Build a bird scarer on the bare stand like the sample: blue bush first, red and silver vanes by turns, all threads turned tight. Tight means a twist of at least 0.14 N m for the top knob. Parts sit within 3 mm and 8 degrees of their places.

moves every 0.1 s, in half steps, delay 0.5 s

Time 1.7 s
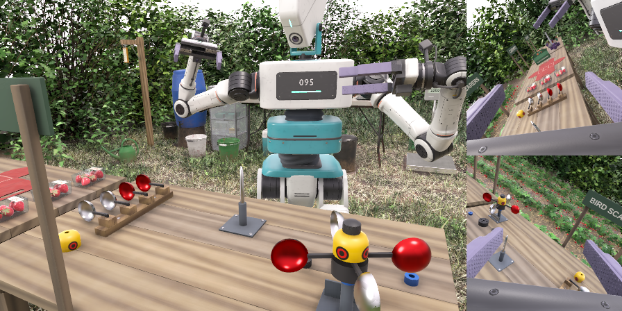C516 R474502532505529404403479489128e449549623 L574518482406507535534541585128e655571504

hold
B504500495
B514500481
B528499464
R498502497 L496502495 B539498449
B546498439
B548497436
B546497440
B538498449
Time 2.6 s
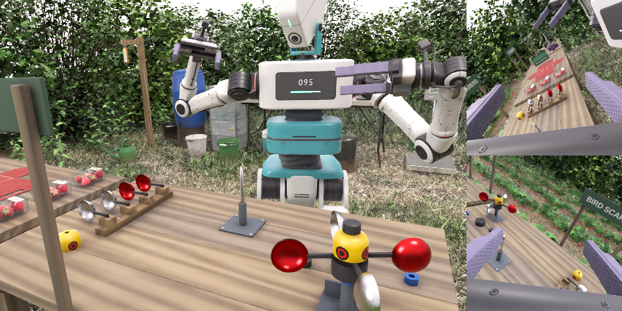C516 R471502533501529404403478492128e450549624 L570518479408507538537541583128e653571500

B527499463
B514500481
hold
R503498500 L504500501
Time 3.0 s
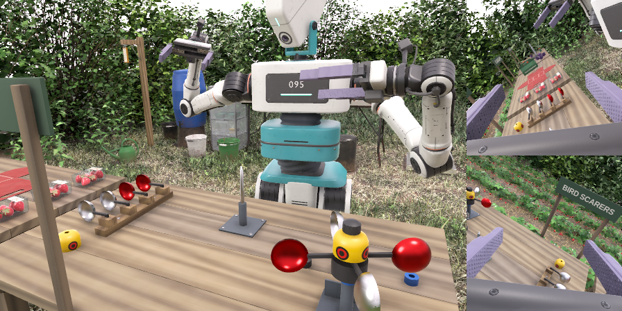C516 R459502532484529406403478510128e454550626 L546518460416507554552540575128e633570468

hold
hold
hold
hold
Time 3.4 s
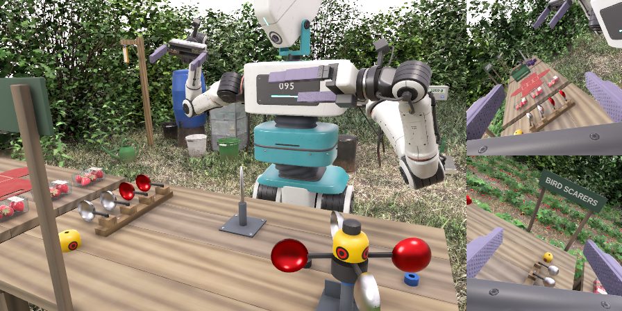C516 R452502532475529408404479519128e458550626 L532518453422507562559540570128e617570449

E503501
E521510
E549522
E573534
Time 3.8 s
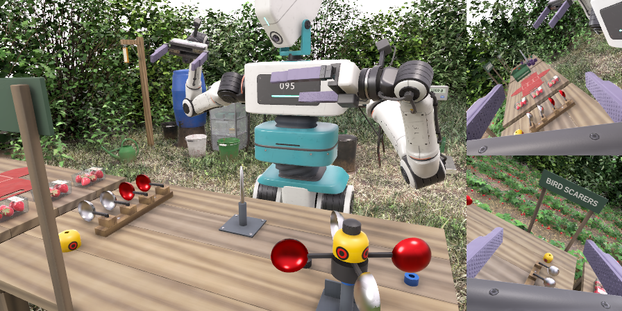C516 R453502532475529408404478519128e457549626 L533518453422507562559541570128e617571449

E579536
E561528
hold
hold
hold
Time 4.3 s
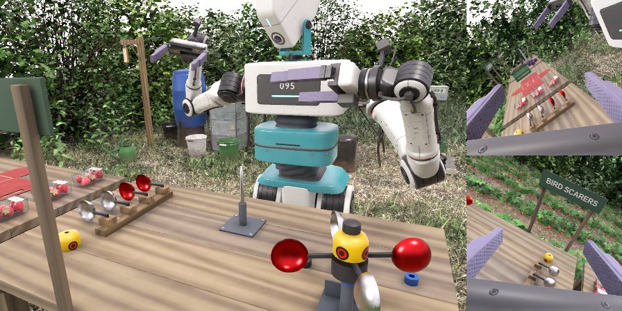C516 R453502532475529408404478519128e457549626 L533518453422507562559540570128e617571449

hold
hold
hold
R499504498503500501493 L502502499497500502497
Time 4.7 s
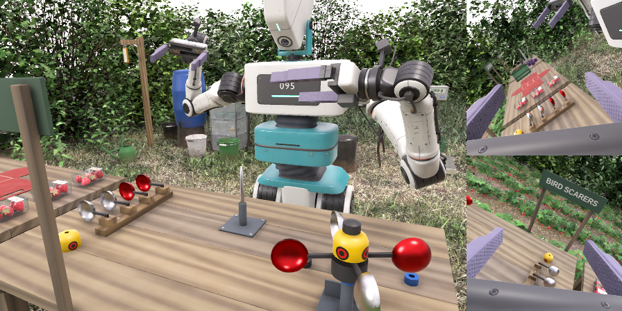C516 R453502532475529408404478519128e457549626 L533518453422507562559540570128e617571449

R492524491510498505500 L507514493482500505500
R485550481521494510482 L515528483463502509492
R477574472533490514500 L522540474445504514500
R471590466540488517489 L527550471434508516495
R470596465544484520500 L530554469427512516500e532476491
R471598466545482518489e472464490 L531556466424516515495e553466490
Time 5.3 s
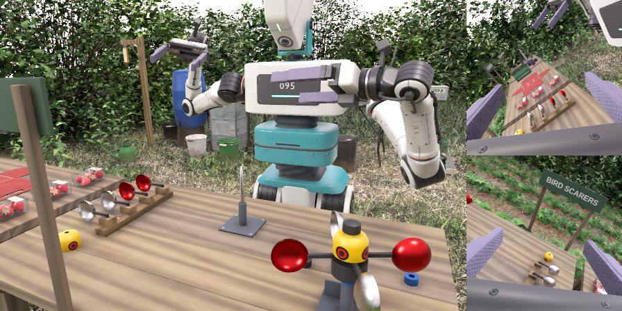C516 R453503532475530408404477518128e457549626 L533519453422508562558543569127e617571449

R471600466544480517500e463460483 L532556465426520514500e562460493
R470600465543478515488 L532556465428522513495e554466496
R468598466544476512500 L532554465428526513500e549466499
R469596467544474512489 L532554465428530510495e546466501
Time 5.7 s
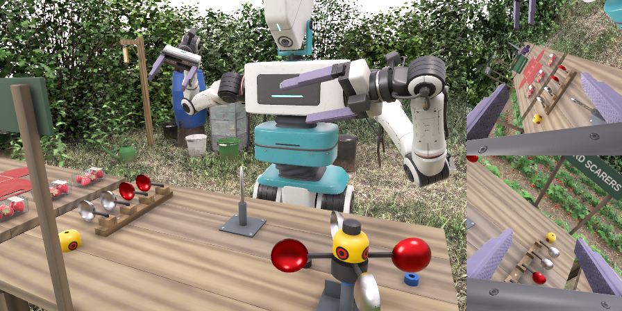C516 R447520525478550416407464503099e457547627 L538528448422525558554573541115e619569448

R469596467543474511500 L531554463430532509500e544464502
R469596467541472509488 L532554465431534507495e535474503
R469594467540470507500 L534552464432538506500e527480504
R469594467541470505489 L533552462433542503495e527478504
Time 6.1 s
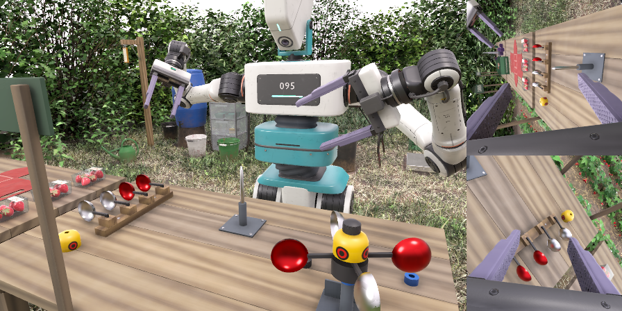C516 R441542518483573434414457474076e450538623 L545540440427547549547587487105e631561447

R471592466539468501500 L533552462435544499500e523486506
R471590466538468500490 L534552464437546498495e516494506
R472584471535470499500 L534552464440548496500
R475576473531472497496 L536552463442550492495
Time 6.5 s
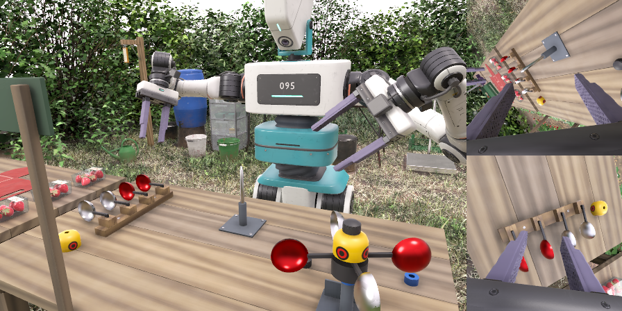C516 R434563511489590458426465443053e438528612 L552552432434566537532569434095e640555447

R481558479522478498500 L536550463443552489500
R486538485515486497500 L536550463445554488495
R493518493507494500500 L536550463447556484500
L534548464449556480495
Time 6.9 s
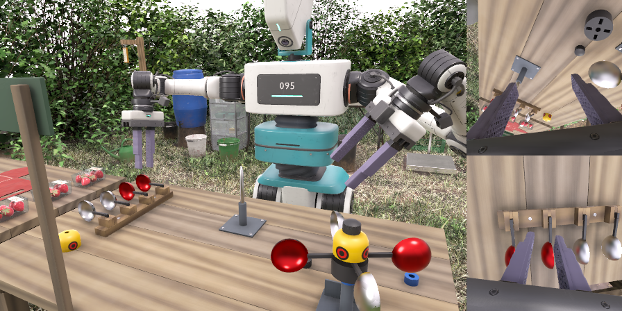C516 R428583504497599484443485420032e427525592 L560564424444580522503528404085e645552449

L534548464451556479500
L536548463454558477495
L536548463457558473500
L534546461459558469495
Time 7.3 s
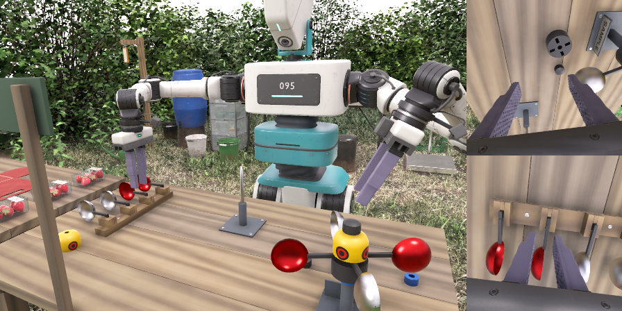C516 R424594500501600500455500411028e423526575 L568575416457590505465489407075e648552451

L536546463462560467500
L536546463466558465496
L534542464467554464500
L530536469471548466500
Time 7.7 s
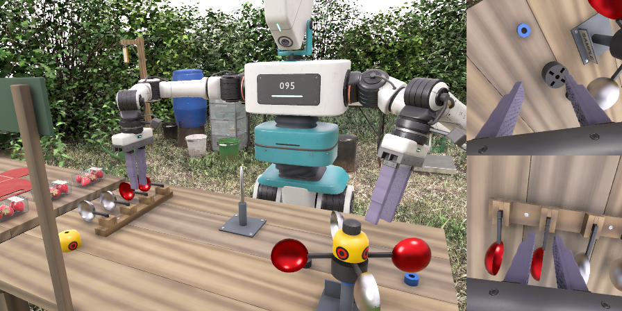C516 R424594500500600500455500411028e423526575 L575586408471595488426470439065e652551453

L523528476480538472500
L515518483487526480500
L509510492494512490500
L502504499499502498497
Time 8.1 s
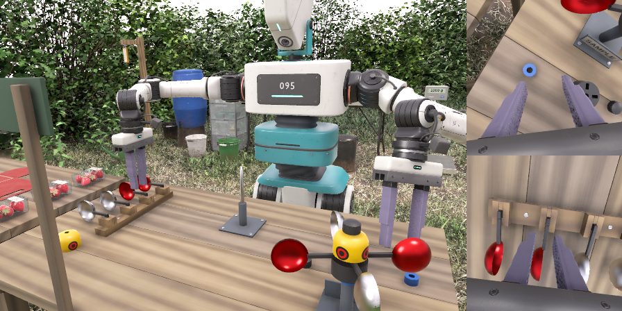C516 R424594499500600500455500411028e423526575 L583596399486594470403481485056e655551455

L500500500500500500497
L500498500500500500497
hold
hold
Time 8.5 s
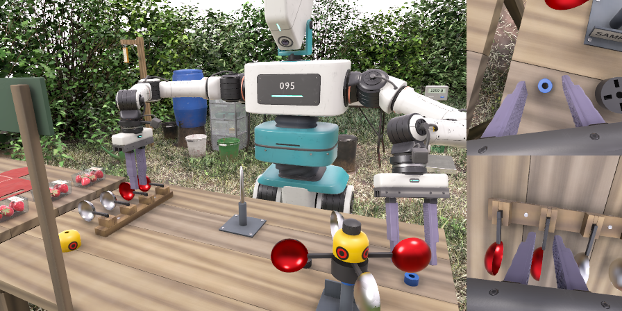C516 R424594499500600500455500411028e423526575 L587601395495591460401500512056e656550457

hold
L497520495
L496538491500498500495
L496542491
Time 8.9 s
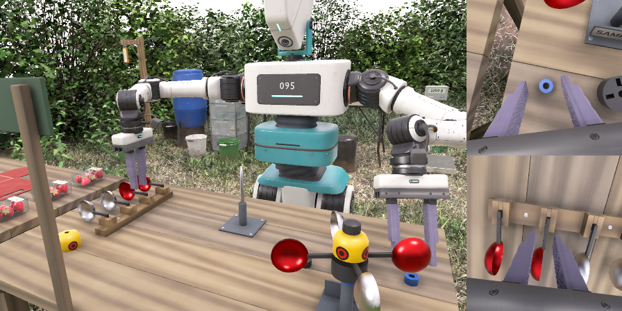C516 R424594499500600500455500411028e423526575 L588601395495591460401500512053e657550457

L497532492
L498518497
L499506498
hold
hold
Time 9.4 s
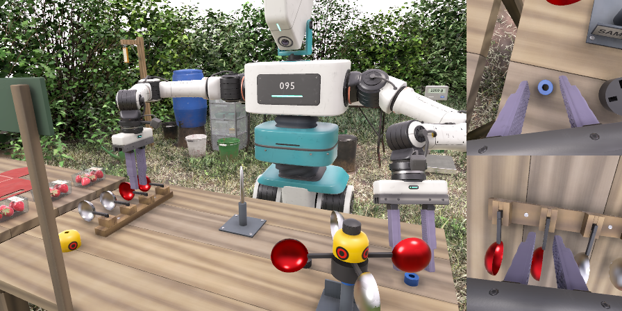C516 R424594499500600500455500411028e423526575 L587605394495591460401500512048e656552457

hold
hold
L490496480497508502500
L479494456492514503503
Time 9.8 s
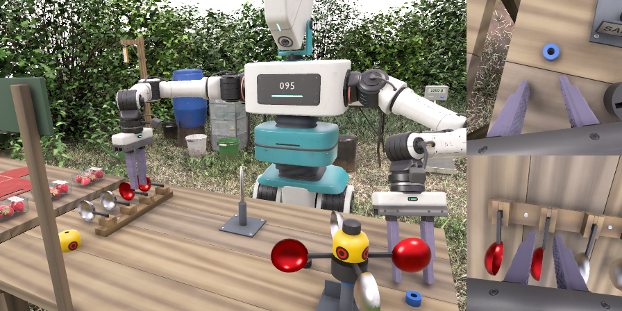C516 R424594499500600500455500411028e423526575 L587610393496591460401500511048e655554457

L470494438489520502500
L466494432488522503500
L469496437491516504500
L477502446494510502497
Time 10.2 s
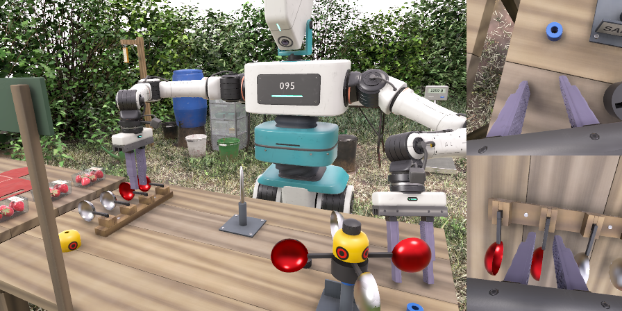C516 R424594499500600500455500411028e423526575 L587610393496591460401500511048e655554457

L484504456496504500500
L487504468
L494504483
hold
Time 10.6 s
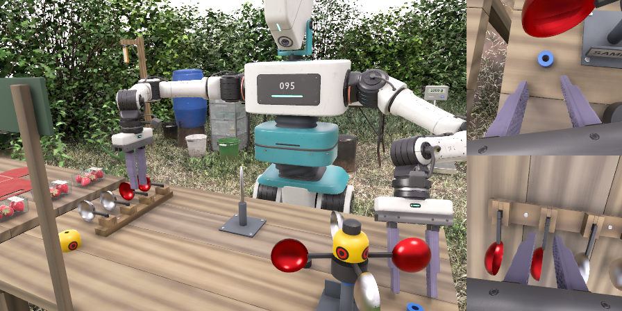C516 R424594499500600500455500411028e423526575 L581608380488588454403499525051e650555454

hold
hold
hold
hold
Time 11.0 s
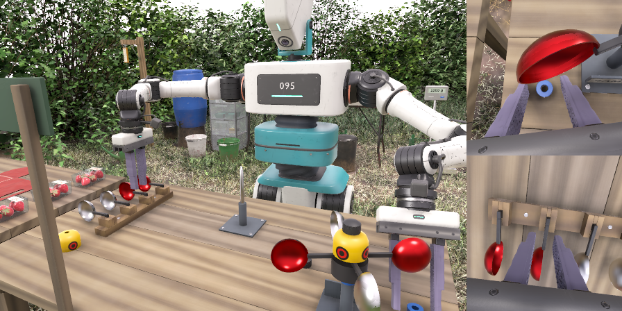C516 R424594499500600500455500411028e423526575 L577609371485587453404499529048e644557451

L500498500500500500460
L500500500500500500460
L500500500500500500460
hold
L500500500500500500460
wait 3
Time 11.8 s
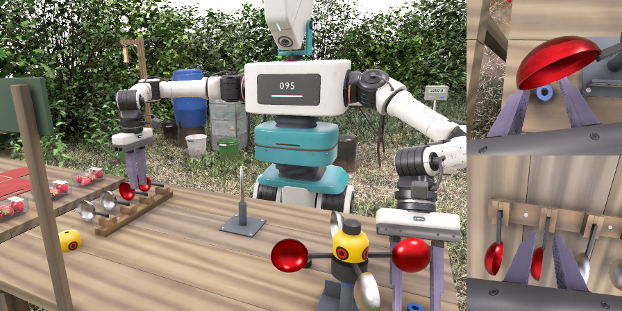C516 R424594499500600500455500411028e423526575 L576609370485587452404500529048e644557450

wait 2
L507484522
L511466543
L510450563500504500500
L499442577502508499500
L484436582503512498500
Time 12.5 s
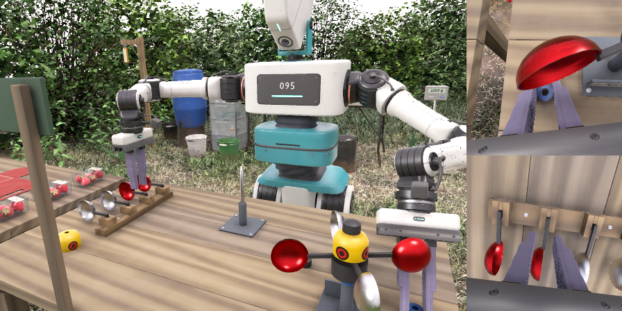C516 R424594499500600500455500411028e423526575 L577609370485587452404500529025e644557451

L466436581504514500500
L459438581504516500500
L458438582503518498500
L458436582503518498500
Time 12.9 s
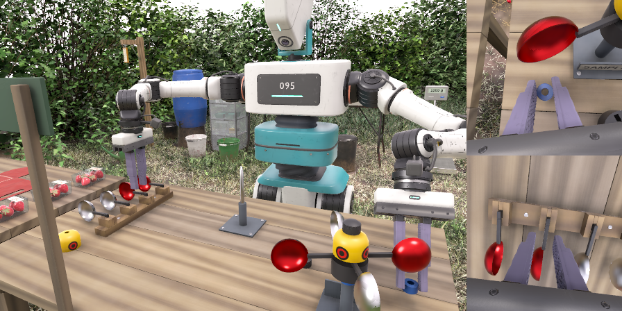C516 R424594499500600500455500411028e423526575 L578601380484586452405500531025e650554453

L457436580503518498500
L457436580503518501500
L455438581503520501500
L448442581502520499500e453468464
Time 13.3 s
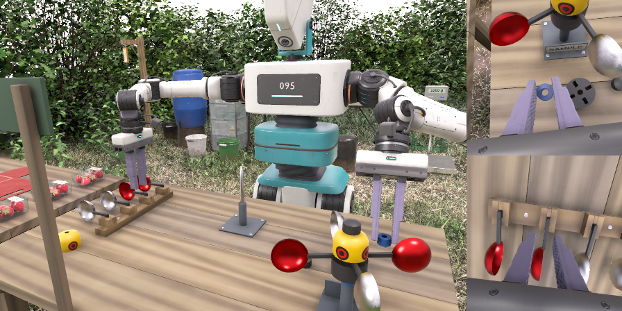C516 R424594499500600500455500411028e423526575 L571587398480587455409500541025e653549453

L439448579502520499500e451446460
L432456575503520501500e443438463
L423466573501520502500e435442466
L415476567501520502500e421450470
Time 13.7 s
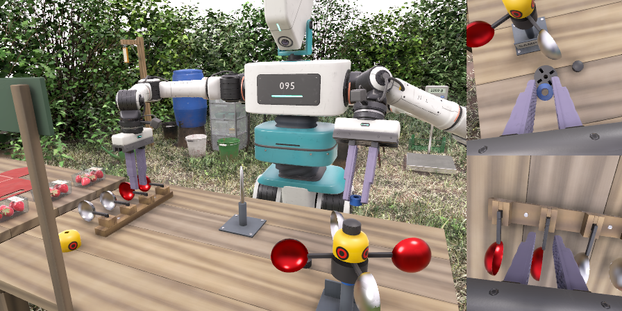C516 R424594499500600500455500411028e423526575 L562573416475588459415500553025e648547449

L410486563501520502500e416456476
L405494556501518502500e405470482
L403498553499518503500e403484489
L400498552499518503500
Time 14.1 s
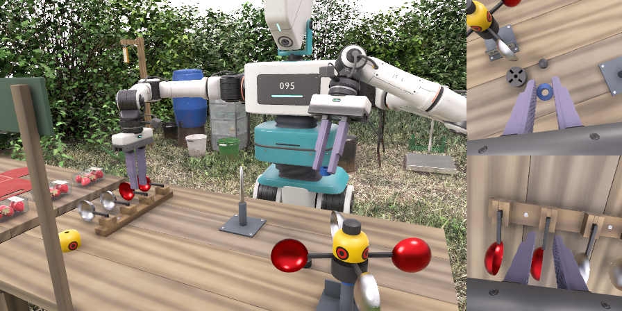C516 R424594500500600500455500411028e423526575 L549563433469588464424500565025e637537441

L403498553498518504500
L408500550498516504500
L418504543498516504500
L445514528499514503500
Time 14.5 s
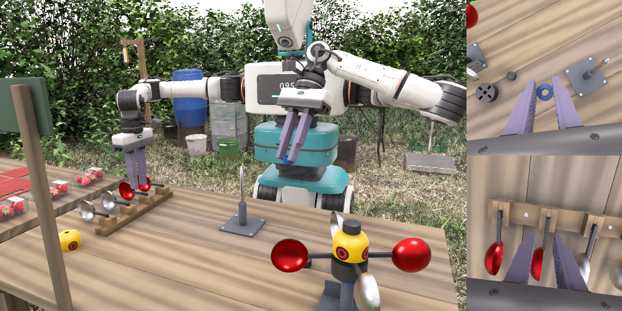C516 R424594499500600500455500411028e423526575 L528560446465588468433500575025e617528435

L472522516499510503500
L492518505
hold
hold
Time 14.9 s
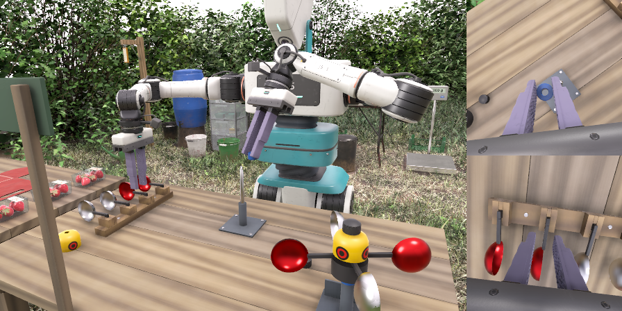C516 R424594499500600500455500411028e423526575 L508560457460587472443500582025e596526435

L499508498
L498518497
L498522497
L500522500
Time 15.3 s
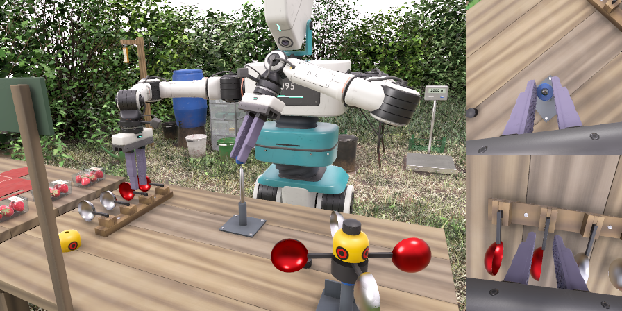C516 R424594499500600500455500411028e423526575 L502564460457586474449500586025e590528437

L500526500
L502530499
L502554499
L502582499
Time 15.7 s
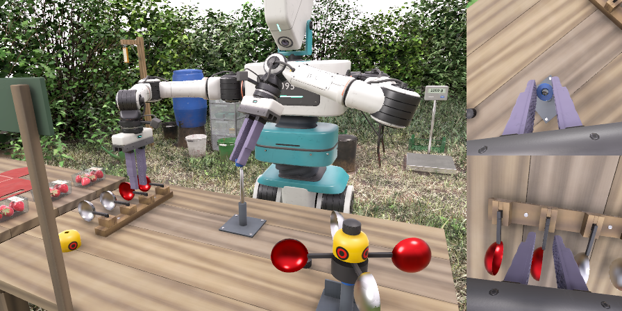C516 R424594499500600500455500411028e423526575 L502567460457586474448500586025e590529437

L500594500
L500596500
L502594499
L502580499
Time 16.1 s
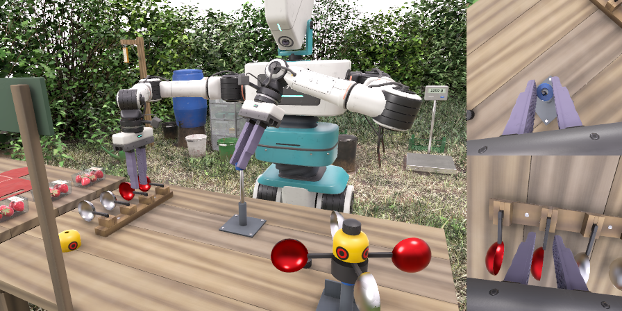C516 R425594500500600500455500411028e423526575 L502568460455585473449500586025e591531437

L499560503
L494532502
hold
hold
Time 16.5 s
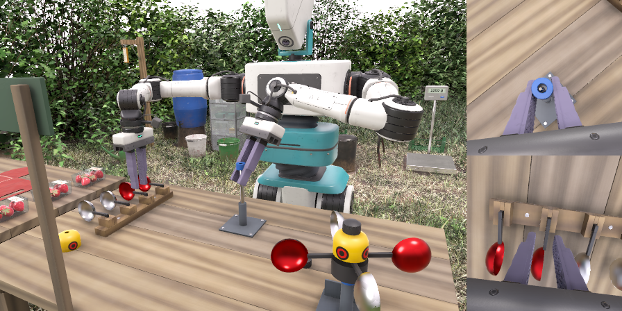C516 R425594500500600500455500411028e423526575 L502581460455585473448500586024e593537437

L497534499502502496510
L499534498502502496509
hold
hold
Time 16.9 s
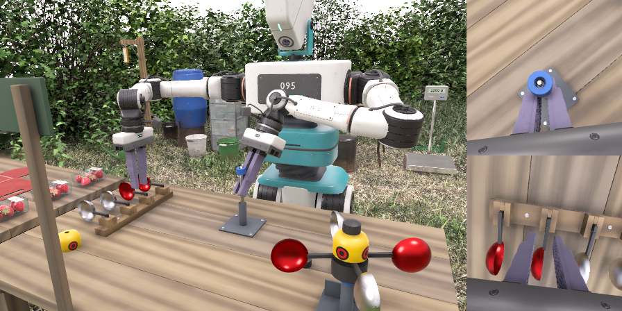C516 R425594500499600500455499411028e423526575 L503588459456586473448500585010e594541437

hold
hold
hold
L499498498
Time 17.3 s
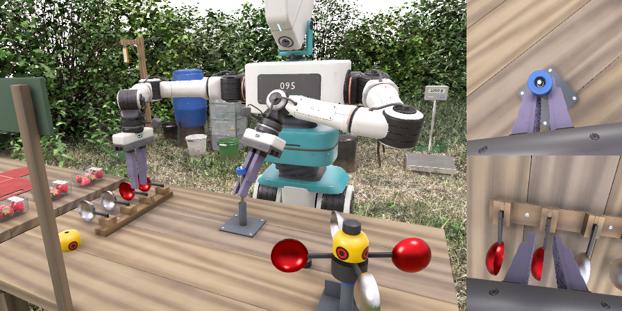C516 R424594500500600500455500411028e423526575 L503590460458587474448500586020e595541437

hold
hold
hold
L503500501
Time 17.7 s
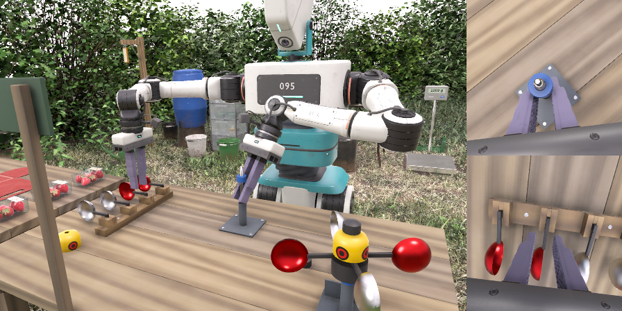C516 R424594499500600500455500411028e423526575 L502592459457587474449500586019e595543438

L507500503
L512502507
L514504510
L514506510
L515506509
L515508509
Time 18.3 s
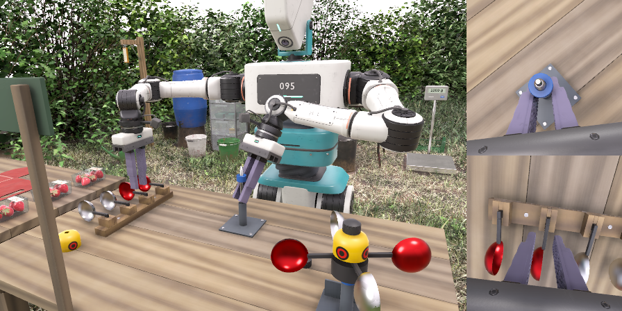C516 R424594499500600500455500411028e423526575 L503592459457587474449500586019e595543437

L513508509
L509508506
L509506506
L508504505
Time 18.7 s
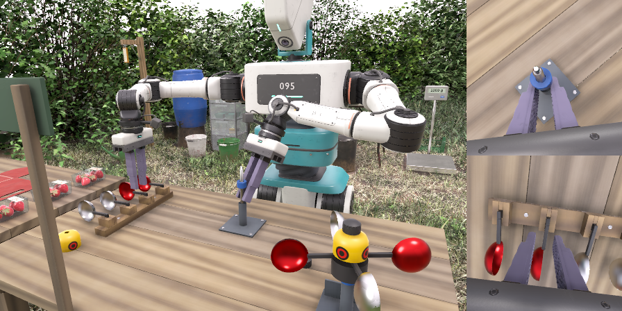C516 R424594499500600500455500411028e423526575 L505592461457587474449500586019e596543437

L507502503
hold
hold
hold
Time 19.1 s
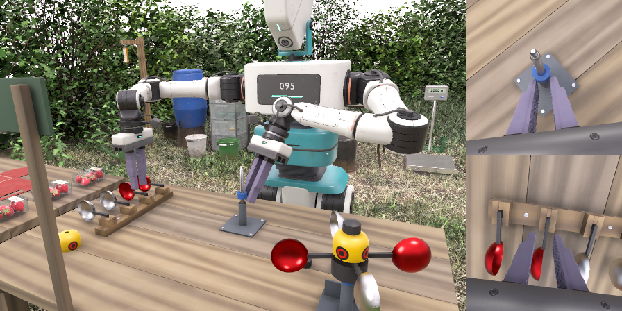C516 R424594499500600500455500411028e423526575 L508594463457587474449500586019e598544437

L508494505500500500509
L514486507500500500515
L518470503
L522456493500498500524
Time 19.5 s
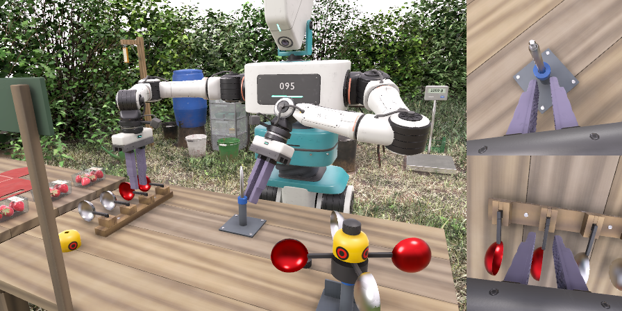C516 R424594499500600500455500411028e423526575 L509594463457587474449500586019e599545437

L538460466503486498500
L557474437507474496510
L566494422508470495500
L567508416506470494508
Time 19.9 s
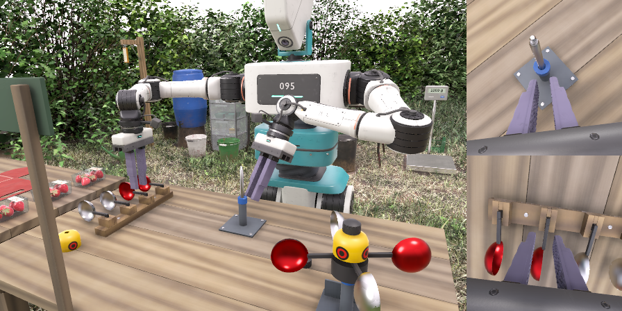C516 R424594499500600500455500411028e423526575 L512591464457587474449500586020e600543437

L566518415504470495500
L567524416504468495508
L568526418502468496500
L567526416502468496509
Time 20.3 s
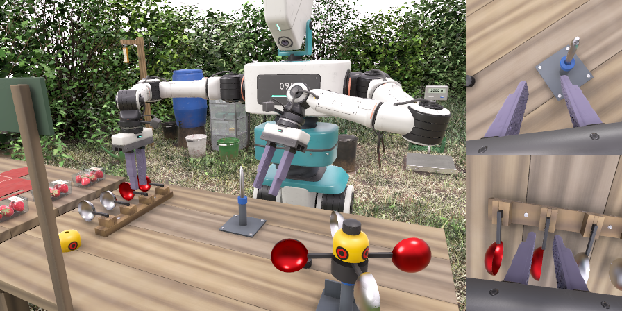C516 R424594499500600500455500411028e423526575 L521585455462588472438498578052e608539436

L567526416501468497500
L566524417501470497507
L562522422499472498500
L557520430499474498503
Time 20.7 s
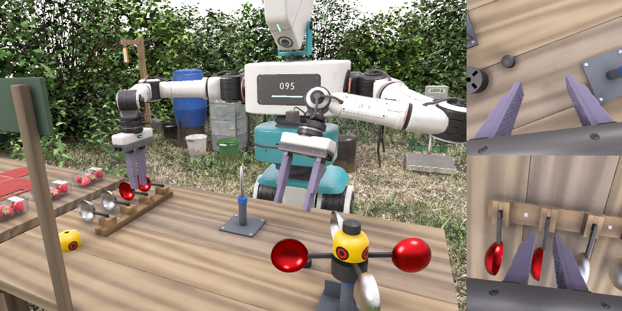C516 R424594499500600500455500411028e423526575 L536589436472591468421498562068e624539437

L543516449499480498500
L529510464499486498500
L514506481
hold
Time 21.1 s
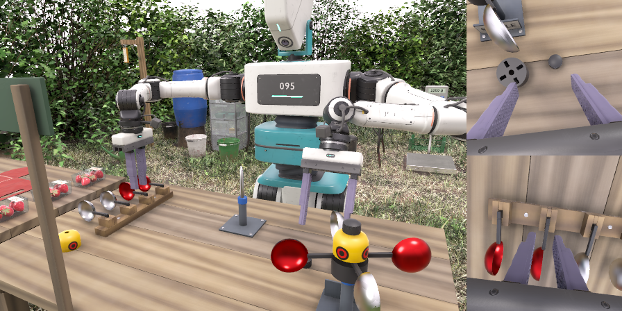C516 R424594499500600500455500411028e423526575 L551594418482591464409499542084e636539441

hold
hold
L500500500500498500500
L500502500500498500497
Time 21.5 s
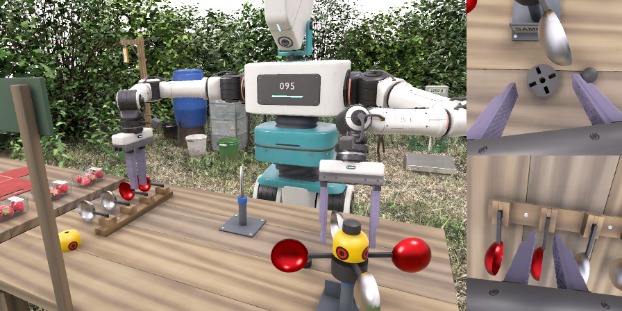C516 R424594499500600500455500411028e423526575 L559598408488592462404500529087e641540443

L498516494
L496532491
L494540487
L496542486
L497536488498500501497
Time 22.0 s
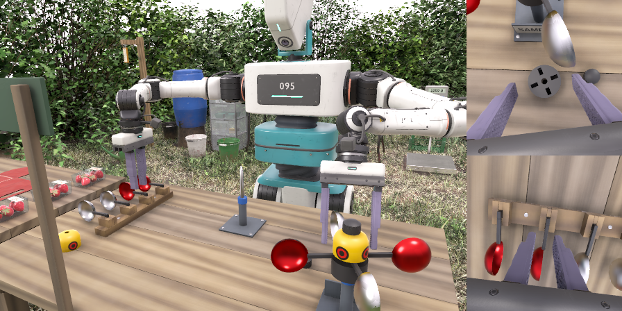C516 R424594499500600500455500411028e423526575 L559598408488591461404500529087e641540443

L498526489
L500514496
hold
L500500500
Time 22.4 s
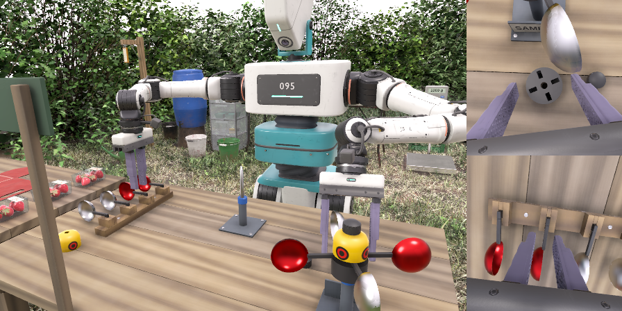C516 R424594499500600500455500411028e423526575 L558605406489592461404500529084e640542443

hold
L500500500500500500460
L500500500500500500460
L500500500500500500460
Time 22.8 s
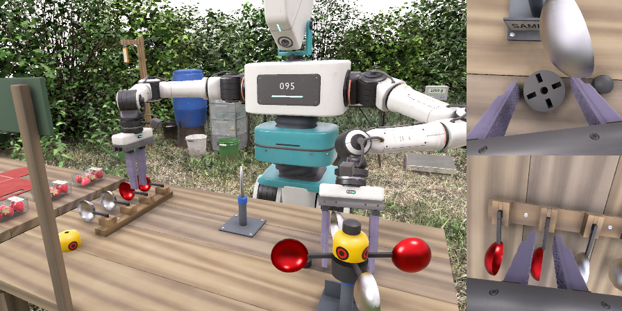C516 R424594499500600500455500411028e423526575 L558609404488591461404500529081e640544444

hold
L500500500500500500460
L500500500500500500490
L500500500500500500490
L500500500500500500490
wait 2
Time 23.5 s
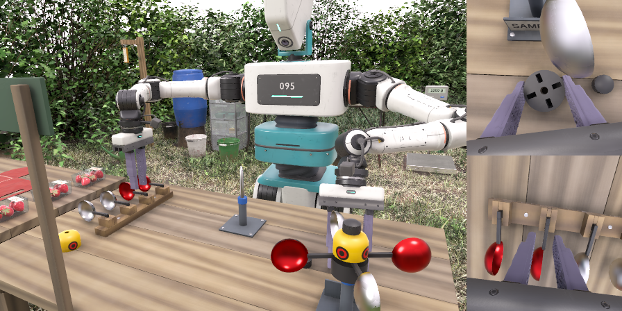C516 R424594499500600500455500411028e423526575 L558610404488591461404500529058e640544444

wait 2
L502476511
L504452521
L496432534500502500500
L483424547502506499500
L461428554502510499500
L443436556502512499500
L434442557502514499500
L432442558502514499500
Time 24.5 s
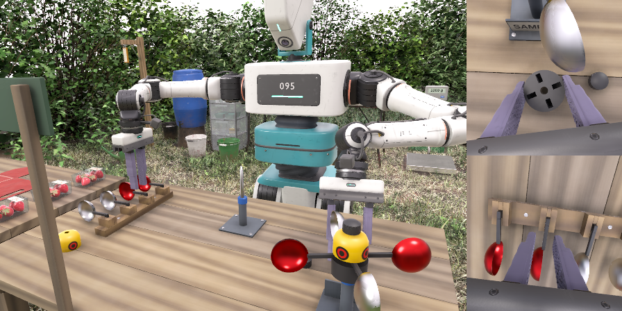C516 R424594499500600500455500411028e423526575 L558604406488591460404500529058e641543444

L434442559500514500500
L434442559500514500500
L432442558503516501500e428464487
L432444558503516501500e428440492
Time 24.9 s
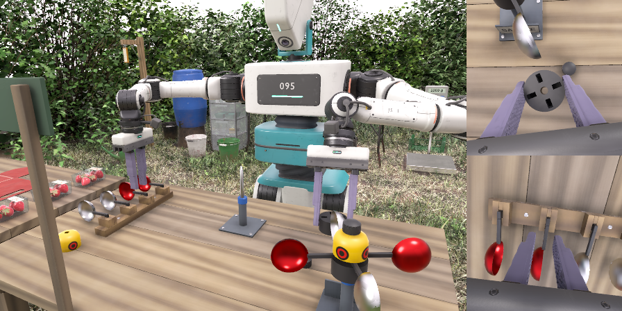C516 R424594499500600500455500411028e423526575 L551589417486591462406500535058e635538440

L432444558500514500500e431434497
L432446560498514501500e431432504
L429456563501516502500e424448511
L427470564501516502500e422468515
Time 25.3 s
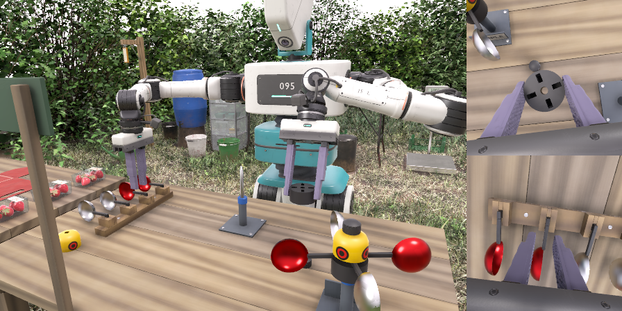C516 R424594499500600500455500411028e423526575 L536576430482592464410500545058e618534436

L429488563501514502500e424482518
L436500556498512501500
L456512538498510501500
L477522520499508503500
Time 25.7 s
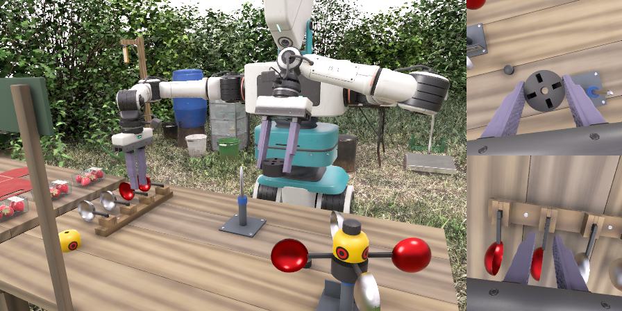C516 R424594499500600500455500411028e423526575 L521564443479592466416500554058e602520435

L493518507
hold
hold
L501510502
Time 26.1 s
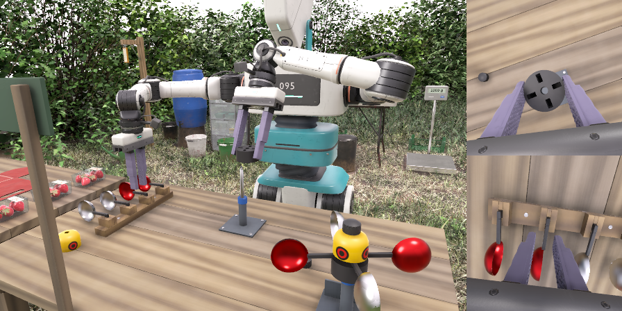C516 R424595499500600500455500411028e423526575 L506561456475592469422501563058e585515439

L503520501
L503524501
L500524500
L500528500
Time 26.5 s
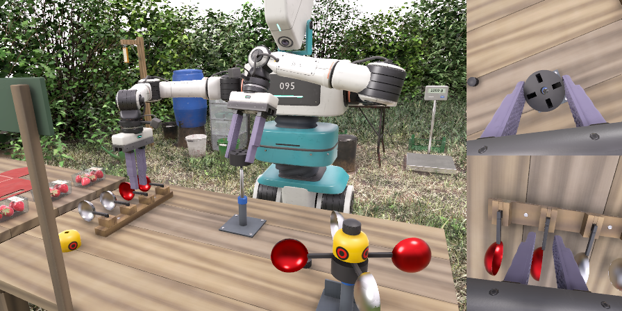C516 R424594499500600500455500411028e423526575 L503564459473591469425500566058e583516439

L500536500
L500550500
L500562500
L500560500
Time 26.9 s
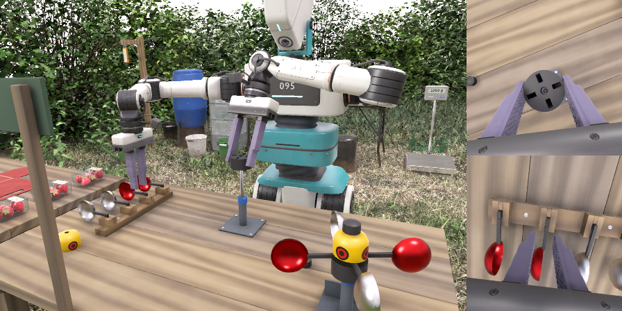C516 R424594499500600500455500411028e423526575 L503567459473591469425500566058e583518439

L500550500
L500534500
L501522502
L501510502
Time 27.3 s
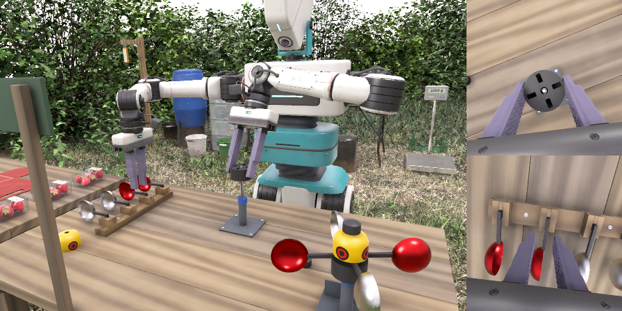C516 R424594499500600500455500411028e423526575 L503576459473591469424500566058e583523439

hold
L500500500
hold
L500500500500500500522
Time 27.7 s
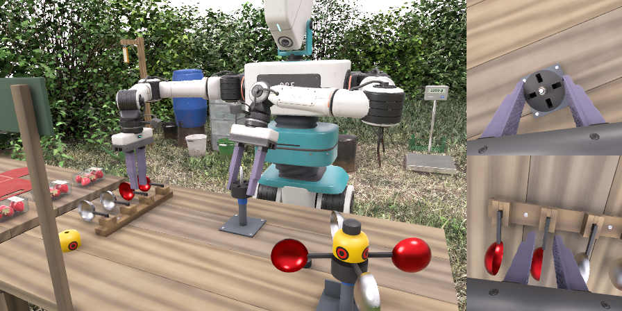C516 R424594499500600500455500411028e423526575 L503587459473591469425500566058e584529438

hold
hold
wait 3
R500502500500500500497 L501496502
R496518500 L508478509
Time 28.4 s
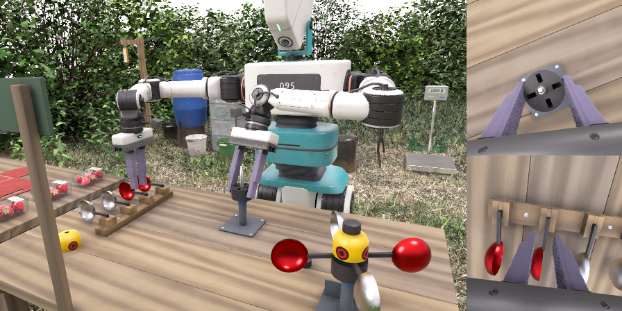C516 R424594499500600500455500411028e423526575 L503588459473591469425500566058e584529438

R492534503 L515456516502498499495
R489536502499498498497 L516438511506492501500
R492528503499498498475 L512434497509480503492
R496516500500500500500 L498456468516458506500
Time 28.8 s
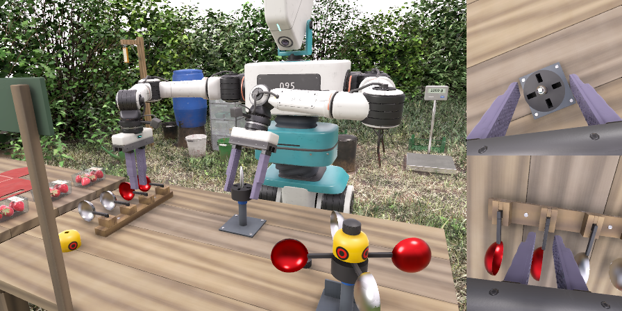C516 R424594499500600500455500411028e423526575 L503588459473591469425500566080e584529438

L482484443524440508500
L481504426527432509500
L493516423527430509495
L514526429524428508500
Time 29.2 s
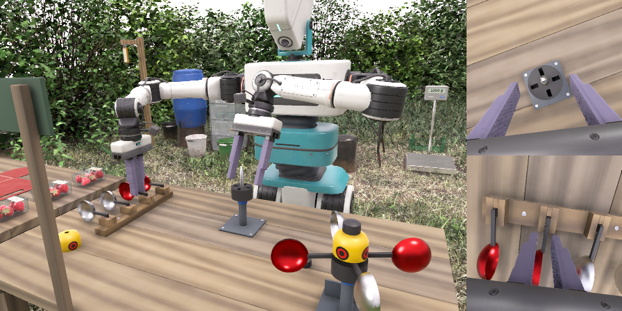C516 R423601500501600500455500410005e423528575 L507576461474592471420496560080e585524438

L534534435522428505500
L549542440521428503500
L559548443520428501495
L561548444519426500500
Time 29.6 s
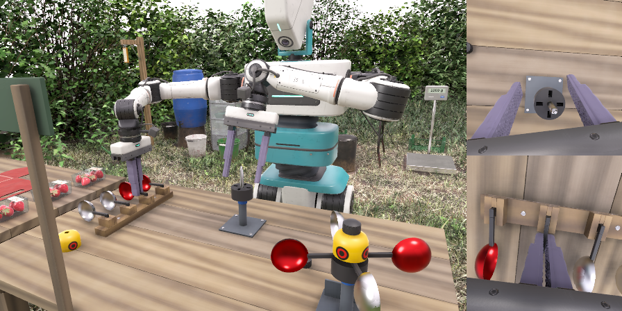C516 R422601500501600500455500411005e423528575 L504574449480595477403485520066e585525438

L561546444516426499500e550522496
L564548444515426497500e544518498
L562548446516428495496
L557544449513432494500
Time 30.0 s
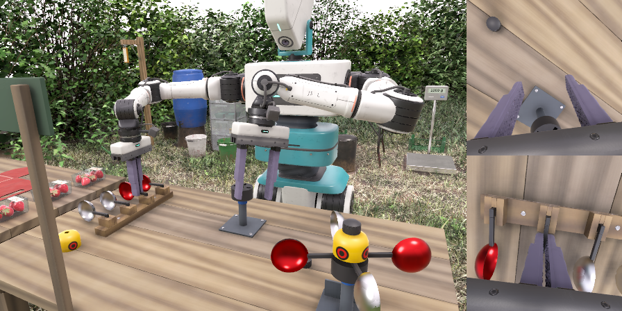C516 R422601500500600500455500411005e423528575 L514584433488598487411483457062e595534436

L553540454510438494500
L541530464507452496500
L527520475505468497500
L511510488502484496500
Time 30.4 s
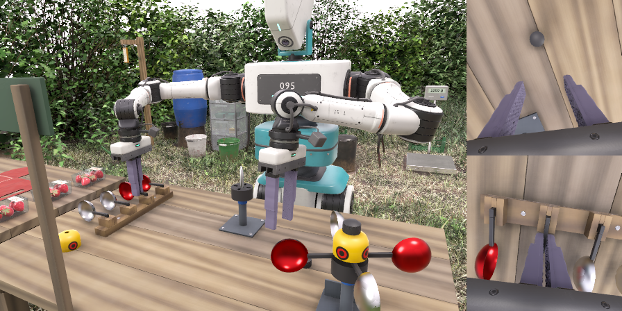C516 R422601500500600500455500411005e423528575 L527593423494600493443491418057e603537436

hold
hold
hold
R498484501
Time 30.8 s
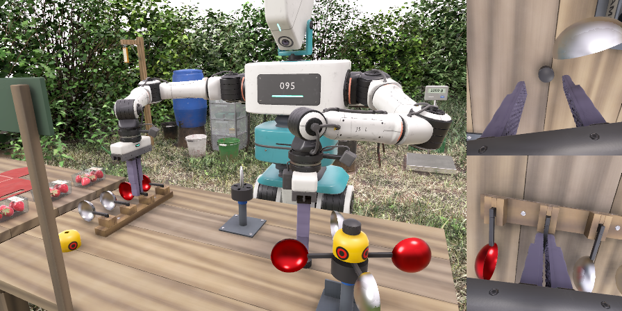C516 R422601500500600500455500411005e423528575 L537600414499600500481500402058e608541436

R503462501500502500500
R518450495500510500500
R539452487500520500500
R569458477502532499500
R585464474502544499500e499484458
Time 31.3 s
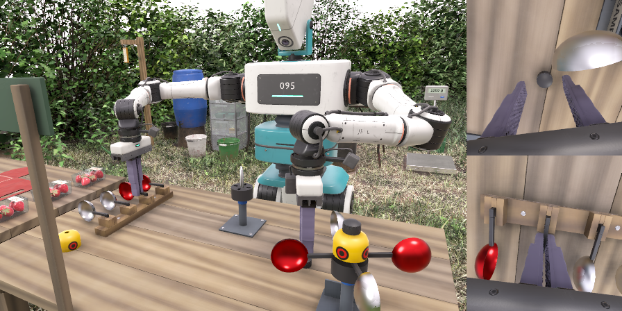C516 R422601500500600500455500411005e423528575 L538601413501600500485500401058e608542436

R593466471502548499500
R595464470502550499500
R596466472502550499500
R596466472502550499500
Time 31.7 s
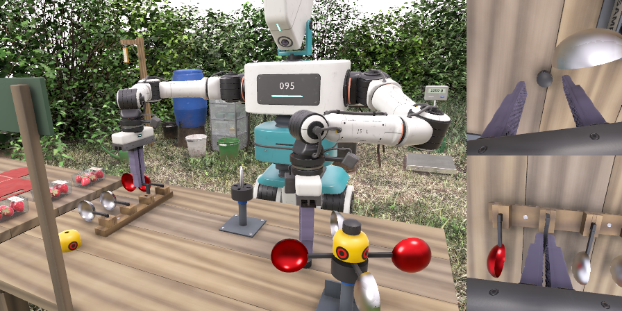C516 R426592499500600500448500414005e423526574 L538601413501600500485500401058e608542436

R595464470502550499500
R595466470502550499500e518470424
R595466470502550499500
R595466470502550499500
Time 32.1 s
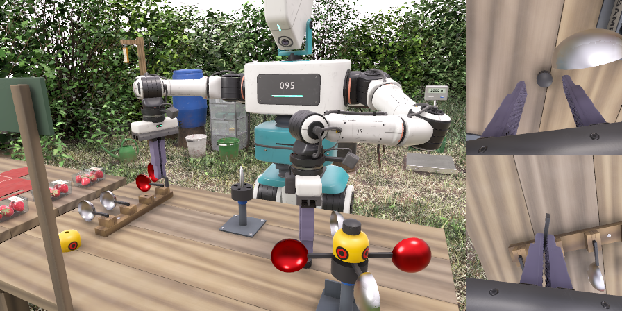C516 R446584492500600501422501437005e423523563 L538601413501600500485500401058e608542436

R595470470500552500500 L500500500
R598476471500552500500
R599482469502550499500
R599490469502550499500
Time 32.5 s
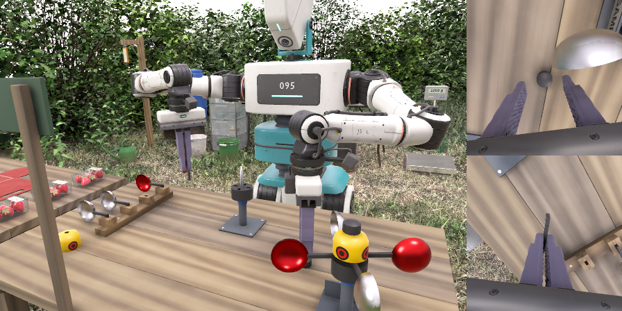C516 R467577486501600502405501470005e425518547 L538601413501600500485500401058e608542436

R591504472502548499500
R578514476500542500500
R549524483500526500500
R521530491
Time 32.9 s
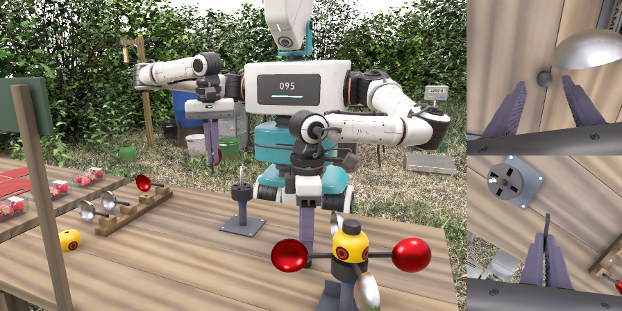C516 R488570480501600503400501508005e433512529 L538601413501600500485500401058e608542436

R504522500
hold
hold
hold
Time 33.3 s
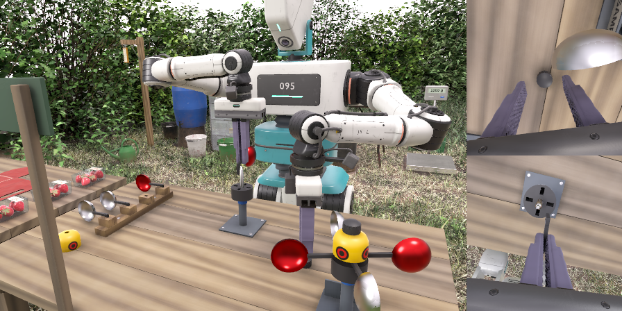C516 R508570474502600504409500541005e445508514 L538601413501600500485500401058e608542436

R499508498
R501518497
R502522499
R502524499498500501500
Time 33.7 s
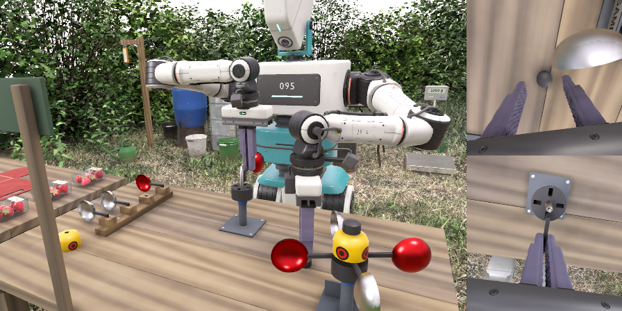C516 R511575473502600504411500545005e446510512 L538601413501600500485500401058e608542436

R500528500e502506496
R500528500e502508496
R500516500500500500500e500502500
Re500502500
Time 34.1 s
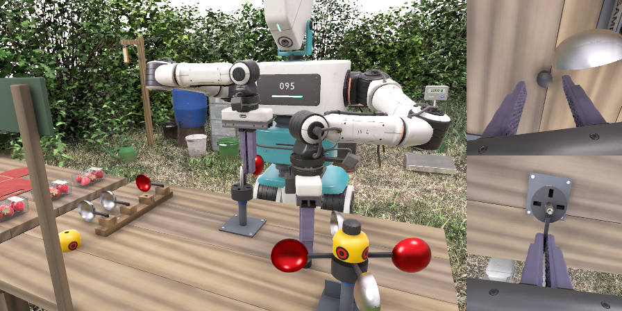C516 R511577472502600504411500545005e446511512 L538601413501600500485500401058e608542436

hold
R500500500
R500500500500500500519
R500500500
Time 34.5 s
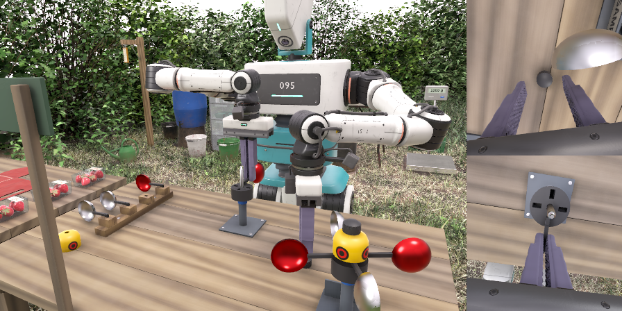C516 R511583472502600503411500545005e446513511 L538601413501600500485500401058e608542436

hold
hold
R500496500
R497476499
R488458500500498500500
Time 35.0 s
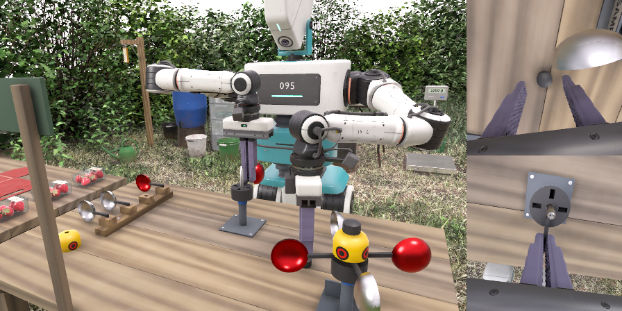C516 R511583472502600503411500545005e446513511 L538601413501600500485500401058e608542436

R457464504500482500500
R426480507500464500500
R407494510499456498500
R402502511499456498500
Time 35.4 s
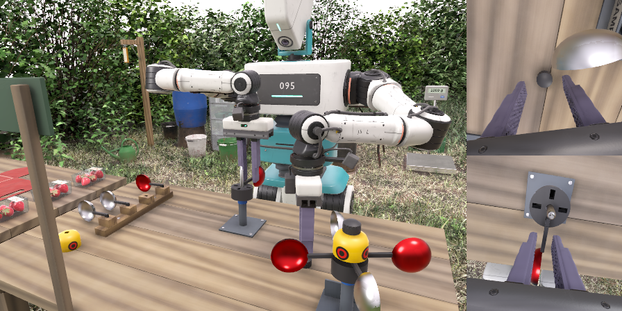C516 R511582473502600503411500545024e446513511 L538601413501600500485500401058e608542436

R401510509497454499500
R401514509498454501500
R402518511498454501500
R404522510500454500503
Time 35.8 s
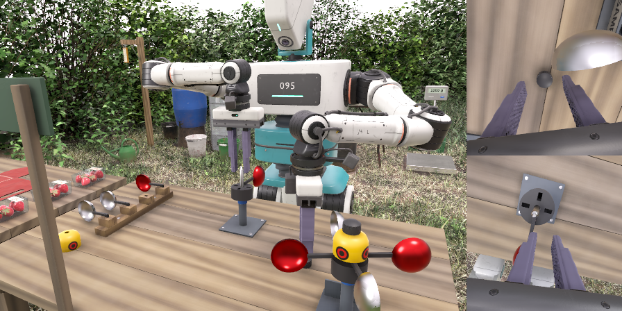C516 R502575473501600503405500532024e441511517 L538601413501600500485500401058e608542436

R404526510500454500500e478512555
R403526508498454501500
R403524508497454502500
R404524510498454501500
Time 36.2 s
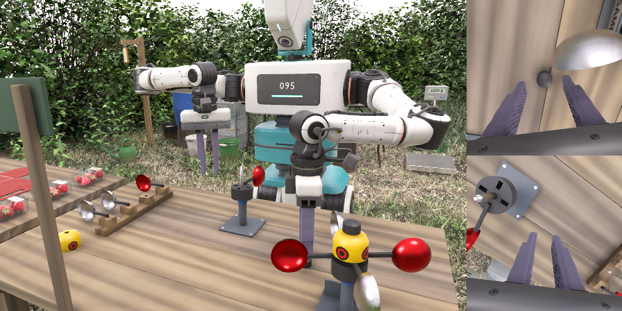C516 R480577475501600502400502499024e431516531 L538601413501600500485500401058e608542436

R404524510498456501500
R404524510498456501500
R406524508499454503500
R406524508499454503500
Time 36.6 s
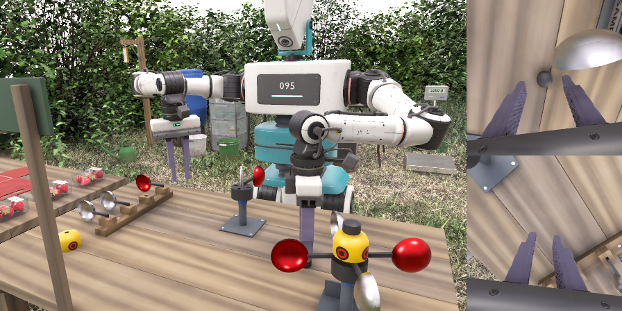C516 R459582477501600501406502465027e426519544 L538601413501600500485500401058e608542436

R412522507498458501500
R422520508498462501500
R441514505499470503500
R459510503499480503500
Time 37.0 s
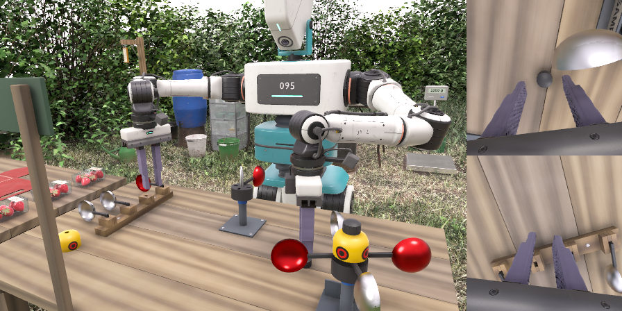C516 R438588480501600501423501436027e424523553 L538601413501600500485500401058e608542436

R479504501
R494502502500498500500
hold
hold
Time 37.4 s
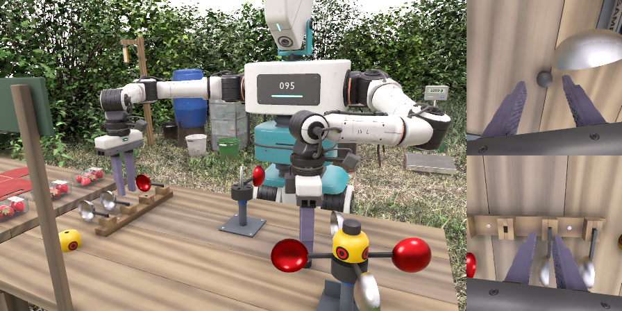C516 R419593481501600500447500415027e423525556 L538601413501600500485500401058e608542436

hold
hold
R501518502500500500497
R501536502
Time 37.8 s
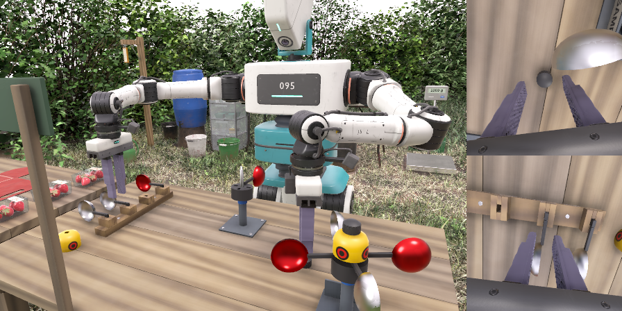C516 R413594482500600500455500411027e423526556 L538601413501600500485500401058e608542436

R501540502
R501530502e499500498
R501516502e500498500
R502504499
hold
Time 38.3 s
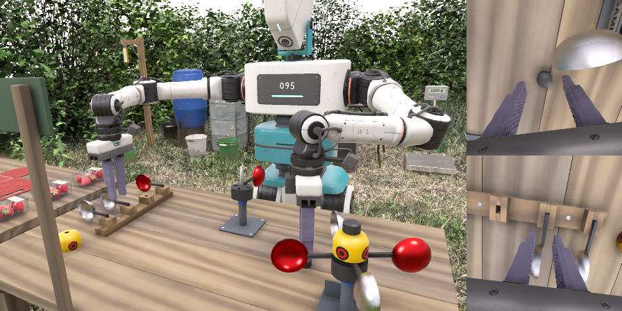C516 R413597482500600500455500411026e423526556 L538601413501600500485500401058e608542436

R500500500500500500476
hold
hold
hold
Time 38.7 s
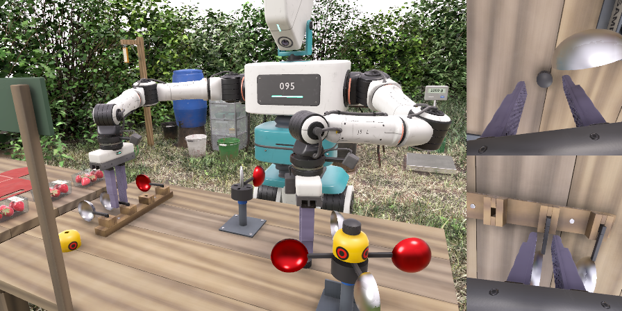C516 R414602482500600500455500411024e423527556 L538601413501600500485500401058e608542436

hold
hold
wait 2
R500478500
R503454501
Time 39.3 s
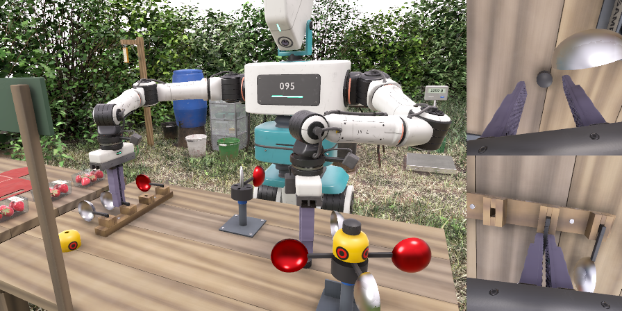C516 R414602482500600500455500411005e423527556 L538601413501600500485500401058e608542436

R519446497
R542452492
R567458486501500502500
R586462483
R595462482
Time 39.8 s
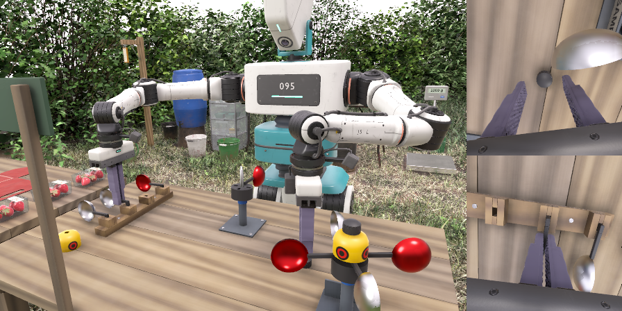C516 R414597482500600500455500411005e423526557 L538601413501600500485500401058e608542436

R597462481
R597464481502500499500e511476457
R597464481
R598462482501500502500
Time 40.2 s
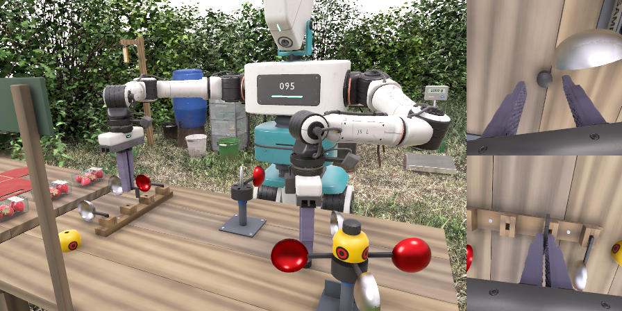C516 R425589480499600500455499411005e423524556 L538601413501600500485500401058e608542436

R598462482
R597464481
R599468479502500499500
R601478480
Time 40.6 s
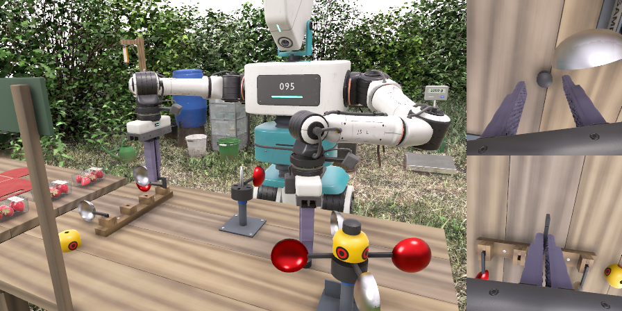C516 R446581476498600501455500411005e425520548 L538601413501600500485500401058e608542436

R601488480501500502500
R593500483
R580512484
R550524489
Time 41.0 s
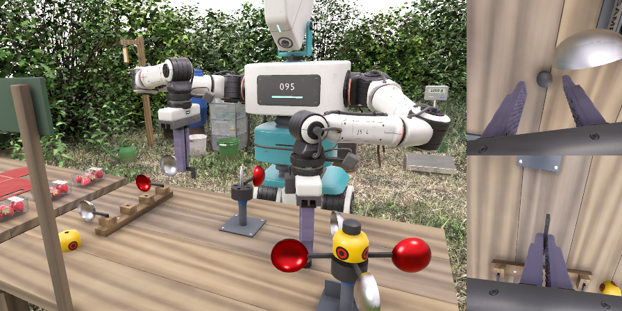C516 R467572472497600501455500411005e429515536 L538601413501600500485500401058e608542436

R521530496
R506522498
hold
R500500500
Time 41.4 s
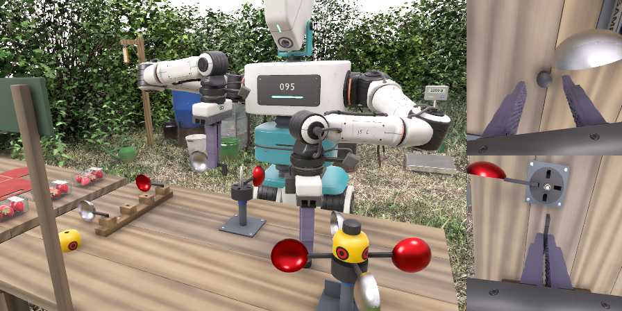C516 R488571468496600502455500411005e438512521 L538601413501600500485500401058e608542436

hold
R498502501
R498508501
R499516503500502500500e498500501
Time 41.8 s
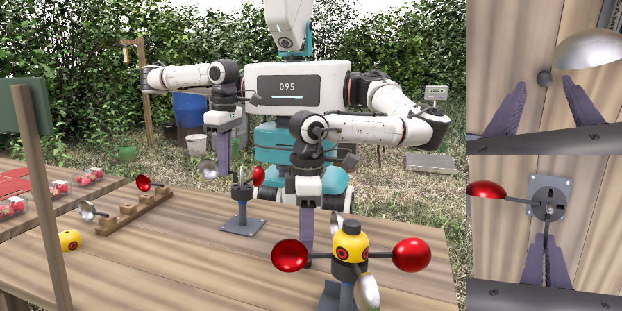C516 R493576467496600502455500411005e441514517 L538601413501600500485500401058e608542436

R501522502
R500524500
R500528500
R500526500
R498516501
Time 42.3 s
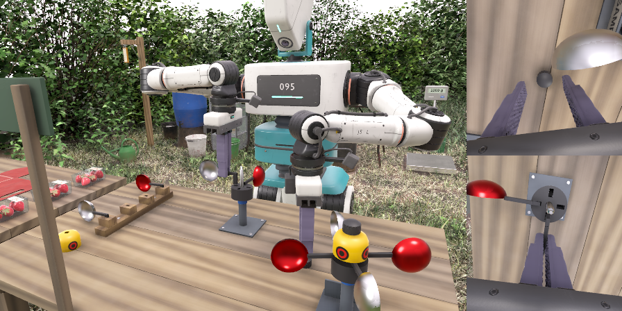C516 R493577467496600502455500411005e441515517 L538601413501600500485500401058e608542436

hold
R500500500
hold
R502500499500500500519
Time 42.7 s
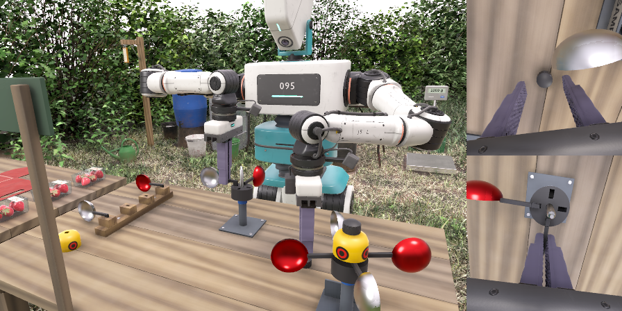C516 R493582467496600502454500411005e440516517 L538601413501600500485500401058e608542436

hold
R500500500
hold
hold
hold
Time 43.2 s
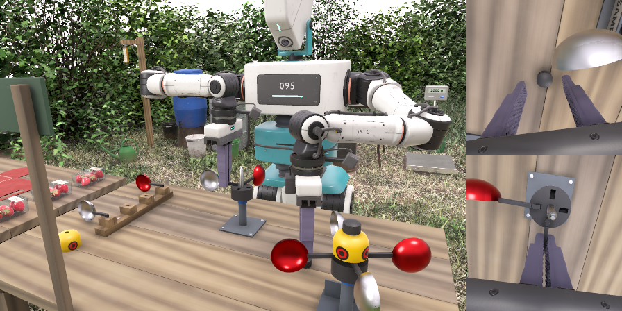C516 R493584467497600502454500411005e440517517 L538601413501600500485500401058e608542436

R500496500
R500474500
R497450502
R483436514
R463432528
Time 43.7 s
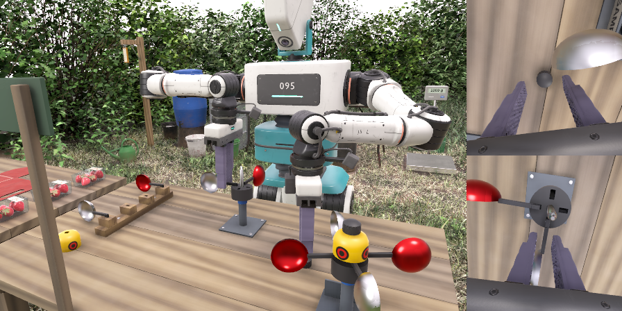C516 R493584467497600502454500411024e440517517 L538601413501600500485500401058e608542436

R444446546
R431466559500500500503
R424490563502498499500
R422510564501498497500
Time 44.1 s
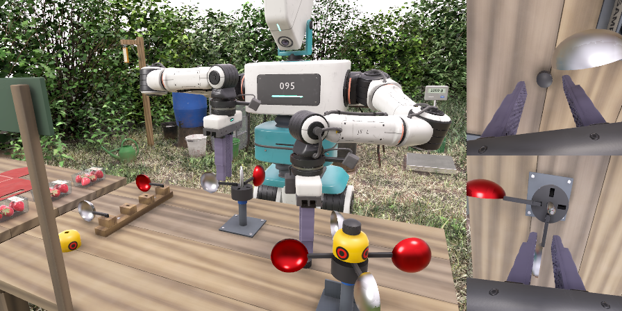C516 R492576468497600501454500411024e440515517 L538601413501600500485500401058e608542436

R424530563e464522595
R426540559
R430546557
R430548557500500500500
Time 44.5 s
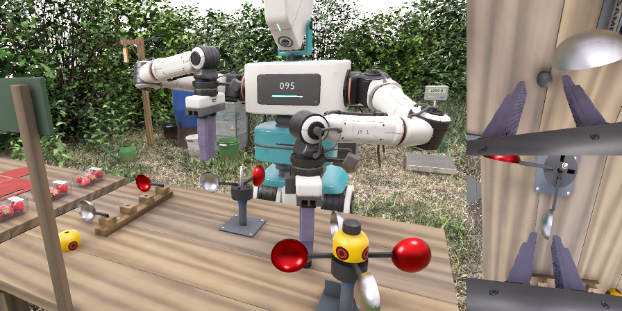C516 R477566480497600501454499411024e430512535 L538601413501600500485500401058e608542436

R428546558
R429546560
R431546559502500499500
R431544556499500498500
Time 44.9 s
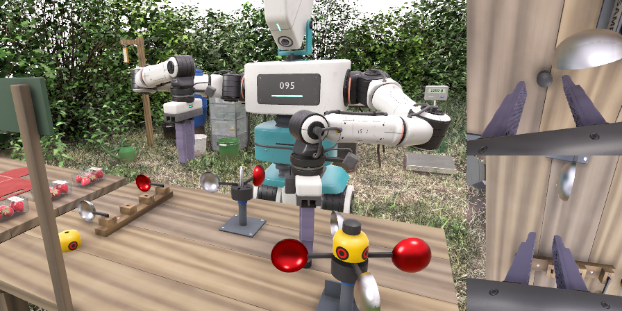C516 R463573491498600501455500411027e424516551 L538601413501600500485500401058e608542436

R434542552
R440538548500500500500
R454530536
R469520525
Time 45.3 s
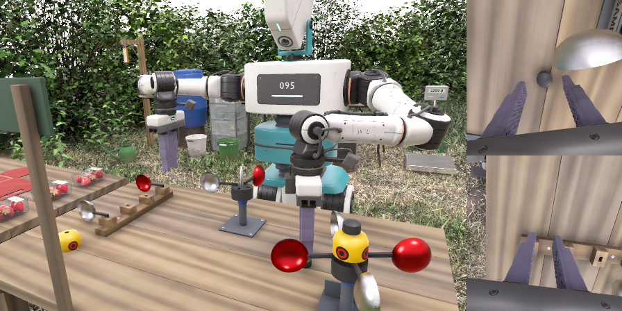C516 R448583504499600500455500411027e423523572 L538601413501600500485500401058e608542436

R486510511
hold
R500498500
hold
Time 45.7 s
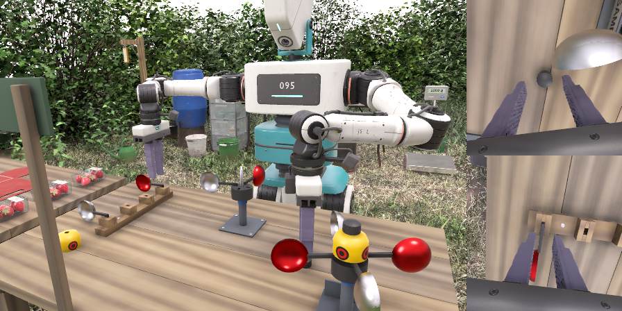C516 R434592515500600500455500411027e426526589 L538601413501600500485500401058e608542436

R500500500
hold
R500510500500500500497
R502528499
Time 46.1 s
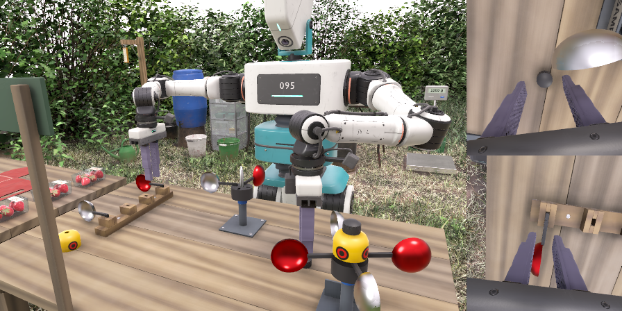C516 R431594518500600500455500411027e427526593 L538601413501600500485500401058e608542436

R502538499
R503536501
R500524500
hold
R500502500
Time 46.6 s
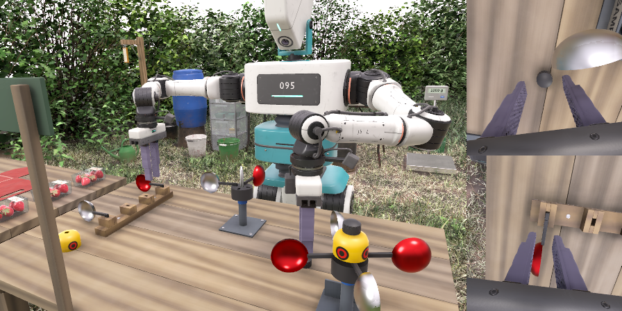C516 R431595518500600500455500411027e427526593 L538601413501600500485500401058e608542436

R501500502500500500476
hold
R500500500
hold
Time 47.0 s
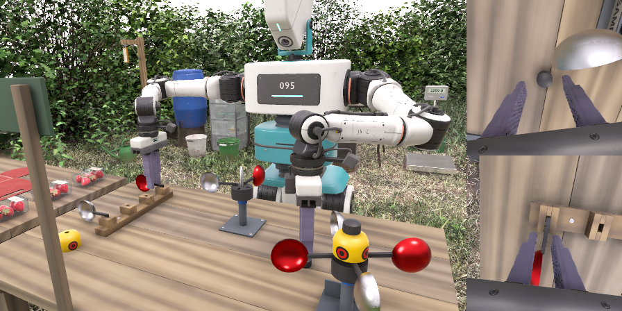C516 R431602518500600500455500411024e427527592 L538601413501600500485500401058e608542436

hold
hold
R500476500
R501454497500498500500
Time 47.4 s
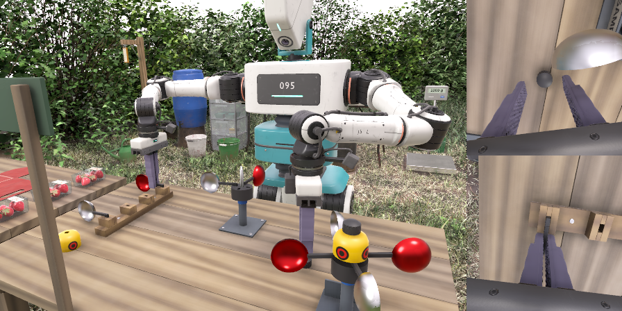C516 R432602518500600500455500411005e427527592 L538601413501600500485500401058e608542436

R511450484500492500500
R521458465500482500500
R534464442500472500500
R544468424500462500500e479486416 Le500502500
R549470416500458500500
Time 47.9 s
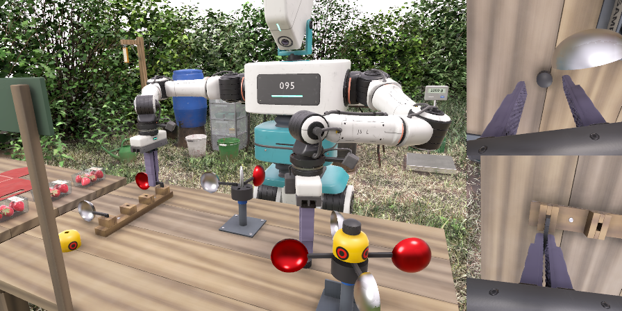C516 R431599518500600500455500411005e427527592 L538601413501600500485500401058e608542436

R549468414497458499500
R552470414497456499500
R552470414498456501500
R550470415498458501500
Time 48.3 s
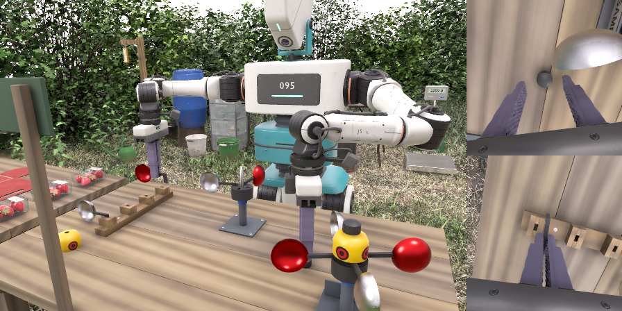C516 R439589506500600500474500403005e424525580 L538601413501600500485500401058e608542436

R550468415498458501500
R550468415498456501500
R552470414498456501500e533478410
R557472418498456501500e539476413
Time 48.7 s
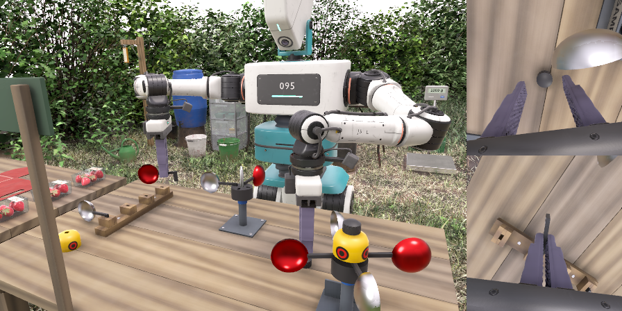C516 R448583490500600499503499400005e423522563 L538601413501600500485500401058e608542436

R562474422497456502500
R572478435497454502500
R582484447498454501500
R592490462498454501500
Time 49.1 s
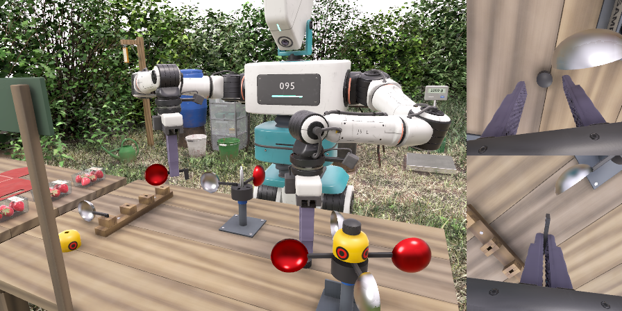C516 R459576471499600499536499407005e427519541 L538601413501600500485500401058e608542436

R597498473498456501500
R591506482498460501500
R577514486498466501500
R550524492500480500500
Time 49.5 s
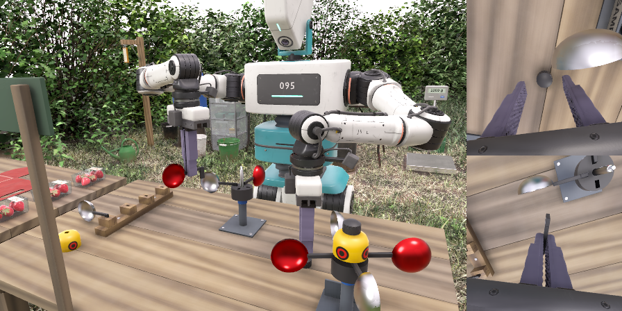C516 R474571455499600498565499424005e436515523 L538601413501600500485500401058e608542436

R522530498500492500500
R504520500
R500508500
hold
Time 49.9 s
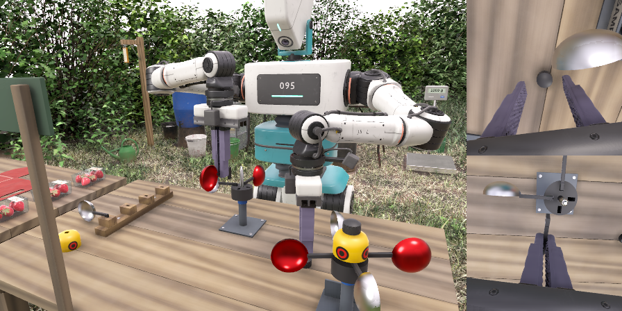C516 R494571450498600497586500449005e447514510 L538601413501600500485500401058e608542436

hold
R497508502500504500500
R495516503
R497522502499502498500
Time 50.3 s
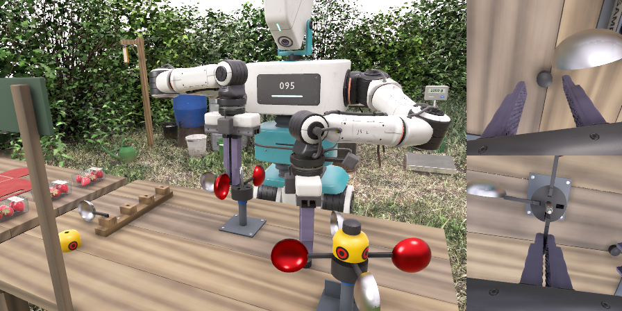C516 R499576449498600496589500455005e450516507 L538601413501600500485500401058e608542436

R500524500
R500526500
R500526500
R500516500
R500506500
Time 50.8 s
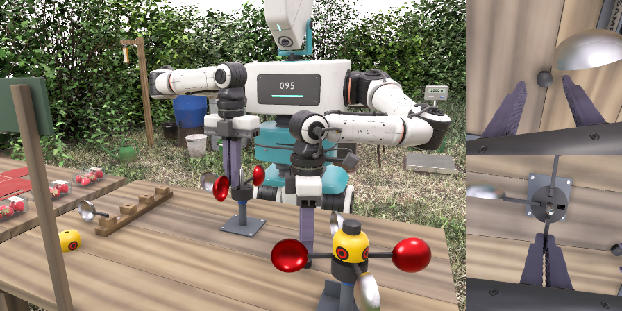C516 R498578449498600497588500453005e450517507 L538601413501600500485500401058e608542436

hold
hold
R495500503501512502500
R490500506501526502500
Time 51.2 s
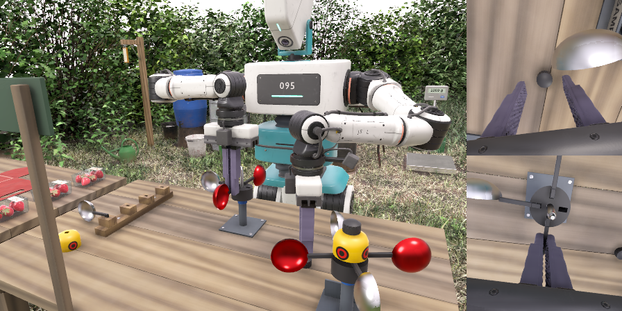C516 R498583449499600496588499453005e449520508 L538601413501600500485500401058e608542436

R486500511500538500500
R483500514500548500500
R482500521500562500500e485494514
R481500526502574499500e483488518
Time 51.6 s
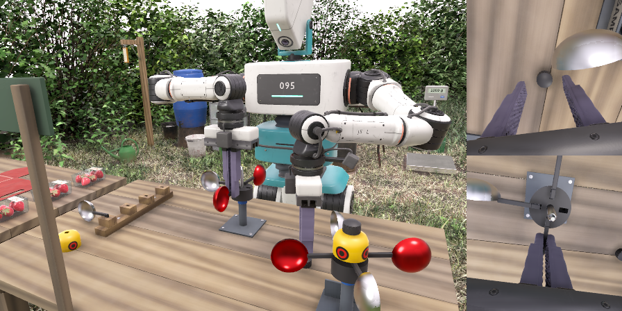C516 R498584449499600496588499453005e449521508 L538601413501600500485500401058e608542436

R484500534502582499500e479490523
R486500537500588500500e479496523
R494500539500586500500
R499500536500580500500
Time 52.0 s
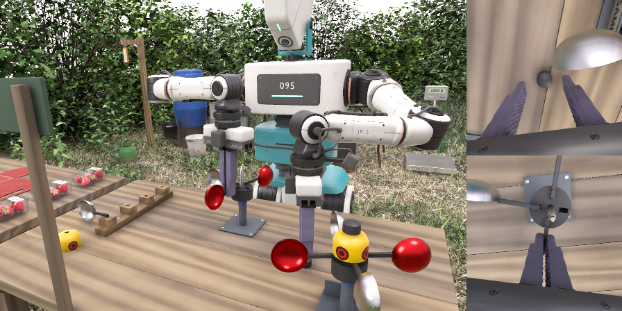C516 R495584451497600497572500431005e447520509 L538601413501600500485500401058e608542436

R503500531503568501500
R505500523503556501500
R506500517500542500500
R506500513500530500500
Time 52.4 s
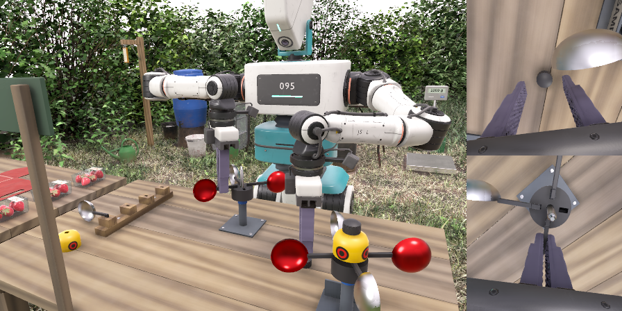C516 R492584458496600499519500402005e443519514 L538601413501600500485501401058e608542436

R503500508500516500500
hold
hold
hold
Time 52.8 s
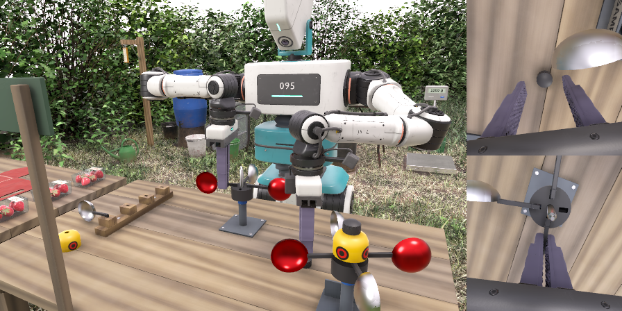C516 R492584466496600502464500407005e440518517 L538601413501600500485500401058e608542436

R500500500500502500519
hold
R500500500500500500500
hold
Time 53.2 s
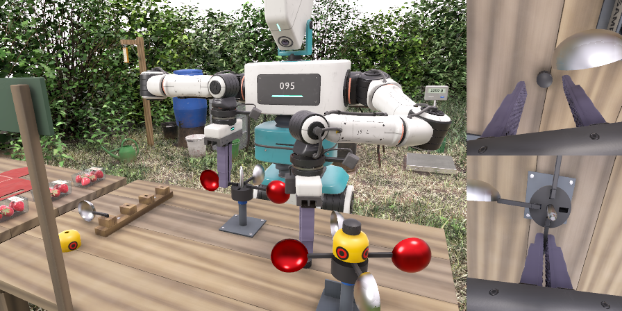C516 R493584467497600502455500411005e440518517 L538601413501600500485500401058e608542436

hold
hold
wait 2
R500486500
R500462500
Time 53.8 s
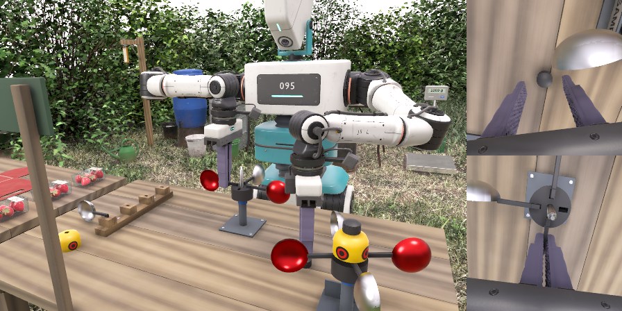C516 R493584467497600502454500411005e440518517 L538601413501600500485500401058e608542436

R492440498
R480430499
R451442498499500498500
R421472499
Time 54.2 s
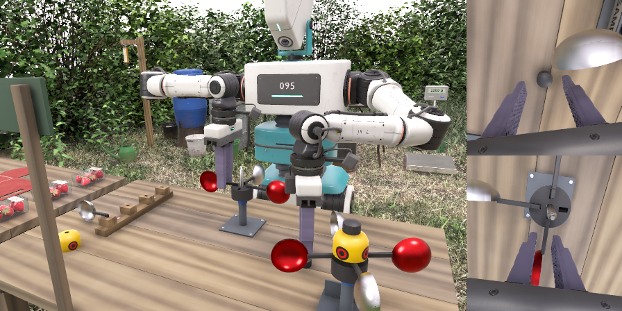C516 R493584467497600502454500411024e440518517 L538601413501600500485500401058e608542436

R402496499
R396502498
R396502498500500500500
R396500498e478504543
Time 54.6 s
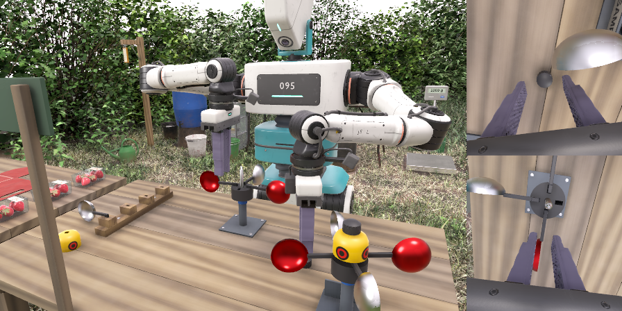C516 R491573467497600502454500411024e440513518 L538601413501600500485500401058e608542436

R396502498500500500503e484498534
R397504495
R398510497
R399520498500500500500
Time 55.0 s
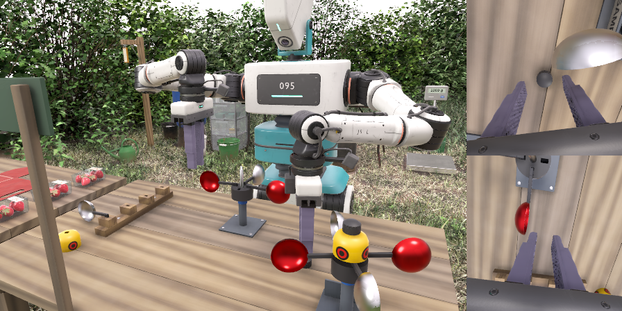C516 R471569466498600501454500411024e433514528 L538601413501600500485500401058e608542436

R402532496
R405542497497500499500
R411550498
R417558496
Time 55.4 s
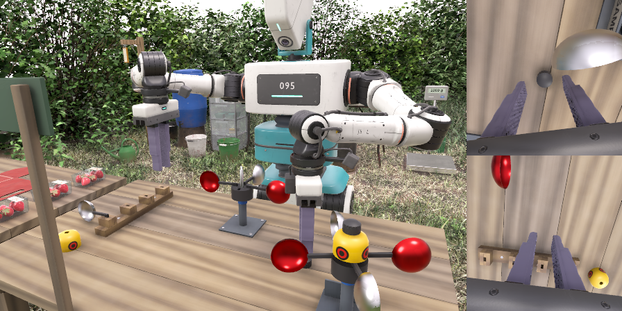C516 R449569466499600501454500411024e429515536 L538601413501600500485500401058e608542436

R424562497
R432560498
R446552497
R460538497498500501500
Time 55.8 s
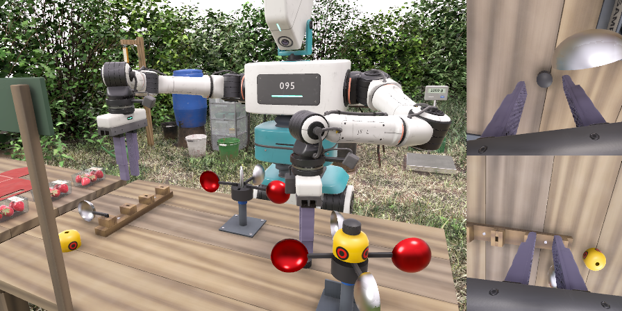C516 R427576465500600501454501411027e427518539 L538601413501600500485500401058e608542436

R476522499
hold
R500502500500500500500
hold
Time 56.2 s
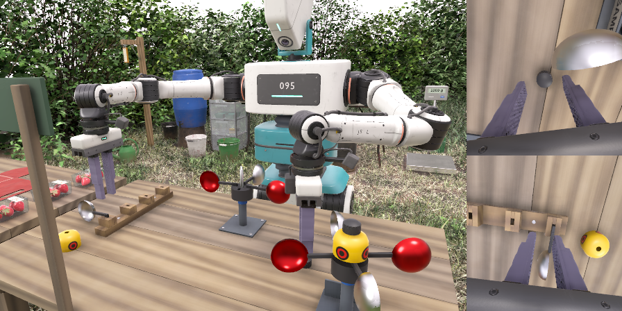C516 R410589465500600501454501411027e428524538 L538601413501600500485500401058e608542436

hold
R501516497500500500497
R501532497500500500495
R501536497
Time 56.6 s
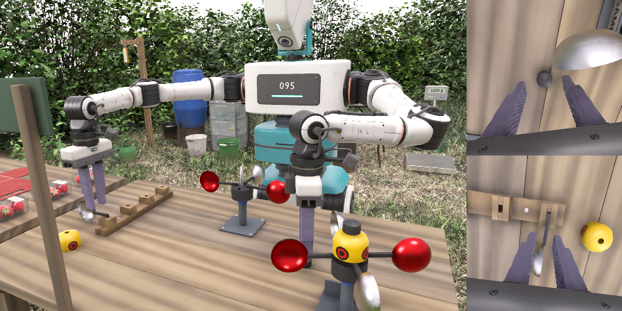C516 R404595465500600500454500411027e428526536 L538601413501600500485500401058e608542436

R499530498
R499516498
hold
hold
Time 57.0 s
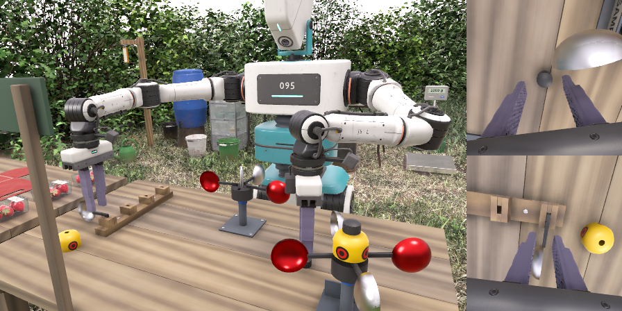C516 R404597464501600500455500411027e429527535 L538601413501600500485500401058e608542436

R501500502500498500478
hold
hold
hold
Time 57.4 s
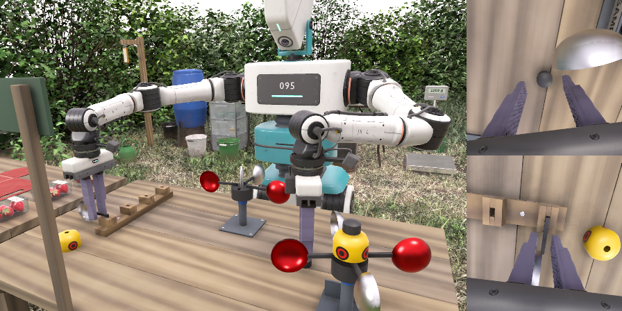C516 R404602464500600500454500411022e429529535 L538601413501600500485500401058e608542436

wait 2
R500476500
R503454501
R521448496498490501500
R545454492498478501500
R571460488500466500500
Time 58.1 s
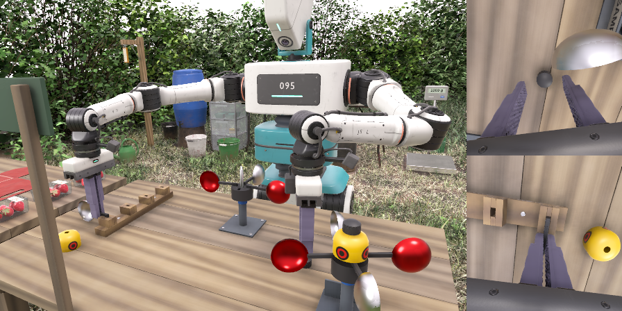C516 R404602464500600500455500411005e429529535 L538601413501600500485500401058e608542436

R593466485500456500500
R601466483500452500500
R602466484500452500500e506480484
R601468483500452500500e510476482
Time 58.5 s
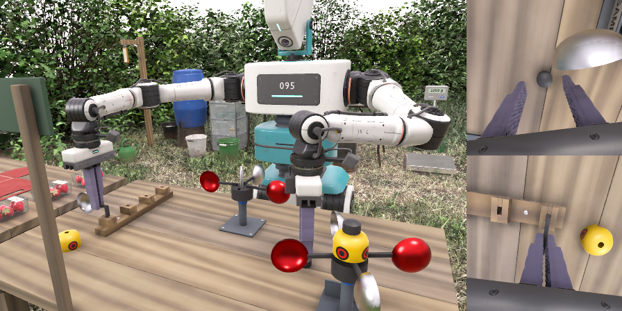C516 R406595464500600500458500409005e428526536 L538601413501600500485500401058e608542436

R601468483500450500500e513482475
R602468484500450500500
R602466484500452500500
R602466482500452500500
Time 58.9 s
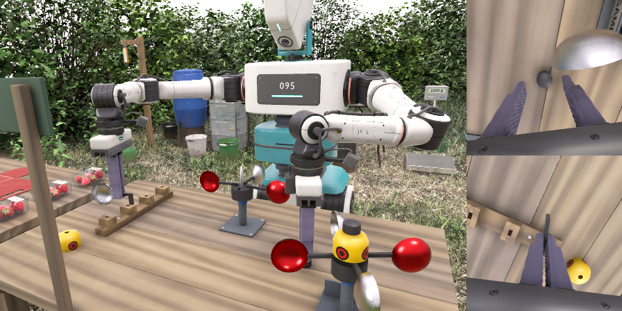C516 R424586461499600499487499401005e428523537 L538601413501600500485500401058e608542436

R602468482500452500500
R603472483500452500500
R603476483500450500500
R603484483499450503500
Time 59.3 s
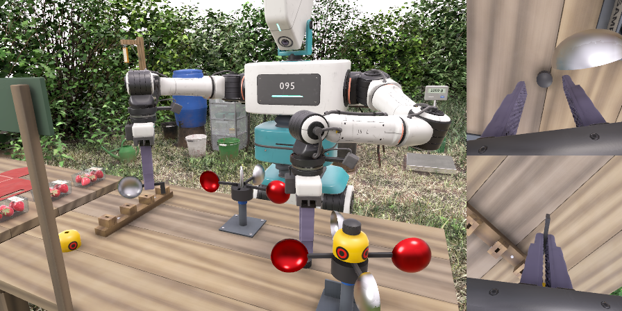C516 R447579457499600498525499403005e431519531 L538601413501600500485500401058e608542436

R603492483499452503500
R597502485500454500500
R584512486500460500500
R553526490500476500500
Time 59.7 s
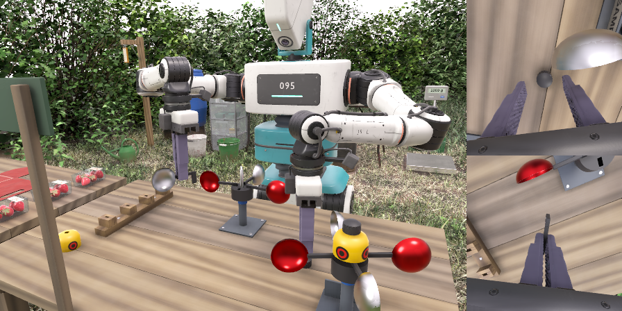C516 R469572454499600498558499418005e437516522 L538601413501600500485500401058e608542436

R523532495
R504522500499498498500
hold
hold
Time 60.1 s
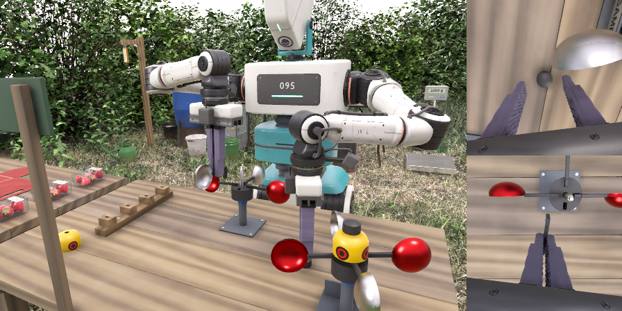C516 R492570450498600497584500445005e447514510 L538601413501600500485500401058e608542436

hold
R500508500500502500500
R499516503500504500500
R499522503
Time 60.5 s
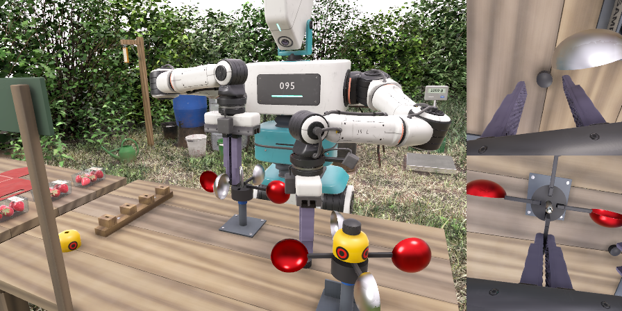C516 R499576449498600497589500455005e450517507 L538601413501600500485500401058e608542436

R498524501
R500528500
R500528500
R500516500
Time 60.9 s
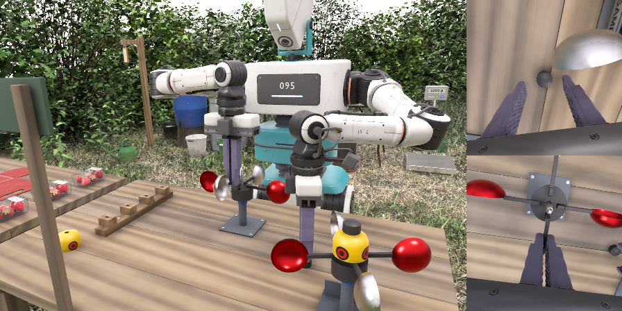C516 R499577449498600497589500454005e450517507 L538601413501600500485500401058e608542436

hold
hold
hold
hold
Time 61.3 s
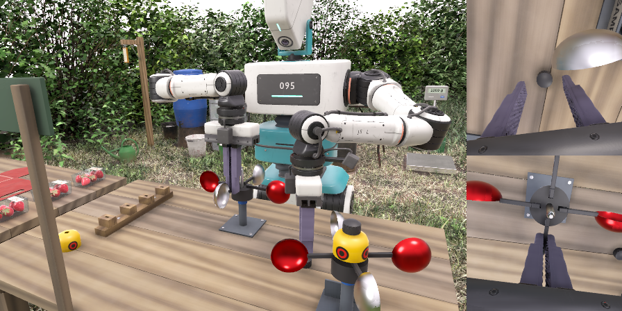C516 R499582449498600497589500453005e450520507 L538601413501600500485500401058e608542436

R500500500500500500519
hold
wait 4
R500486500500500500504
R500462500e503474501
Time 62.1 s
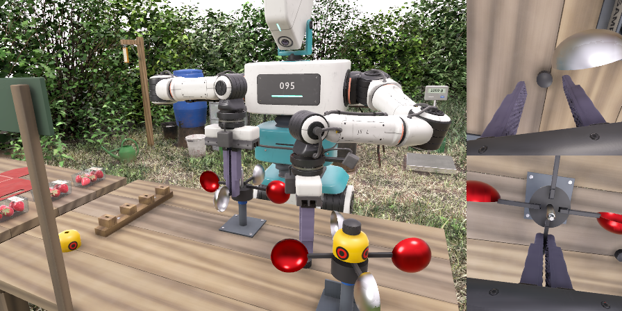C516 R499584449498600497589500453005e449521507 L538601413501600500485500401058e608542436

R497442499498516501504
R492434498495542503500
R473452498492562503505
R446486497489572502500
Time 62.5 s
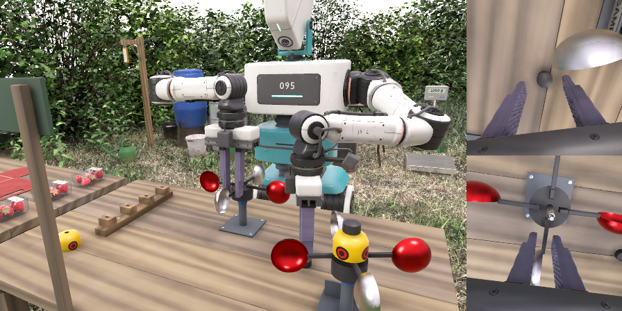C516 R499583449498600497589500453028e449521507 L538601413501600500485500401058e608542436

R424510497489576502504
R416520495488576500500
R416522495487576499505
R417522496487574499500
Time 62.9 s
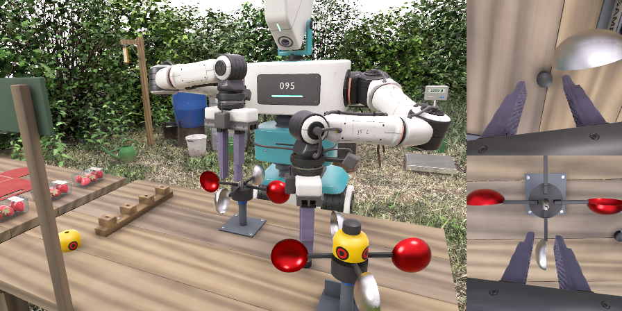C516 R497571449496600494577499436037e450514508 L538601413501600500485500401058e608542436

R417522496484574498505
R416522495484574498500
R417520494483574496504
R417520494483574496500
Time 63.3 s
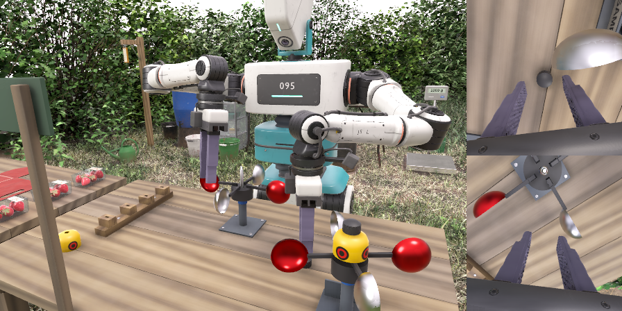C516 R479574448490599489523492403046e441514516 L538601413501600500485500401058e608542436

R417522496481574496505
R417522496480572494500e479508535
R417520496478572492505e481510534
R416518495478572492500
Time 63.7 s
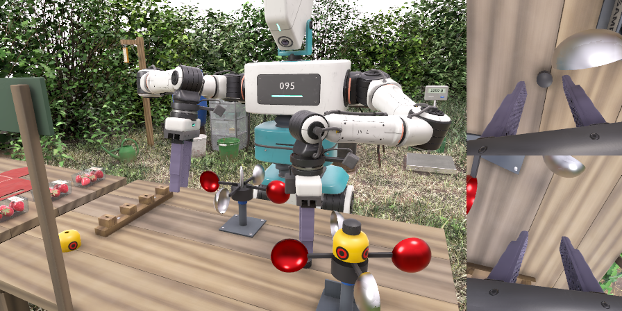C516 R463578447486598485475482405055e437517522 L538601413501600500485500401058e608542436

R417522494477572491504
R417520494476572492500
R417520496475572490505
R417520496475570490500
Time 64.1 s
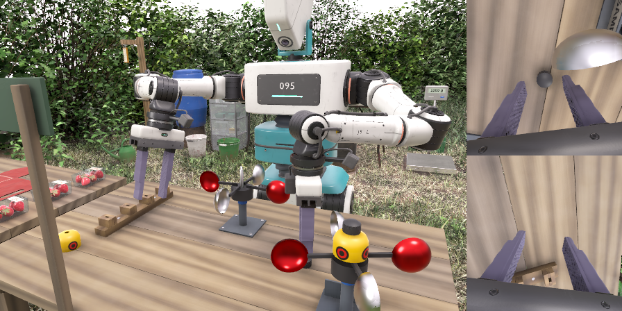C516 R444583446481596481428473436065e432520529 L538601413501600500485500401058e608542436

R417520496474570488505
R419520495471570488500
R419520495472566490503
R424518497474560488500
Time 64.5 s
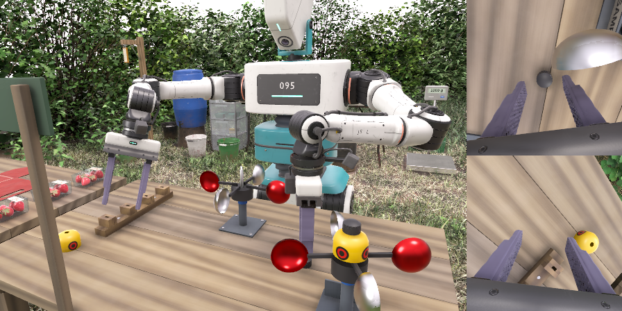C516 R426587445475594477405472489074e429524534 L538601413501600500485500401058e608542436

R440514496476550489500
R456510498483536492500
R473506498491522497500
hold
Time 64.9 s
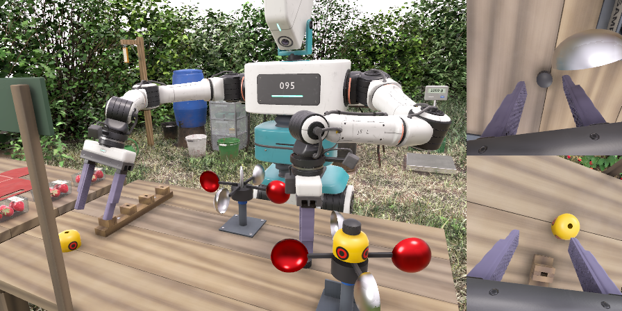C516 R408592444470591472411485544082e428528538 L538601413501600500485500401058e608542436

R499500498498502501503
hold
hold
hold
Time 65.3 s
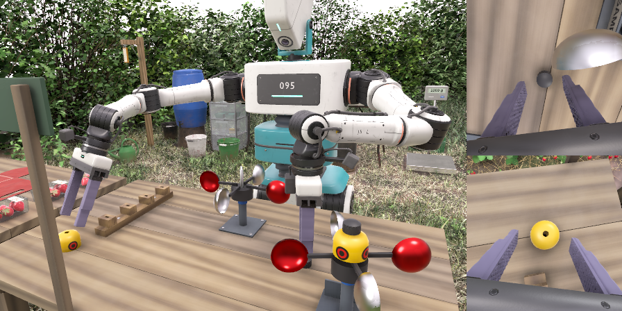C516 R396595444467589469431499572082e427531539 L538601413501600500485500401058e608542436

hold
R497520495500500500497
R491540489502498499495
R488552489
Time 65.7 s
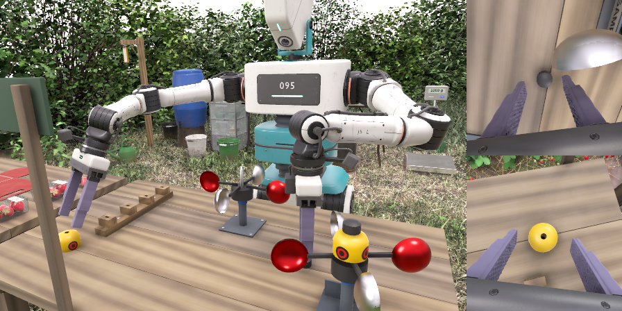C516 R395595443466589469432500574085e427532539 L538601413501600500485500401058e608542436

R488550489
R491544489
R490534492
R494520494
hold
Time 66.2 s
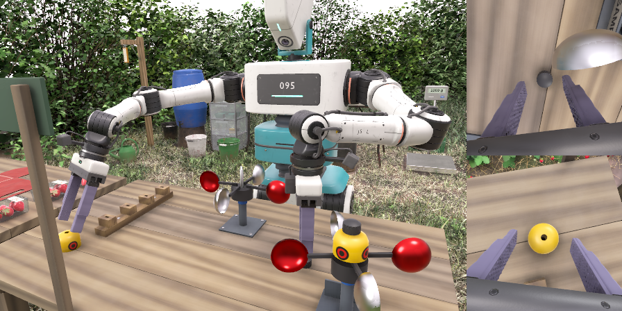C516 R394599442467589469432500573085e428533537 L538601413501600500485500401058e608542436

R502500499500500500497
R501500502500500500497
R500500500
R500500500500500500497
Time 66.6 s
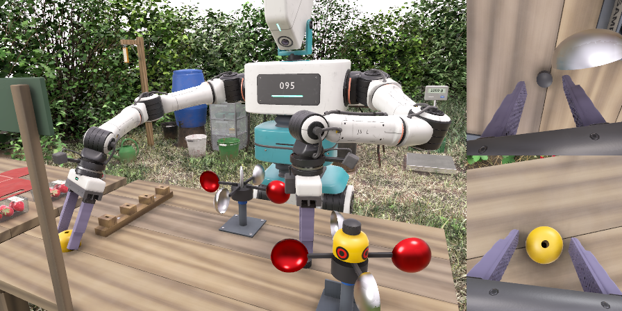C516 R391609440467589469432500573080e431538533 L538601413501600500485500401058e608542436

hold
hold
hold
R500498500500500500460
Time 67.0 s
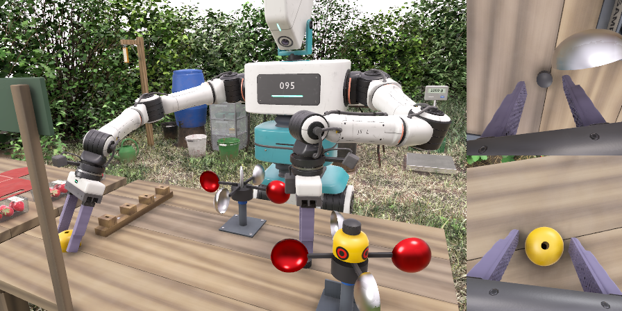C516 R391609440467589469432500573077e431538533 L538601413501600500485500401058e608542436

R500498500500500500460
R500500500500500500460
R500500500500500500490
R500500500500500500490
R500500500500500500490
hold
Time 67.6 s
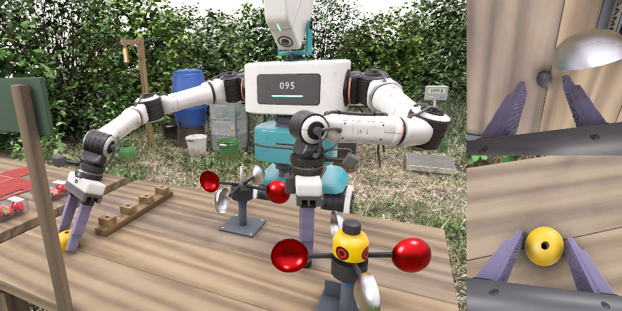C516 R392609440467589469432500573056e431538533 L538601413501600500485500401058e608542436

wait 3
R507478507e491480513
R517454515e485472524
R532434520500496500500
R549430521502492499500
R570440519503484498500
R589452516505478497500
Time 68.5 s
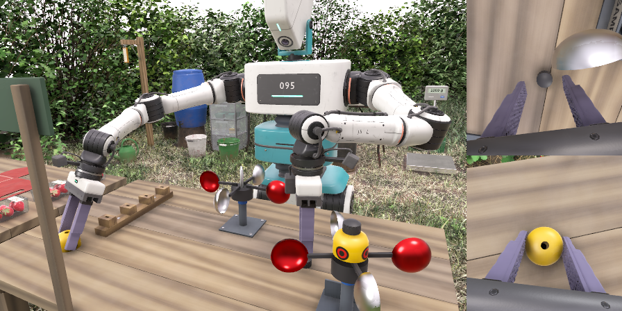C516 R392609440467589469432500573054e431538533 L538601413501600500485500401058e608542436

R594458513505474497500
R594458513505474497500
R597458514505474497500
R596458512502474496500
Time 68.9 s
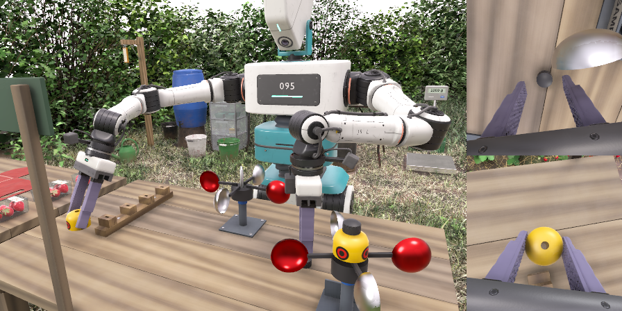C516 R400595444468589468428500570054e427532540 L538601413501600500485500401058e608542436

R596458512502474496500
R596458512503474498500e502478496 Le500498500
R596458512503472498500
R597458514501472497500
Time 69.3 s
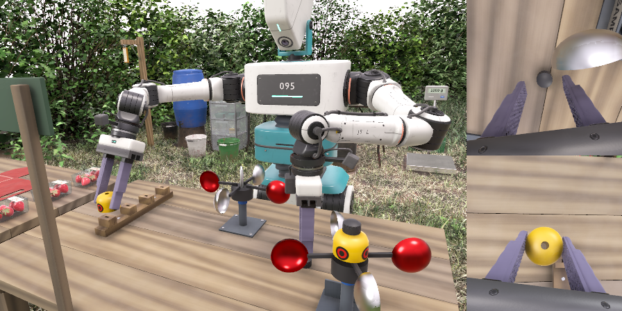C516 R423585448477591465415499553054e425527545 L538601413501600500485501401058e608542436

R597458514501474497500
R594458513499474498500
R596460512499474498500
R596462512499474498500
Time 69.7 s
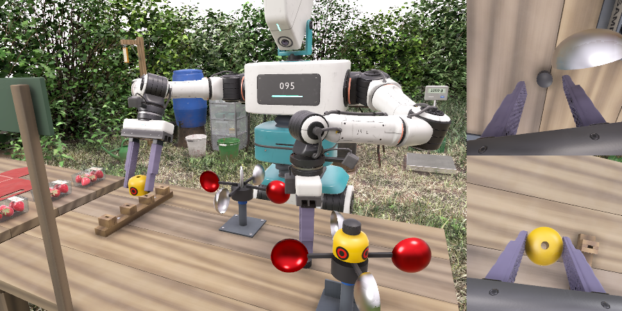C516 R441577450484592463407499538054e425524545 L538601413501600500485501401058e608542436

R599468513499474498500
R600474514497474499500e514480470
R601484513497474499500e518480465
R601492513497474499500
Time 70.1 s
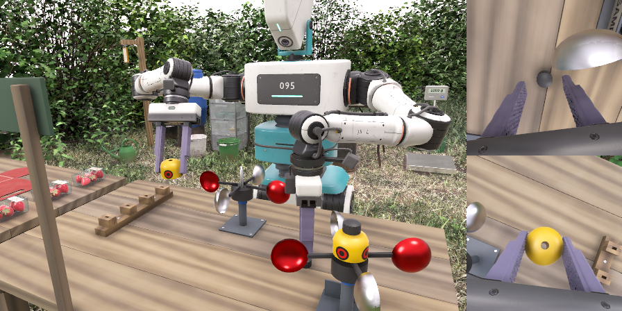C516 R462567453493591460402500518054e426521542 L538601413501600500485500401058e608542436

R594498513496476500500
R583502511494478499500
R555514508496482498500
R527524504497488499500
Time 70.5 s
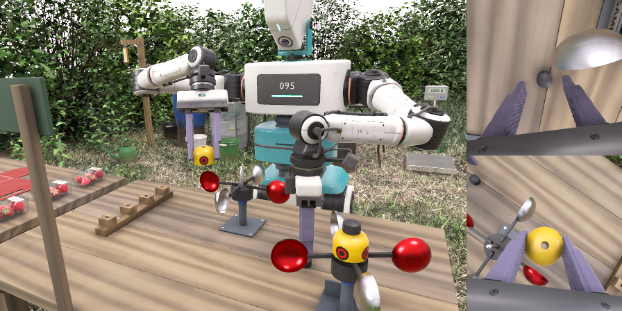C516 R484561456501591458400500499054e429517536 L538601413501600500485500401058e608542436

R510518501
R503506501500498500500
hold
hold
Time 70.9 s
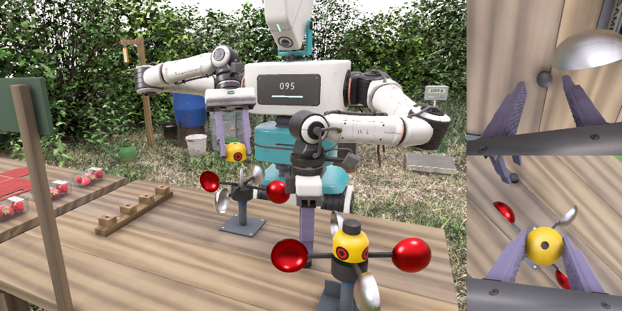C516 R503561459508589456402500481054e434515527 L538601413501600500485500401058e608542436

R499508498
R500518496
R501522497
R500522500
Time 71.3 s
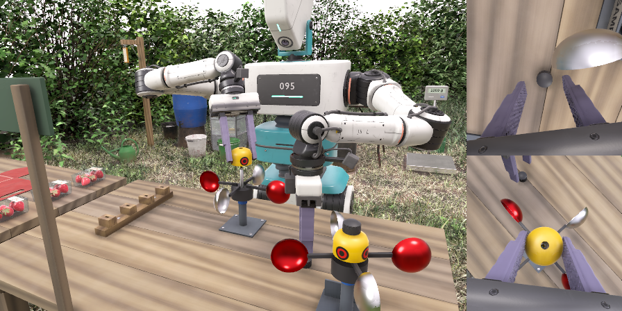C516 R505564459510589456403500477054e434517526 L538601413501600500485500401058e608542436

R500526500
R499530498
R500534500
R501536502
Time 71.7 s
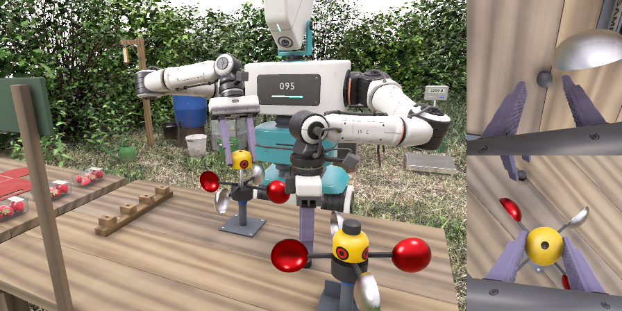C516 R505567459510589456403500478054e434518526 L538601413501600500485500401058e608542436

R500528500
R498520501
R500510500
hold
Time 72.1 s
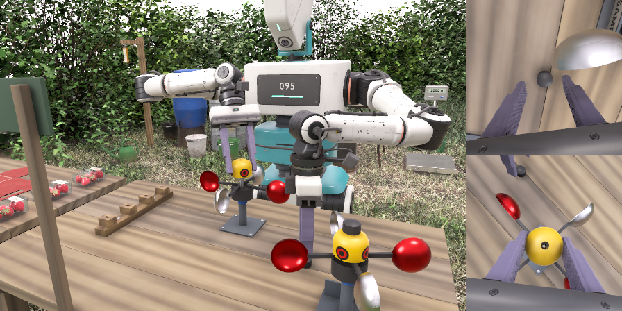C516 R505574459510589456403500477054e434522526 L538601413501600500485500401058e608542436

R500500500502500499500
hold
hold
R500500500500500500522
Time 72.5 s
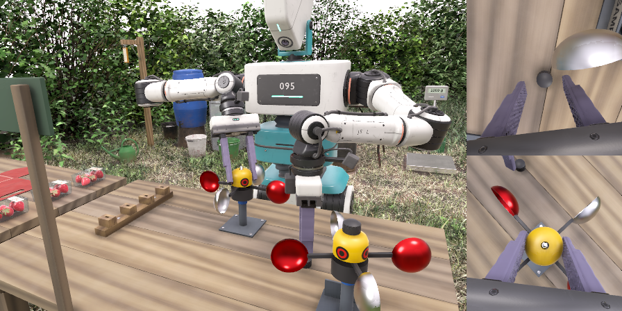C516 R505578459510589455403500477054e433525526 L538601413501600500485500401058e608542436

hold
hold
hold
hold
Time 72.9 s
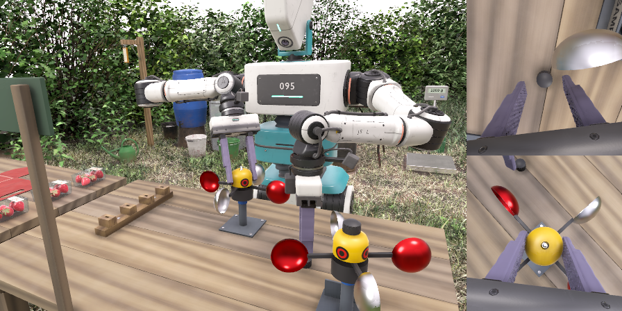C516 R505578459510589456403500477054e433525526 L538601413501600500485500401058e608542436

hold
R499498503 L500504500500500500495
R498480511 L500522500499500503500
R494458523 L500540500499500503493
R488440534e485462529 L500542500
R478430540500502500500 L497536499
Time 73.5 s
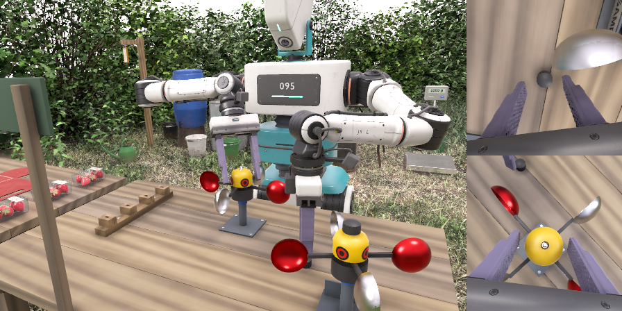C516 R505578459510589456403500477076e433525526 L538601413501600500485500401058e608542436

R457432540503516501500 L500520500
R433444536507530500500
R415462531509538499500
R405480530508542497500
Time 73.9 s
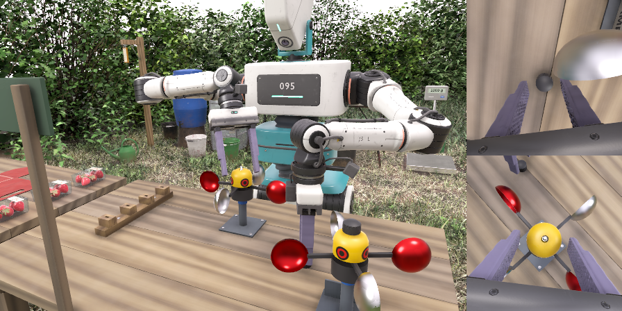C516 R504572462510589456403500477076e432523528 L538607413499600500485500401051e609544437

R402494532506542498500
R402500532504540502500
R402500532502540503500e487504565
R402500532501540502500e493502564
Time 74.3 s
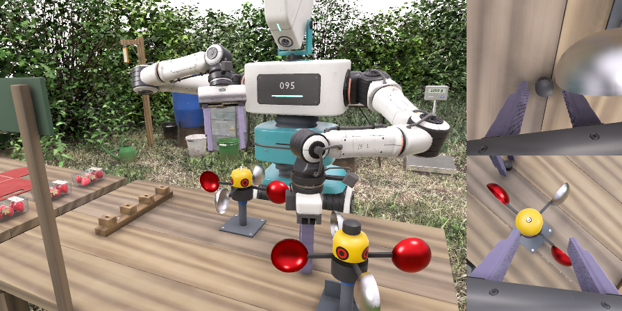C516 R493558470504590457400501492076e429515537 L538611413499600500485500401051e609546437

R408500531501538502500
R419502526501534502500
R441500519499526503500
R458500513499516503500
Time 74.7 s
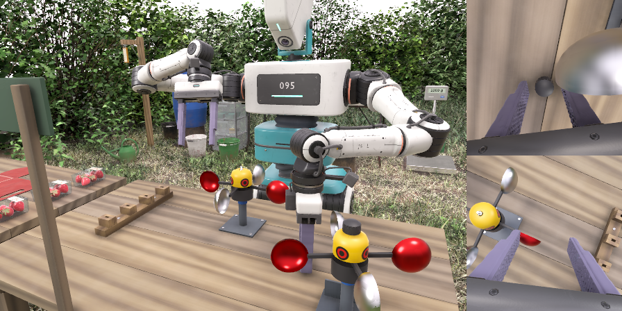C516 R469557478490592461404501527076e424515555 L538611413499600500485500401051e609546437

R480500506499508503500
R494500502
hold
R500500500500500500500
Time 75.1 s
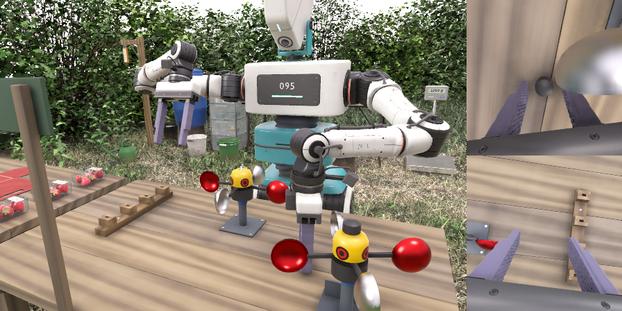C516 R453557484481592465413501548076e423517564 L538611413499600500485500401051e609546437

R500500500 L500500500500500500460
L500500500500500500460
L500500500500500500460
hold
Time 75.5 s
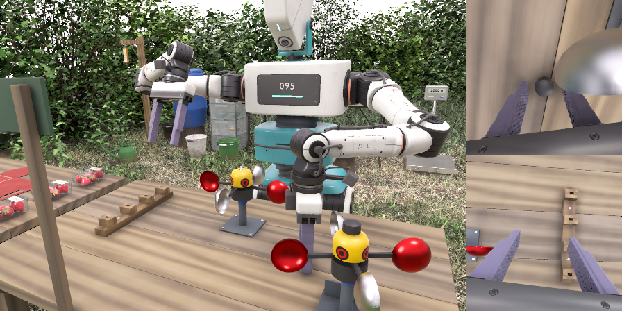C516 R449557485478591466415500553076e423518567 L538611413499600500485500401051e609546437

L500500500500500500468
hold
hold
hold
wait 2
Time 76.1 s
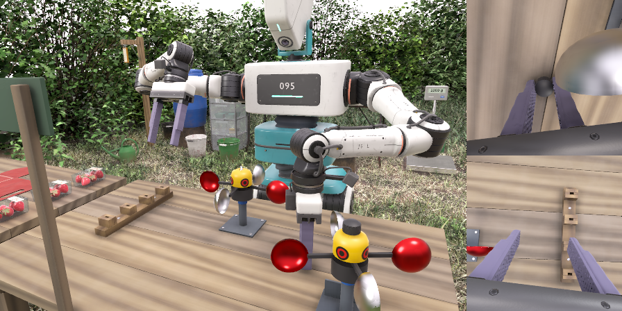C516 R449557485478591466415500553076e423518567 L538611413499600500485500401027e609546437

L497476502
L494452506500494500500
L485438521500472500500
L475436535500450500500e482474495
L468436547502436499500
L464438552502430499500
L464440552502426499500e466460496
L464438552502426499500e472434494
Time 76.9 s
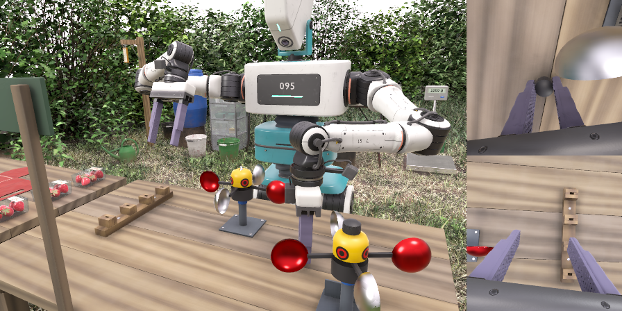C516 R449557485478591466415500553076e423518567 L537606413499600500487500401027e609544437

L464438554500426500500e467432497
L464438554501426502500e467442500
L463438553501426502500e468440506
L463440553503428501500e462436510
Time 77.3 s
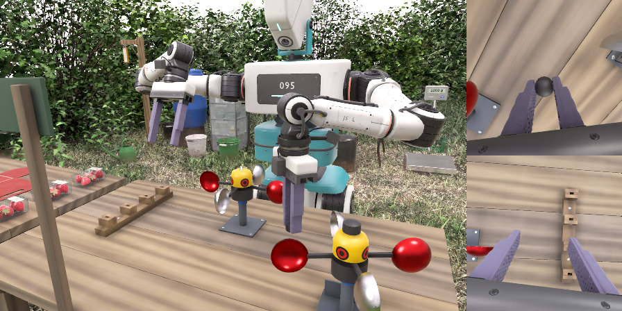C516 R449557485478591466415500553076e423517567 L531592423499600500531500405027e603540436

L464440554502428499500e459444514
L462442555500426500500e461442518
L460458559500426500500e456450521
L456474561501428502500e455466522
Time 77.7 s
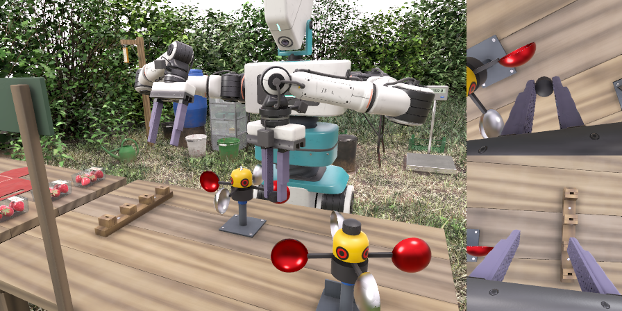C516 R449557485478591466415500553076e423517567 L523578434500600499577500436027e596526435

L457492559501432502500e456480521
L464504552501440502500
L478516533501454502500
L490522514500468500500
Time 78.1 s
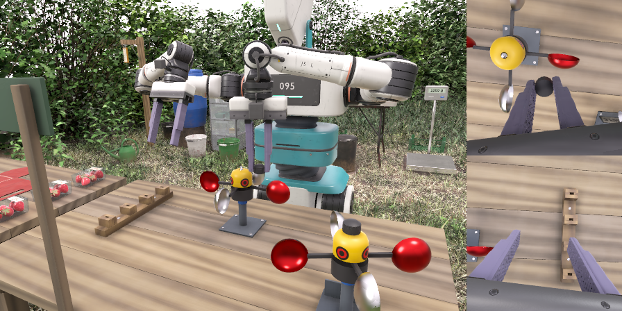C516 R449557485478591466415500553076e423518567 L514565446500600499599500485027e587513439

L498516504500484500500
hold
hold
hold
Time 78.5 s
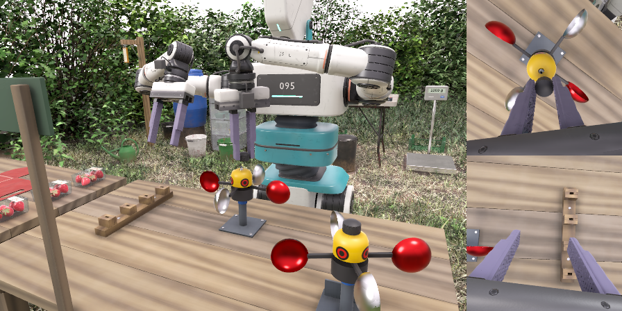C516 R449557485478591466415500553076e423518567 L506562459500600499594500535027e578507443

L500504500502500499500
L500510500
L500512500
L500510500
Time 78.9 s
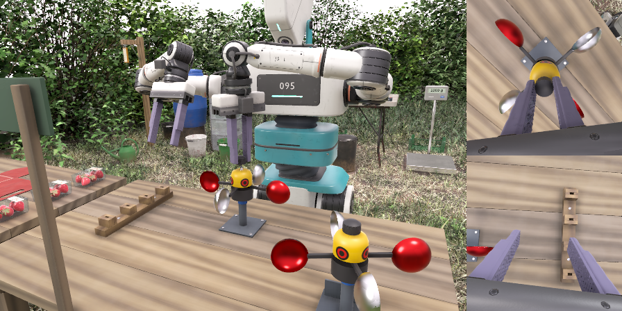C516 R449557485478591465415500553076e423518567 L504565461500600499587500549027e577508443

L502510499
L500510500
L500510500
hold
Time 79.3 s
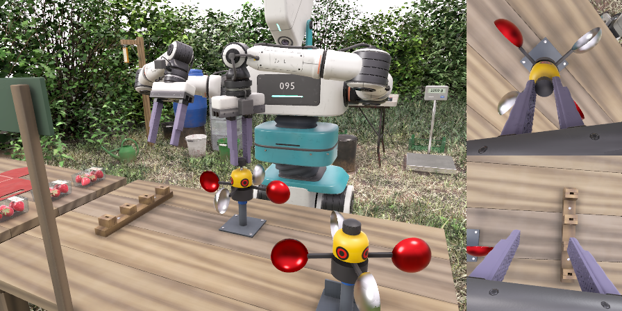C516 R449557485478591466415500553076e423518567 L504567461500600500587499549027e576509443

hold
L499504498500544500500
L499504498501588502500
L499504498501604502500
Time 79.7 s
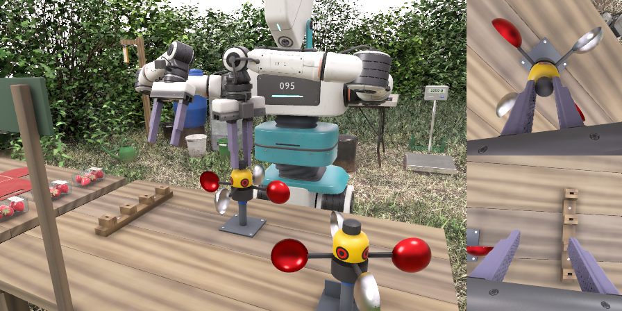C516 R449557485478591465415500553076e423518567 L505568461500600500587500549027e577510443

L499504498500606500500e497506499
L499504498500606500500
L497504499500606500500
L497504499500606500500
L497504499501606502500
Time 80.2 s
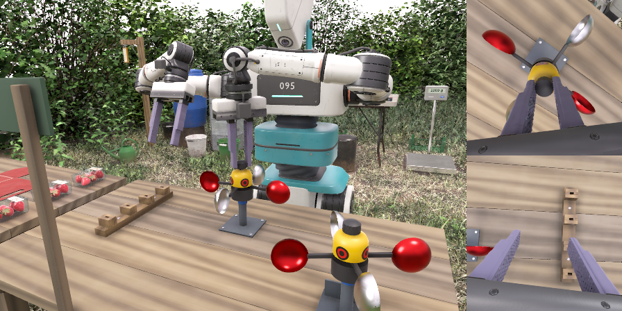C516 R449557485478591465415500553076e423518567 L505568461500600500598500519027e577511443

L497504499501606502500e502504499
L497504499500606500500
L497504499500606500500
L497504499501606502500
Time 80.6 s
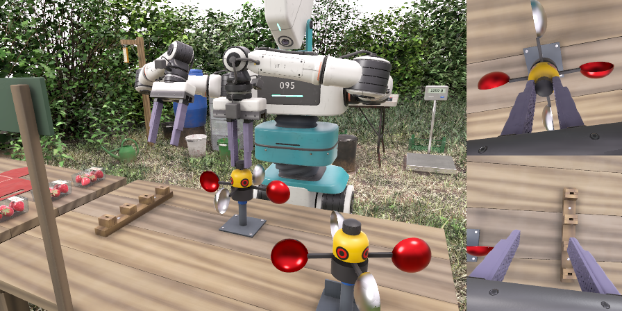C516 R449557485478591465415500553076e423517567 L505568461500600500583500444027e576513442

L497504499501606502500
L497504499501606502500e502504499
L498504501500606500500
L498504501500606500500
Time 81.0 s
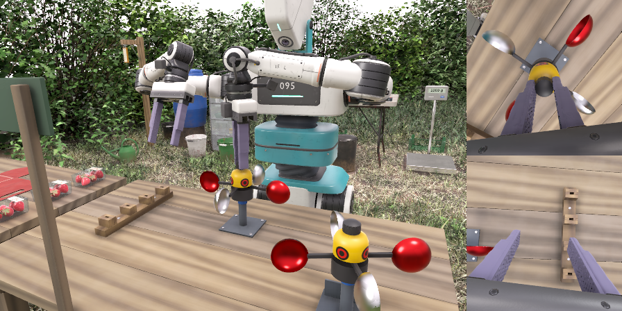C516 R449557485478591465415500553076e423518567 L505568461500600500518500402027e576514442

L498504501503606501500
L498504501502608499500e498494501
L498504501500608500500e501480502
L498504501501606502500
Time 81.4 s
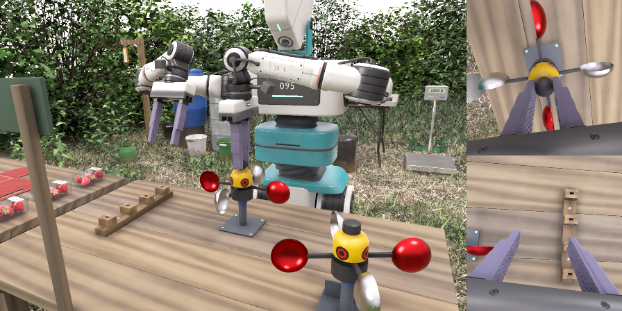C516 R449557485478591465415500553076e423518567 L505568461500600500443500418027e576516442

L498504501500606500500
L498504501500606500500e496506500
L498504501500606500500
L498504501500606500500
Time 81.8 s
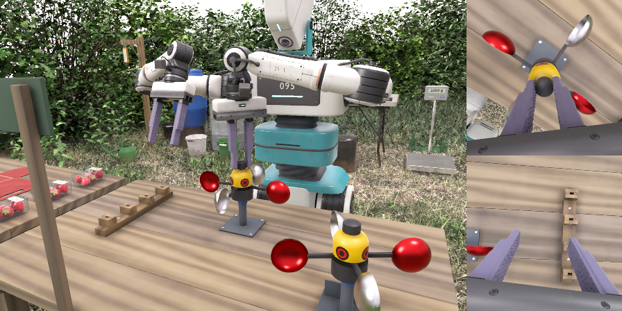C516 R449557485478591465415500553076e423517567 L505568461500600500402500483027e576516442

L498504501502606499500
L498504501500600500500e500502500
L500504500500562500500
L500504500500522500500
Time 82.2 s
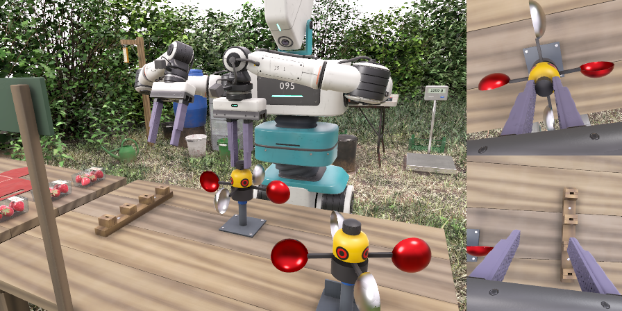C516 R449557485478591465415500553076e423517567 L505568461500600500418500558027e576516442

hold
hold
L500500500
hold
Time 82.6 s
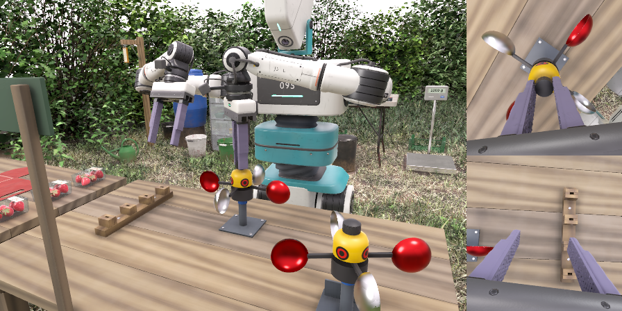C516 R449557485478591466415500553076e423517567 L505568461500600500482500598027e575517442

hold
hold
L500500500500500500510
L500500500500500500508
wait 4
L500500500500484500500
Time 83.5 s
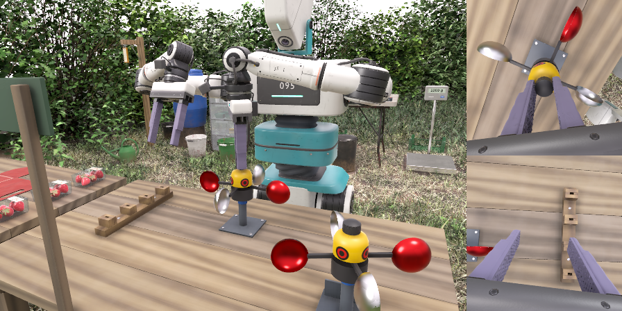C516 R449557485478591466415500553076e423517567 L505568461500600500491500600027e576517442

L500502500500442500500
L500502500500408500500
L500502500500396500500e504492500
L500500500500394500500
L500500500500392500500
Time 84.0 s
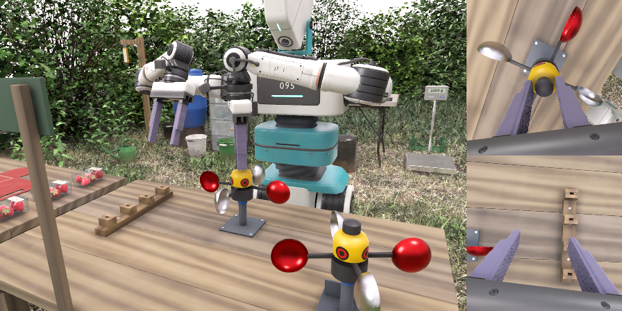C516 R449557485478591465415500553076e423517567 L505568461500600500491500600035e576517442

L500500500500392500500
L500500500500394500500e504490500
L500498500500394500500
L500498500500392500500
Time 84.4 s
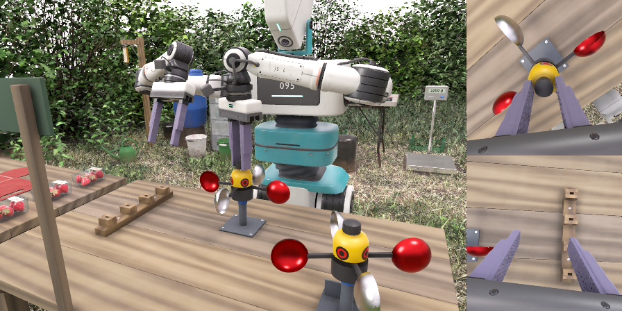C516 R449557485478591466415500553076e423518567 L505569461500600500430500571035e576516442

L500500500502392499500
L500500500502394499500e501488502
L501500502500394500500
L500500500499394498500
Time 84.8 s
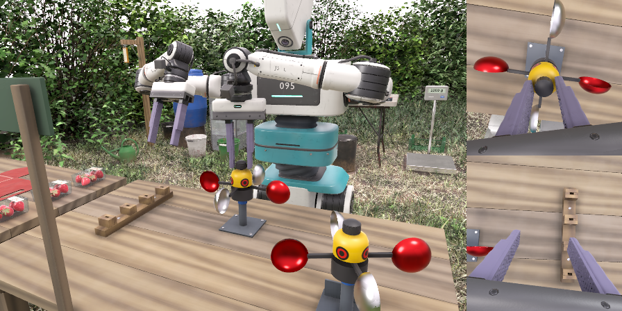C516 R449557485478591465415500553076e423517567 L505569461500600500400500509035e576515442

L500500500500394500500
L500500500500392500500e501488502
L500500500500392500500
L500498500500394500500
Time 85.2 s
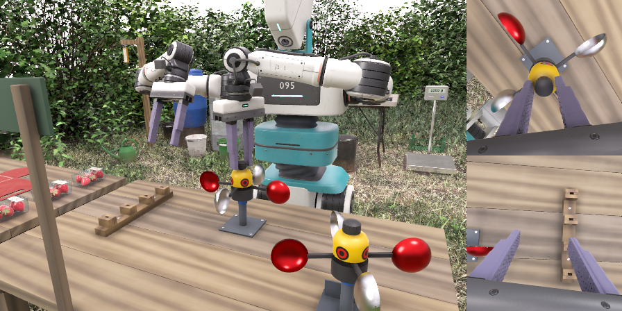C516 R449557485478591466415500553076e423517567 L505569461500600500432500427035e577513442

L500500500502394499500e504484502
L500500500502392499500
L500500500500392500500
L500500500500394500500
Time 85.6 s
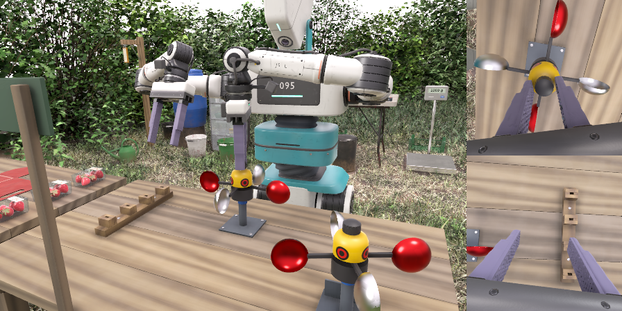C516 R449557485478591466415500553076e423517567 L505569461500600500496500400035e577511443

L502500499500394500500e504484502
L500498500500392500500
L500498500500392500500
L500500500500394500500
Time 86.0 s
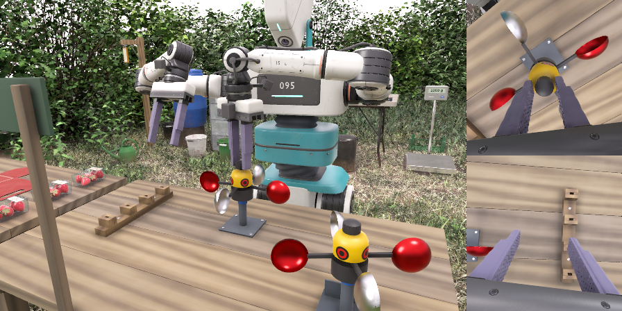C516 R449557485478591465415500553076e423517567 L505569461500600500569500428035e577508443

L500500500500410500500e503482505
L500500500500452500500
L500500500500486500500
hold
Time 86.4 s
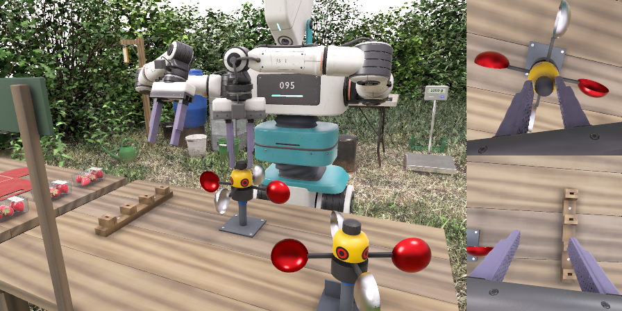C516 R449557485478591466415500553076e423517567 L505568461500600500599500510035e578505444

L500500500500500500488
hold
hold
hold
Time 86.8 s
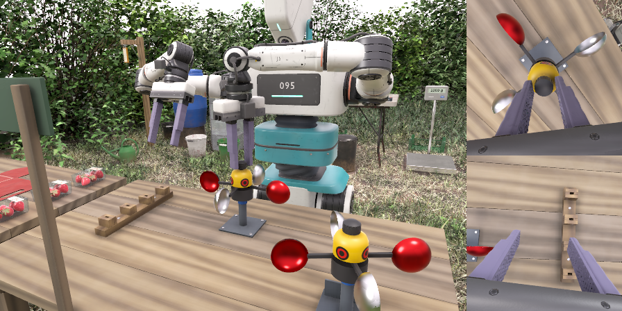C516 R449557485478591466415500553076e423517567 L505568461500600500582500558035e578502445

hold
hold
L500500500500518500500
L500500500500558500495
L500500500500592500500
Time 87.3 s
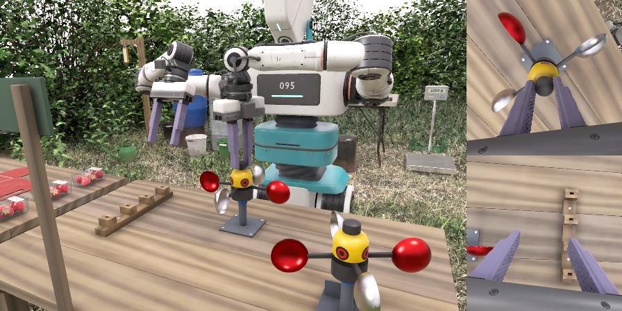C516 R449557485478591466415500553076e423517567 L505568461500600500581500558027e578502445

L500500500501606502500
L500500500501608502500e498512497
L500500500500608500500
L500500500500608500500
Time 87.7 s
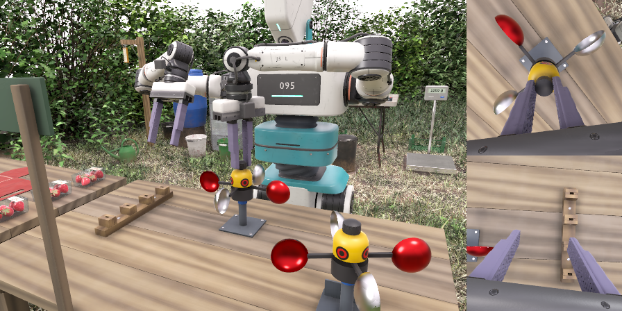C516 R449557485478591466415500553076e423517567 L505568461500600500587500549027e578503444

L500500500500606500500
L500500500500606500500e499508498
L500500500500608500500
L500500500501608502500
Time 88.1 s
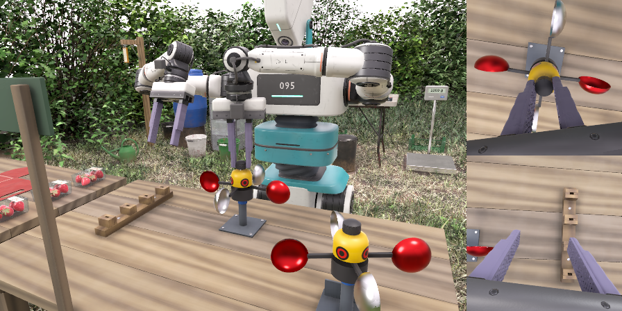C516 R449557485478591466415500553076e423517567 L505568461500600500596500473027e578506443

L500500500501608502500
L500500500500608500500e502506499
L500500500500608500500
L500500500500606500500
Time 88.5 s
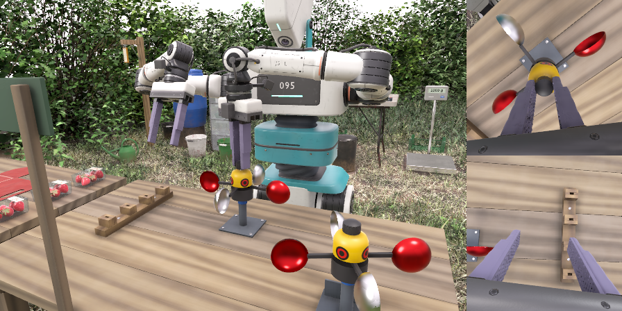C516 R449557485478591465415500553076e423517567 L505568461500600500547500412027e577509443

L500500500500606500500
L500500500500608500500e497508499
L500500500500608500500
L500500500500608500500
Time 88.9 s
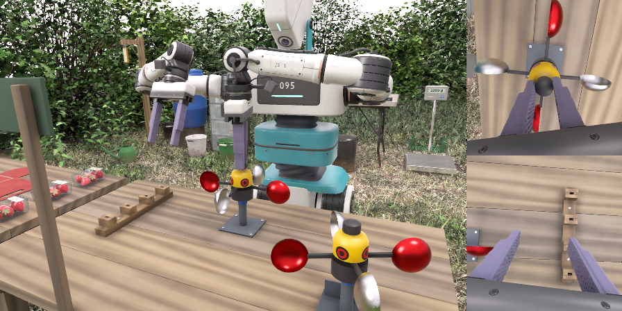C516 R449557485478591466415500553076e423517567 L505568461500600500468500405027e577512443

L500500500500608500500e502506499
L500500500500608500500
L500500500500608500500
L500500500500608500500e500502500
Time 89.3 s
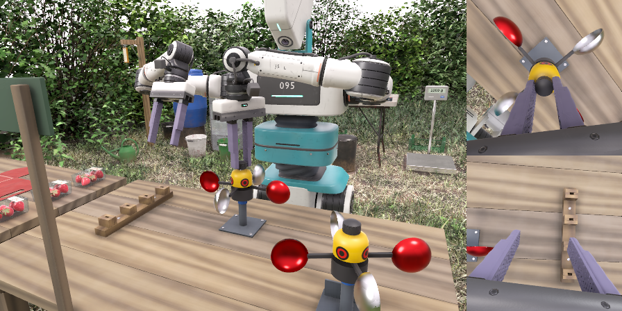C516 R449557485478591465415500553076e423517567 L505569461500600500409500458027e576514442

L500500500500606500500
L500500500500606500500
L500500500500608500500
L500500500500592500500
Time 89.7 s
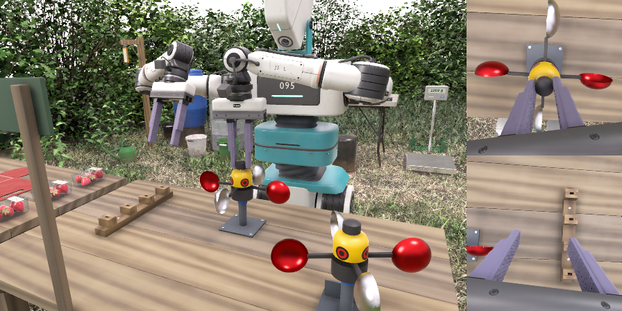C516 R449557485478591466415500553076e423517567 L505569461500600500407500537027e576516442

L500500500500550500500
hold
hold
L500500500500500500510
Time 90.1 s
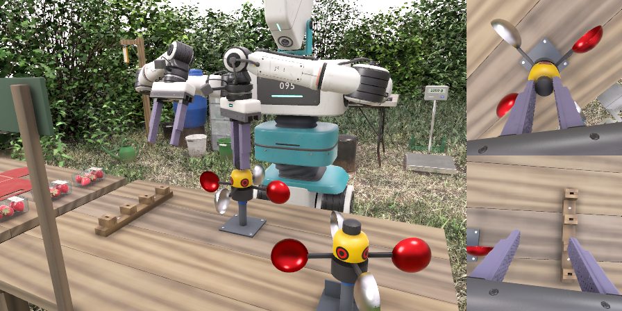C516 R449557485478591466415500553076e423517567 L505569461500600500462500593027e576517442

L500500500500500500508
hold
hold
L500500500500496500500
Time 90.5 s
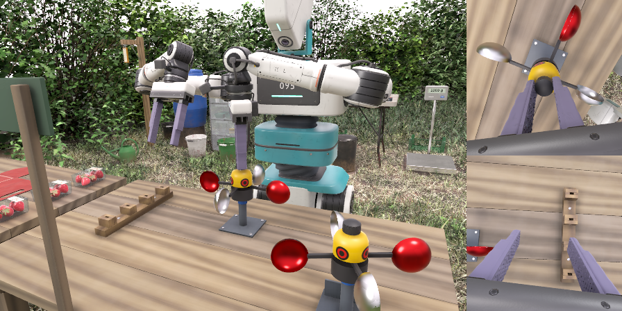C516 R449557485478591465415500553076e423517567 L505569461500600500494500600027e576518442

L500500500500464500500e504490500
L500500500500422500500
L500498500500398500500
L500500500502392499500
L500500500500392500500e504492500
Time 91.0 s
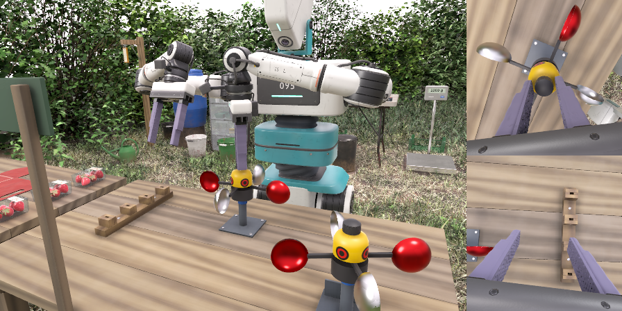C516 R449557485478591466415500553076e423517567 L505569461500600500493500600035e575518442

L500500500500394500500
L500500500500394500500
L500500500500392500500
L500500500500392500500e503488501
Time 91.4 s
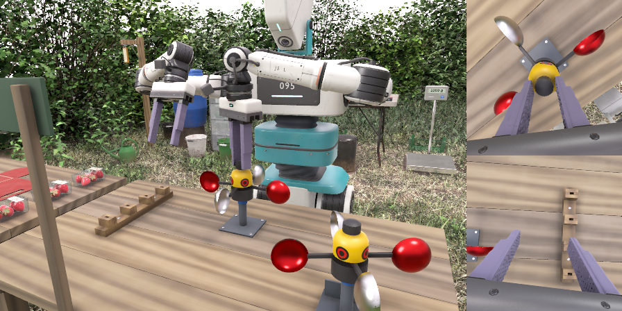C516 R449557485478591466415500553076e423518567 L505568461500600500439500579035e576517442

L500500500500392500500
L500500500502392499500
L500500500502392499500
L500500500499394498500e499486503
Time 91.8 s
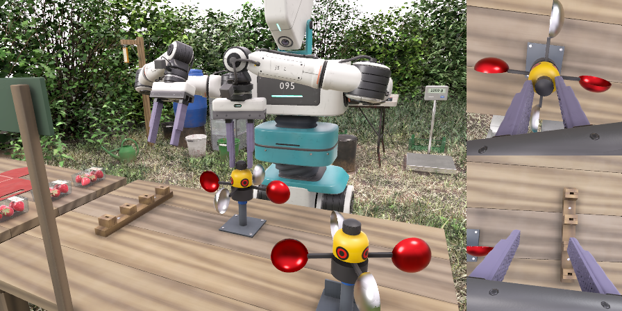C516 R449557485478591466415500553076e423517567 L505569461500600500401500511035e576516442

L500500500499394498500
L500500500500392500500
L500500500500392500500e501488502
L500500500500392500500
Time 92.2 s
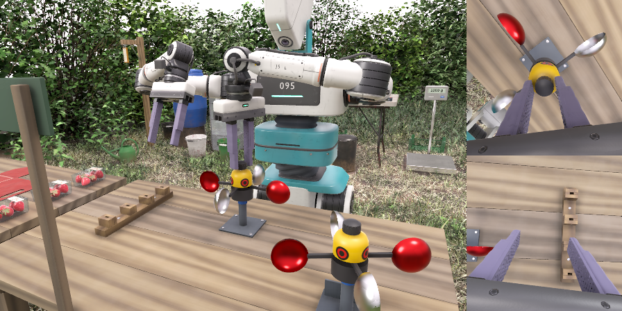C516 R449557485478591466415500553076e423518567 L505569461500600501431500427035e577514442

L500500500500392500500
L500500500500394500500e506488501
L500500500500394500500
L500500500500392500500
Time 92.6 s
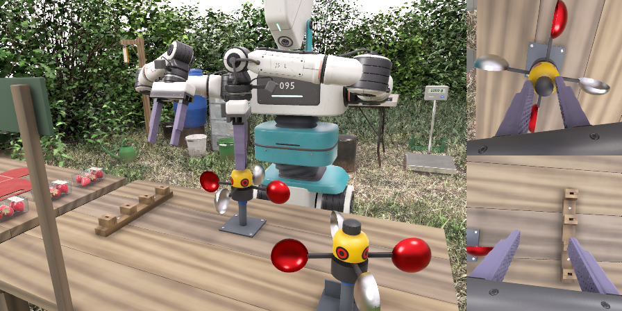C516 R449557485478591466415500553076e423517567 L505569461500600500495500400035e577512443

L500500500502392499500e504486502
L500500500500392500500
L500500500500392500500
L501500502500394500500
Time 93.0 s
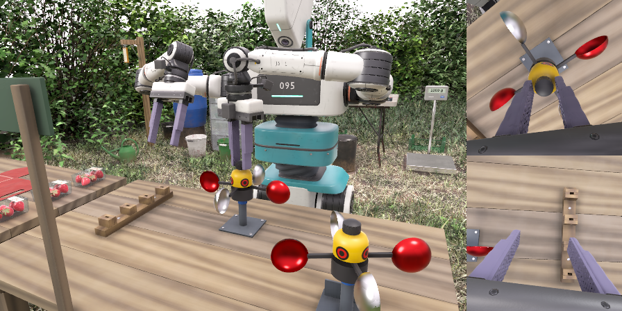C516 R449557485478591466415500553076e423517567 L505569461500600500569500427035e577509443

L500500500500396500500e503480505
L500500500500430500500
L500498500500472500500
hold
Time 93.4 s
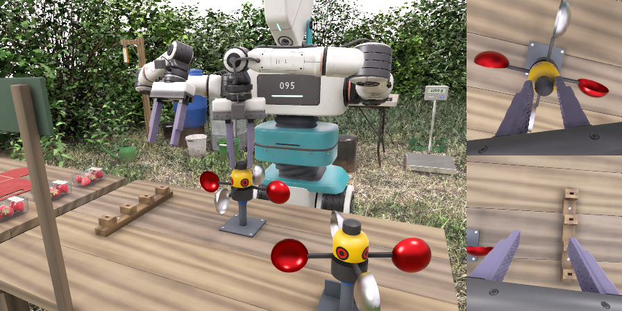C516 R449557485478591465415500553076e423517567 L505569461500600500600500500035e578506444

L500500500500500500488
hold
hold
hold
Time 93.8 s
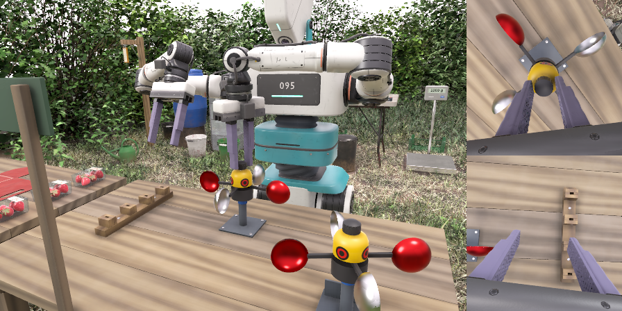C516 R449557485478591466415500553076e423517567 L505569461500600500582500558035e578503444

hold
L500500500
L500500500500502500500
L500500500500536500496
L500500500501580502500
L500500500501602502500
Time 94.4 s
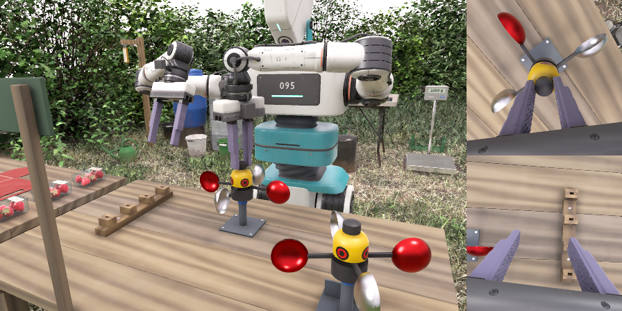C516 R449557485478591466415500553076e423517567 L505569461500600500581500558027e578503444

L500500500500606500500e496512498
L500500500500608500500
L500500500501608502500
L500500500501608502500e501510497
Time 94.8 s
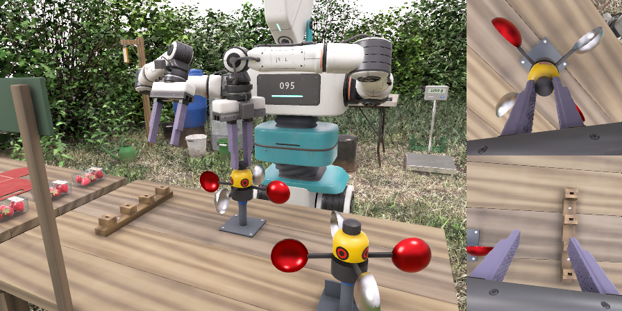C516 R449557485478591466415500553076e423517567 L505569461500600500591500541027e578504444

L500500500500606500500
L500500500501606502500
L500500500501608502500
L500500500500608500500e497508499
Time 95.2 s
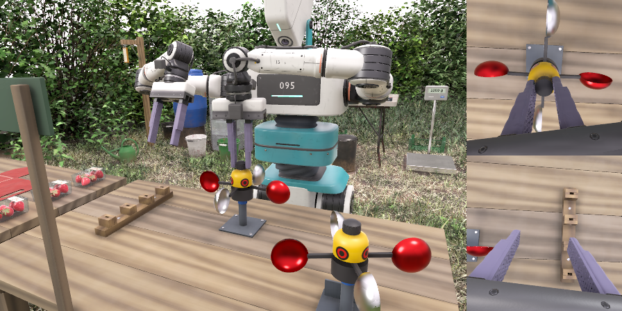C516 R449557485478591465415500553076e423517567 L505569461500600500593500463027e577507443

L500500500500608500500
L500500500501608502500
L500500500501608502500
L500500500500608500500e502504499
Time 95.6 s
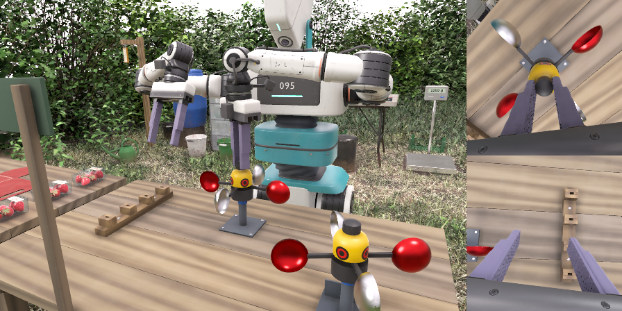C516 R449557485478591466415500553076e423517567 L505569461500600500538500407027e577510443

L500500500500606500500
L500500500500606500500
L500500500500608500500
L500500500500608500500e502506499
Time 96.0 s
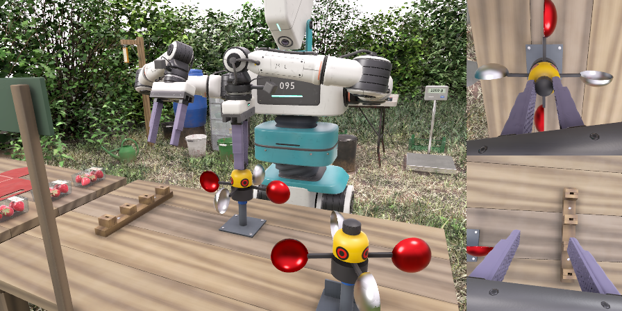C516 R449557485478591465415500553076e423517567 L505569461500600500459500409027e577513442

L500500500500608500500
L500500500500608500500
L500500500500608500500
L500500500500608500500e500502500
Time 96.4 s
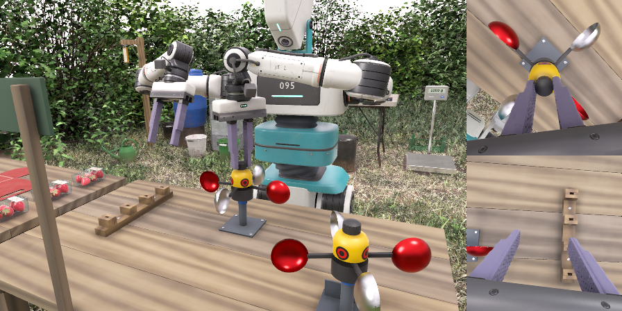C516 R449557485478591465415500553076e423517567 L505569461500600500406500467027e576514442

L500500500501606502500
L500500500501606502500
L500500500500604500500
L500500500500572500500
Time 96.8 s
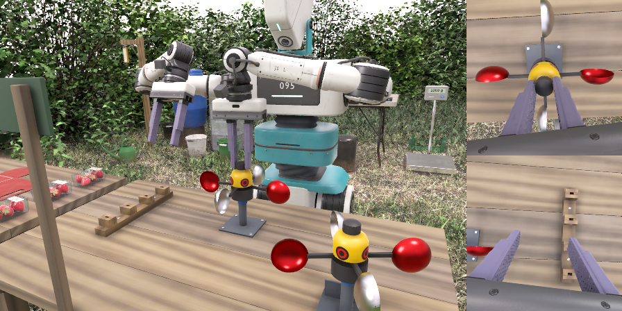C516 R449557485478591466415500553076e423517567 L505569461500600500416500555027e576517442

L500500500500530500500
Le504492500
hold
hold
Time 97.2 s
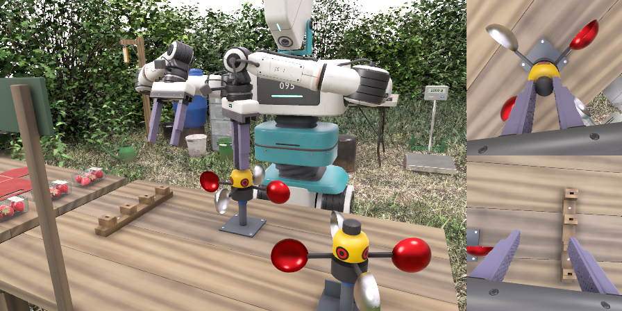C516 R449557485478591466415500553076e423517567 L505569461500600500471500596027e576517442

L500500500500500500510
L500500500500500500508
hold
hold
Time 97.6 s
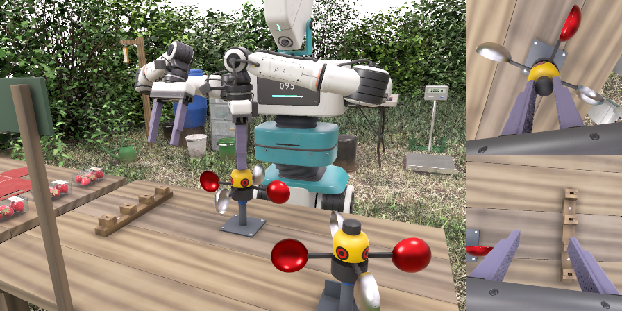C516 R449557485478591466415500553076e423518567 L505569461500600500494500600027e576518442

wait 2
L500500500500496500500
L500500500500464500500
L500500500500422500500
L500500500500398500500
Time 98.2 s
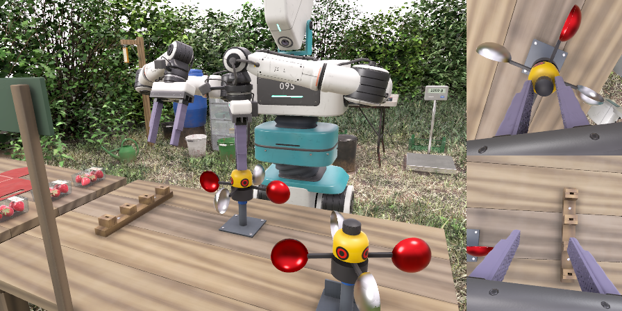C516 R449557485478591465415500553076e423518567 L505569461500600500494500600035e576517442

L500500500500392500500
L500500500500392500500e504488500
L500500500500392500500
L500500500500392500500
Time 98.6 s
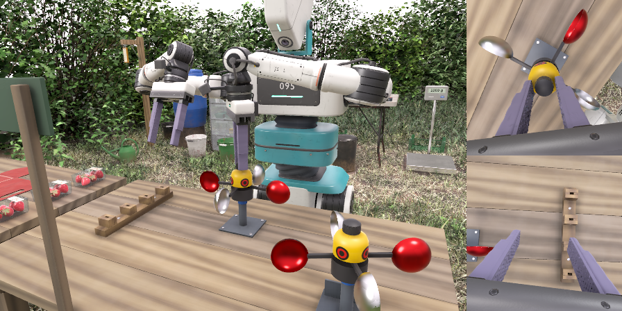C516 R449557485478591466415500553076e423518567 L505569461500600500474500597035e576517442

L500500500500392500500
L500498500500394500500e503488501
L500498500500394500500
L500500500500392500500
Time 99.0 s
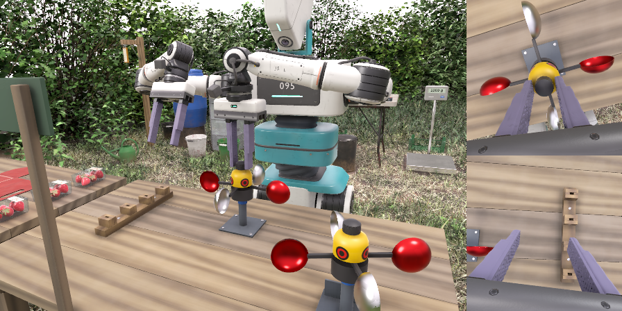C516 R449557485478591466415500553076e423518567 L505569461500600500412500548035e576516442

L500502500502392499500
L500500500502392499500e501488502
L500500500500392500500
L500500500499394498500
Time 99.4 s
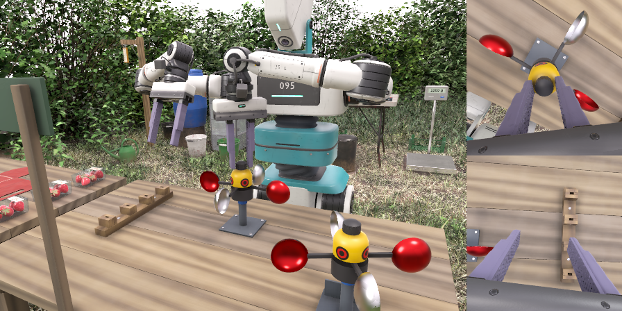C516 R449557485478591466415500553076e423517567 L505569461500600500405500470035e576515442

L500500500500394500500
L500500500500392500500e501486502
L500500500500392500500
L500500500500392500500
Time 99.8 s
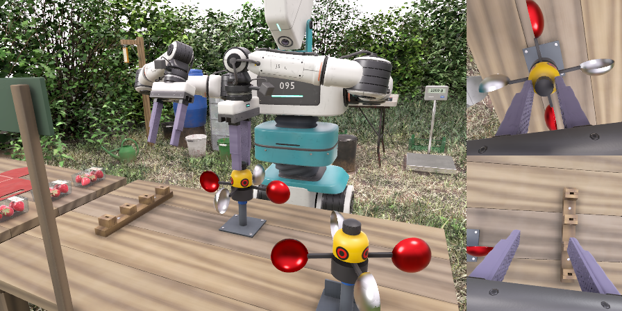C516 R449557485478591466415500553076e423517567 L505569461500600500456500410035e577513442

L501500502502392499500
L500500500502394499500e502484503
L500500500500394500500
L500498500500392500500
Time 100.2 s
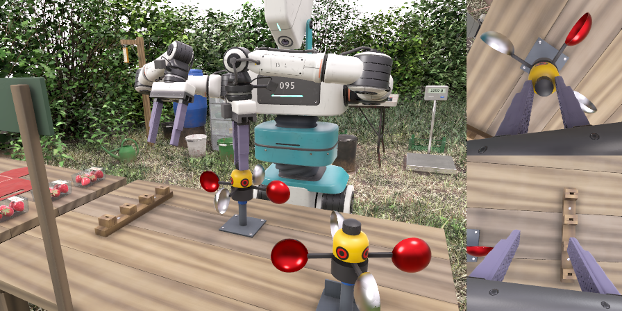C516 R449557485478591465415500553076e423517567 L505569461500600500535500406035e577511443

L500500500500392500500
L499500498500392500500e500484504
L500500500500396500500
L500500500500430500500
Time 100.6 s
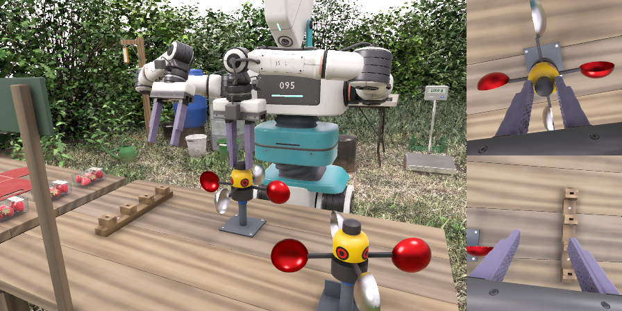C516 R449557485478591466415500553076e423517567 L505569461500600500592500460035e577508443

L500500500500472500500
hold
L500500500500500500488
hold
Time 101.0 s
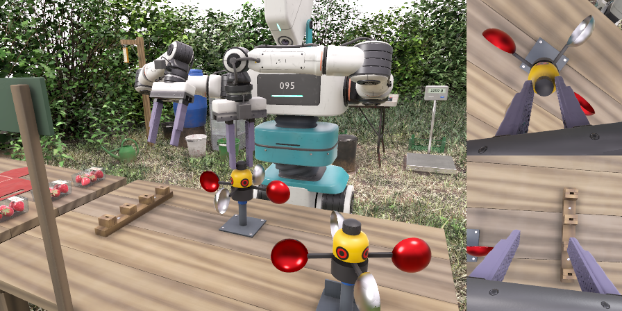C516 R449557485478591466415500553076e423517567 L505569461500600500592500539035e578505444

hold
hold
L500500500500504500500
L500500500500536500500
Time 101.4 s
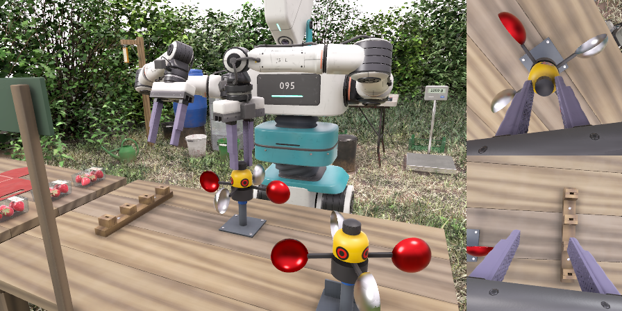C516 R449557485478591465415500553076e423517567 L505569461500600500581500559035e578504444

L500500500500578500495e499508498
L500500500500602500500
L500500500500608500500
L500500500500608500500e496512498
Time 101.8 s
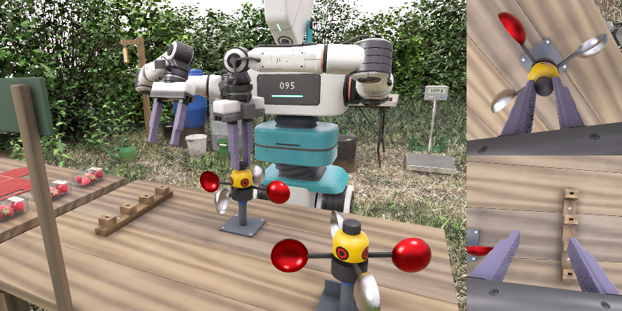C516 R449557485478591465415500553076e423517567 L505569461500600500581500558027e578504444

L500500500500606500500
L500500500500606500500
L500500500500608500500e499510498
L500500500500608500500
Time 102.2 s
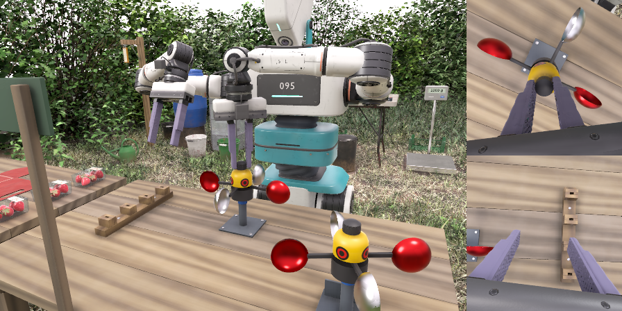C516 R449557485478591466415500553076e423518567 L505569461500600500600500503027e578506444

L500500500500608500500
L500500500500608500500
L500500500500608500500e497506499
L500500500500608500500
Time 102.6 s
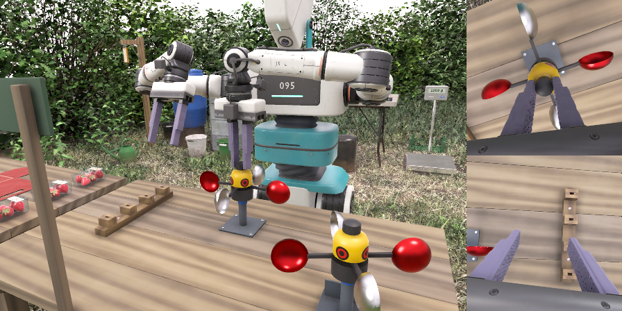C516 R449557485478591465415500553076e423517567 L505569461500600500572500430027e577509443

L500500500500606500500
L500500500500606500500
L500500500500608500500e502504499
L500500500500608500500
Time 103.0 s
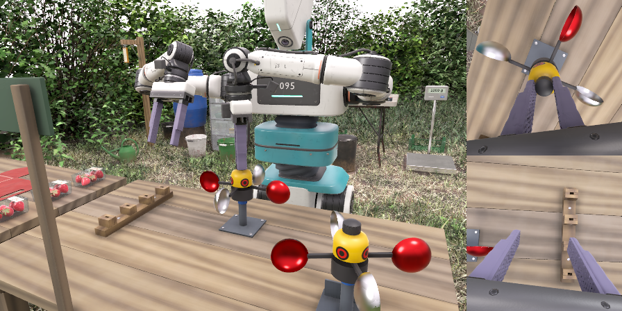C516 R449557485478591466415500553076e423518567 L505569461500600500498500400027e577512443

L500500500500608500500
L500500500500608500500
L500500500500608500500e500502500
L500500500500608500500
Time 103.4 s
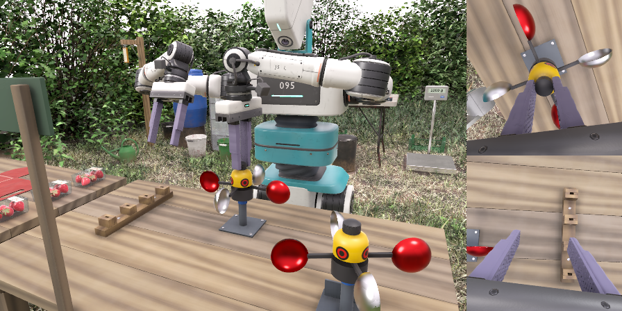C516 R449557485478591466415500553076e423517567 L505569461500600500427500432027e576514442

L500500500500608500500
L500500500500606500500
L500500500500606500500
L500500500500608500500e500502500
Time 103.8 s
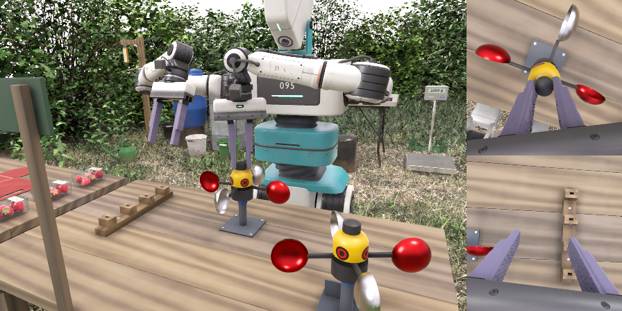C516 R449557485478591466415500553076e423517567 L505569461500600500400500507027e576516442

L500500500500606500500
L500500500500572500500
L500500500500528500500
hold
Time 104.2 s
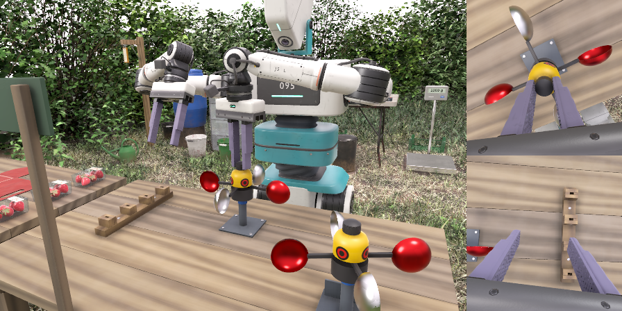C516 R449557485478591466415500553076e423517567 L505569461500600500436500577027e576517442

hold
L500500500500500500510
L500500500500500500508
hold
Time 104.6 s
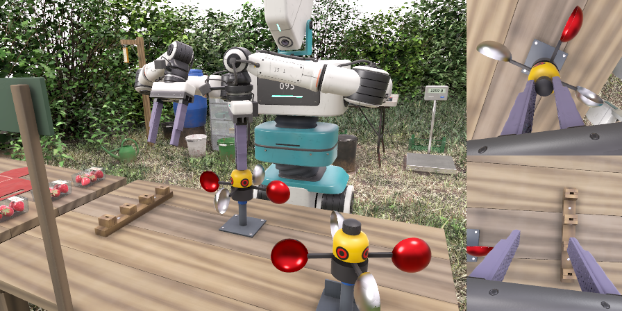C516 R449557485478591466415500553076e423518567 L505569461500600500492500600027e576518442

hold
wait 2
L500500500500484500500
L500500500500442500500
L500500500500406500500e500494500
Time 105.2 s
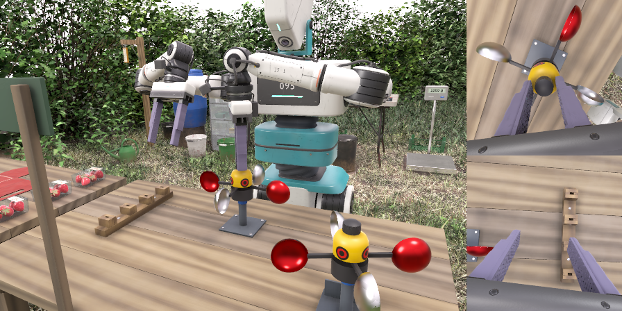C516 R449557485478591465415500553076e423518567 L505569461500600500493500600035e576518442

L500500500500394500500
L500500500500394500500e504490500
L500500500502394499500
L500500500502392499500
L500500500500392500500
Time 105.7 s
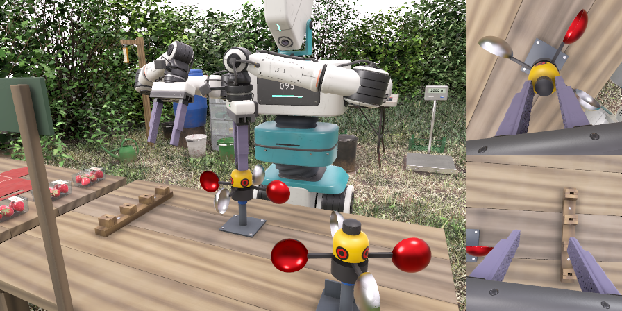C516 R449557485478591466415500553076e423518567 L505569461500600500474500597035e576518442

L500500500499392498500e501488502
L500500500500392500500
L500500500500394500500
L500500500500394500500
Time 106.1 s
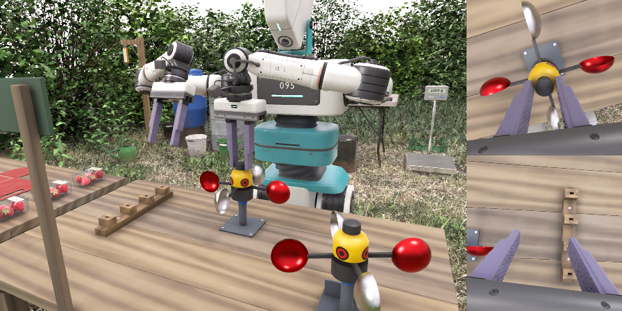C516 R449557485478591466415500553076e423517567 L505569461500600500413500548035e576516442

L500500500500392500500e503488501
L501500502502392499500
L500500500502392499500
L500500500499394498500e499488503
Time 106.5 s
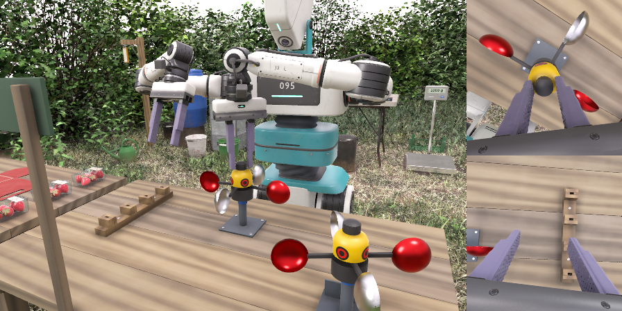C516 R449557485478591466415500553076e423517567 L505569461500600500408500460035e577515442

L500500500499394498500
L500500500500392500500
L500500500500392500500e501490502
L500500500500392500500
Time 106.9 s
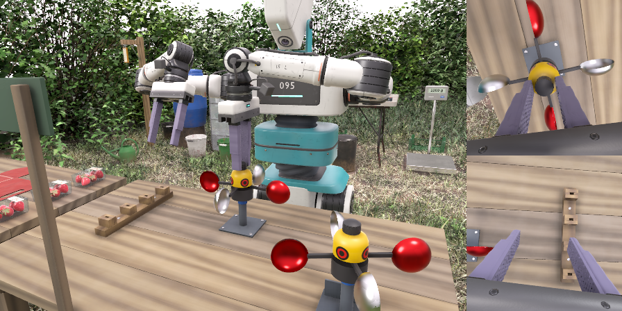C516 R449557485478591465415500553076e423517567 L505569461500600500456500410035e577513442

L500498500500394500500e504484502
L500500500500394500500
L500500500500392500500
L500500500500392500500e504486502
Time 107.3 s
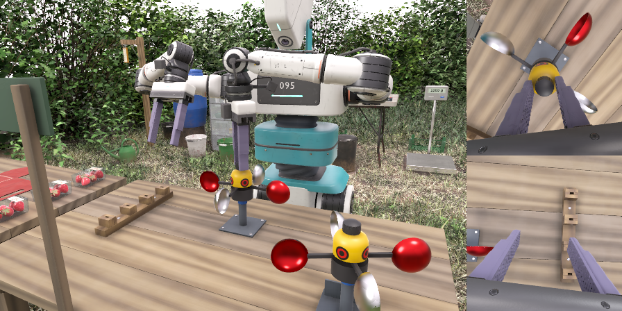C516 R449557485478591466415500553076e423517567 L505569461500600500544500410035e577510443

L500500500500392500500
L500500500500394500500
L500500500500410500500
L500500500501450502500e504488502
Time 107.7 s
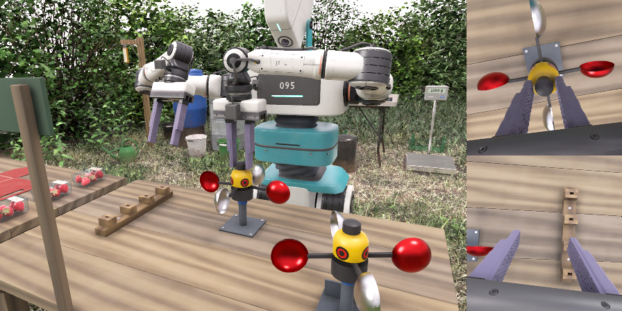C516 R449557485478591466415500553076e423517567 L505569461500600500592500460035e577508443

hold
hold
L500500500500500500465
hold
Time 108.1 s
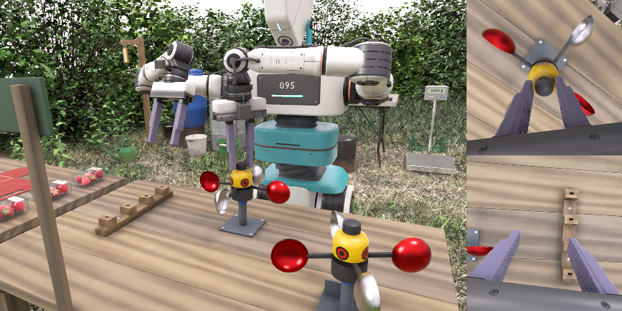C516 R449557485478591465415500553076e423517567 L505569461500600500592500539035e578505444

hold
hold
hold
hold
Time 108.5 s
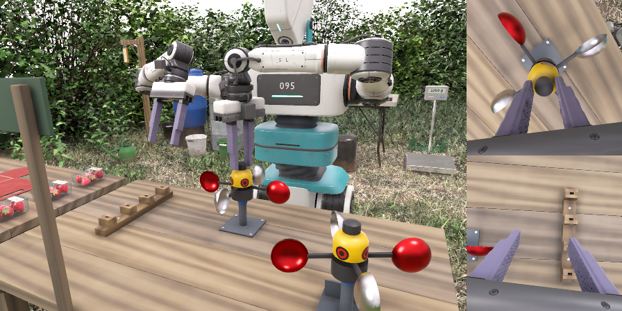C516 R449557485478591466415500553076e423518567 L505569461500600500581500559035e578504444

L500500500500518500500
L500500500500560500500
L500500500500594500500
L500500500500606500500
L500500500500608500500e496512498
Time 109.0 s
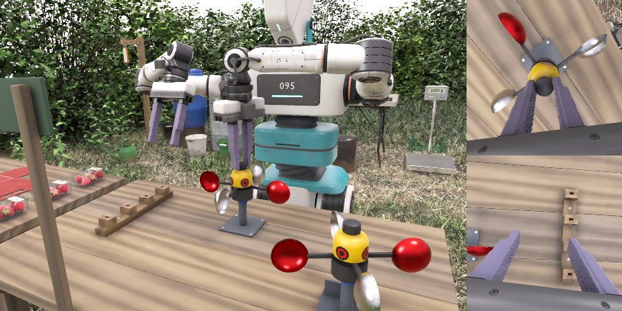C516 R449557485478591466415500553076e423518567 L505569461500600500581500559027e578504444

L500500500500610500500
L500500500500610500500
L500500500500608500500e499510498
L500500500500608500500
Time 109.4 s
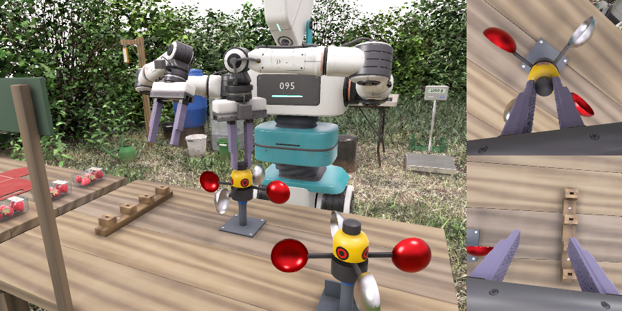C516 R449557485478591466415500553076e423518567 L505569461500600500597500523027e578506443

L500500500500610500500
L500500500501610502500e501510497
L500500500501608502500
L500500500500608500500
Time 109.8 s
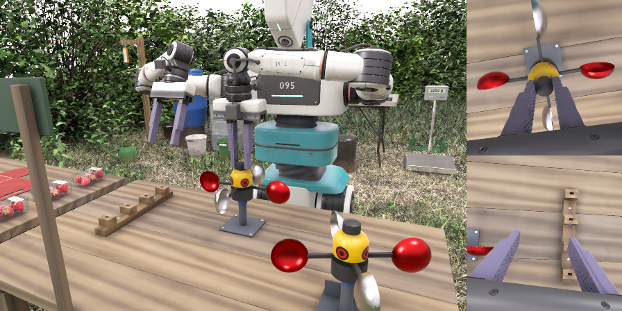C516 R449557485478591466415500553076e423517567 L505569461500600500583500444027e577509443

L500500500500610500500
L500500500501610502500e503506498
L500500500501608502500
L500500500500608500500
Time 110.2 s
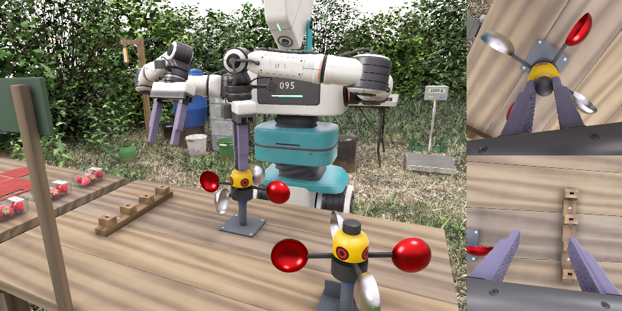C516 R449557485478591466415500553076e423517567 L505569461500600500515500401027e577512442

L500500500500610500500
L500500500500610500500e502504499
L500500500500608500500
L500500500500608500500
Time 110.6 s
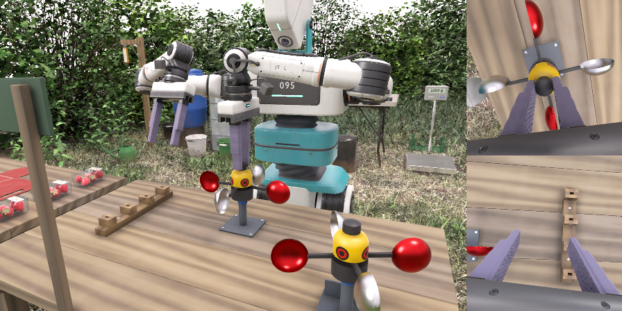C516 R449557485478591466415500553076e423517567 L505569461500600500438500421027e577514442

L500500500500610500500
L500500500500610500500e500502500
L500500500500612500500
L501500502500604500500
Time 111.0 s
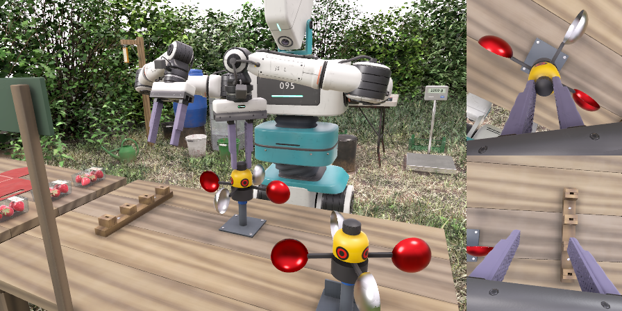C516 R449557485478591465415500553076e423517567 L505569461500600500400500492027e576515442

L504500502500584500500
L501500502500560500500
L500500500500540500500
L500500500500528500500
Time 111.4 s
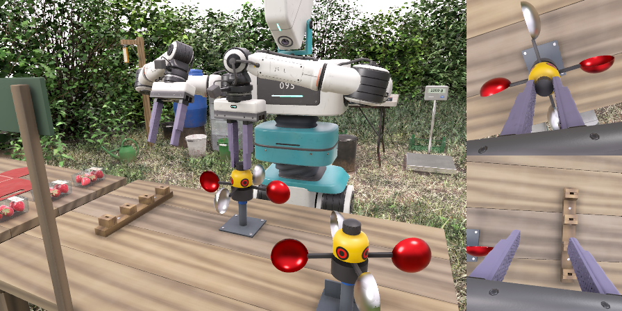C516 R449557485478591466415500553076e423517567 L504569460500600500432500573027e576517442

L500500500500520500500
L500500500500516500500
hold
hold
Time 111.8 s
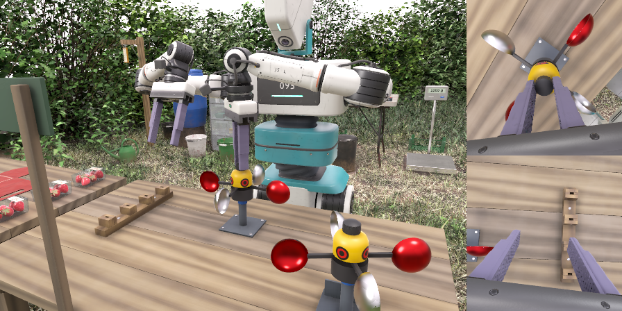C516 R449557485478591466415500553076e423517567 L505569461500600500479500598027e576518442

L500500500500506500522
hold
hold
hold
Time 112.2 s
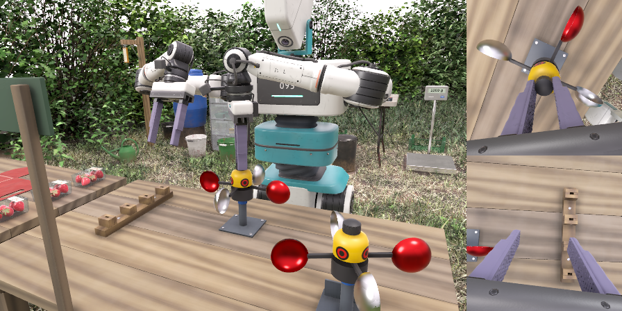C516 R449557485478591465415500553076e423517567 L505569461500600500490500600027e576518442

hold
hold
L500498500
L502480499e501480502
L505454497e509450503
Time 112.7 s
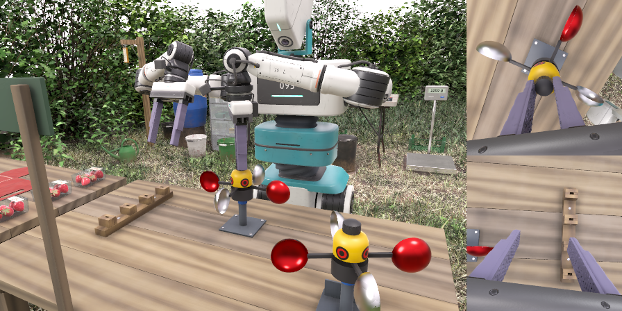C516 R449557485478591466415500553076e423517567 L505569461500600500492500600039e575518442

L526444481491500513500e553448487
L550448463480500527500e602468470
L570466453476500532500
L572484453477500531500
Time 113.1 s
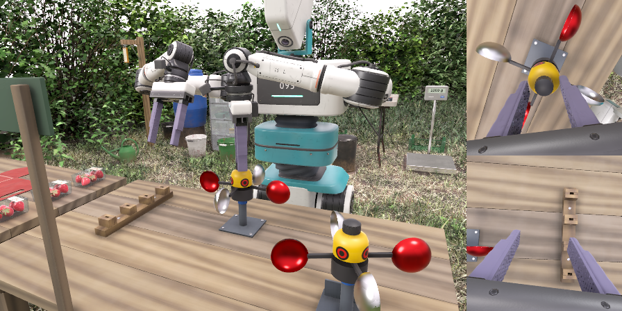C516 R449557485478591466415500553076e423517567 L505569461500600500493500600049e576517442

L558496460482498524500
L540498474486500516500
L520500487493500507500
L507500496
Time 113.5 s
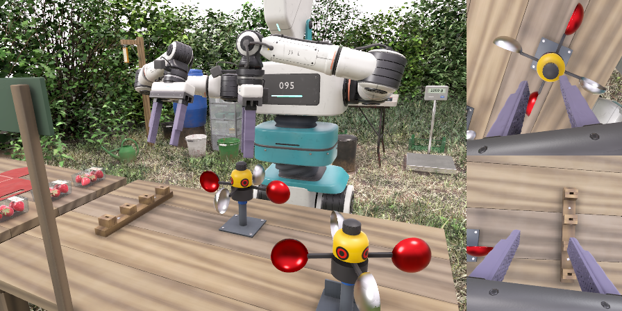C516 R449557485479591465415500553076e423517567 L512557455487599490493509599049e594509438

hold
hold
L500500500500500500500
hold
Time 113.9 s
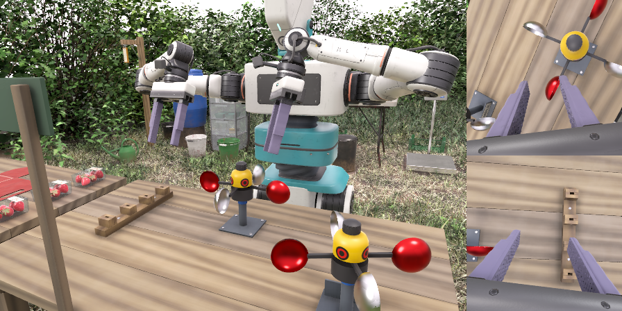C516 R449557485479591465415500553076e423517567 L523556448471593478490520598049e610512436

hold
hold
hold
hold
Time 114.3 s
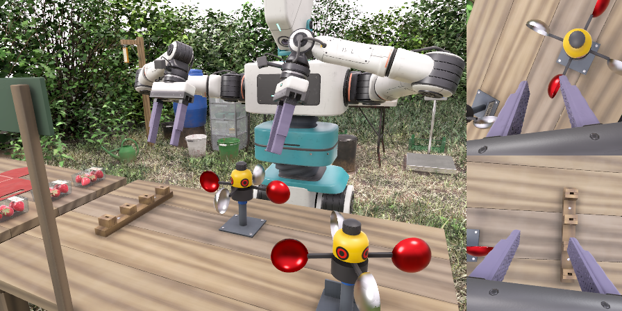C516 R449557485478591466415500553076e423517567 L524556448471593477490521597049e611513436

hold
hold
hold
hold
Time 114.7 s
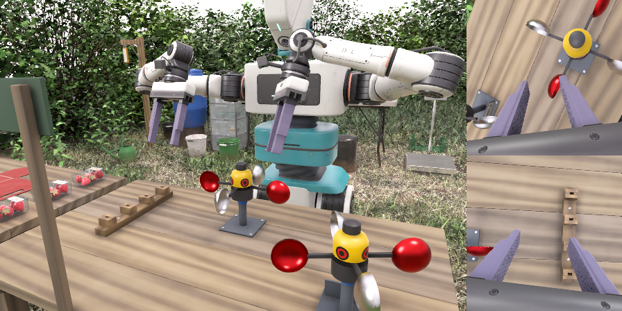C516 R449557485478591466415500553076e423517567 L524556448470593477490521597049e611513436

hold
hold
hold
hold
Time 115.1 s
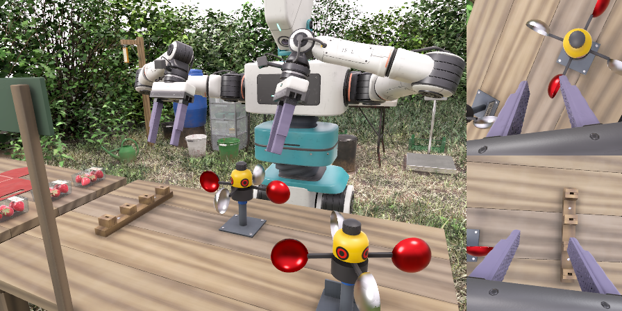C516 R449557485478591466415500553076e423517567 L524556448471593477490521597049e611513436

done
